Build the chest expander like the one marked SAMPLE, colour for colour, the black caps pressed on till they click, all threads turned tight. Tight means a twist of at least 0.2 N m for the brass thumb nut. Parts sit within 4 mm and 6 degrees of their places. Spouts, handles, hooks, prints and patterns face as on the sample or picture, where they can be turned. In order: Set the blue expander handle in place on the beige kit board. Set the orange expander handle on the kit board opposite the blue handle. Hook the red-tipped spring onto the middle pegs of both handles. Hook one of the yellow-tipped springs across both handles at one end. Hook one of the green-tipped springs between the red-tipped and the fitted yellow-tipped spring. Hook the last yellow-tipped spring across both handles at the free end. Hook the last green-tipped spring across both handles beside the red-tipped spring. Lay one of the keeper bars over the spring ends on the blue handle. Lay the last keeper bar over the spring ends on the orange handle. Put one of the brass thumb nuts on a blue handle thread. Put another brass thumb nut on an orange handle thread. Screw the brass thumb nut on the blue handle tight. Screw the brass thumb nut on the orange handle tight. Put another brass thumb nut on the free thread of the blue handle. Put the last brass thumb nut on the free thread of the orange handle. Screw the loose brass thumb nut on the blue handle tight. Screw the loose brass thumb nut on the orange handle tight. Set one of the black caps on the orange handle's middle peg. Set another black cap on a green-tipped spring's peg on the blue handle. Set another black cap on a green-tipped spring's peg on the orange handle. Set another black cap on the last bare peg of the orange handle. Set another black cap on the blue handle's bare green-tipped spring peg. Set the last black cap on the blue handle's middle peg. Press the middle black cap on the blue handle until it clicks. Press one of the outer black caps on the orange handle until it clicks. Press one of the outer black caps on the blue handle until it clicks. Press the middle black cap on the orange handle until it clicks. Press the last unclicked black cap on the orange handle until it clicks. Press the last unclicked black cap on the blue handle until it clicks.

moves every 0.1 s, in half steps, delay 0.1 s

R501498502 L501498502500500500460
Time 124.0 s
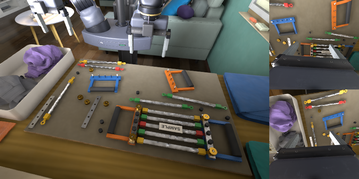C547 R420565390500600500598500479110e400477460 L513572361500600500598500479110e541480426

R495498498 L494502505500504500460
R488500493 L485508510500512500460
R472500482500496500500 L463522520500528500500
R457498470500494500500 L440538533500546500460
R446498461500494500500 L419554543500562500460
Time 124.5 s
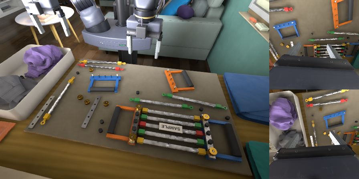C547 R415565386500600501598500482110e399478457 L505577365500600500591500459079e540481424

R444500458498494501500 L406564549500568500466
R453500467498494501500 L398572555498574501500
R471500481 L400572555498572501500
R487498491 L396574556501572502500
L400572555501572502500
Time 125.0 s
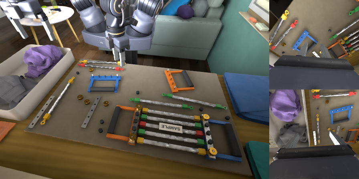C547 R404565378500600500599500486110e397480452 L478596378500600500546500411045e527486412

L411570549500566500500
L423570543500558500500
L446566530499542503500
R501498502 L472554516499522503500
L490538507500510500500
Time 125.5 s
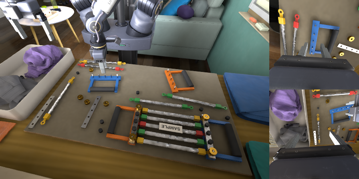C547 R404565378500600500599500485110e397480452 L461614388500600500502500400045e512495402

L498522501
L502510499
hold
hold
L501498502
hold
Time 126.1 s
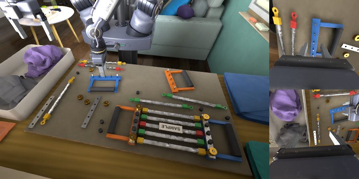C547 R404565378500600500599500485110e397480452 L460618388500600500499500400045e508499400

hold
R504498503 L502498504
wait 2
R501498502
L503506501
L504516500498500501500
L503524501
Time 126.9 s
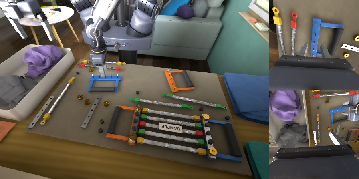C547 R405565378500600500599500485110e397480452 L460619388500600500499500400045e507499399

L501526502
L500528500
L500526500
L501522502
L503516501
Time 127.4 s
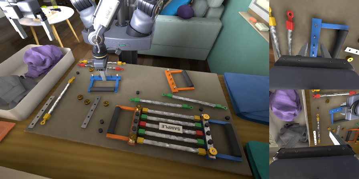C547 R405565378500600500599500485110e397480452 L460626388500600500499500400045e503503397

L503510501
L501502502
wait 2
L501498502500500500460
L501498502500500500460
L501500502500500500460
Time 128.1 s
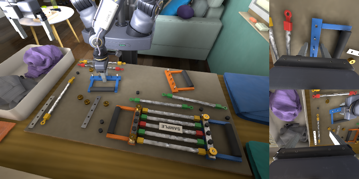C547 R405565378500600500599500485110e397480452 L460628388500600500499500400045e502504397

hold
L501500502500500500471
hold
L501496502
L501486502
L500472500
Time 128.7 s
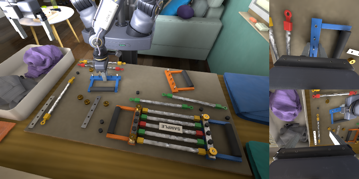C547 R405565378500600500599500485110e397480452 L460628388500600500499500400029e502504397

L504448500500498500500
L510432502500494500500
L525440501498480501500
L542458500500462500500
L559478498500448500500
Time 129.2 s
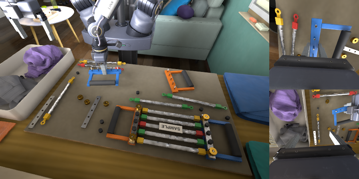C547 R405565378500600500599500485110e397480452 L464615388500600500510500401029e512494403

L574494498500438500500
L580498500500436500500
L586498499500432500500
L583498498499434498500
L583500498499434498500
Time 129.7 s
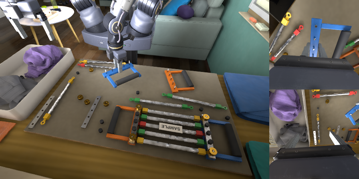C547 R405565378500600500599500485110e397480452 L484613387500600500565501424029e522488410

L581498499500436500500
L583498498500434500500
L581498499499434498500e536492516
L580498500499436498500e534494515
L571502499499442498500
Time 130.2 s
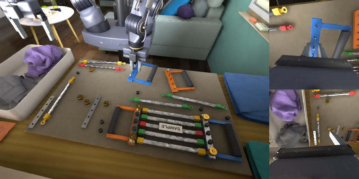C547 R405565378500600500599500485110e397480452 L505613387500600500596500471029e530485414

L555506500500452500500
L533518500500468500500
L518530500499484498500
L507528501499494498500
L501518502
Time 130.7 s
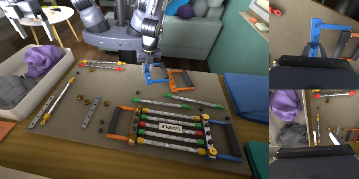C547 R405565378500600500599500485110e397480452 L518619386500600500600500510029e532487411

L501508502
hold
hold
hold
L499502503
L498508501
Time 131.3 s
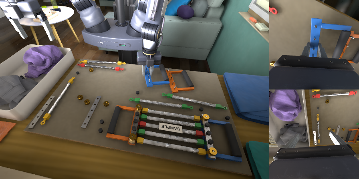C547 R405565378500600500599500485110e397480452 L518620386500600500600500510029e532488410

L500516500
L501520502
L502520504
L501520502
L501518502
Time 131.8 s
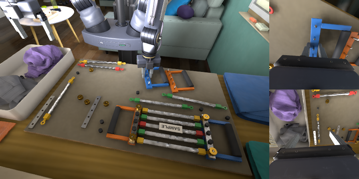C547 R405565378500600500599500485110e397480452 L518626386500600500600500510029e529492405

L500514500
L501508502
hold
hold
L499502503500500500514
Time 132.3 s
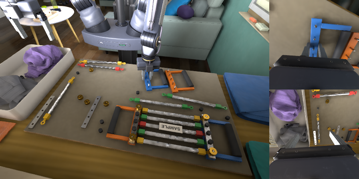C547 R405565378500600500599500485110e397480452 L518628386500600500599500510029e528494403

hold
hold
hold
hold
hold
L501496502
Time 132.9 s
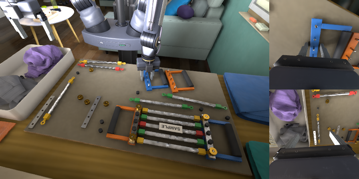C547 R405565378500600500599500485110e397480452 L518629387500600500599500510043e527494403

L500486500
L501470502
L504448503
L510434502
L531442501
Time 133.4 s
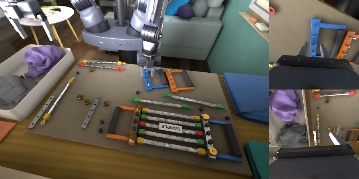C547 R405565378500600500599500485110e397480452 L518620386500600500600500510043e530489408

L557460499
L585480497
L604494495
L615500496
L615500498500502500500
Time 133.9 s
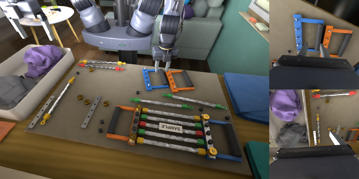C547 R405565378500600500599500485110e397480452 L542613385500600500599500510043e548485421

L612498498
L614498497
L598500497
L579502498
L548508499
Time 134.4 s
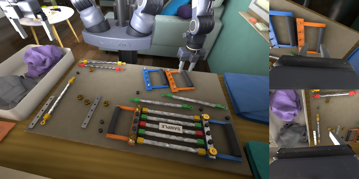C547 R405565378500600500599500485110e397480452 L570614385499600500600501509043e560488425

L525516501
L507520501
L503516501
L499508503
L499502503
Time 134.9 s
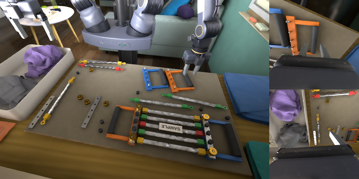C547 R405565378500600500599500485110e397480452 L573618385500600500600500509043e562491422

hold
hold
L499508503
L499516503
L500522504
L499526503
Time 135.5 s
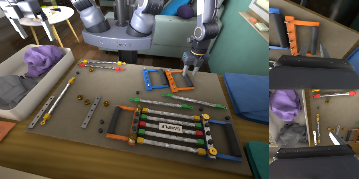C547 R405565378500600500599500485110e397480452 L573621385500600500600500509043e563493420

L499528503
L501526502
L501522502
L499516503
L498508501
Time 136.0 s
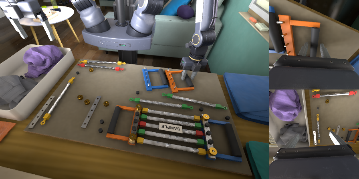C547 R405565378500600500599500485110e397480452 L573628385500600500600500509043e564498415

hold
hold
L499498503
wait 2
L499498503500500500460
L499498503500500500460
L498498501500500500460
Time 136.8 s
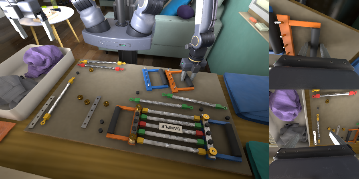C547 R405565378500600500599500485110e397480452 L573629385500600500600500509042e564498415

L500498500500500500465
hold
hold
R496498500 L499492503
R488498494 L499478503
R475500485 L496456502498502501500
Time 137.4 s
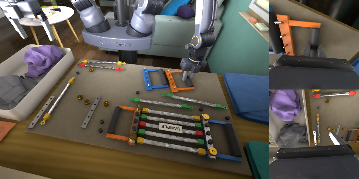C547 R404565378500600500599500485110e397481451 L573628385500600501600500509025e564497416

R458500472 L491434500498504501500
R443500459 L474434501500516500500
R428500448 L449448500500534500500
R428500448 L421472498500550500500
R436498453 L398488495500562500500
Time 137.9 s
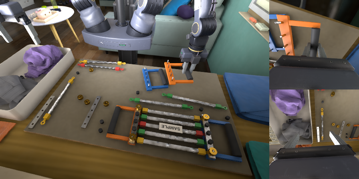C547 R390565366500600500599500485110e394487441 L565614385500600500600500490025e558487424

R453498467 L389496495500566500500
R471500481 L384498498500568500500
R485498492 L382498499500570500500
R496498500500498500500 L383498496501570502500
R499498503 L381498497501570502500
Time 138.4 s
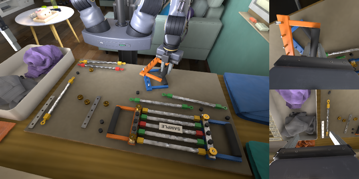C547 R381565359500600500599500486110e392491436 L534613383501600500574499432025e548487418

L383498496501568502500
L379498498501572502500e463518460
L381498497499570503500
L381498497499570503500
L385498495500568500500
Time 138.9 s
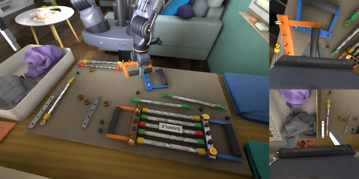C547 R381565360500600500599500486110e392491436 L502613381500600500516500401025e537491408

L383498496500570500500
L381498497500570500500
L386498497500568500500
L383498496501568502500
L383498496501568502500
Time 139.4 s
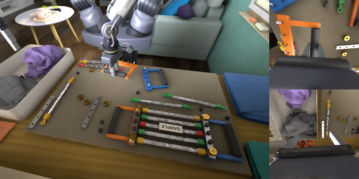C547 R381565360500600500599500486110e392491436 L470613379501600500451500413025e520500397

L381498497501570502500
L384498498500570500500
L385498495498570501500
L392498496498568501500
L408502497500560500500
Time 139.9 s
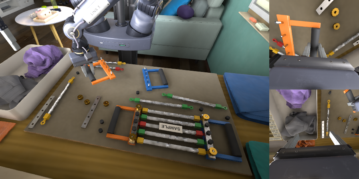C547 R381565360500600500599500486110e392491436 L438613378500600500408500461025e500514391

L433512499501544502500
L460526499501528502500
L485530501498514501500
L498524501
L503514501
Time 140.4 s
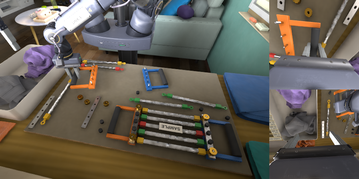C547 R381565360500600500599500486110e392491436 L424619377500600500400500491025e492522390

hold
hold
hold
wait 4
L504502498
L504508498
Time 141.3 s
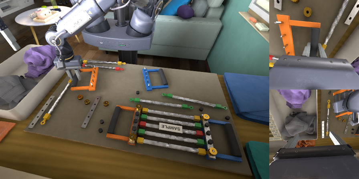C547 R381565360500600500599500486110e392491436 L425621377500600500400500490025e492523389

L504514498
L503518501
L503522501
L501522502
L501518502e498522492
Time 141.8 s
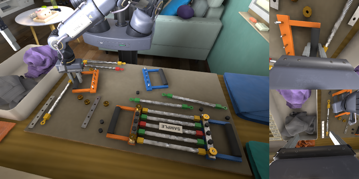C547 R381565360500600500599500486110e392491436 L425626377500600500400500490025e490526388

L503514501e501518493
L503506501e498510496
Le497504499
hold
hold
L503502501500500500510
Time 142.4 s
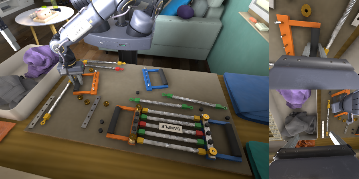C547 R381565360500600500599500486110e392491436 L425629377500600500400500490025e491528388

hold
hold
hold
L501498502
hold
L501490502
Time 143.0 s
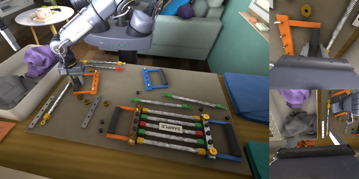C547 R381565360500600500599500486110e392491436 L425629377500600500400500490035e490529388

L501478502
L504458503500498500500
L505436506500494500500
L513434518500480500500
L526450541500458500500
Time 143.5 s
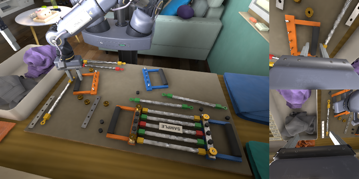C547 R381565360500600500599500486110e392491436 L426617378500600500401500483035e494520390

L540472561500436500500
L553486579500418500500
L560496589501410502500
L563500594500406500500
L557500588502410499500
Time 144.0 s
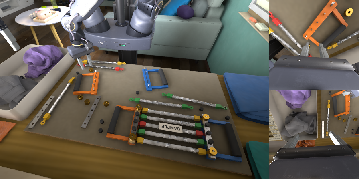C547 R381565360500600500599500486110e392491436 L439613399500600499439499421035e497502400

L550502576502418499500
L540512556502436499500
L523526534500464500500
L510532517500482500500
L503526507
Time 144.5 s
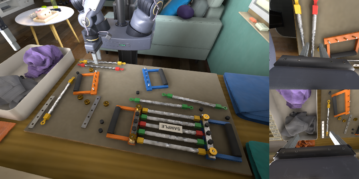C547 R381565360500600500599500486110e392491436 L448618412500600500483500401035e493496408

L504516503
hold
hold
hold
L500508500
L501520502
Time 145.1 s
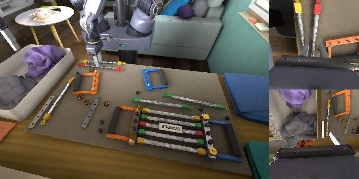C547 R381565360500600500599500486110e392491436 L448621412500600500483500401035e491497408

L501528502
L501528502
L501526502
L501520502
L501510502
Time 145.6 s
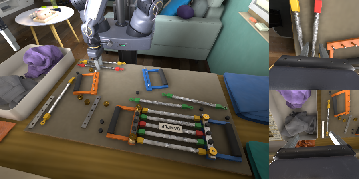C547 R381565360500600500599500486110e392491436 L448628412500600500483500401035e485501407

hold
hold
hold
R503498501500500500460 L502500499500500500465
R503498501500500500460
R503498501500500500460
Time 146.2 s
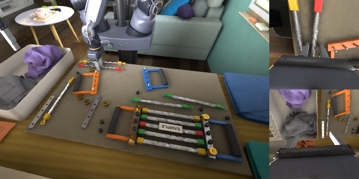C547 R381565360500600500599500486110e392491436 L448629412500600500483500401033e485502407

hold
hold
R501498502500500500460
R501498502500500500460
R501498502500500500461
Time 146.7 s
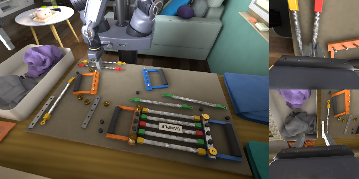C547 R381565360501600500599500486052e392491436 L448629412500600500483500401014e485502407

hold
hold
hold
hold
R509502500 L501490502
R517508499 L501478502
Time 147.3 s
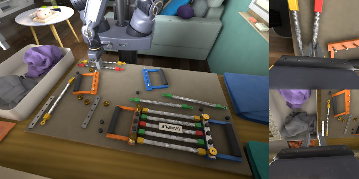C547 R381565359501600500599499486028e392491436 L448629412500600500483500401014e485502407

R535524494 L504458500
R559544489 L508436498
R581562484 L520432486500496500500
R597576480 L538448468500490500500
R589584482 L559474452500486500500
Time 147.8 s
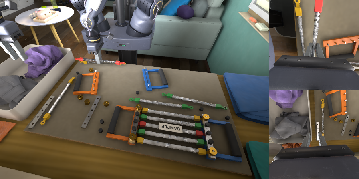C547 R395577356500600501599500486028e396493432 L451615410500600500486500401014e495494408

R573588485 L575490435500484500500
R548588490498502501500 L585496428500482500500
R527588496 L590498424500480500500
R509588500 L584500429500482500500
R501586502 L573502439499484498500
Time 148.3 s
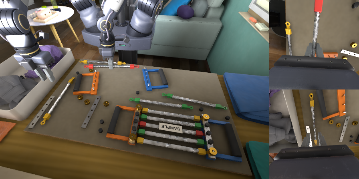C547 R410604353500600500599500485028e402503419 L474614390500600500504501400014e519492405

R501578502 L554510454499488498500e540514486
R499566503 L532522474500492500500
R499548503 L515528489
R499530503 L504524498
R501512502 L501514502
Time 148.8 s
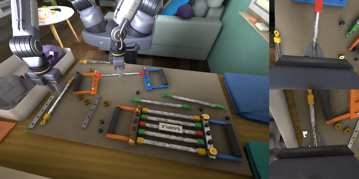C547 R410620353500600500599500486028e402511413 L483619382500600501510501401014e523496401

hold
L501500502
hold
R500498500
hold
L499498503
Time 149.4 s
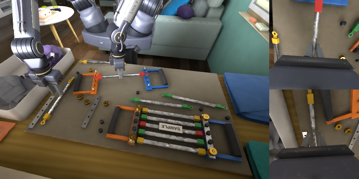C547 R410620353500600500599500486028e402511413 L483620382500600500510500401014e523496400

L497498504
hold
hold
hold
R501508502 L500502500
R501520502 L499504503
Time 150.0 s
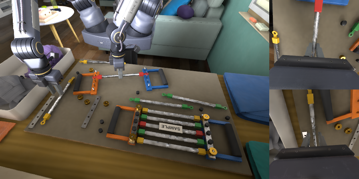C547 R410621353500600500599500486028e402511413 L482620383500600500510500400014e522497400

R498528501 L499510503
R499530503 L499514503
R499528503 L500514500
R501522502 L501514502498500501500
L499516503
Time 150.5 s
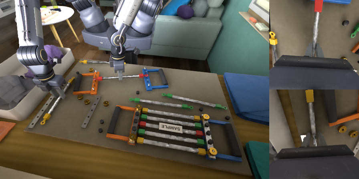C547 R410629353500600500599500486028e403516410 L482624383500600500510500400014e520499398

L499514503
L500512500
L500510500
hold
hold
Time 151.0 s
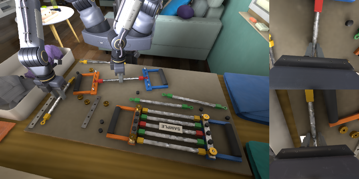C547 R410629353500600500599500486028e403516410 L482628383500600500510500400014e518500397

L499498503
hold
R501500502500500500472 L501500502499500498510
hold
hold
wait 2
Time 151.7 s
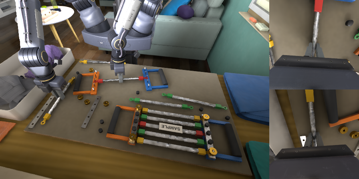C547 R410629353500600500599500486014e403516410 L482628383500600500510500400016e518500397

hold
R499496503 L501496502
R498484501 L501486502
R501468502 L501472502
R506446504 L504452500
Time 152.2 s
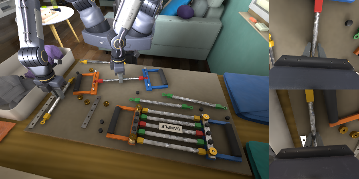C547 R409627353500600500599500486013e402514411 L482626383500600500510500400024e519499398

R512430507500506500500 L513438498500502500500
R530438521500518500500 L532446489500504500500
R552458535500530500500 L556464478500506500500
R576480548500540500500 L582482467500510500500
R593492560500548500500 L597494462500512500500
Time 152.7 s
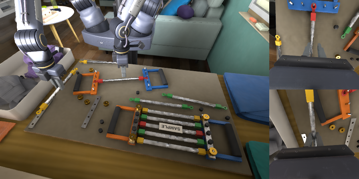C547 R418614359500600500595500469013e409502418 L491614379500600500506500400024e534493405

R601498567500552500500 L605500459500512500500
R600498565500552500500 L604500457500512500500
R601498567502552499500 L606498458500512500500
R602498569502552499500 L608498457500512500500
R602498569500552500500 L606498458499512498500
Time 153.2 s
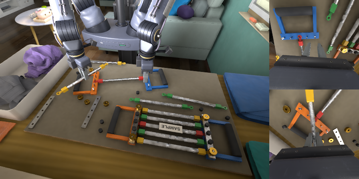C547 R445614376500600500570500428013e431493424 L520613368500600500495500400024e552495409

R601498567500552500500e580486533 L602498458499512498500
R600498565499552498500e577490536 L591498463500512500500
R598498566499552498500e579492540 L578498469500510500500
R587498561500548500500 L552498479499506498500
R570502549500542500500 L528498489499504498500
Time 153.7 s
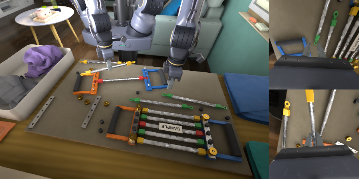C547 R472613394500600500528500404013e453490435 L545613358500600501485500401024e562500411

R544514532501528497500
R522524518501514497500 L501498502
R508522507
R501516502
R498508501
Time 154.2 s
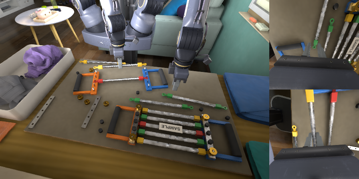C547 R481618400500600500510500401013e460493437 L547614357500600500484500401024e562500411

hold
hold
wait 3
R496498502
hold
hold
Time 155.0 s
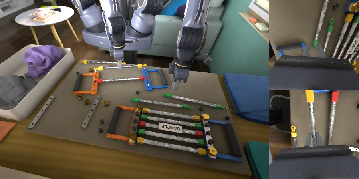C547 R481619400500600500510500401013e460494436 L547613357500600500484500401024e562500411

hold
R498502501
R498506501
R498512501
R498514501
R498516501
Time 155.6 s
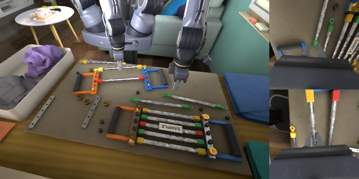C547 R481621400500600500510500401013e460495435 L547614357500600500484500401024e562500411

R497518504
R499516503
R499514503
R498514501
R498512501
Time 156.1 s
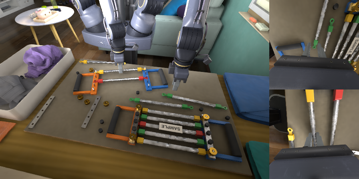C547 R481627400500600500510500401013e462499432 L547614357500600500484500401024e562500411

hold
R499500503
hold
hold
R499498503500500500510 L498498501498500501504
hold
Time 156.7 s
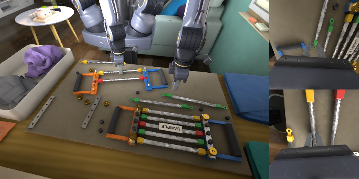C547 R481628400500600500510500401013e463499432 L547614357500600500484500401024e562500411

hold
R498498501 L499498503
hold
hold
L498498501
R499486503 L491498495
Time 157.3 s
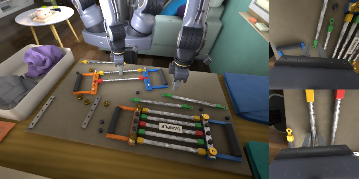C547 R481627400500600500510500401023e463499431 L547614357500600500484500401028e562500411

R499468503 L481498487
R493448503 L460498472
R482436509500502500500 L443498461
R456448519500506500500 L439500456
R431468531500508500500 L444506458
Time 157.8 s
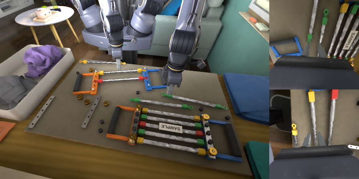C547 R476615402500600500508500400023e456490439 L536614348500600500484500401028e557503404

R410486539500510500500 L463520473
R395496544501510502500 L479530488
R387500547501510502500 L491526495
R390500548500510500500 L497518499
R399498544500510500500 L499510503
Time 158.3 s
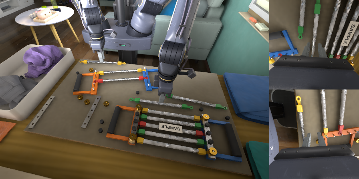C547 R449614413500600500499500400023e440482441 L531620344500600500484500401028e554509398

R412498538500510500500
R440500527
R464500517499504503500
R486500507
hold
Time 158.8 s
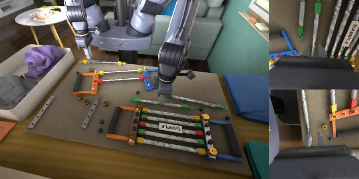C547 R434614419500600500493500400023e431480443 L531621344500600500484500401028e554509398

hold
R498498501
hold
L501508502
L501518502
L501526502
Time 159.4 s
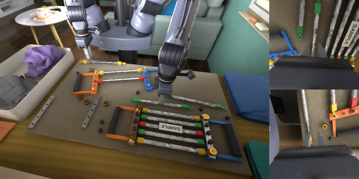C547 R434613418500600500493500400023e431480443 L531622344500600500484500401028e554510397

L499528503
L498526501
L498520501
L499510503
hold
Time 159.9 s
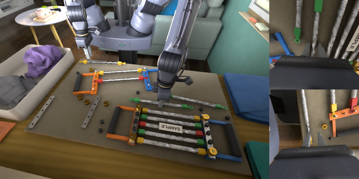C547 R434613418500600500493500400023e431480443 L531629344500600500484500401028e553514394

hold
hold
hold
L498498501
hold
L498498501
hold
hold
L499498503500500500472
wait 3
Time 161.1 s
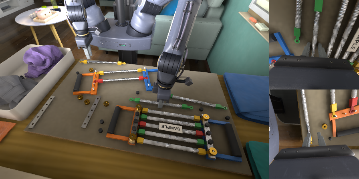C547 R434613418500600500493500400023e431480443 L531629344500600500484500401019e553514394

hold
hold
L498490501
L498478501
L497458504
L496436506
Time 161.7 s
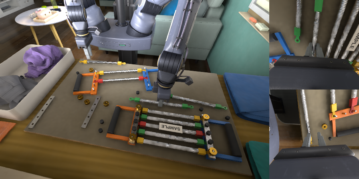C547 R434613418500600500493500400023e431480443 L531627343500600500484500401014e553513395

L485432516500498500500
L469448533502494499500
L447470552502492499500e483468519
L430486567500490500500
L418494579500488500500
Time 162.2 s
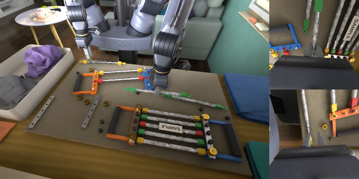C547 R434613418500600500493500400023e431480443 L522614352500600500489500401014e550501403

L415496583500488500500
L415498583500488500500
L418498584500488500500
L418498584500488500500
L417498582500488500500
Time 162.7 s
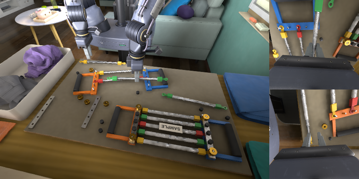C547 R434613418500600500493500400023e431480443 L499613374500600499500499400014e536493405

L423500576502488499500
L435502564503490501500
L453512549501492502500
L474524528
L488528512500498500500
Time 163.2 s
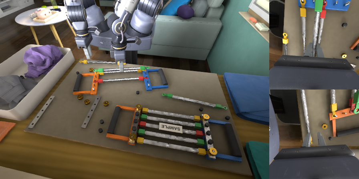C547 R434613418500600500493500400023e431480443 L482615390500600500509500400014e521492405

L497522504
L498514501
hold
hold
L501498502
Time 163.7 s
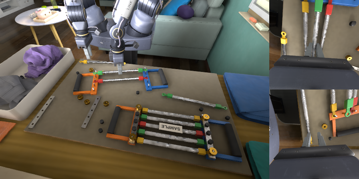C547 R434613418500600500493500400023e431480443 L481620391500600500510500400014e518494403

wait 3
L501498502
hold
hold
L501502502
L501506502
L501510502
L498512501
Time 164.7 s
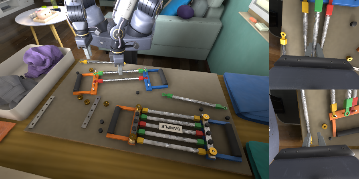C547 R434613418500600500493500400023e431480443 L482622391500600500510500400014e517494403

L498514501
L501516502
L501516502
L501514502
L499512503
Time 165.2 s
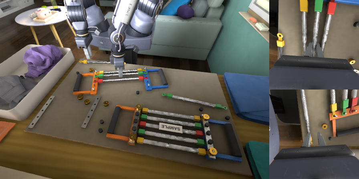C547 R434613418500600500493500400023e431480443 L482626391500600500510500400014e514497400

L499508503
L501504502
hold
hold
R501500502500500500504 L501500502500500500514
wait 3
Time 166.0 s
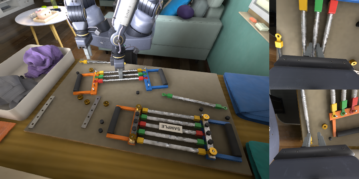C547 R434614418500600500493500400026e431480443 L481627391500600500510500400016e513498400

hold
hold
R504498503 L501492502
R512498506 L501480502
R528498511 L503460501
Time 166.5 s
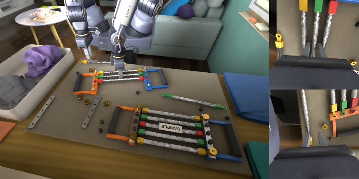C547 R435613419500600500493500400027e432480443 L482627391500600500510500400028e513497400

R546500518 L507440497
R555502522 L525440488500502500500
R555508522 L549456477500506500500
R541518516 L572478466500510500500
R524528508 L593492453500512500500
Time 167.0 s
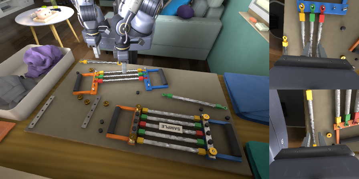C547 R448616424499600500493500400027e443482444 L492614386500600500505500400028e531490407

R511528504 L604498448500514500500
R504520503 L607498446500514500500
R499510503 L606498449499514498500
L606498449499514498500
L607498446499514498500
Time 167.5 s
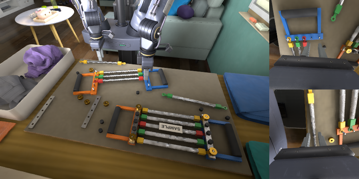C547 R449620424500600500493500400027e446485440 L521614372500600500493500400028e550493410

L607498446500512500500
L604500448500512500500
L605500450499514498500
L604498448497514499500
L604496448497514499500
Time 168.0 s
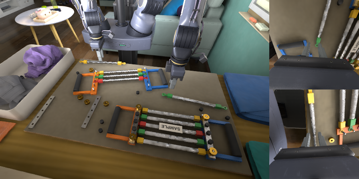C547 R449620424500600500493500400027e445485440 L551614357500600500481500402028e563500412

L596500454500512500500
L583502460500512500500
L560512472499508498500
L532524484499504498500e518532487
L513530494
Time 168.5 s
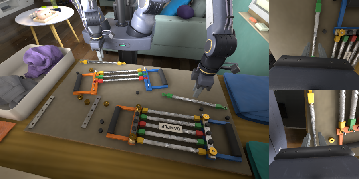C547 R449620424500600500493500400027e445485439 L570617348500600500472500404028e571510409

L502524499
L498512501
hold
L499500503
hold
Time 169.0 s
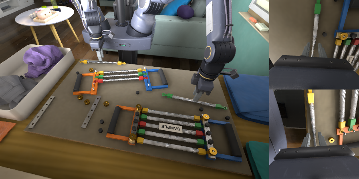C547 R449620424500600500493500400027e445485439 L571621347500600500472500404028e572512408

hold
R500510500
R500522500
R499528503
R499528503
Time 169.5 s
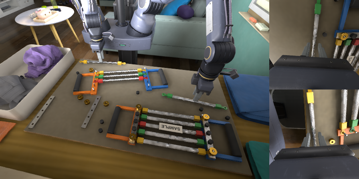C547 R449625424499600500493500400027e447488435 L571621347500600500472500404028e572512408

R499526503
R499520503
R499510503
hold
R498500501
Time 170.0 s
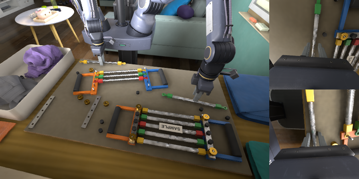C547 R449629424500600500493500400027e448492431 L571621347500600500472500404028e572512408

hold
hold
hold
R499500503500500500472
hold
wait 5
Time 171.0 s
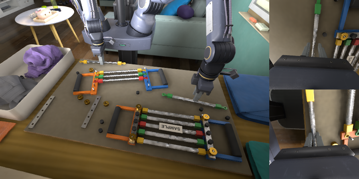C547 R449629424500600500493500400013e448492430 L571621347500600500472500404028e572512408

hold
R498492501
R498480501
R500460500
R502438499e475450559
R509434487500498500500e475454559
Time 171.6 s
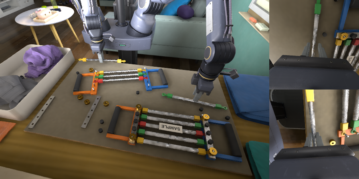C547 R450621424500600500493500400013e445485438 L571621347500600500472500404028e572512408

R519446465e489472543
R533468440500496500500e508496512
R547488422500492500500e520518482
R554496410500492500500e526530466
R556498404499492498500e528536460
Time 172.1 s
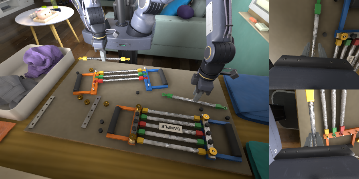C547 R460613406499600501498501400013e447485440 L571621347500600500472500404028e572512408

R558498399499492498500
R558498399499492498500
R558498404499492498500
R558498404497492499500
R551500411497494499500
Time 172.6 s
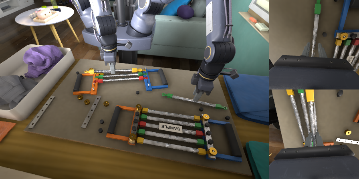C547 R476613379500600501506501400013e455497428 L571621347500600500472500404028e572512408

R545500423497494499500
R531506445
R518518469499496498500
R506524488
R501522497
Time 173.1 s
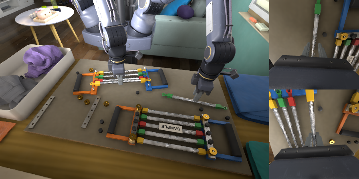C547 R484617366500600501510501401013e459507422 L571621347500600500472500404028e572512408

R500514500
R499504503
hold
hold
hold
R498502501 L498508501
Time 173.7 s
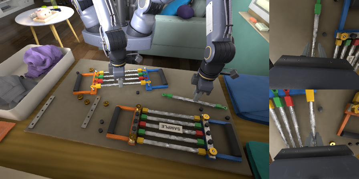C547 R484619366500600500510500401013e459509420 L571621347500600500472500404028e572512408

R498506501 L498518501
R499510503 L498524501
R499514503 L498526501
R499516503 L499526503
R499516503 L499520503
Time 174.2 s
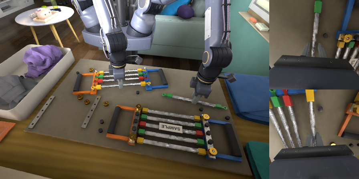C547 R484623366500600500510500401013e460512419 L571627347500600500472500404028e572516405

R499516503 L499510503
R498516501
R498512501
R499510503
hold
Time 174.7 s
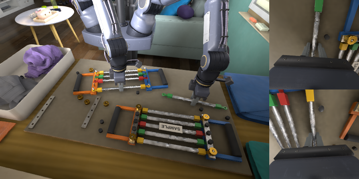C547 R484627366500600500510500401013e461514418 L571629347500600500472500404028e572517405

hold
hold
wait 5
R498498501500500500520 L498496501500502500472
hold
hold
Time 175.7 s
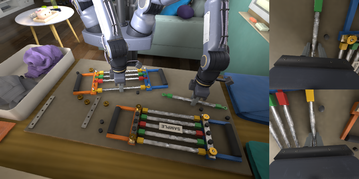C547 R484628366500600500510500401013e461514418 L571629347500600500471500404028e572517405

hold
R499498503
hold
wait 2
R499492503 L499490503
R499478503 L499476503
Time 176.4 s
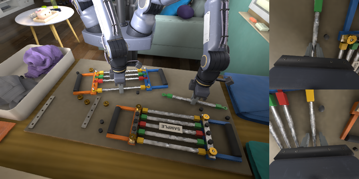C547 R484628366500600500510500401033e461514418 L571629347500600500471500404014e572516405

R494456501500498500500 L495454503
R486436498500494500500 L491432504498498501500
R467438491500486500500 L474430510500496500500
R440458482500472500500 L445450520500492500500
R413480471500460500500 L417474526500490500500
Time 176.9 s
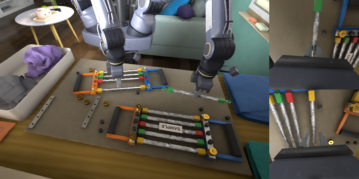C547 R479615364500600500518500402033e454506420 L567615349500600500473500404014e569506410

R393492462500454500500 L397488534500488500500
R384498460500452500500 L383494538500486500500
R378498458500450500500 L378498541500484500500
R379500460500448500500 L377498543500484500500
R378498458498448501500 L378498543500484500500
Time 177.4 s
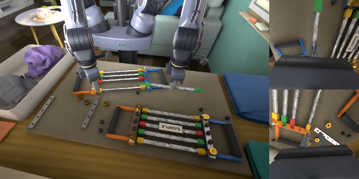C547 R450613353500600501558500419033e432507413 L537614357500600500486500401014e556498409

R379498460498448501500 L378498541500486500500
R379498460500450500500 L379498540500486500500
R378500458500448500500 L378498541501484502500
R384500460500450500500 L379498540501484502500e435500480
R389500462500452500500 L386498539500486500500e433502481
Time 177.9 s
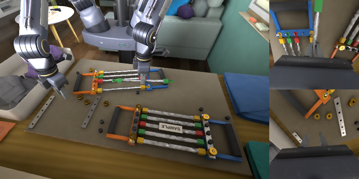C547 R420613342500600500587500451033e414513409 L507613367500600499499499400014e542495405

R400500468498454501500 L399500535500488500500
R424510476498464501500 L424510525501490502500
R456526486500478500500 L456524514501492502500
R483532493500490500500 L482530509
R496526500 L494526505
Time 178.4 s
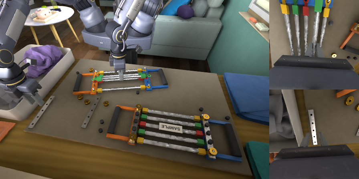C547 R397618334501600501599500486033e402528405 L483617374500600500510500400014e525498399

R501514502 L499514503
hold
hold
hold
hold
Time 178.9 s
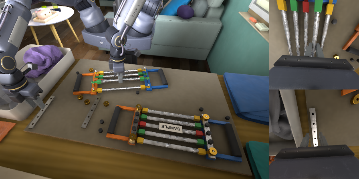C547 R396620334500600500599500486033e402529405 L483620374500600500510500400014e524499398

hold
L503498501
hold
R502498504
hold
R501498502
L501500502
R501498502 L501502502
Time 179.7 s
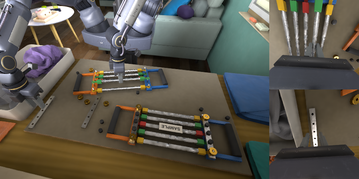C547 R397620334500600500599500486033e402528405 L483620374500600500510500400014e524499398

L501504502
L501510502
L501514502
L499514503
L498514501
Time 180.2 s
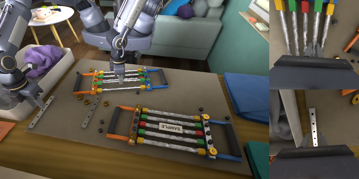C547 R397620334500600500599500486033e402528405 L483623374500600500510500400014e522501396

L500514500
L503514501
L501512502
L501510502
hold
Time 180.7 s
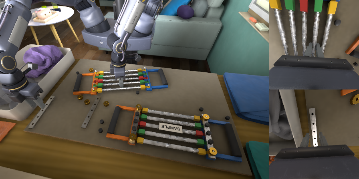C547 R397620334500600500599500486033e402528405 L483627374500600500510500400014e521503395

L501502502
hold
hold
L501502502499500498510
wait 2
L501502502500500500500
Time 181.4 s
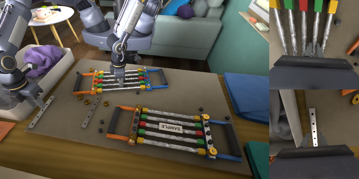C547 R397620334500600500599500486033e402528405 L483628374500600500510500400024e520503395

hold
hold
L501490502
L501476502
L497456499500496500500
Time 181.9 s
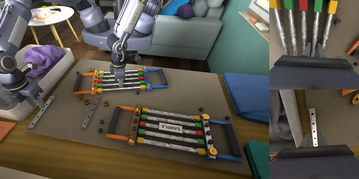C547 R397620334500600500599500486033e402528405 L483626374500600500510500400024e521502396

L493438495500492500500
L480438476500476500500
L462460454500454500500
L447480430500434500500
L435494416500424500500
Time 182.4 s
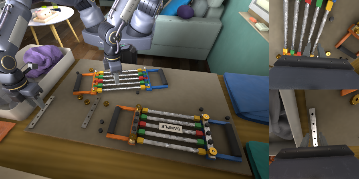C547 R397620334500600500599500486033e402528405 L476614364500600500542500409024e519499398

L427498408500418500500
L427498407500416500500
L428500410498420501500
L437502419498426501500
L453510438497442499500
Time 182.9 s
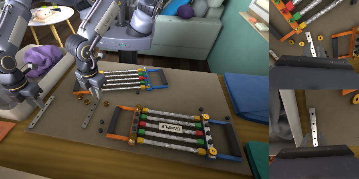C547 R397620334500600500599500486033e402528405 L457614339500600501593500463024e499514391

L471524463497464499500
L488530484498482501500
L497526495
L502516499
L503504501
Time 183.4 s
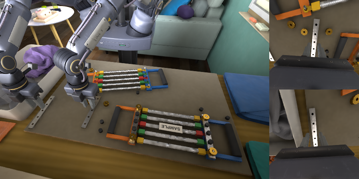C547 R397620334500600500599500486033e402528405 L452620334500600500598500480024e494523388

hold
hold
L501508502498502501510
L503518501
L503526501
L501528502
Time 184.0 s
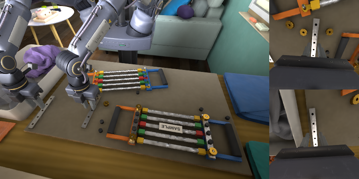C547 R397620334500600500599500486033e402528405 L453623334500600499598500479031e494524388

L501524502
L501516502
L501510502
hold
hold
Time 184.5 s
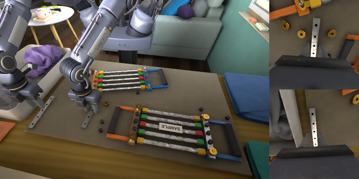C547 R397620334500600500599500486033e402528405 L453629334500600500598500479034e493528387

hold
L501498502500500500466
hold
hold
hold
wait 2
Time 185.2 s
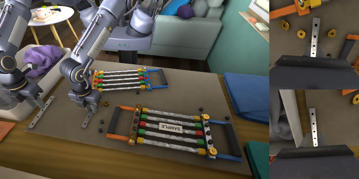C547 R397620334500600500599500486033e402528405 L453629334500600500598500479019e493528387

L501490502
L501478502
L502458504
L505438506
L519436516500496500500
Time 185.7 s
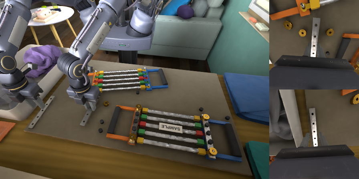C547 R397620334500600500599500486033e402528405 L453620334500600499598500479019e494522389

L539452530500494500500
L561470549500492500500
L578486562502490499500e558436523
L588496569502488499500
L593498573500488500500
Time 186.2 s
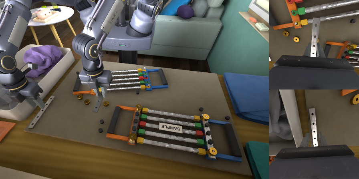C547 R397620334500600500599500486033e402528405 L470613347500600500599500487019e507504395

L594498577500488500500
L595498579502488499500
L594500577502488499500
L594500577502488499500
L593498575502488499500
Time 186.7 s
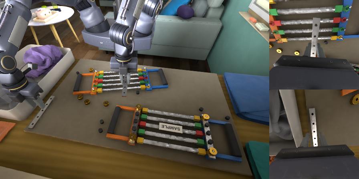C547 R397620334500600500599500486033e402528405 L492614366500600499600500498019e519493404

L593498573500488500500
L584498569500488500500
L571498561502490499500
L552504544502492499500
L529512524
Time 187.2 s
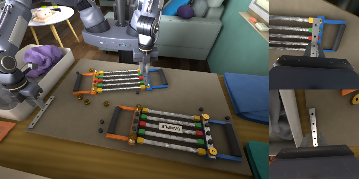C547 R397620334500600500599500486033e402528405 L515614385500600500600500509019e532485415

L514516511499498498500
L504516505
L501512502
hold
hold
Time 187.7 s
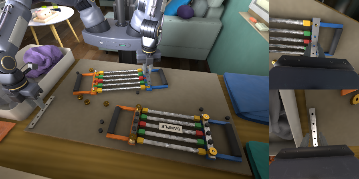C547 R397620334500600500599500486033e402528405 L517618386500600500600500510019e531486413

hold
R501508502 L498502501
R503518501 L498504501
R501526502 L501508502
R499528503 L501512502
R499526503 L499514503
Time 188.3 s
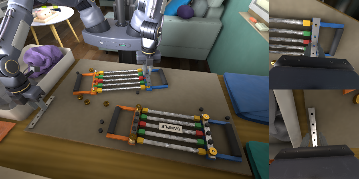C547 R397626334500600500599500486033e402532404 L517620386500600500600500510019e530488411

R501518502 L498512501
R501510502 L501512502
L501512502
L499510503
L501508502
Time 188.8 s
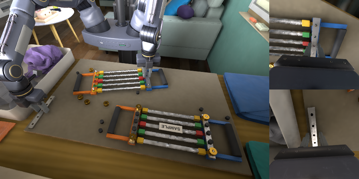C547 R397629334500600500599500486033e402534403 L517623386500600500600500510019e529490408

hold
hold
hold
R501498502500498500466 L499498503500500500510
hold
hold
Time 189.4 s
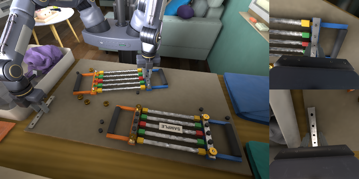C547 R397628334500600500599500487033e402534403 L517624386500600500600500510019e528490407

hold
hold
hold
R499492503 L500492500
R499480503 L500480500
R502458504 L499464503500492500500
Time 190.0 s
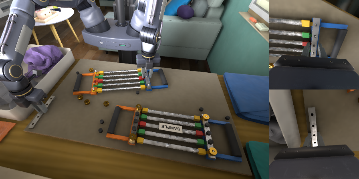C547 R397628334500600500599500487019e402533403 L517623386500600500600500510029e529490407

R505438506 L500450504500480500500
R517434516 L501454502500464500500
R533448533500496500500 L501474502500450500500
R554470547500492500500 L501492502500452500500
R572488563500490500500 L500498500500464500500
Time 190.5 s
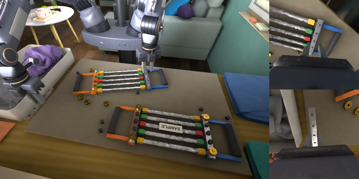C547 R402614339500600500599500489019e404517409 L517614386500600500592500539029e529483416

R585496575500488500500 L500498500500478500500
R587498580500488500500
R586498578500490500500e525454526
R589498579502490499500
R585498577502488499500
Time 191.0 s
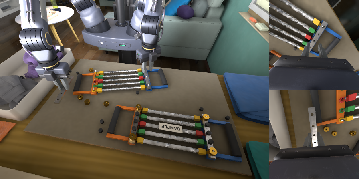C547 R425613359500600499600500499019e412502417 L517613386500600500586500551029e528483416

R585500577500488500500
R578498571500490500500
R568498563502492499500
R548502546502492499500
R525510524
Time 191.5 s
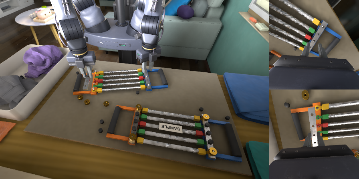C547 R446613377500600500600500509019e422495422 L517613386500600500586500551029e528483416

R511516510
R503518505
R499512503
hold
hold
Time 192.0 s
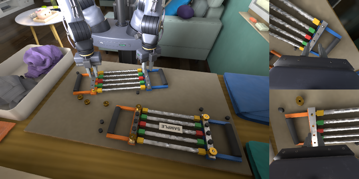C547 R448617379500600500600500510019e423497421 L517613386500600500586500551029e528483416

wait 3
R499500503
hold
hold
R498498501
hold
hold
R499500503
R499504503
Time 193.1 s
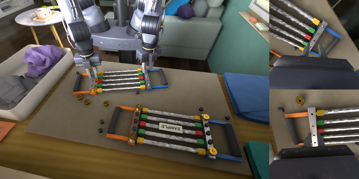C547 R448617379500600500600500510019e423497421 L517613386500600500586500551029e528483416

R499510503
R498512501
R498512501
R501512502
R501512502
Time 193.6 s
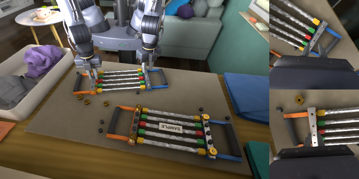C547 R447621379500600500599500510019e424499419 L517613386500600500586500551029e528483416

R499514503
R499510503
R501508502
hold
hold
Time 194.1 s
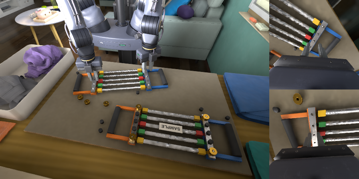C547 R448624379500600501600500510019e425500417 L517613386500600500586500551029e528483416

hold
R498498501500500500520 L499498503498500501510
hold
L499500503500500500500
hold
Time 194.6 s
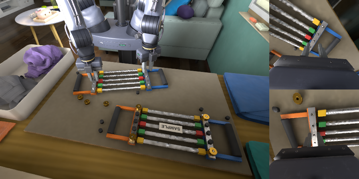C547 R447624379500600501600500510027e425500417 L517614386500600500586500551030e529483416

hold
hold
R501490502 L495498498500496500500
R499476503 L487498491500490500500
R495462513497490499500 L468498475500476500500
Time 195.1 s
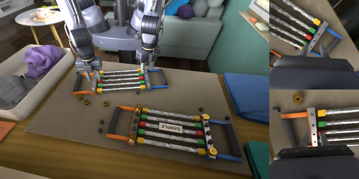C547 R447622379500600500600500510039e424499418 L516614385500600500584500554039e527484416

R488450530500476500500 L444498456500460500500
R477454553500458500500 L424498439500448500500e440522471
R464476577500438500500 L412498427500442500500e431528471
R459494591500428500500 L406498423498438501500e423532473
R460502592500428500500 L403498422498438501500e419536474
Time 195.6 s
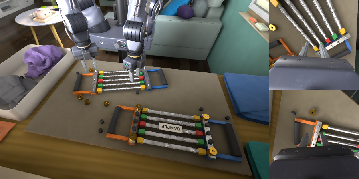C547 R441613392500600500589500546039e416491427 L499614370500600500555500584039e515488410

R468510573500442500500 L408498424500438500500e420542476
R480524547501462502500 L407498422500438500500e420550476
R491532522501482502500 L415500428498440501500e428552479
R498528510 L423504437498446501500e438554481
R502516504 L444512453498460501500e454550482
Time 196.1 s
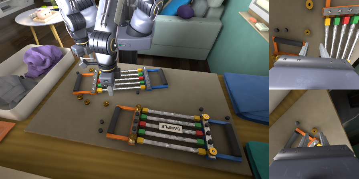C547 R435619406500600500565500576039e411489430 L474614349500600501500499600039e493500404

R501506502500500500500 L467526472498474501500e470542483
L488530488498488501500e486530485
L496524497498496501500
L500514500
hold
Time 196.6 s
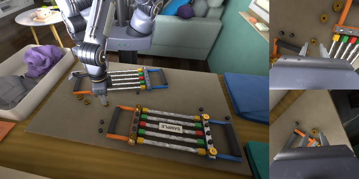C547 R435620406500600500565500576039e412490429 L467620343500600500483500599039e486510400

hold
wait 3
R502500499
hold
hold
hold
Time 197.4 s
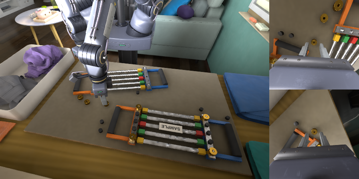C547 R435620406500600500565500576039e412490428 L467620343500600500483500599039e486510400

L501508502
L500520500
L500526500
L500528500
L501524502
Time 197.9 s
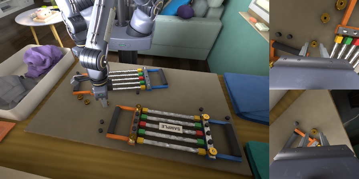C547 R435620406500600500565500576039e412490428 L467625343500600500483500599039e485512398

L501520502
L501510502
hold
hold
L501498502500500500461
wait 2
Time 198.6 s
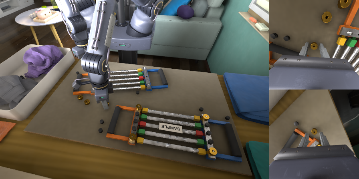C547 R435620406500600500565500576039e412490428 L467629343500600500483500599039e484515397

hold
hold
hold
L501496502
L501486502
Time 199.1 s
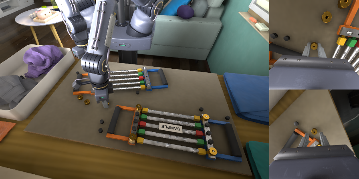C547 R435620406500600500565500576039e412490428 L467629343500600500483500599025e485515397

L501470502
L504446503500496500500
L510432506500490500500
L533442518500470500500
L556462529500448500500
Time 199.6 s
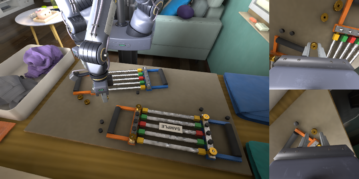C547 R435620406500600500565500576039e412490428 L471616345500600500472500596025e487506402

L579480540500430500500
L597492549500418500500
L605498554502412499500
L605498552502414499500
L608498555500410500500
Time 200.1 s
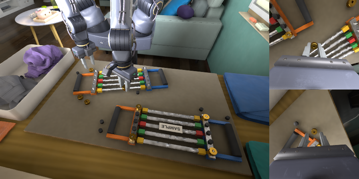C547 R435620406500600500565500576039e412490428 L496613357500600500414500551025e493495409

L605500554500412500500
L594500548502420499500e507492505
L575500537501434497500e488502503
L548506526499454498500e483510497
L524512513500478500500e489514490
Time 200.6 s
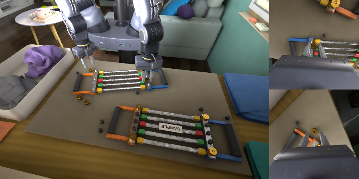C547 R435620406500600500565500576039e412490428 L518614369500600500401500486025e495493411

L510516506500492500500
L503516501
L498510501
L498502501
hold
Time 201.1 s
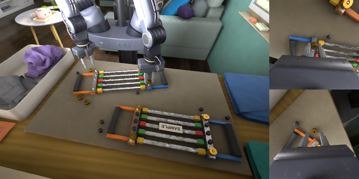C547 R435620406500600500565500576039e412490428 L519618369500600500401500483025e495495408

hold
R500508504 L501500502
R500520504 L501504502
R501526502 L500508500
R501528502 L500512500
R499526503 L499512503
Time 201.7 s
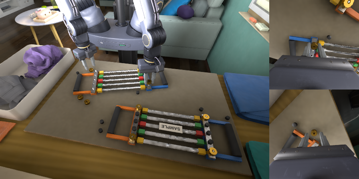C547 R436625406500600500565500576039e415494424 L519619369500600500401500483025e495496407

R501520502 L499512503
R501510502 L499510503
L500508500
hold
hold
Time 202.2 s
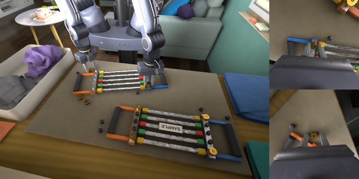C547 R436629406500600500565500576039e417495422 L519622369500600500401500483025e495498405

hold
R498500501500500500461
hold
hold
hold
hold
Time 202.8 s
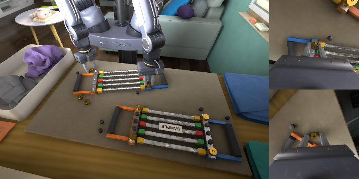C547 R435629406500600500565500576027e417496422 L519622369500600500401500483025e495498405

R501498502
hold
hold
R501492502
R501480502
R500460500500498500500
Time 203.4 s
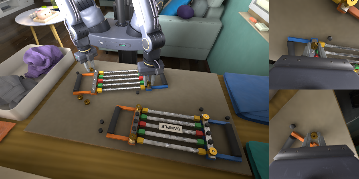C547 R435627406500600500565500576024e416494424 L519622369500600500401500483025e495498405

R502438499500496500500
R505436491500482500500
R506450480500458500500
R509472467500436500500
R514488456500420500500
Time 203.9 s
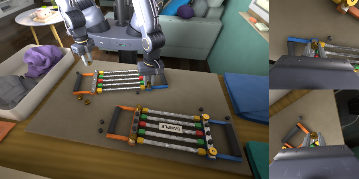C547 R437614402500600500539500592024e406490431 L519622369500600500401500483025e495498405

R516498450500412500500
R518500449500410500500
R518498449500408500500
R517498448498406501500
R517498448497408499500
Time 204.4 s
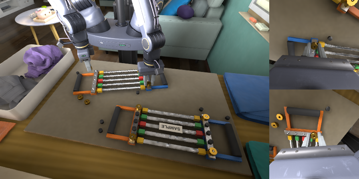C547 R441613389500600501464499593024e400497425 L519622369500600500401500483025e495498405

R517500448500406500500
R516500446500406500500
R516498446500404500500
R516498450499406498500
R518500449497408499500
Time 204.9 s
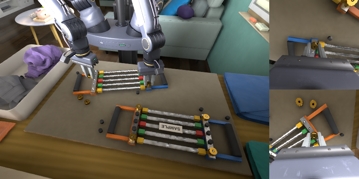C547 R446613372500600501402500522024e397511415 L519622369500600500401500483025e495498405

R515500453498414501500
R513498458500420500500
R510502471500440500500
R506510484497466499500
R504514494498484501500
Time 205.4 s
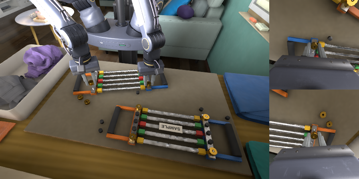C547 R449615363500600500408500462024e398520410 L519622369500600500401500483025e495498405

R500516500500494500500
R501512502
R499506503
hold
hold
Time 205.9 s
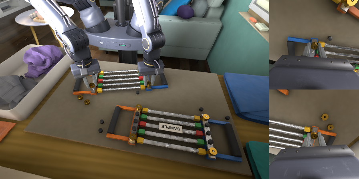C547 R449617362500600500409500459024e398522409 L519622369500600500401500483025e495498405

hold
R501500502
R501504502
R501508502
R500510500
R500512500
R501512502
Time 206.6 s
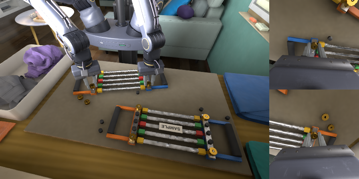C547 R449620362500600500409500459024e398523408 L519622369500600500401500483025e495498405

R501510502
R501508502
hold
hold
R501500502500530500500 L501502502500530500500
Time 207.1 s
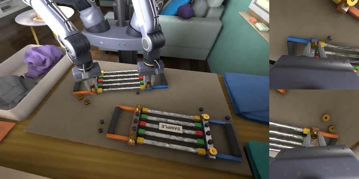C547 R449622362500600500409500459024e399524408 L519622369500600500401500483025e495498405

R501500502500562500500 L501502502500562500500
R501500502500590500500e512490501 L501502502500590500500
R501500502500608500500 L501502502500608500500
R501500502500614500500 L501502502500616500500
R501500502500616500500 L501502502500618500500
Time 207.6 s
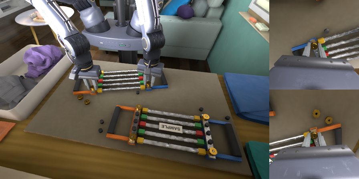C547 R449622362500600500405500531024e403520408 L519622369500600500415500553025e505495405

R503500501500616500500 L501502502500618500500
R503500501500618500500 L501502502500620500500
R503500501500620500500 L501502502500620500500
R503500501500616500500 L501502502500618500500
R503500501500618500500 L501502502500620500500
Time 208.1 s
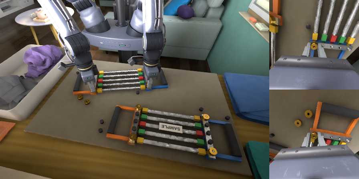C547 R449622362500600500484500599024e411514410 L519622369500600500508500600025e517493404

R504500500500618500500 L501502502500620500500
R504500498500616500500 L501502502500616500500
R504500498500618500500 L501502502500620500500e550506494
R504500498499618498500e530490503 L501502502500620500500
R504500498499618498500 L501502502500618500500
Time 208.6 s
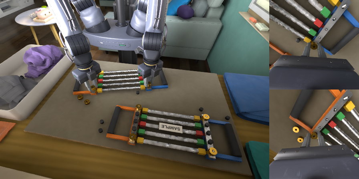C547 R449622363500600501574500567024e419510411 L519622369500600500588500548025e527493404

R501500497499616498500 L501502502500616500500
R501500497498616501500 L501502502500618500500
R501500497498618501500 L501502502500620500500
R501500497497616499500 L501502502500618500500
R501500497498618501500 L501500502500620500500
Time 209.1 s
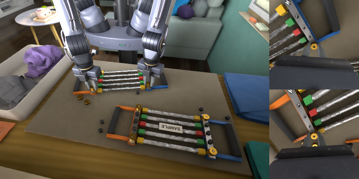C547 R449622363500600501589500454024e431506413 L519622369500600500576500435025e541496403

R499500498498616501500 L501500502500618500500
R499500498498616501500 L501500502500620500500
R500500500500614500500 L501500502500616500500
R498500501500618500500 L500500500500618500500
R498500501500618500500 L500500500500616500500
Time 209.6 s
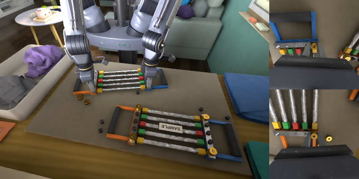C547 R449622362500600500499500400024e443506416 L519622369500600500475500403025e551500403

R498500501500616500500 L500500500500616500500
R499500503500616500500 L501500502500616500500
R499500503500618500500 L501500502500618500500
R499500503500614500500 L501500502499616498500
R499500503500598500500 L500500500500598500500
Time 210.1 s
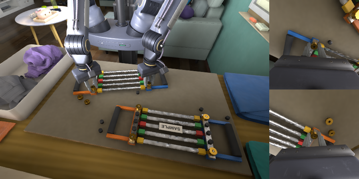C547 R449622362500600500410500456024e456509419 L519622369500600500402500479025e559505403

R499500503500574500500e548524508 L500500500500572500500
R501498502500542500500 L500500500499542498500
R501498502500512500500 L501500502500514500500
hold
R499498503500500500500
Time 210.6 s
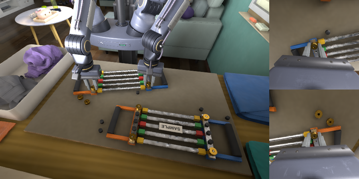C547 R449622362500600500400500500024e462512420 L519622369500600500403500524025e561507403

R499500503500500500510 L501500502500500500510
R499500503500500500508 L501500502499500498509
hold
hold
hold
hold
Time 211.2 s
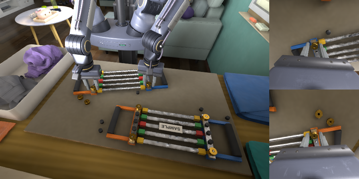C547 R450622362500600500400500500032e462512420 L519622369501600500403501525034e561507403

R499498503500496500500 L498498501498494501500
R499498503500470500500 L498498501498470501500
R498498501500440500500 L499498503500442500500e493498499
R498498501500414500500 L497498504500414500500
R498498501500394500500 L499498503500392500500
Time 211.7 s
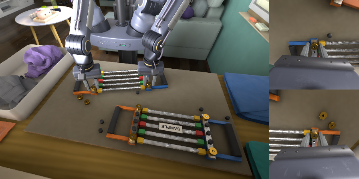C547 R450622362500600500408500460032e458510419 L519622369500600500401500484034e559505403

R498498501500384500500 L498498501500384500500
R498498501500384500500 L498498501500384500500
R498498501500384500500 L499498503500384500500
R499498503500382500500 L499498503500382500500
R499498503499382498500 L499498503500382500500
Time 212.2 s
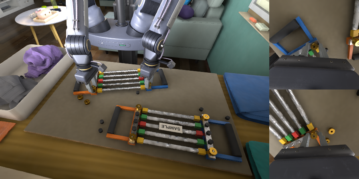C547 R449622362500600500495500400032e447506417 L519622369500600500470500405034e550500403

R499500503500386500500 L498498501500386500500
R499498503500382500500 L499498503500382500500
R501498502500384500500 L499498503500382500500
R498498501500384500500 L499498503500382500500
R498500501500384500500 L498498501500384500500
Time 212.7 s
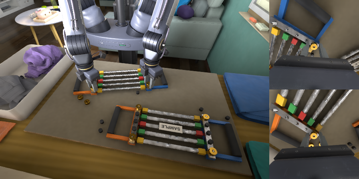C547 R450622362500600500586500449032e435506414 L519622369500600500571500430034e541496403

R499500503500382500500 L498498501500384500500
R499498503500384500500 L498498501500384500500
R499498503500384500500 L499498503500384500500
R499498503500384500500 L499498503500384500500
R499498503500384500500 L499498503500384500500
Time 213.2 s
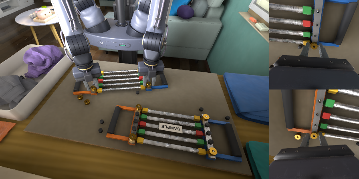C547 R449622362500600500584500554032e423508412 L519622369500600500595500531034e529493404

R498500501500382500500 L499498503500382500500
R500500500500384500500 L501498502500386500500e464500499
R501500502500386500500 L501498502500386500500
R501498502500386500500 L499498503500386500500
R499498503500384500500 L498498501500384500500
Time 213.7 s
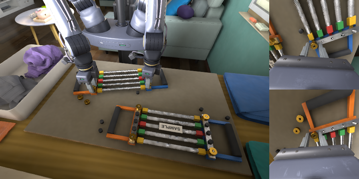C547 R450622362500600500490500599032e413513410 L519622369500600500514500599034e518493404

R499498503500384500500 L499500503500384500500
R499500503500384500500 L499500503500384500500
R499500503500382500500 L501498502500384500500
R501500502499384498500 L500498500500384500500
R501498502499384498500 L498498501500384500500e454512502
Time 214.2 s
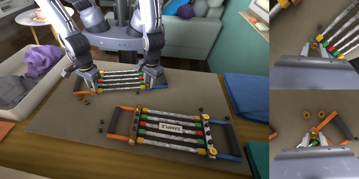C547 R450622362500600500407500537032e404519408 L519622369500600500418500558034e505495405

R499498503500386500500 L499498503500386500500
R499500503498402501500 L501498502499404498500
R498500501498426501500 L501500502499428498500
R500498500500458500500 L499500503500460500500
L499498503
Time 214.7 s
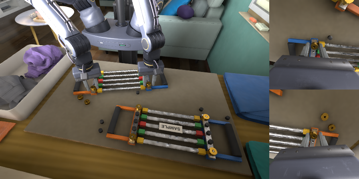C547 R449622362500600500409500460032e400523408 L519622369500600500401500483034e495498405

L501498502500498500500
hold
hold
R499500503500500500467 L501500502500502500467
hold
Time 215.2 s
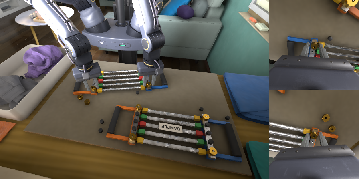C547 R449622362500600500409500459032e400523408 L519622369500600500402500482034e495498405

hold
hold
hold
hold
R499498503500506500500 L501498502500504500500
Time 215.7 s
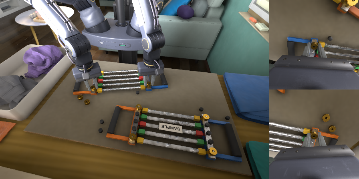C547 R449622362500600500409500459025e400523408 L519622369500600500401500483025e495498405

R499498503500530500500 L501498502500528500500
R499498503500558500500 L501498502498560501500
R499498503500588500500 L501498502500588500500
R499498503500610500500 L501498502500608500500
R499498503500616500500 L501498502500616500500
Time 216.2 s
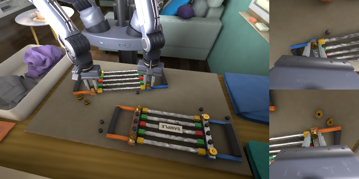C547 R449622362500600500402500520025e404519408 L519622369500600500410500544025e503495405

R501498502500616500500 L501498502500616500500
R501498502500618500500 L501498502500616500500
R501498502500620500500 L501498502500618500500
R501498502500614500500 L501498502500614500500
R501498502500618500500 L501498502500618500500
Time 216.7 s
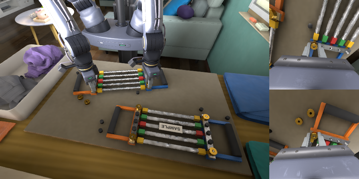C547 R449622362500600500473500596025e412513410 L519622369500600500498500600025e515493404

R501498502500618500500e529486504 L501498502500618500500e553500495
R501498502500616500500 L501498502500616500500
R501498502500614500500 L501498502500614500500
R500498500500618500500 L501498502500618500500
R500498500500616500500 L501498502500614500500
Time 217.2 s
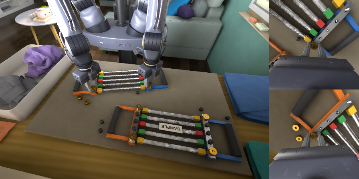C547 R449622363500600500574500567025e421509411 L519622369500600500589500546025e528493404

R500498500500616500500 L501498502500616500500
R500498500500618500500 L501498502500618500500
R500498500500618500500 L501498502500616500500
R500498500500618500500 L500498500500616500500
R500498500500616500500 L498498501500616500500
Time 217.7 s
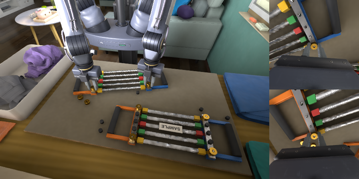C547 R449622363500600500593500463025e433506413 L519622369500600500581500442025e539496403

R500498500500616500500 L498498501500616500500
R500498500500616500500 L499498503500616500500
R498498501500616500500 L499498503500616500500
R498498501500618500500 L499498503500618500500
R498498501500618500500 L499498503500618500500
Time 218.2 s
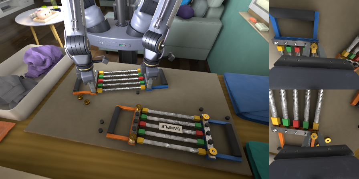C547 R450622362500600500522500402025e442506415 L519622369500600500497500400025e547499403

R499498503500618500500 L499498503500618500500
R499498503500618500500 L499498503500618500500
R499498503500618500500 L499498503500618500500
R499498503500616500500 L499498503500616500500
R499498503500614500500 L499498503500616500500
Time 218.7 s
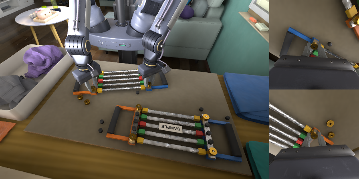C547 R449623362500600500416500446025e457509419 L519622369500600500405500468025e558504403

R499498503500598500500 L499498503500598500500
R499498503500574500500 L498498501500574500500
R499498503500542500500e521514503 L498498501500542500500
hold
hold
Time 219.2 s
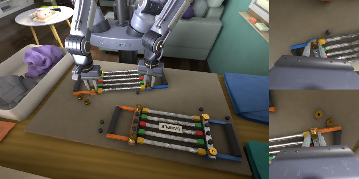C547 R449623362500600500400500500025e464513421 L519622369500600500403500524025e561507403

R499498503500500500510 L499498503500500500510
R499498503500500500508 L499498503500500500508
hold
hold
hold
hold
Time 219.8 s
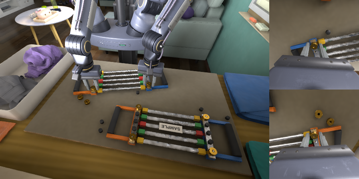C547 R450622362500600500400500500033e464513421 L519622369500600500403500524033e561507403

R498498501500494500500 L498498501500494500500
R499498503500470500500 L498498501500470500500
R499500503500442500500 L499498503498442501500e491496500
R499500503500412500500 L499498503498414501500
R498498501500392500500 L499498503500392500500
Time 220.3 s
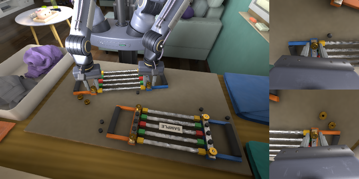C547 R450623362500600500409500459033e460511420 L519622369500600500401499483033e559505404

R498498501500386500500 L498498501500386500500
R499498503500384500500 L498498501500384500500
R499498503500384500500 L499498503500382500500
R499498503500384500500 L499498503500382500500
R498500501500384500500 L499498503500384500500
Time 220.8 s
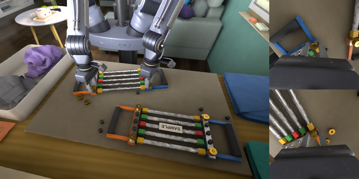C547 R450623362499600500483500402033e450507417 L519622369500600499459499409033e552501403

R498498501500384500500 L498498501502384499500
R499498503502382499500 L498498501500382500500
R499498503502382499500 L499498503500382500500
R499498503500384500500 L499498503500384500500
R499498503500384500500 L498498501500384500500e468492498
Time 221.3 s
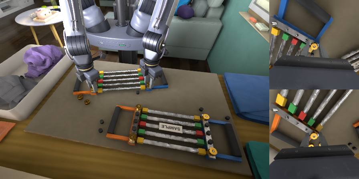C547 R450622362500600500586500449033e436506414 L519622369500600500571500429033e540496403

R498498501500382500500 L499498503500382500500
R498500501500384500500 L499498503500384500500
R499500503500386500500 L499498503500386500500
R499498503500384500500 L499498503500384500500
R499498503500382500500 L499498503500382500500
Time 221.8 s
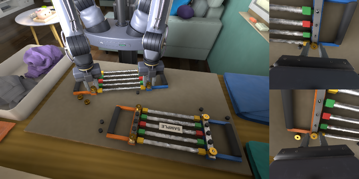C547 R450622362500600500584500554033e424508412 L519622369500600500595500532033e530494403

R499498503500384500500 L499500503500384500500
R499498503500384500500 L500500500500384500500
R498500501500384500500 L500498500500384500500
R499500503500382500500 L499498503500384500500
R501498502500384500500 L499498503500386500500
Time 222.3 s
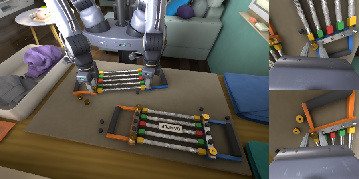C547 R449623362500600500490500600033e414512410 L519622369500600500515500599033e518493404

R501498502500382500500 L499498503500382500500
R498500501500386500500 L498498501500384500500
R499500503500384500500 L499500503500384500500e456508501
R501498502500382500500 L501498502499384498500
R501498502500382500500 L501498502499382498500
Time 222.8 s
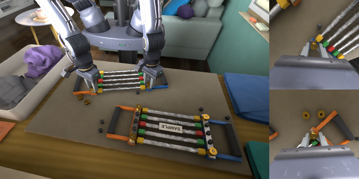C547 R449622362500600500406500535033e405518408 L519622369500600500418500557033e505495404

R499500503500388500500 L498498501498390501500
R499500503500402500500 L499500503498404501500
R501498502500426500500 L501500502500426500500
R501498502500458500500 L501498502500458500500
hold
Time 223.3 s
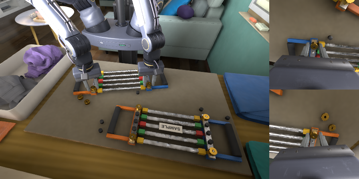C547 R449622362500600500408500461033e401522408 L519622369500600500401500485033e496497405

hold
hold
R498498501500500500467 L499500503500500500467
hold
R501498502
L500498500
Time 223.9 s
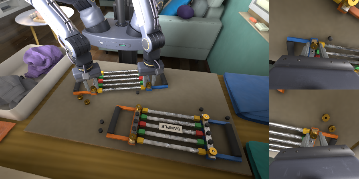C547 R449622362500600500409500459025e401522408 L519622369500600500402500482026e495498405

hold
hold
R501500502500516500500 L500498500500516500500
R501500502499544498500 L500498500500544500500
R501500502500574500500 L500498500500574500500e538488495
R501500502500598500500 L500498500500598500500
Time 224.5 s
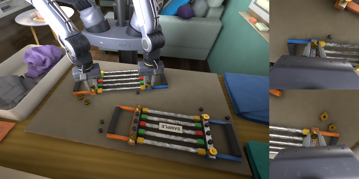C547 R449622362500600500402500480025e402520408 L519622369500600500400500505025e500496405

R501500502500612500500 L500498500500614500500
R501500502500618500500 L498498501500618500500
R501500502500616500500 L498498501500616500500
R501500502500616500500 L498498501500616500500
R501500502500616500500 L501498502500614500500
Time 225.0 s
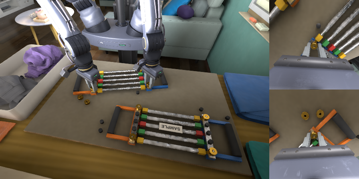C547 R449622362500600500427500569025e408516409 L519622369500600500447500585025e510494404

R501500502500616500500 L499498503500616500500
R501500502500618500500 L499498503500618500500
R501500502500616500500 L499498503500614500500
R501500502500618500500 L499498503500618500500e549504496
R501500502500616500500 L499498503500616500500
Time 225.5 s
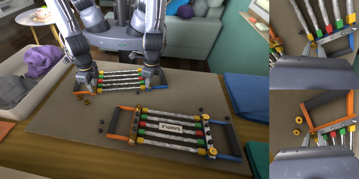C547 R449623362500600500538500592025e420510411 L519622369500600500560500580025e525493403

R501500502500618500500 L499498503500616500500
R501500502500616500500 L499498503500616500500
R501500502500618500500 L501498502500618500500
R501500502500616500500 L502498504500616500500
R501500502500618500500 L502498504500618500500
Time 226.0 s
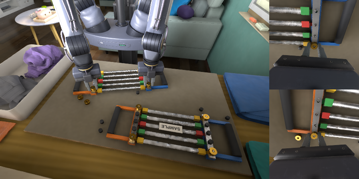C547 R449623362500600500600500508025e431507413 L519622369500600500599500483025e536495403

R501500502500618500500 L501500502500616500500
R501500502500618500500 L499500503500616500500
R501500502500616500500 L499500503500616500500
R501500502500614500500 L501500502500614500500
R501500502500616500500 L501500502500616500500
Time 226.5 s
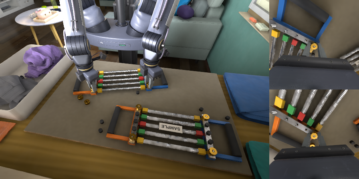C547 R449623362500600500552500415025e443506415 L519622369500600500530500405025e546499403

R501500502500618500500 L501500502500618500500
R501500502500618500500 L501500502500618500500
R501500502500616500500 L501500502500616500500
R501500502500618500500 L501500502500618500500
R501500502500616500500 L501500502500616500500
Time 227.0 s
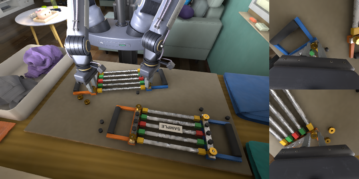C547 R449623362500600500446500416025e455509418 L519623369500600500427500431025e555503403

R501500502500614500500 L500500500500614500500
R501500502500604500500 L500500500500606500500
R501500502500588500500 L500500500500588500500
R501500502500560500500 L498498501500558500500e517516499
R501500502500528500500 L498498501500528500500
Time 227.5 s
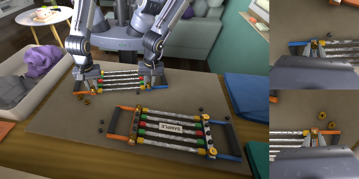C547 R449623362500600500400500493025e464513420 L519623369500600500402500518025e562508403

hold
hold
R499500503500498500510 L498498501500498500510
R499500503500498500508 L498498501500498500508
hold
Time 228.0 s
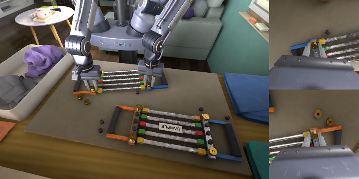C547 R449623362500600500400500501025e464513421 L519623369500600500403500524025e562508403

hold
hold
hold
hold
hold
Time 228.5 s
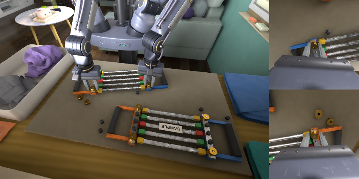C547 R450623362500600500400500500033e464514420 L519623369500600500403500524025e562508403

R499498503500494500500 L499500503500496500500
R499498503500470500500 L499500503500472500500
R498498501499442498500 L499498503500440500500
R498498501499412498500 L497496504500412500500
R499500503500392500500 L499498503500392500500
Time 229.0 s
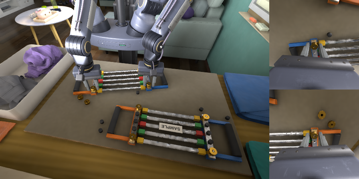C547 R449623362500600500405500470033e460511419 L519623369500600500400500494033e559506403

R499498503500384500500 L499500503500384500500
R498498501500384500500 L499498503499384498500
R498498501500386500500 L498498501499384498500
R499498503499384498500 L498498501500384500500
R499498503499384498500 L499498503500384500500
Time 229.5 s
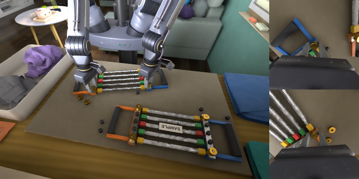C547 R449623362500600500483500401033e448507417 L519623369500600500460500409033e551501403

R498498501500386500500 L499498503500384500500
R499500503500384500500 L499498503500384500500e471490499
R499498503500384500500 L501498502500386500500
R499498503500382500500 L498498501500382500500
R498498501500386500500 L498498501500384500500
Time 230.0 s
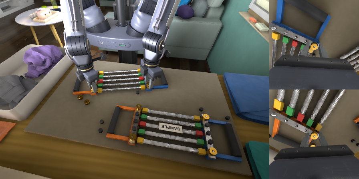C547 R449623362500600500580500440033e436506414 L519623369500600500563500422033e542497403

R498500501500382500500 L498498501500382500500
R499500503500384500500 L499498503500384500500
R499498503500386500500 L499498503500386500500
R499498503500386500500 L499498503500386500500
R501498502500384500500 L499500503500384500500
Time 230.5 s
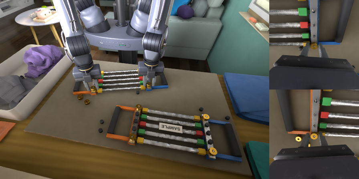C547 R449623362500600500589500545033e425508412 L519623369500600500598500521033e530494403

R501498502500384500500 L499500503500384500500
R498498501499384498500 L499498503500384500500
R498500501500382500500 L499498503500382500500
R499500503500384500500 L499498503500384500500
R501500502500384500500 L500498500500386500500e461502501
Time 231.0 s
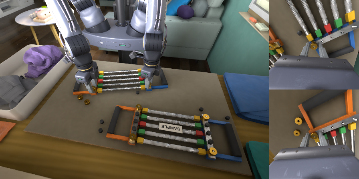C547 R449623362500600500500500600033e414512410 L519623369500600500524500597033e518493404

R499498503500384500500 L499498503500386500500
R499498503500386500500 L499498503500384500500
R499500503500382500500 L499498503500382500500
R501500502500384500500 L500500500500386500500
R501498502499384498500 L500500500500386500500
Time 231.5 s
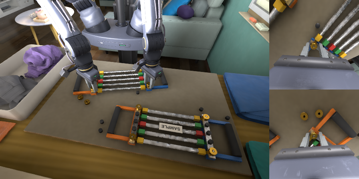C547 R449623362500600500411500545033e405518408 L519623369500600500425500566033e506495404

R499498503499388498500 L500498500499388498500e454512502
R499500503500404500500 L499498503500404500500
R501500502500424500500 L499500503500424500500
R501498502500458500500 L499500503500458500500
hold
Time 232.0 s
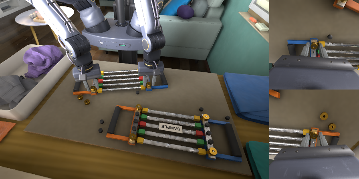C547 R449623362500600500408500462033e401522408 L519623369500600500401500485033e497497405

R501498502500498500500
L501498502
hold
R501500502500500500467 L501498502500500500467
hold
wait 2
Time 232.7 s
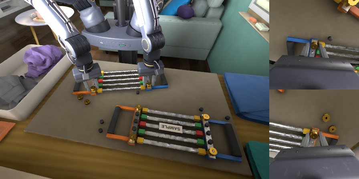C547 R449623362500600501409500459033e401523407 L519623369500600500402500483033e497497405

hold
hold
hold
hold
R499498503498506501500 L501498502500504500500
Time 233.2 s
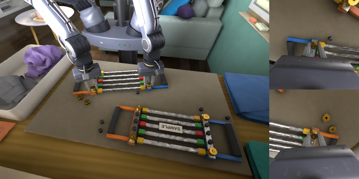C547 R449623362500600501409500459024e401523407 L519623369500600500402500483025e497497405

R501498502498530501500 L501498502500530500500
R501498502500558500500 L501498502500560500500
R501498502500588500500 L501500502500586500500
R498498501500606500500e517484503 L499500503500606500500
R498498501500612500500 L499500503500614500500
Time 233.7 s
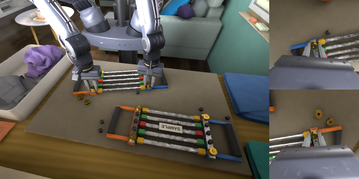C547 R449623362500600500402500520024e404519408 L519623369500600500410500544025e504495404

R498498501500616500500 L499500503500614500500
R498498501500616500500 L499500503500614500500
R499498503500616500500 L499500503500614500500
R499498503500614500500 L499500503500614500500
R499498503500618500500 L499500503500618500500
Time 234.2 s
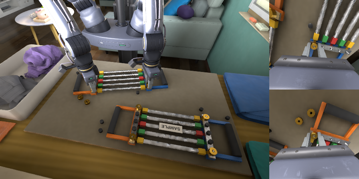C547 R450623362500600500462500593024e410515409 L519623369500600500486500599025e514493404

R499498503500618500500 L499500503500616500500
R499498503500618500500 L499500503500616500500
R499498503500618500500 L499500503500618500500
R499498503500614500500 L499500503500616500500
R499498503500616500500 L499500503500616500500
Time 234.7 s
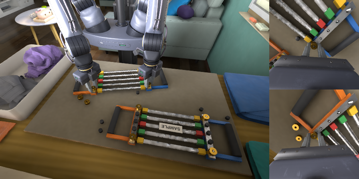C547 R449623362500600500573500568024e422509411 L519623369500600500588500547025e528494403

R499498503502616499500 L499500503500614500500
R499498503502616499500 L499500503500616500500
R499498503500616500500 L499500503500616500500
R499498503500616500500 L499500503500616500500e547516495
R499498503502614499500 L499500503500614500500
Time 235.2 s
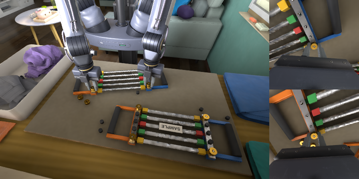C547 R449623362500600500594500466024e434506414 L519623369500600500582500443025e540496403

R499498503502616499500 L499500503500616500500
R499498503500616500500 L499500503500616500500
R499498503500616500500 L501500502499614498500
R499498503500616500500 L501500502499616498500
R499498503500614500500 L501500502499616498500
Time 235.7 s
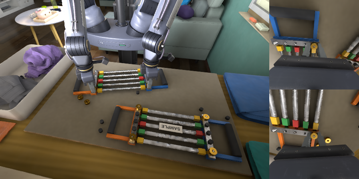C547 R449623362500600500512500401024e446507416 L519623369500600500487500401025e550500403

R499498503500616500500 L501500502500616500500
R499498503500618500500 L499500503500616500500
R499500503500620500500 L499500503500620500500
R499500503500620500500 L497500504500622500500
R499500503500614500500 L499500503500614500500
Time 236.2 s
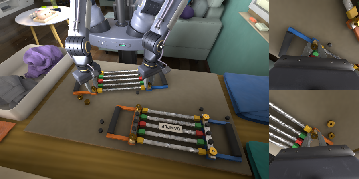C547 R449623362500600500418500443025e458510419 L519623369500600500407500465025e558505403

R499500503500600500500 L499500503500600500500
R499500503500578500500 L499500503500578500500
R499500503500546500500 L499500503500546500500
R499500503500520500500 L499500503500520500500
hold
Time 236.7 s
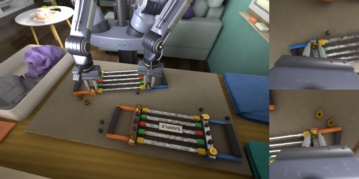C547 R449623362500600500400500498024e464513420 L519623369500600500403500523025e561508403

hold
R500498500500504500510 L499500503500502500515
hold
hold
R499500503
hold
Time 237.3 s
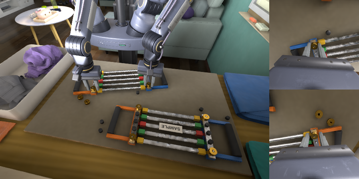C547 R450623362500600500400500500034e464513420 L519623369500600500403500523033e562508403

R498498501500500500500
R498496501 L498494501
R497486504 L498484501
R496472506 L496472500500498500500
R491460518500496500500 L480460496500484500500e495484509
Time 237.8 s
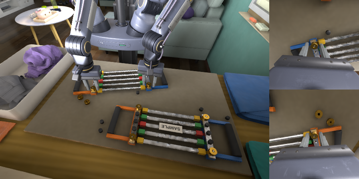C547 R449622362500600500400500500034e464513421 L519622369500600500403500524040e562507404

R482456533500492500500 L460454490499468498500e481484502
R471466556500488500500 L431466482499448498500e457492480
R459484577500484500500 L411486476500430500500
R452496589500480500500 L397496470500422500500
R451500597500478500500 L390498468500418500500
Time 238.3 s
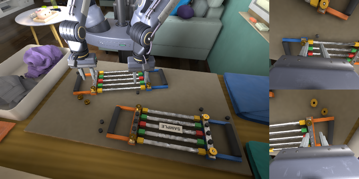C547 R442614376500600499401500489034e458498430 L503614364500600500402500479040e549505398

R446500601500478500500 L383498467498414501500
R447498598502480499500 L387498468498416501500
R454498589503482501500 L387498468500416500500
R463500575501484502500 L387500468500416500500
R475500550500488500500 L391500468498418501500
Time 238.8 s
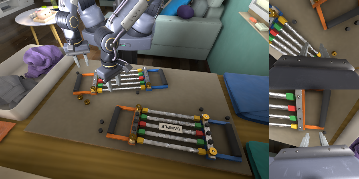C547 R429614401500600500405500470034e445486437 L471613354500600501447501415040e522510389

R485500529 L392498469498418501500
L406500474500426500500
L421506478500436500500
R501498502 L453520485498460501500
R501498502 L477530493498480501500
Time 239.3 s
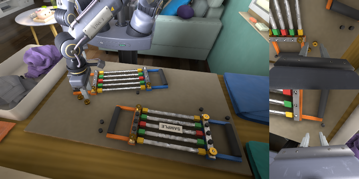C547 R426614406500600500406500467034e443485438 L446615346500600500511500401040e500519388

L495528498498492501500
L498520501
L501510502
R501498502500498500500
hold
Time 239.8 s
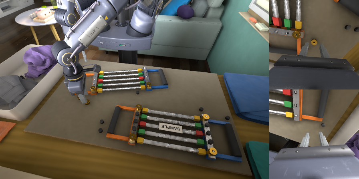C547 R426614406500600500406500467034e443485438 L444621346500600500517500401040e498522387

hold
L503508501
L503518501
L501526502
L500528500
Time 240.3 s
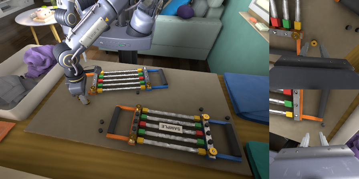C547 R426614406500600500406500466034e443485438 L445623346500600500517500401040e497524387

L500524500
L501520502
L501510502
hold
hold
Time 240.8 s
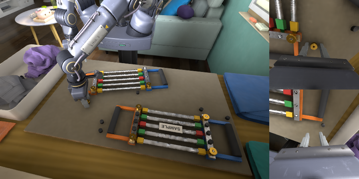C547 R426614407500600500406500466034e443485438 L445629345500600500517500401040e497527386

R501500502500500500505 L499498503500500500461
hold
hold
L501498502
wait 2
L501496502
L501486502
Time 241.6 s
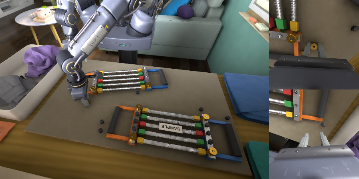C547 R426614406500600500406500466039e443485438 L444629346500600500517500401024e497527386

L501470502
L502446504500496500500e514474507
L505430506500488500500
L518440514500468500500
L529460524500444500500
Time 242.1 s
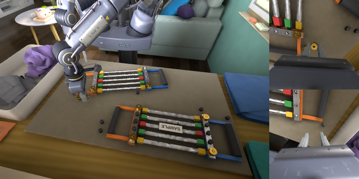C547 R426614407500600500406500466039e443485438 L445617346500600499524500403024e500518389

L540482532500424500500
L547494538500412500500
L551498542502406499500
R500498500 L552498544502402499500
R501498488 L554498543500402500500
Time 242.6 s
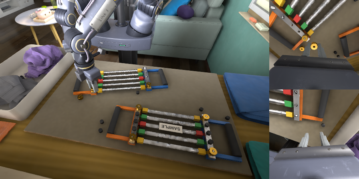C547 R426614406500600500406500466039e443485438 L457613356500600500585500448024e504504396

R503498474 L552498544500404500500
R508498443e512518474 L554498543500402500500
R514500413e519530462 L554498543500402500500
R517500392e522542454 L554498543500404500500
R517500383 L551500542500404500500
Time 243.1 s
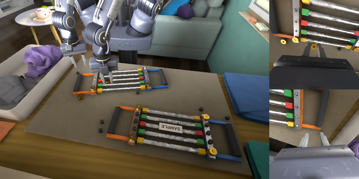C547 R428614391500600501406500466039e447492431 L472613367500600500593500536024e504493406

R517498379 L552498544500402500500
R516498381 L552498544500404500500
R515500393 L552498544500404500500
R513504407 L552498544502404499500
R510516438 L552498544502404499500
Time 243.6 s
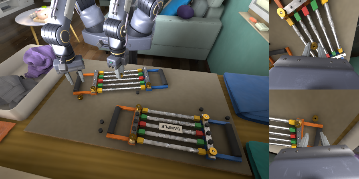C547 R433614360500600501406500466039e450507417 L486613379500600500528500596024e503486415

R507528468 L551500542500404500500
R503530488 L552498544499404498500e501486521
R499522498 L552498544499404498500e503488521
R498510501 L551498542500406500500e500490518
L551498542500404500500e499492516
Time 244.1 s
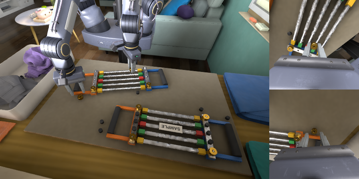C547 R434620353500600501406500466039e450514413 L500613390500600500441500581024e503482422

L551500542500406500500
L548500541500408500500
L544498537500416500500
L537500531502426499500e482502509
L523506520502452499500e476508496
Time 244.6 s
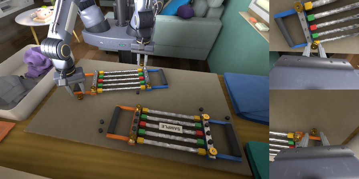C547 R434621353500600500406500466039e450514413 L513613401499600500400499508024e504481425

L510512511499476498500e488512484
L504516505499492498500e500512478
L502516504500498500500e507512477
L499510503
hold
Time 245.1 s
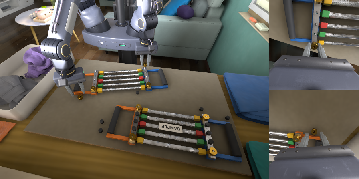C547 R434621353500600500406500466039e450514413 L516617403500600500400500490024e503483420

hold
hold
R501508502 L500500500
R501520502 L501504502
R500526500 L501508502
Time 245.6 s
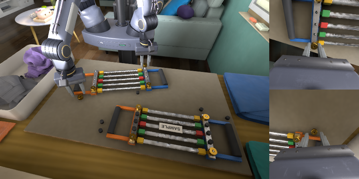C547 R434622353500600500406500466039e450514413 L515618403500600500400500490024e504483420

R500528500 L499512503
R499526503 L498512501
R499518503 L499512503
R501510502 L499510503
L501508502
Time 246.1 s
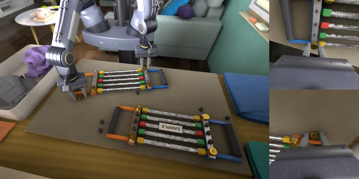C547 R434629353500600500406500466039e450519410 L515622403500600500400500490024e506486415

hold
hold
R498498501500500500461
hold
hold
hold
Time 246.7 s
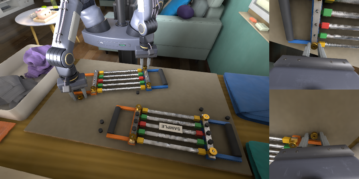C547 R434629353500600500406500466028e449519410 L515622403500600500400500490024e507486414

hold
hold
R501496502
R501484502
R499466503
R499444503498496501500
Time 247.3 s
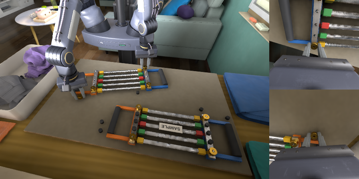C547 R434627353500600500406500466024e450518411 L515622403500600500400500490024e507486414

R500430504500486500500
R503442510500462500500
R503464516500438500500
R505482520501416502500
R505494524500406500500
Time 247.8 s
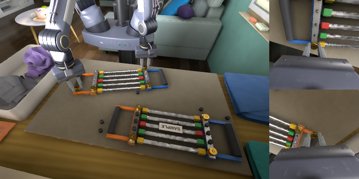C547 R435613356500600500430500428024e446506417 L515622403500600500400500490024e507486414

R506498526500402500500
R505498524500402500500
R507498523500400500500
R506500526502398499500
R508498525500398500500
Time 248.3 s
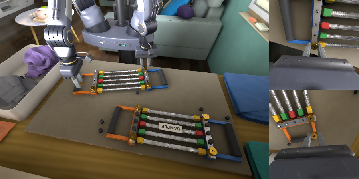C547 R437614362500600500517500401024e437500419 L515622403500600500400500490024e507486414

R508498525500400500500
R506498526500400500500
R506498526500400500500
R508498525500402500500
R508498525500402500500
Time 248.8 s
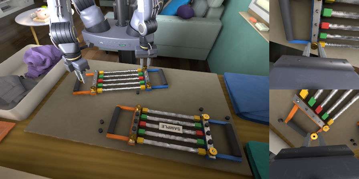C547 R439613369500600500590500456024e427497421 L515622403500600500400500490024e507486414

R505500524500400500500
R505498524500400500500
R508498525500400500500
R508498525500400500500
R506498526500400500500
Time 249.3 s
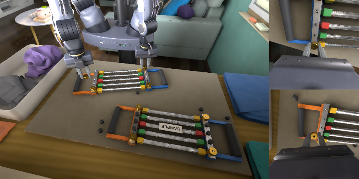C547 R440613375500600500588500547024e418496422 L515622403500600500400500490024e507486414

R506500526500398500500
R506500526500402500500
R508498525500400500500
R508498525500400500500
R506498526500400500500
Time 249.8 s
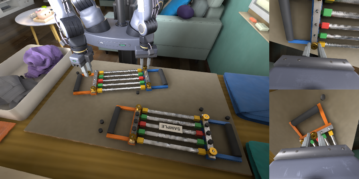C547 R442613382500600500512500599024e409497423 L515622403500600500400500490024e507486414

R506498526500400500500
R507500523500402500500
R508500525500400500500
R508498525500400500500
R506498526500400500500
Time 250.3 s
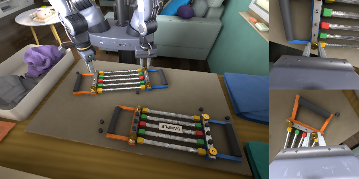C547 R444613388500600500426500568024e401499423 L515622403500600500400500490024e507486414

R506500526500400500500
R508500525500400500500
R507498523500400500500
R506498522500408500500
R505500520499420498500
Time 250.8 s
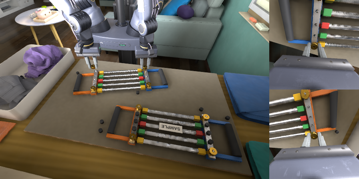C547 R445613394500600500402500481024e395502423 L515622403500600500400500490024e507486414

R504508513500448500500
R502514508500472500500
R502518504500488500500
R499518503500496500500
hold
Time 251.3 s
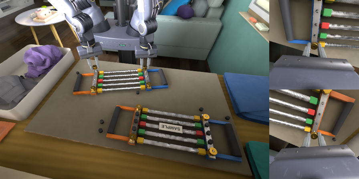C547 R446617396500600500410500456024e394505421 L515622403500600500400500490024e507486414

R501502502
hold
hold
R500500500
R500504500
R500508500
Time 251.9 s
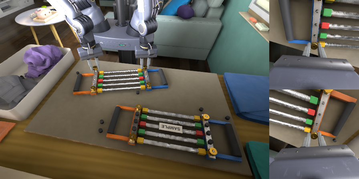C547 R446618396500600500411500455024e394506420 L515622403500600500400500490024e507486414

R501512502
R501512502
R501512502
R501510502
R501508502
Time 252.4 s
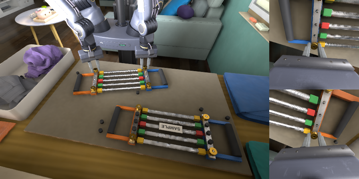C547 R446622396500600500411500455024e395508418 L515622403500600500400500490024e507486414

hold
hold
R500504500500530500500 L498502501500530500500
R500504500500562500500 L501502502500562500500
R498504501500590500500 L501502502500590500500
R499502503500608500500 L501502502500608500500
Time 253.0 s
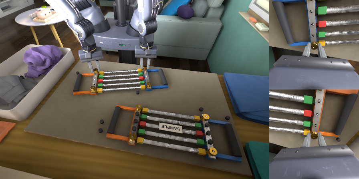C547 R446622396500600500401500484024e398506418 L515622403500600500402500520024e509486414

R499502503500620500500 L501502502500618500500
R499502503500618500500 L501502502500618500500
R501502502500620500500 L501502502500620500500
R501502502500618500500 L501502502500616500500
R501502502500618500500 L501502502500618500500
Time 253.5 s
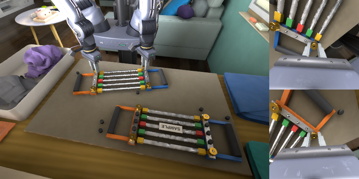C547 R446622396500600500440500580024e408499420 L515622403500600500472500596024e515486413

R501502502500620500500 L501502502500620500500
R501502502500620500500 L501502502500620500500
R501502502500618500500 L500502500500618500500
R501502502500620500500 L500502500500620500500
R501502502500618500500 L500502500500618500500e524504495
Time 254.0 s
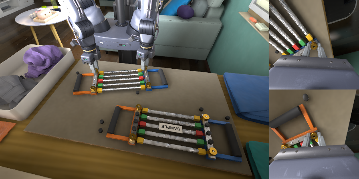C547 R446622396500600500544500590024e420495423 L515622403500600500573500568024e520486412

R501502502500618500500 L500502500500618500500
R501502502500618500500 L500502500500618500500
R501502502500618500500 L500502500500618500500
R501502502500616500500 L500502500500616500500e533506491
R500502500500618500500 L500500500500618500500
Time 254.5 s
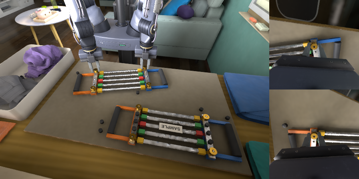C547 R446622396500600500600500502024e432492426 L515622403500600500594500466024e528487412

R500502500500620500500 L500500500500620500500
R500502500500620500500 L500500500500620500500
R500502500500620500500 L500500500498620501500
R500502500498618501500 L500500500498616501500
R500502500498620501500 L500500500500618500500
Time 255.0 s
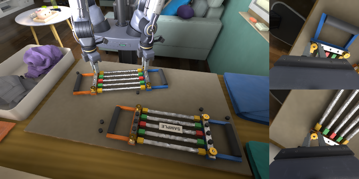C547 R446622396500600501556500417024e441492428 L516622403500600500522500402024e536488411

R500502500500620500500 L498500501500618500500
R500502500500620500500 L498500501498618501500
R500502500498618501500 L498500501498616501500
R500502500498616501500 L498500501500616500500
R500502500500618500500 L499500503500616500500
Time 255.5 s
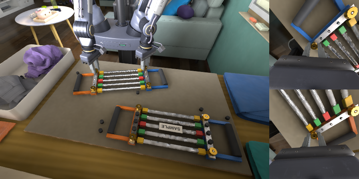C547 R446622396500600500442500419024e458495433 L516622403500600500416500445024e545492410

R498502501500616500500 L501500502500614500500
R500502500498598501500 L501500502500598500500
R500500500498576501500 L501500502500574500500
R500500500500546500500 L501500502500544500500
hold
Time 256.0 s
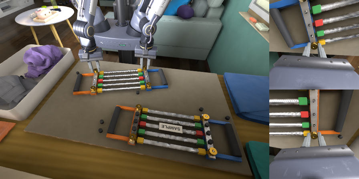C547 R446622396500600500400500493024e468500436 L515622403500600500404500529024e549493410

hold
R501502502500500500510 L501500502500498500510
R501502502500500500509 L501500502500500500509
hold
hold
L498500501
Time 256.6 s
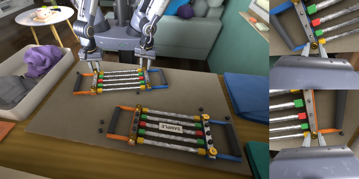C547 R446622396500600500400500495028e468500436 L516622403500600500405500532033e549493410

R498500501
R498498501498496501500 L497498504500494500500
R499498503500472500500 L499498503500470500500
R499498503500442500500 L499498503500440500500
R496498502499412498500 L498498501500412500500
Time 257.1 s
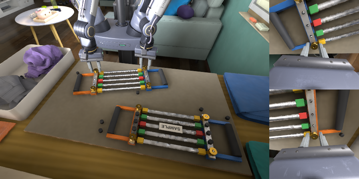C547 R446622396500600500402500481033e466498435 L516622403500600500402500517033e548493410

R497500504499392498500 L498498501500392500500
R499500503500386500500 L498498501499386498500e482494500
R501498502500384500500 L499500503499384498500
R501498502500382500500 L500500504500382500500
R499498503500384500500 L499498503500384500500
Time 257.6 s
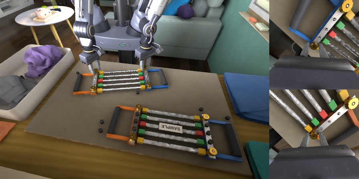C547 R446622396500600500465500406033e452494431 L516622403500600500434500425033e543491410

R499498503500384500500 L499498503500382500500
R498498501500382500500 L498498501500382500500
R496500502500384500500 L499500503500384500500
R498500501500386500500 L501500502500384500500
R499498503500384500500 L499498503500382500500
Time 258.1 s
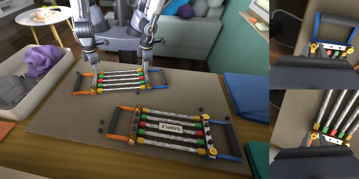C547 R446622396500600500568500427033e439492427 L516622403500600500537500407033e534488411

R501498502500384500500 L498498501500384500500
R499498503500382500500 L499500503500382500500
R499500503500382500500 L499500503500382500500
R499500503500384500500 L499498503500384500500
R499498503500384500500 L498498501500384500500
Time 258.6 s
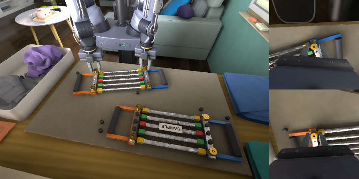C547 R446622396500600500596500527033e427493425 L515622403500600500600500491033e524486412

R498498501500384500500 L500498500500382500500
R498500501500386500500 L501498502500384500500
R501500502500382500500 L499500503500382500500
R501498502500382500500 L499500503500384500500
R498498501500386500500 L501498502500388500500
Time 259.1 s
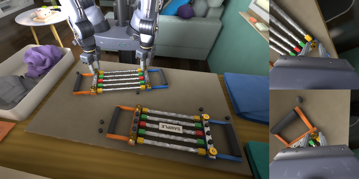C547 R446622396500600500518500598033e414496422 L515622403500600500551500586033e518486413

R499500503500386500500 L499498503500386500500e492500502
R501500502500382500500 L499498503500384500500
R501498502500382500500 L501498502500382500500
R499498503500386500500 L500498500500384500500
R499500503500384500500 L498500501498384501500
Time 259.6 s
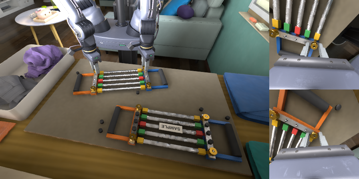C547 R446622396500600500421500562033e403502419 L516622403500600500448500585033e514486413

R501500502499382498500 L499500503498382501500
R501498502499386498500 L499498503500386500500
R499498503500400500500 L501498502500402500500
R499500503500426500500 L500500500500428500500
R500500500500456500500 L501500502500458500500
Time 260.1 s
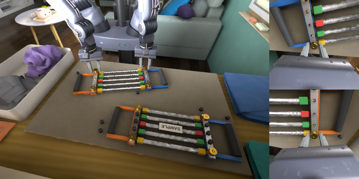C547 R446622396500600500406500467033e395508418 L515622403500600500400500502033e508486414

R501498502
hold
hold
R500500500500500500467 L499498503500500500467
hold
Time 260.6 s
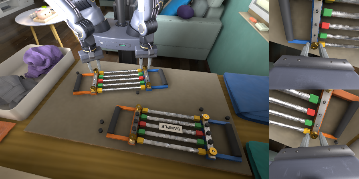C547 R446622396500600500411500455033e395508418 L515622403500600500400500490033e508486414

hold
L500500500
hold
hold
R499498503500506500500 L500500500500506500500
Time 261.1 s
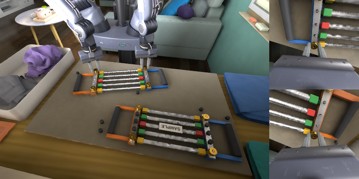C547 R446622396500600500411500455024e395508418 L515622403500600500401500490025e507486414

R499498503498530501500 L500500500500530500500
R499498503498560501500 L500500500500560500500
R499498503500588500500 L500500500500588500500
R499498503500608500500 L500500500498608501500
R499498503500616500500 L500500500498616501500
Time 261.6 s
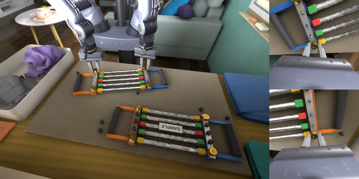C547 R446622396500600500401500515024e400504419 L516622403500600500413500549025e511486414

R501498502500618500500 L500500500500620500500
R501498502500616500500 L500500500500616500500
R501500502500616500500 L498500501500616500500
R501500502500616500500 L498500501500616500500
R501500502500618500500 L498500501500618500500
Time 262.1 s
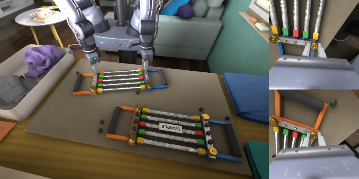C547 R446622396500600500459500591024e408499420 L516622403501600500495500600025e515486413

R501500502500616500500 L498500501501616502500
R503500501500616500500 L499500503501616502500
R503500501500620500500 L499500503500620500500e529502495
R503500501500618500500 L499500503500618500500
R502500499500616500500 L499500503500616500500
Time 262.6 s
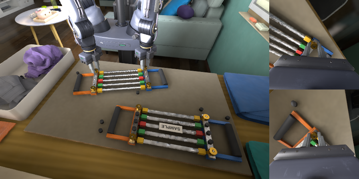C547 R446622396500600500572500570024e422494423 L515622403500600500592500539025e523486412

R502500499500616500500 L499500503500616500500
R500500500500616500500 L499500503500614500500
R500500500500614500500 L499500503500614500500
R500500500500616500500 L501500502500616500500
R500500500498616501500 L501500502500616500500
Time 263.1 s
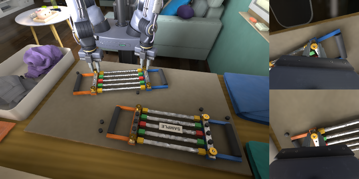C547 R446622396500600500598500479024e432492426 L515622403500600500584500445025e529487412

R500500500498618501500 L501500502500618500500
R500500500500618500500 L501500502500616500500
R498500501500616500500 L501500502499616498500
R498500501500616500500e540506510 L501500502499618498500
R498500501500616500500 L501500502500614500500
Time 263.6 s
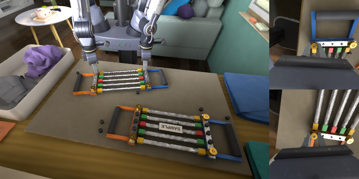C547 R446622396500600500514500401024e446493430 L515622403500600500477500403025e541490411

R498500501500616500500 L501500502500614500500
R498500501500614500500 L501500502500614500500
R499500503500616500500 L501500502500618500500
R499500503500616500500 L500500500500618500500
R499500503500614500500 L500500500500614500500
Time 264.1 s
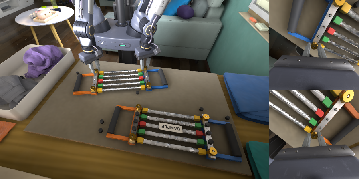C547 R446622396500600500418500442024e460496433 L515622403500600500403500475025e548492410

R499500503500598500500 L500500500500598500500
R499500503500572500500 L500500500498572501500
R499500503500542500500 L500500500498542501500
hold
hold
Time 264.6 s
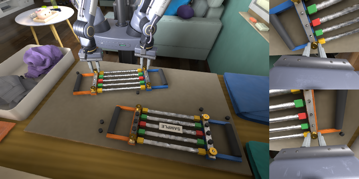C547 R446622396500600500400500496024e467499436 L516622403500600500405500532025e550494410

hold
R499500503500500500510 L500500500500498500510
R499500503500500500509 L500500500500498500509
hold
hold
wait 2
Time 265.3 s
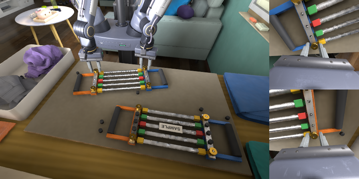C547 R446623396500600500400500496033e467499436 L516622403500600500405500532034e550494410

R499498503500484500500 L497498504500484500500
R499498503500456500500 L497498504500456500500
R499498503500426500500 L499500503500426500500
R498498501500402500500 L499500503500402500500
R498500501500390500500 L499498503500390500500
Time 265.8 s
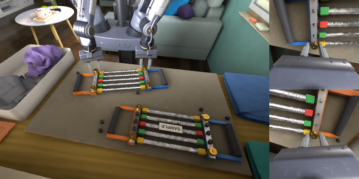C547 R446622396500600500415500447033e461496434 L516622403500600500402500481034e548493410

R500500500500384500500 L499498503499382498500
R501498502500382500500 L498498501500382500500
R499498503500382500500 L498498501500382500500
R499498503500386500500 L499500503500384500500
R498500501500384500500 L499500503500382500500
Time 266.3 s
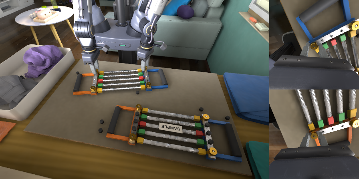C547 R446622396500600500509500400033e448493430 L516622403500600500472500404034e541490411

R498500501500384500500 L499498503500382500500e475494499
R499498503500386500500 L498498501500386500500
R499498503500384500500 L499500503500384500500
R499500503500386500500 L499500503500384500500
R498498501500384500500 L499498503500384500500
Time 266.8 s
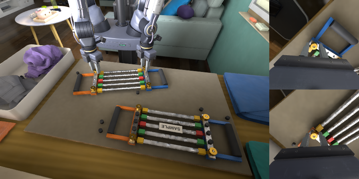C547 R446622396500600500593500463033e436492426 L516622403500600500574500432034e532487411

R498498501500384500500 L499498503500384500500
R498500501500382500500 L499500503500382500500
R499500503500384500500 L501500502500382500500
R499498503500386500500 L500498500500384500500
R501498502500384500500 L498498501500386500500
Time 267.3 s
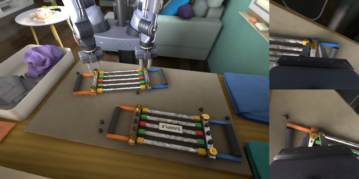C547 R446622396500600500575500566033e423494423 L516622403500600500593500536034e523486412

R501500502500384500500 L499500503500386500500
R501500502500382500500 L501500502500382500500
R499500503500386500500 L499498503500386500500
R498498501498382501500 L499498503498384501500
R499498503498382501500 L499498503498382501500
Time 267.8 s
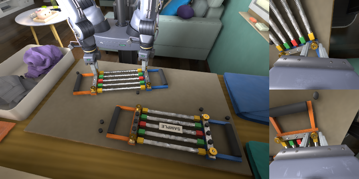C547 R446622396500600500474500597033e411498421 L515622403500600500510500599034e517486413

R501500502500386500500 L501500502500386500500
R501500502500384500500 L500500500500384500500
R498500501500384500500 L498498501500384500500
R499498503500386500500 L499498503500386500500e487500502
R501498502500384500500 L499500503500384500500
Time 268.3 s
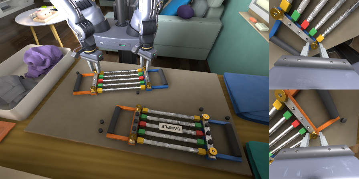C547 R446622396500600500402500521033e400504419 L515622403500600500416500554034e512486413

R501500502500394500500 L501500502500396500500
R499500503500412500500 L501498502498412501500
R499500503500442500500 L501498502498442501500
R501500502500472500500 L501498502500474500500
hold
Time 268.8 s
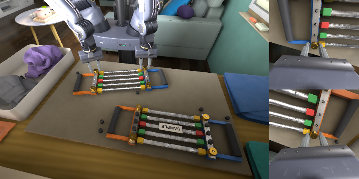C547 R446623396500600500411500455033e395508418 L516622403500600500401500490034e509486414

hold
hold
R501498502500502500467 L501500502500500500467
hold
hold
hold
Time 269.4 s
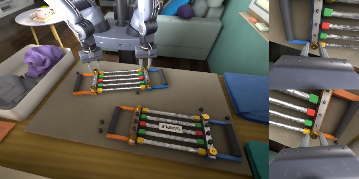C547 R446622396500600500410500456031e395508418 L516622403500600500401500490034e509486413

hold
hold
R499498503500516500500 L499498503500516500500
R499498503500544500500 L499498503500544500500
R499498503500572500500 L499498503500574500500
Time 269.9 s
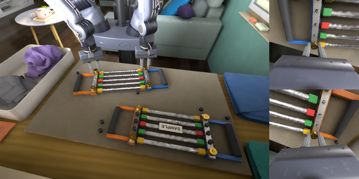C547 R446622396500600500407500464024e396507418 L516622403500600500400500499025e510486413

R499498503500598500500 L501500502500600500500
R501498502500612500500 L501500502500612500500
R501498502500618500500e529482504 L501500502500616500500
R501500502500616500500 L501500502500616500500
R501500502500616500500 L501500502500614500500
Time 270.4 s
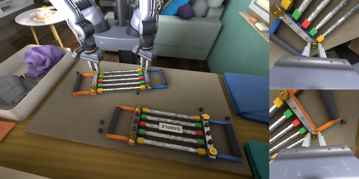C547 R446622396500600500418500557024e404502419 L515622403500600500444500583025e515486413

R501500502500618500500 L499500503500616500500
R501500502500618500500 L499500503500616500500
R501500502500618500500 L499500503500618500500
R501500502500618500500 L501500502500618500500
R501500502500616500500 L501500502500616500500
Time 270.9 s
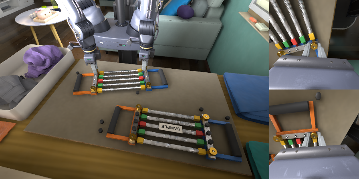C547 R446623396500600500514500599024e415496422 L515622403500600500548500588025e519486412

R501500502500616500500 L501500502500616500500e527502496
R501500502500616500500 L499500503500614500500
R501500502500616500500 L499500503500614500500
R500500500500616500500 L499500503500616500500
R500500500500616500500 L499500503500616500500
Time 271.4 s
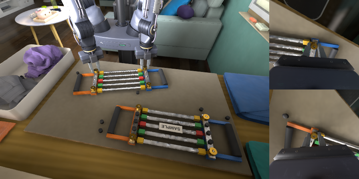C547 R446623396500600500591500542024e425493424 L516622403500600500600500508025e524486412

R500500500500616500500 L499500503500616500500
R500500500500616500500 L499500503500616500500
R500500500500618500500 L499500503500616500500
R500500500500616500500 L499500503500616500500
R500500500500618500500 L499500503500618500500
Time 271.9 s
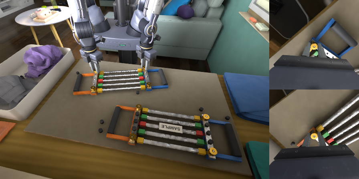C547 R446623396500600500571500430024e440492427 L516622403500600500542500409025e536489410

R498500501500614500500 L499500503500614500500
R498500501500616500500 L499500503500616500500
R498500501500618500500 L499500503500618500500
R498500501500616500500 L499500503500616500500
R499500503500614500500 L499500503500614500500
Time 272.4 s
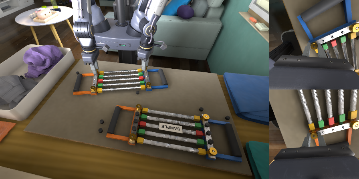C547 R446623396500600500470500405024e453494431 L516622403500600500439500421025e544491410

R499500503500618500500 L499500503500618500500
R499500503500618500500 L499500503500618500500
R499500503500608500500 L499500503500608500500
R499500503500586500500 L499500503500586500500
R499500503500556500500 L499500503500558500500
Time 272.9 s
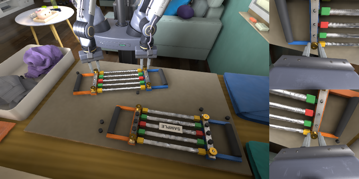C547 R446623396500600500402500479024e466499435 L516623403500600500401500514025e549493410

R501500502500524500500 L499500503500526500500
hold
hold
R499500503500500500510 L498500501500498500510
R499500503500498500508 L498500501500498500508
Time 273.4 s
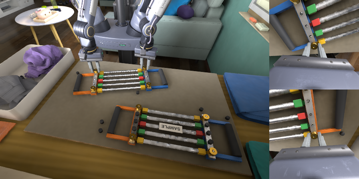C547 R446623396500600500400500497024e467499435 L516623403500600500405500532025e549494410

R501500502500498500500
hold
hold
L501498502
R496498502500496500500 L501498502500496500500
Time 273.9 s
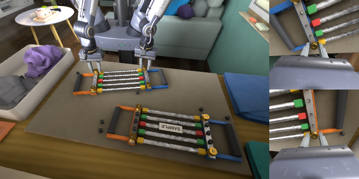C547 R446623396500600500400500496032e467500435 L515623403500600500405500531033e549494409

R496498502500470500500 L499498503500472500500
R499498503500440500500 L498498501500442500500
R499500503500412500500 L498498501500412500500e491496500
R499500503500394500500 L499500503499392498500
R498498501500386500500 L499500503499384498500
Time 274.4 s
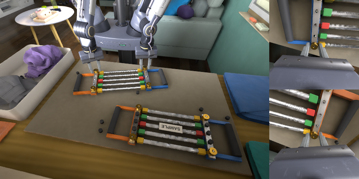C547 R446623396500600500421500439032e459496433 L516623403500600500404500470033e547493409

R498498501500384500500 L497498504500384500500
R499498503500384500500 L499498503500382500500
R499500503500386500500 L499498503500384500500e481494502
R498500501500384500500 L498498501500384500500
R500498500500382500500 L498500501500382500500
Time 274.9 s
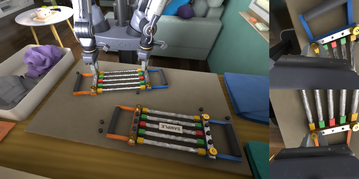C547 R446623396499600500519500402032e446493429 L515623403500600500483500401033e541490410

R501498502500386500500 L501500502499384498500
R499498503502386499500 L499500503500384500500
R499500503502382499500e444500485 L499498503500382500500
R498500501500382500500 L499498503500382500500
R498498501500386500500 L499498503500384500500
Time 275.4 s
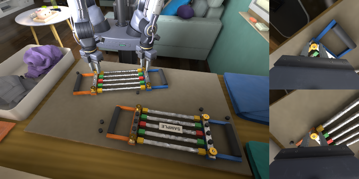C547 R446623396500600500596500472032e433493426 L516623403500600500580500440033e531487411

R499498503500384500500 L499500503500382500500
R499500503500384500500 L500500500500384500500
R499500503500386500500 L500500500500386500500
R501498502500384500500 L499498503500384500500
R499498503500384500500 L499498503500384500500
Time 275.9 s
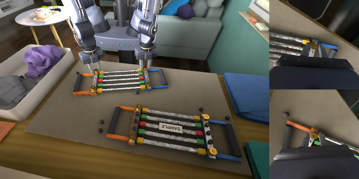C547 R446623396500600500568500574032e421495423 L516623403500600500589500546033e522486412

R498500501500386500500 L499498503500386500500
R498500501500384500500 L499500503500384500500
R501500502500384500500 L499500503500386500500
R501500502500384500500 L501498502500384500500
R499498503500386500500 L501498502500386500500e491500500
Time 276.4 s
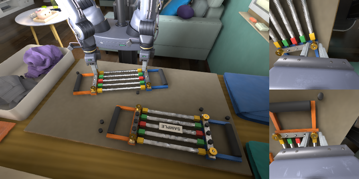C547 R446623396500600500465500594032e409499420 L516623403500600500499500600033e516486412

R499498503500386500500 L499500503500386500500
R501500502500384500500 L498500501500384500500
R501500502500382500500 L500498500500384500500
R499498503499382498500 L501498502498384501500
R499498503499386498500 L499498503499386498500
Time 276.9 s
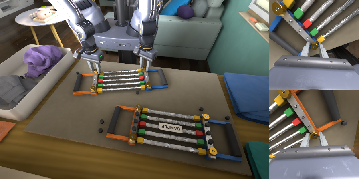C547 R446623396500600500403500523032e401504418 L515623403500600500417500555033e513486412

R500500500500402500500 L499500503500402500500
R500500500500424500500 L500500500500426500500
R501500502500460500500 L503498501500460500500
R499498503500486500500
L499500503
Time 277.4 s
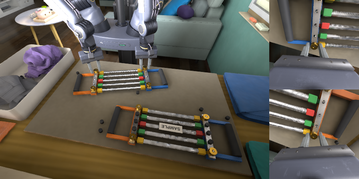C547 R446623396500600500410500457032e395509417 L516622403500600500400500490033e509486413

hold
R501500502500500500467 L501500502500500500467
L501498502
hold
hold
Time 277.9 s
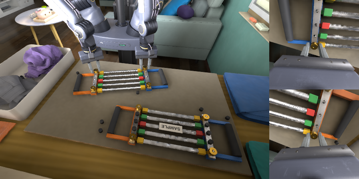C547 R446623396500600500410500456025e395509417 L516623403500600500400500490033e509487413

hold
hold
R499498503500506500500 L499500503500506500500
R499498503500530500500 L499500503500530500500
R499498503500558500500 L499500503500558500500
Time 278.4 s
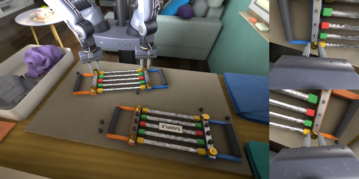C547 R446623396500600500406500465025e395508417 L515623403500600500400500500025e509486413

R501498502500586500500 L499500503500588500500
R501498502500608500500 L501500502500608500500
R501498502500616500500 L501500502500614500500
R501498502500616500500 L501500502500614500500
R501498502500616500500 L501500502500616500500
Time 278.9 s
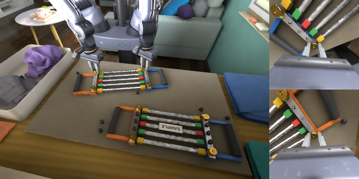C547 R446623396500600500418500557025e403502419 L515623403500600500443500582025e514486412

R501498502500618500500 L501500502500618500500
R501498502500616500500 L501500502500616500500
R501500502500614500500 L501500502500614500500
R501500502500616500500 L501500502500616500500
R501500502500618500500 L501500502500616500500e525502497
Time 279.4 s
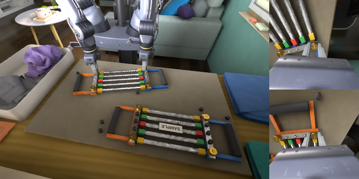C547 R446623396500600500514500599025e415497421 L515623403500600500548500588025e518486412

R501500502500614500500 L501500502500614500500
R501500502500616500500 L501500502500614500500
R501500502500614500500 L501500502500614500500
R501500502500614500500 L501500502500614500500
R501500502500618500500 L501500502500616500500
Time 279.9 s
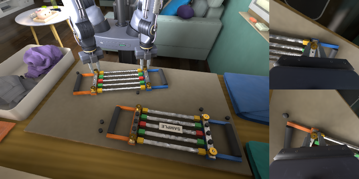C547 R446623396500600500595500532025e427493424 L516623403500600500600500497025e525487411

R501500502500614500500 L499500503500614500500
R501500502500616500500 L499500503500618500500
R500500500500616500500 L499500503500616500500e547510491
R500500500500616500500 L499500503500616500500
R500500500499614498500 L499500503500614500500
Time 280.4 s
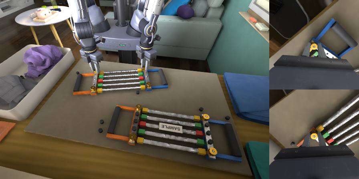C547 R446623396500600500573500432025e439492427 L516623403500600500544500410025e536489410

R500500500500618500500 L499500503500618500500
R501500502500616500500 L499500503500616500500
R501500502500614500500 L499500503500616500500
R499500503498616501500e541508511 L499500503500618500500
R499500503498618501500 L499500503500616500500
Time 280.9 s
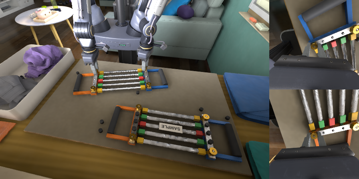C547 R446623396500600500473500404025e450494430 L516623403500600500440500420025e544491410

R499500503500618500500 L499500503500618500500
R499500503500618500500 L499500503500620500500
R499500503500614500500 L501500502500614500500
R499500503500598500500 L499500503500598500500
R499500503500578500500 L499500503500578500500
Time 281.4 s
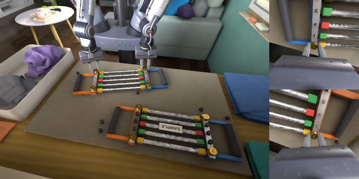C547 R446623396500600500406500466025e461497433 L516623403500600500400500501026e548493409

R499500503500550500500 L499500503498550501500
R501500502498522501500 L498500501498524501500
hold
hold
R499500503500514500500 L498500501500500500500
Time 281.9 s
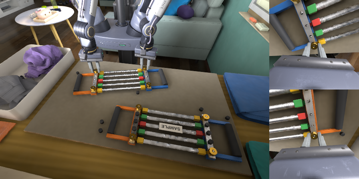C547 R446623396500600500400500496024e466499435 L516623403500600500405500532025e549494409

R499500503500526500500
R499500503500530500500
R501500502500530500500
R501500502500524500500
R501500502499514498500
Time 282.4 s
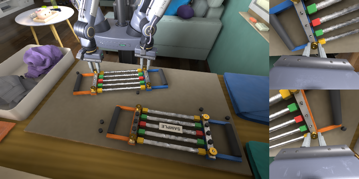C547 R446623396499600500402499519025e469501436 L516623403500600500405500532025e549494409

R501500502499508498500
hold
hold
R499500503500522500500e525516506 L498500501500508500500
R499500503500542500500e541528511 L498500501500516500500
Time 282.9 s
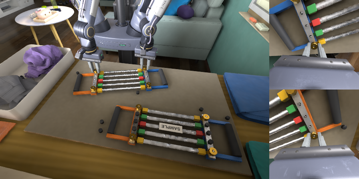C547 R446623396500600500404500527025e471502436 L516623403500600500406500534025e549494409

R501500502500548500500e549536514 L498500501500520500500
R499500503500546500500e574562525 L499500503500520500500
R499500503500532500500e576572526 L499500503500518500500
R500500500500514500500e552556517 L499500503500512500500
R500500500500506500500 L499500503500508500500
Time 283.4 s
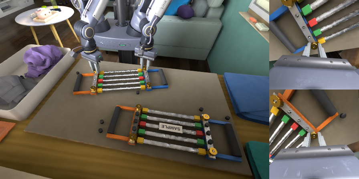C547 R446623396500600500417500556024e485513441 L516623403500600500411500545025e550494409

hold
hold
hold
R500500500500502500510 L499500503500504500510
hold
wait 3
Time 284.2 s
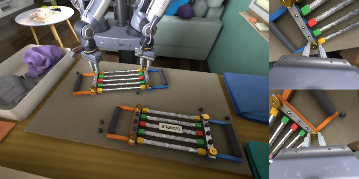C547 R446623396500600500418500557024e487516442 L516623403500600500411500547033e550494409

hold
R497496504 L498496501
R497486504e507504510 L498486501
R496472502500496500500e512504516 L502472499500498500500
R488460503500482500500e501486515 L513460489500486500500
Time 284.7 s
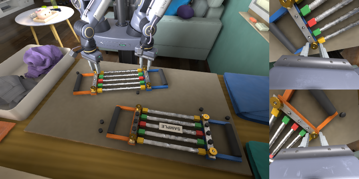C547 R446621396500600500418500557034e489517444 L516621403500600500412500547035e551492412

R476454505500464500500e486468507 L526454472498474501500
R461470507500442500500e471464490 L545468450500458500500
R448486507500424500500e457462474 L562486430500442500500
R437498508500414500500e445462464 L571498417500434500500
R434498510500410500500e438462463 L577498415499430498500
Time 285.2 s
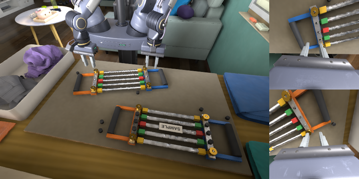C547 R437614397500600500401500511034e479507440 L527614390499600500401499512035e558490421

R434498511500408500500e433462466 L577498415499430498500
R436500510500408500500e429464467 L578498414499432498500
R442502508500416500500e433472472 L580498413500432500500
R454506506500430500500e441480475 L580498413500432500500
R469520506498454501500e457494476 L578498414499432498500
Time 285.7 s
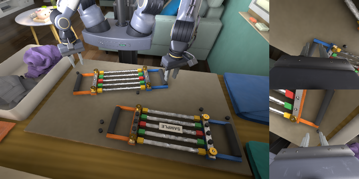C547 R422614399500600500419500441034e465499433 L547614369500600500411500455035e563495417

R485530505498476501500e474508473 L577498415499432498500
R493528503500490500500e487514477 L576498413497432499500
R498520501 L574498418497434499500
L567500426499438498500
L554504441499450498500
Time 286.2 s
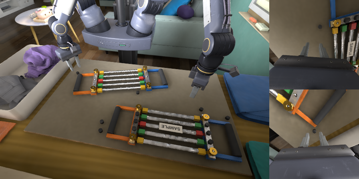C547 R417621399500600500435500424034e457500427 L570614343499600500461500408035e565509405

L533518462499468498500
R499500503 L515528484499484498500
L505526496
L500518500
L499508503
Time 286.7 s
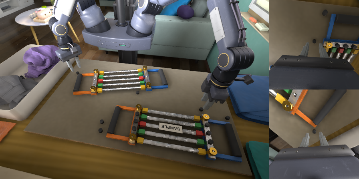C547 R417621399500600500435500424034e457500427 L577619336500600500482500402035e566516400

L499502503
hold
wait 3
L496496502
hold
R496498502
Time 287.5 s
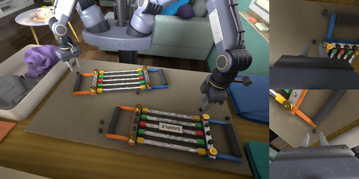C547 R417621399500600500435500424034e457500427 L576620336500600500482500402035e566517400

hold
hold
R498510501 L499508503
R498520501 L499518503
R498526501 L499526503
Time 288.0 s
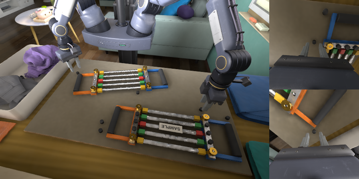C547 R417622399500600500435500424034e457501426 L576622336500600500482500402035e566517399

R498528501 L501526502
R499526503 L499524503
R499520503 L499518503
R499510503 L499508503
L499502503
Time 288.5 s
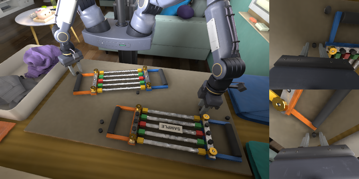C547 R417629399500600500435500424034e454505421 L577629336500600500482500402035e566522397

hold
hold
R498500501500500500466 L498498501500500500466
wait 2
L499496503
hold
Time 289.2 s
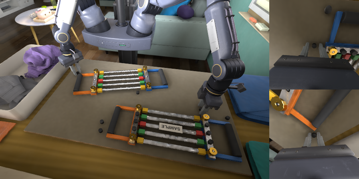C547 R417629399500600500435500424015e454505421 L577629336500600500482500402031e566522397

hold
hold
hold
R499496503 L498496501
R499484503 L498484501
R501466502 L497468504
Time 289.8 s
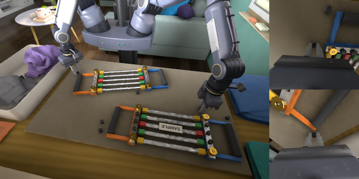C547 R417628399500600500435500424014e455504422 L577628336500600500482500402015e566521398

R504444498500498500500 L495446504
R512430492500494500500 L489432510498504501500
R534446479500486500500 L469442524500514500500
R559466461500476500500e545502529 L447460538500524500500
R579486447500468500500e551520518 L426480553500532500500
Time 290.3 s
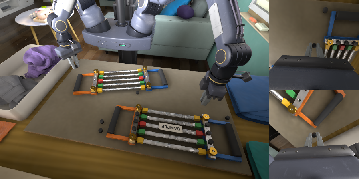C547 R423614396500600500441500419014e463498433 L572615339500600500475500403015e564509404

R591496441500466500500 L411492565500536500500
R590500443499466498500 L401498572500538500500
R576502450499470498500 L403498571501538502500
R552508466499480498500 L401498572503540501500
R527514483499488498500 L402498573502540499500
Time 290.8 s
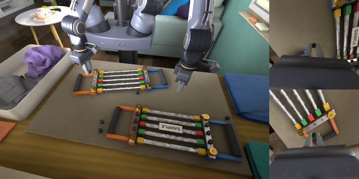C547 R445614381499600500467500406014e472505434 L547613356500600499443499418015e558497411

R510520493 L400498574500540500500
R502518499 L405498570500538500500
R499510503 L417498562500534500500
L431500551500530500500
L454508533501520502500
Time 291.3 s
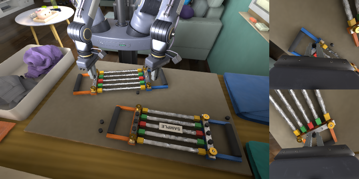C547 R448618379500600500470500404014e472507432 L523613374500600499418500442015e550492412

L474516519501510502500
L491518509500504500500
L497516504
hold
L500502500
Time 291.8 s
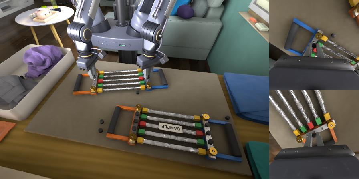C547 R448618379500600500470500404014e472507432 L518618378500600500414500449015e548493409

hold
hold
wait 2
R499502503 L499500503
R501506502 L499502503
R498508501 L499508503
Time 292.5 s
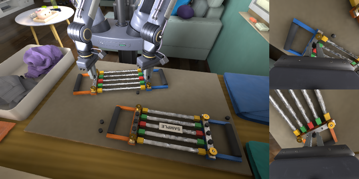C547 R448619379500600500470500404014e472507432 L518618378500600500414500449015e547494409

R498510501 L499510503
R499512503 L498512501
R499512503 L498512501
R499510503 L498508501
R498508501 L499508503
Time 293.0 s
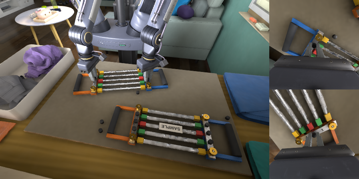C547 R448622379500600500470500404014e472509430 L518621377500600500414500449015e547495406

hold
hold
hold
R499500503500500500510 L500500500500500500514
hold
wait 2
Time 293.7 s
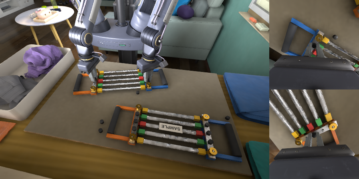C547 R447622379500600500470500404021e472509430 L518622377500600500414500449017e547496406

L499498503
hold
R498496501 L499496503
R498484501e508498507 L498488501
R495468498e504490513 L496476500500502500500
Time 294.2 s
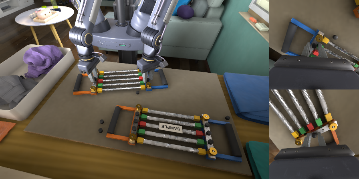C547 R447622379500600500470500404024e472509430 L518622377500600500414500449029e547495406

R481438487 L488462488500510500500
R459412471 L476456474500518500500
R435406451 L462468458500528500500
R413416438 L452486445500536500500
R402444429 L452500445500536500500
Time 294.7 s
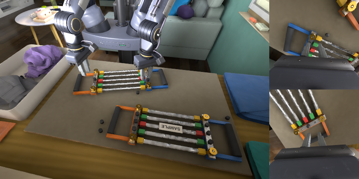C547 R437603371500600500470500404024e463502430 L512613370500600500407500464029e547496406

R400472426e437524437 L461508455500530500500
R401490428e435538434 L475520472500518500500
R402498429 L487530486498510501500
R408500433498500501500 L496528495
R424500443 L498516501
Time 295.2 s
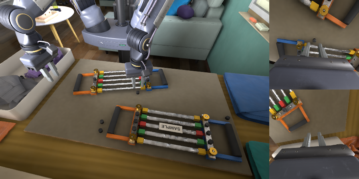C547 R410597350500600501470501404024e444511413 L505619361500600500401500483029e544503398

R446500461
R467498478
R488498493 L501498502
L501500502
R501500502
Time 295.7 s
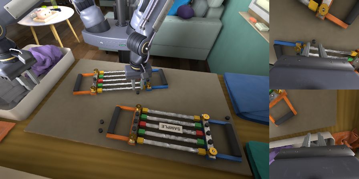C547 R400597342500600500471500404024e436515408 L505620361500600500401500483029e544503398

hold
hold
hold
L499508503
L499518503
L501526502
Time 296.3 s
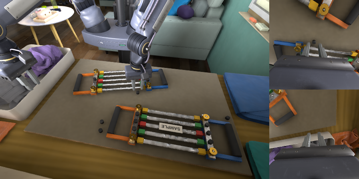C547 R400597342500600500470500404024e436515408 L505621361499600500401499483029e543504397

L500528500
R499498503 L498524501
L499518503
L501510502
hold
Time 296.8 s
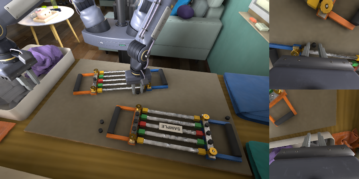C547 R400597342500600500470500404024e436515408 L505628361500600500401500483029e542508393

hold
hold
L499498503500500500471
hold
hold
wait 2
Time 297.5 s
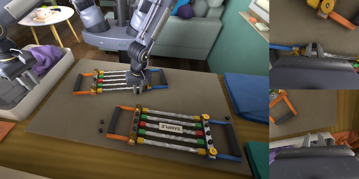C547 R400597342500600500470500404024e436515408 L505628361499600500401499483015e542508393

hold
L498492501
L498480501
L496460502
L495438503
L478436506499498498500
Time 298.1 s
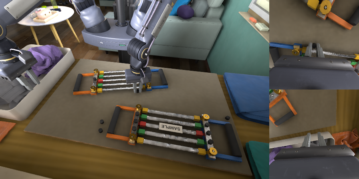C547 R400597342500600500470500404024e436515408 L504622361500600500401499483015e543504397

L452450512501494497500
L424472517502492499500
L403488520500492500500
L390498521500490500500
L387500523500490500500
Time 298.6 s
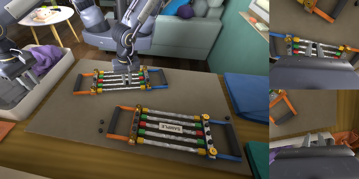C547 R400597342500600500470500404024e436515408 L486613364501600500403500477015e530501396

L384500522499490503500
L384498522498488501500
L393498522500488500500
L411498518500492500500
L432504515501494502500
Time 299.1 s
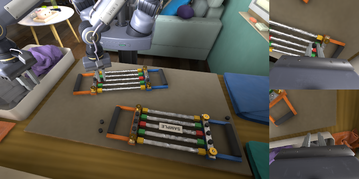C547 R400597342500600500470500404024e436515409 L459613369501600500405501468015e513504394

L462512509
L484516503498498501500
L496518502
L501514502
hold
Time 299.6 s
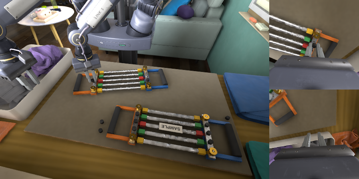C547 R400597342500600500470500404024e436515409 L448617371500600500406500465015e504508393

hold
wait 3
L503500501
hold
hold
hold
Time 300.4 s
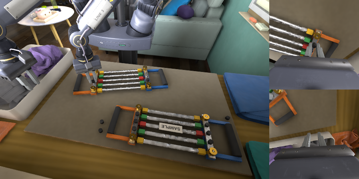C547 R400597342500600500470500404024e436515409 L449618371500600500406500465015e504508393

L501500502
L501504502
L501508502
L501510502
L501512502
L501512502
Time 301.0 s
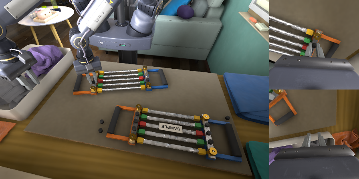C547 R400597342500600500470500404024e436515409 L449620371500600500406500465015e503510392

L501508502
L502506499
L502504499
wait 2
L503500501500500500514
hold
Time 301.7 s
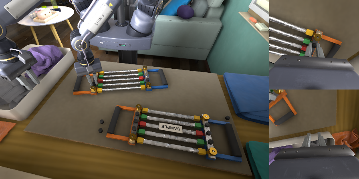C547 R400597342500600500470500404024e436515408 L449622371500600500406500465015e503511392

hold
hold
hold
hold
L498492501
L500478500
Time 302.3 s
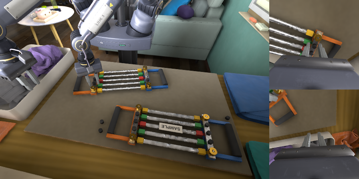C547 R400597342500600500471500404024e436515408 L449622371500600500406500465029e503510392

L506466488500496500500
L512458470500492500500
L519464442500488500500
L527480418500486500500
L533494402500482500500
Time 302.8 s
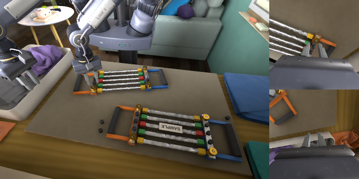C547 R400597342500600500470500404024e436515408 L452614361500600500409500458029e508510391

L536498394500480500500
L536500394500480500500
L540500392498480501500
L535500401498482501500
L530502415498484501500
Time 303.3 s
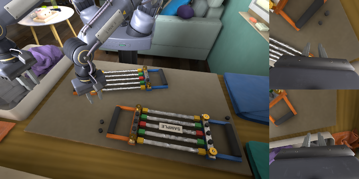C547 R400597342500600500470500404024e436515409 L461614335500600501417500444029e510520385

L522512439497488499500
L512526465499492498500
L505530487
L503524496
L500514500498500501500
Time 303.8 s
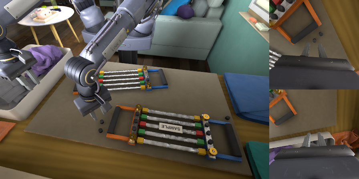C547 R400597342500600500470500404024e437515409 L466619320500600501423501436029e507533381

hold
hold
hold
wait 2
L501508502
L501518502
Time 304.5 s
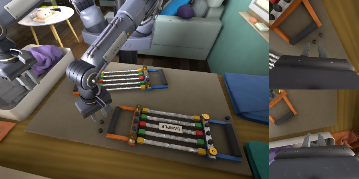C547 R400597342500600500470500404024e437515409 L466621320500600500423500436029e507534381

L501526502
L499528503
L499526503
L501520502
L501508502
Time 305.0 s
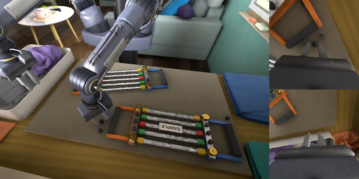C547 R400597342500600500471500404024e437515409 L466627320500600500423500436029e507538380

hold
hold
hold
L501498502500500500471
hold
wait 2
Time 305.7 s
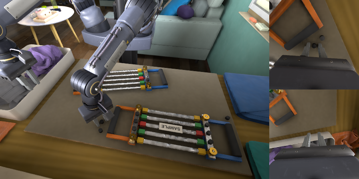C547 R400597342500600500470500404024e437515409 L466629320500600500423500436016e507539380

hold
hold
L499496503
L499486503
L501470502
L501446506
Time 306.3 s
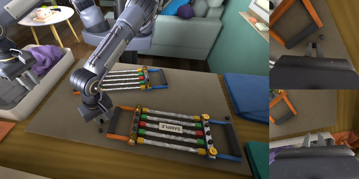C547 R400597342500600500470500404024e437515409 L466626320500600500423500436015e507537380

L496434515500502500500
L490442536500508500500
L485462561500512500500
L477480586500514500500
L470492605502518499500
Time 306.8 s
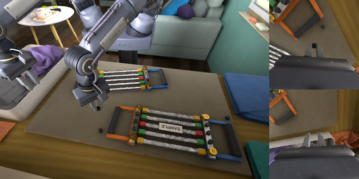C547 R400597342500600500470500404024e436515409 L463614332500600499418499442015e510520385

L470498614502520499500
L470500614500520500500
L470498614500518500500
L469498617500520500500
L468498615502520499500
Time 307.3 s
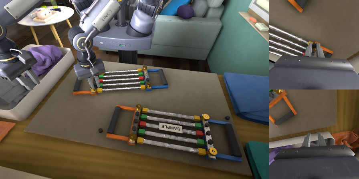C547 R400597342500600500470500404024e436515409 L455613360500600499410500457015e509509391

L470500614502520499500e482478522
L474500599500516500500
L478500579501514502500
L486506553501510502500
L495516527500506500500
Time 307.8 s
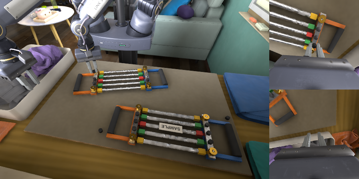C547 R400597342500600500471500404024e436515409 L447614386500600499404499472015e503502399

L498520510
L499518503
hold
hold
hold
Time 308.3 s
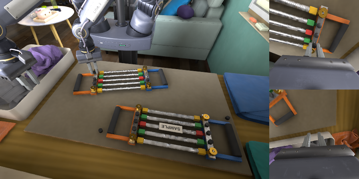C547 R400597342500600500471500404024e436515409 L447618388500600500404500473015e501503398

L501502502
L501504502
L501508502
L501510502
L501512502
L501512502
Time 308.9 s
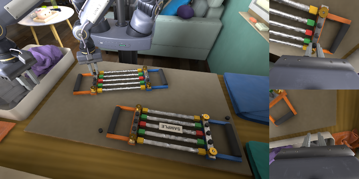C547 R400597342500600500470500404024e436515409 L447620388500600500404500473015e500505397

L501510502
L500508500
hold
hold
hold
L501500502500500500514
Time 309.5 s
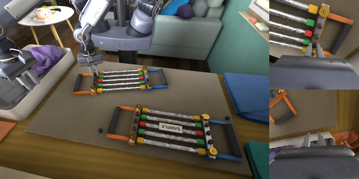C547 R400597342500600500470500404024e436515409 L447622388500600500404500473015e499506397

hold
hold
hold
hold
hold
L501492502
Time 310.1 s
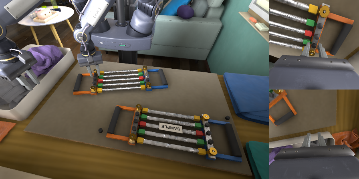C547 R400597342500600500470500404024e436515409 L447622388500600500404500473029e499506397

L502480499
L505466487500496500500
L510458469500488500500
L514462442500482500500
L520480417500476500500
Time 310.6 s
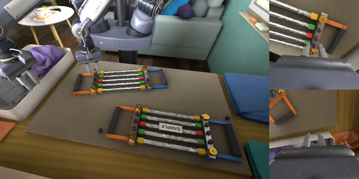C547 R400597342500600500470500404024e436515409 L449614380500600500406500466029e505503397

L527494399500470500500
L529500389500468500500
L529500389500468500500
L530498386498468501500
L529498384498468501500
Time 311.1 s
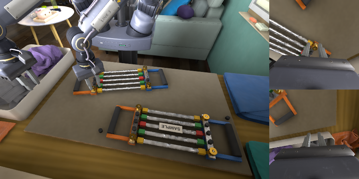C547 R400597342500600500470500404024e436515409 L456613354500600500418500442029e509510391

L529500389500470500500
L528500387500470500500
L528498387498468501500
L526498397497470499500
L521502415497474499500
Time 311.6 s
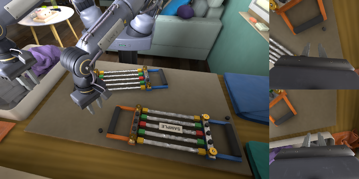C547 R400597342500600500470500404024e436515409 L464614320500600501441501419029e505531382

L515508438497480499500
L509520463498488501500
L505528482498494501500
L504526494
L503516501
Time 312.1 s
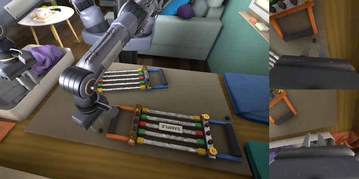C547 R400597342500600500470500404024e437515409 L467619310500600500450500414029e499548381

L502506504
hold
hold
L499498503
hold
L500506504
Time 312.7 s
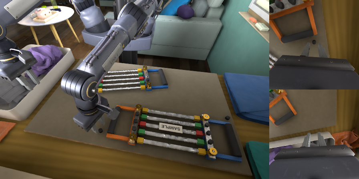C547 R400597342500600500470500404024e437515409 L467620310500600500450500414029e499548381

L500514504
L502524504
L501526502
L502526504
L500522504
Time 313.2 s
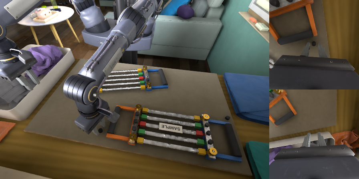C547 R400597342500600500471500404024e437515409 L467626310500600500450500414029e498554381

L502512504
L500502504
hold
hold
hold
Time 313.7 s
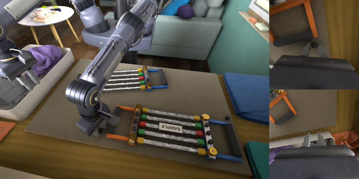C547 R400597342500600500470500404024e437515409 L466629310500600500450500414029e497555381

L503498505
R501498502500500500475 L503498505500500500471
hold
hold
hold
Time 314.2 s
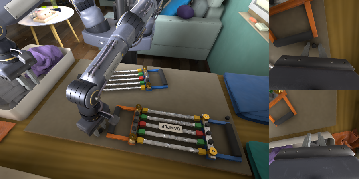C547 R400597342500600500470500404020e436515409 L467629310500600500450500414022e497555381

hold
hold
L502494504
L502482504
L503464505
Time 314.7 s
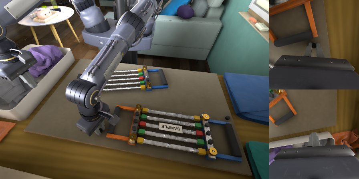C547 R400597342500600500470500404000e436515409 L467627310500600500450500414015e497554381

L504444509
R502500504 L508434516500502500500
R508500507 L517446532500506500500
R513502509 L526466545500508500500
R527506516 L535480559500510500500
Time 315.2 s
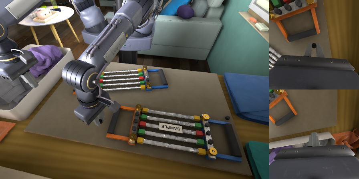C547 R401597343500600500470500404000e437515409 L469615314500600500447500415015e504538381

R544512528 L544492574502512499500
R562516537 L551498589502514499500
R578522547e564486527 L556500599500516500500
R590528554e574488534 L562500606500518500500
R594530557 L562500606503518501500
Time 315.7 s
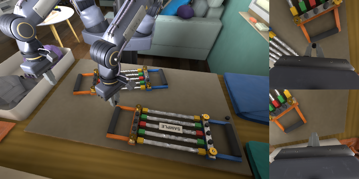C547 R419603354500600500470500404000e453510417 L484613339500600499435499424015e524510390

R596534558 L561500608502518499500
R596532556 L561498608502518499500
R589532553 L561498608502518499500
R573530545 L562500606502518499500
R557530535 L562500608502518499500
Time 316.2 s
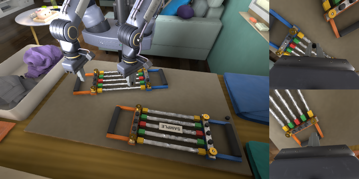C547 R444612368500600500470500404000e469508428 L501613368500600499423499436015e538495404

R532524520 L561500604502516499500
R514520511 L558500603502516499500
R502512504e507512497 L549498588502514499500
R499506503 L537502569502512499500
L524510542500508500500
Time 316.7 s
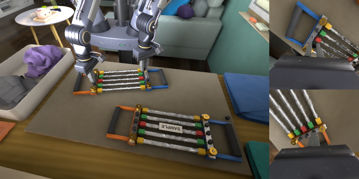C547 R448617371500600500470500404000e472511429 L515614392500600500415500447015e545487416

L512516521500504500500
L503518510
L500516504
L498508501
hold
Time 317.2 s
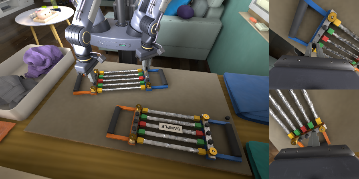C547 R448617371500600500470500404000e472511429 L517618395500600500414500449015e544488414

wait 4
L496498502
hold
hold
hold
L498502501
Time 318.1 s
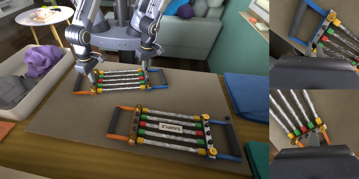C547 R448617371500600500470500404000e472511429 L516618395500600500414500449015e544488414

L496504502
L498508501
L499510503
L499512503
L499512503
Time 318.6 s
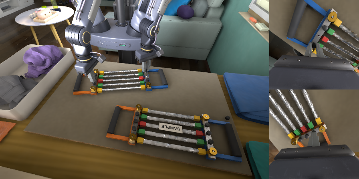C547 R448617371500600500470500404000e472511429 L516621395500600500414500449015e543490411

L498510501
L498508501
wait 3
L498500501500500500514
hold
hold
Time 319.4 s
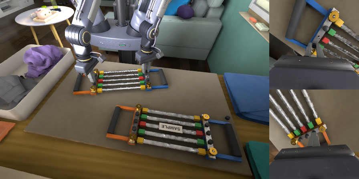C547 R448617371500600500470500404000e472511429 L516622394500600500414500449015e542491409

hold
hold
L499498503
L499490503
L501478502
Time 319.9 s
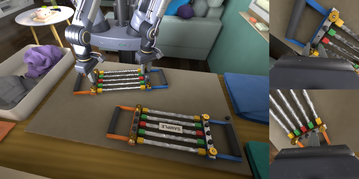C547 R448617371500600500470500404000e472511429 L516622394500600500414500449029e542491410

L510466493500492500500
L525458479500480500500
L548464462500466500500
L569482445500454500500
L584494431499444498500
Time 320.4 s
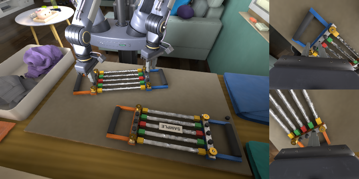C547 R448617371500600500470500404000e472511429 L524614388500600500425500433029e549487418

L591498426499442498500
L594498424500440500500
L594498424500440500500
L594498422499440498500
L594498422499440498500
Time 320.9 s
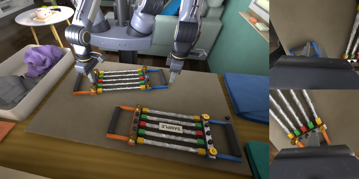C547 R449617371500600500470500404000e472511429 L552614365500600500477500403029e558494414

L594498422499440498500
L591498426499442498500
L594498422497442499500
L594498424497442499500
L592498423500442500500
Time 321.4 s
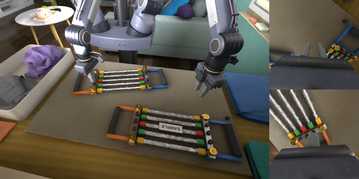C547 R449617371500600500470500404000e472511429 L578614344500600500533500405029e563507405

L594496422500440500500
L587498427499444498500
L576500437496450497500
L554510454496462497500
L531522476499476498500
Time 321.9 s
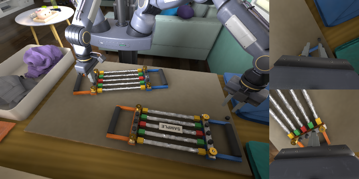C547 R449617371500600500470500404000e472511429 L599615327500600500573500432029e566531393

L513528489499490498500
L503522496
L500512500
L501504502
hold
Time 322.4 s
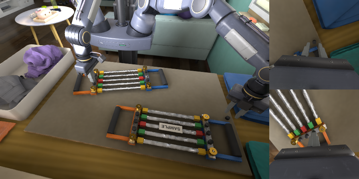C547 R448617371500600500470500404000e472511429 L601621325500600500576500435029e567538392

hold
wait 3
L497496504
hold
hold
hold
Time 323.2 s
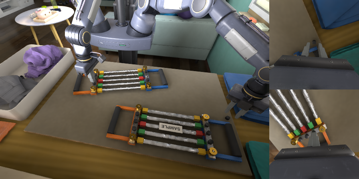C547 R448617371500600500470500404000e472511429 L601620325500600500576500435029e567538392

L497506504
L497518504
L499526503
L499528503
L498524501
L498518501
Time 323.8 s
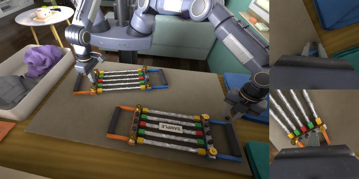C547 R449617371500600500470500404000e472511429 L601627325500600500576500435029e567542391

hold
L497500504
hold
hold
L499496503500498500471
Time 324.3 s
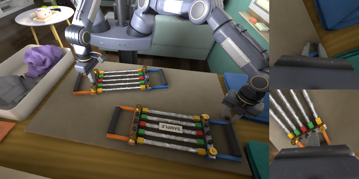C547 R448617371500600500470500404000e472511429 L601629325500600500576500435029e567543391

hold
hold
hold
hold
hold
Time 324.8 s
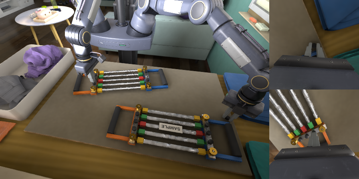C547 R448617371500600500470500404000e472511429 L601629325500600500577500436015e567543391

L499496503
L499484503
L497466504
L494444505498502501500
L485430511500504500500
L466442525500508500500
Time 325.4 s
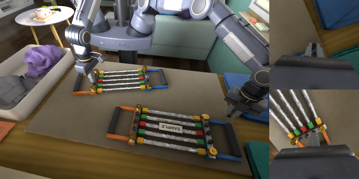C547 R449617371500600500470500404000e472511429 L601620325500600500576500435015e567533393

L443464543500512500500
L424482559500516500500
L411492569500518500500
L401498576501520502500
L399498577503520501500
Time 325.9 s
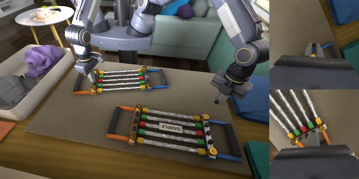C547 R448617371500600500470500404000e472511429 L582613339500600499566499425015e561508402

L396498579503520501500
L398498578500520500500
L396500579500520500500
L399500577503520501500
L398500578503520501500
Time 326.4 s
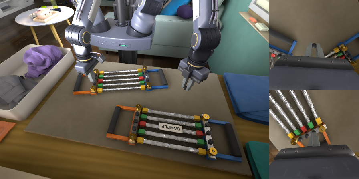C547 R448617371500600500470500404000e472511429 L554613359500600499551499414015e552494411

L396498579500520500500
L398498578500520500500
L399498577501520502500
L411498569503518501500
L424500559502516499500
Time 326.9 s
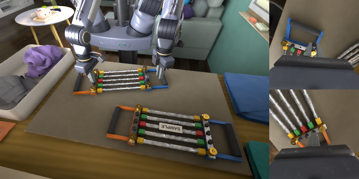C547 R448617371500600500470500404000e472511429 L529613377500600499536499407015e544487415

L447506538500512500500
L471514523
L487520511
L495518504
L501510502
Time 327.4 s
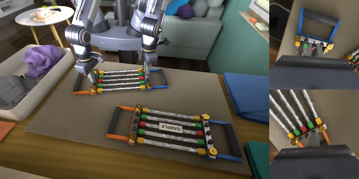C547 R449617371500600500470500404000e472511429 L517617386500600500527500404015e535487412

hold
hold
hold
L498500501
L500504500
L500508500
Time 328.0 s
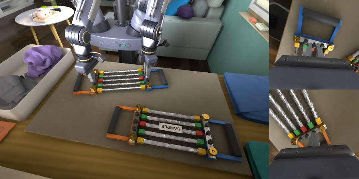C547 R448617371500600500470500404000e472511429 L517618386500600500528500404015e535488411

L499510503
L499512503
L499512503
L498510501
L498508501
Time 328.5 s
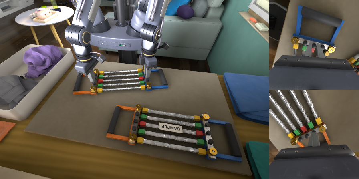C547 R448617371500600500470500404000e472511429 L517622386500600500528500404015e534490408

hold
L499500503
hold
hold
L499500503500500500510
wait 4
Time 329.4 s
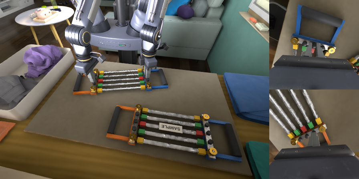C547 R448617371500600500470500404000e472511429 L517622386500600500528500404025e533490408

hold
L498494501
L498484501
L498476501
L497474504
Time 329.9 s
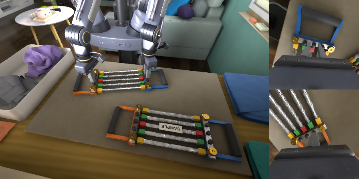C547 R448617371500600500470500404000e472511429 L517620386500600500527500404025e535488410

L497480504
hold
hold
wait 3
L500500500
hold
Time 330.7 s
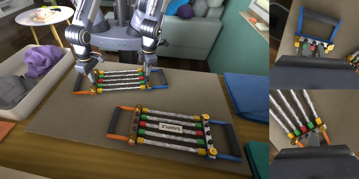C547 R448617371500600500470500404000e472511429 L517617386500600500528500404025e536487412

hold
hold
L499498503500502500475
hold
hold
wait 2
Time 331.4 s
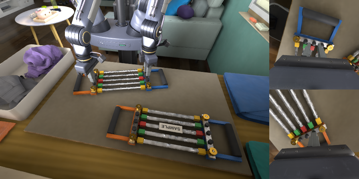C547 R448617371500600500470500404000e472511429 L517617386500600500527500404011e536487412

hold
R498502501 L498502501
R498508501 L498506501
R501512502 L499510503
R501510502 L499510503
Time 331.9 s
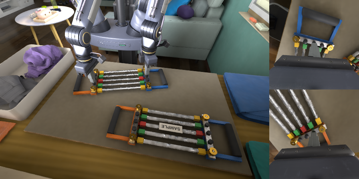C547 R448618371500600500470500404000e472511428 L517618386500600500527500404000e535488411

R499506503 L497508504
hold
hold
hold
R499510503 L499510503
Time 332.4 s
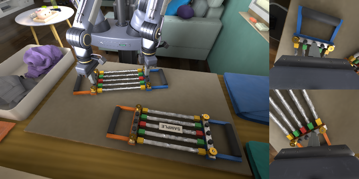C547 R449620371500600500470500404000e472512428 L517619386500600500527500404000e535488410

R499518503 L499518503
R499524503 L498522501
R497526504 L498528501
R497528504
hold
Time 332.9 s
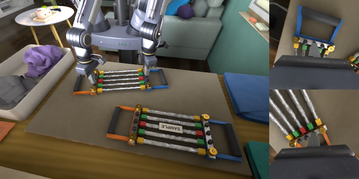C547 R449620371500600499471499404000e472512427 L517620386500600499527499404000e534489409

hold
R497510504 L499510503
R498494505 L498494505
R496486520 L498486519
R495484536 L497484535
R497490544 L496492542
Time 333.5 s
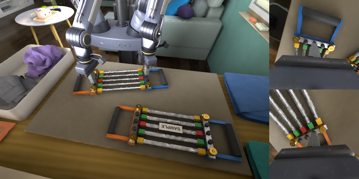C547 R448618373500600500470500404000e472509430 L517618388500600500527500404000e535487413

R497502539 L496502537
R497510521 L498510523
R498516510 L498516510
R497518504 L498518501
R499520503 L498518501
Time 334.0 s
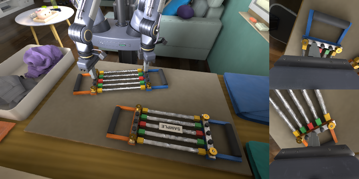C547 R448620379500600500471500404000e472507431 L516620395500600500527500404000e532486412

R499524503 L498524501
R499528503 L500528500
R499528503
hold
hold
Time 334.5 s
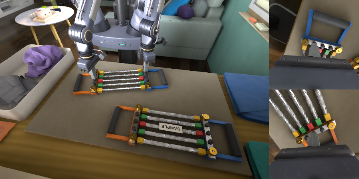C547 R448620379500600499471499404000e472508431 L516620395500600499527499404000e531487412

R499510503e506510499 L500510500
R498494505 L499494498
R498486519 L501486479
R496484533 L503484459
R495492540 L504490452
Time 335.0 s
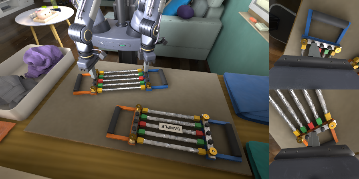C547 R447618381500600500470500404000e473506434 L517618391500600500527500404000e535487413

R497502539 L504496452
R498510523 L504502452
R498516510 L504506452
R497520504 L501512471
R499518503 L501516493
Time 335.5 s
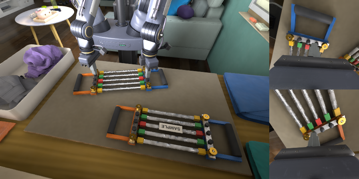C547 R447620388500600500471500404000e472504435 L518619378500600500527500404000e537491408

R499524503 L498518501
R499528503 L498520501
L498524501
L498528501
L498528501
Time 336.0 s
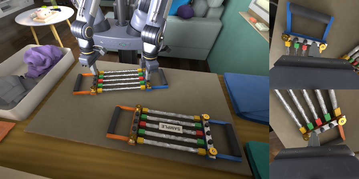C547 R447620388500600499471499404000e472504435 L518620378500600500527500404000e536491407

hold
hold
R499512503 L498512501
R499494503 L498494501
R499472503 L499472503
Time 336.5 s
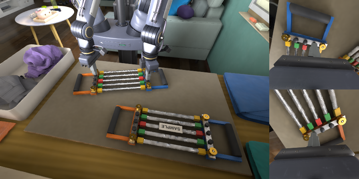C547 R447620388500600500471500404000e472504435 L518620377500600501527500404000e537491408

R499454503e504480522 L497456504
R500466504 L498466505
R499488503
hold
hold
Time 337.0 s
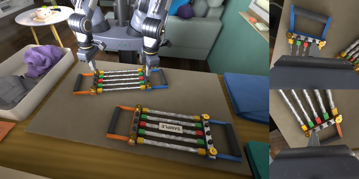C547 R447613388500600500470500404000e473501439 L518613377500600500527500404000e539488412

R492490506500500500540 L512484506500498500540
R483478510500500500540 L528464511500498500540
R467456520500500500540 L554432516499500498540
R451440528500500500540 L575406522499500498540
R438426536500500500540 L574392525500500500540
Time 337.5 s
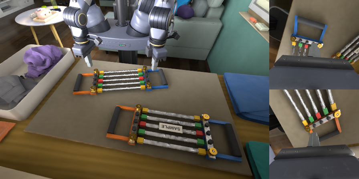C547 R440604391500600500470500404012e468494443 L529599380500600500527500404014e547481428

R429422541500500500540 L563398521500500500540
R425422542500500500540e462454545 L540422514500500500540
R429430541500500500540e466464541 L514456507500500500540
R433444536501500502540 L504480500502500499540
R444462531501500502530 L500494500502500499529
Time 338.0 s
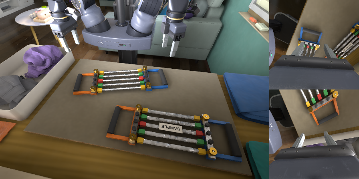C547 R421585402500600500470500404084e458482455 L539582383500600500527500404086e550476445

R462478523 L498500501
R477492513
R490498507
hold
hold
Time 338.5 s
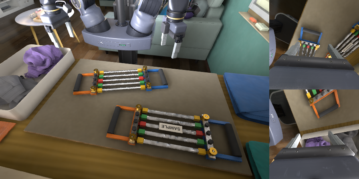C547 R415582405500600500471500404099e454480457 L539582383500600500527500404100e550476445

R498500501
hold
hold
hold
hold
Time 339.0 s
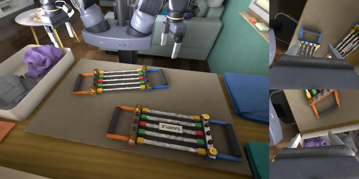C547 R415582405500600500470500404099e455480457 L539582383500600500527500404100e550476445

hold
hold
hold
hold
hold
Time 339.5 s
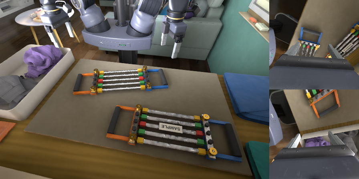C547 R415582405500600500470500404099e455480457 L539582383500600500527500404100e550476445

done
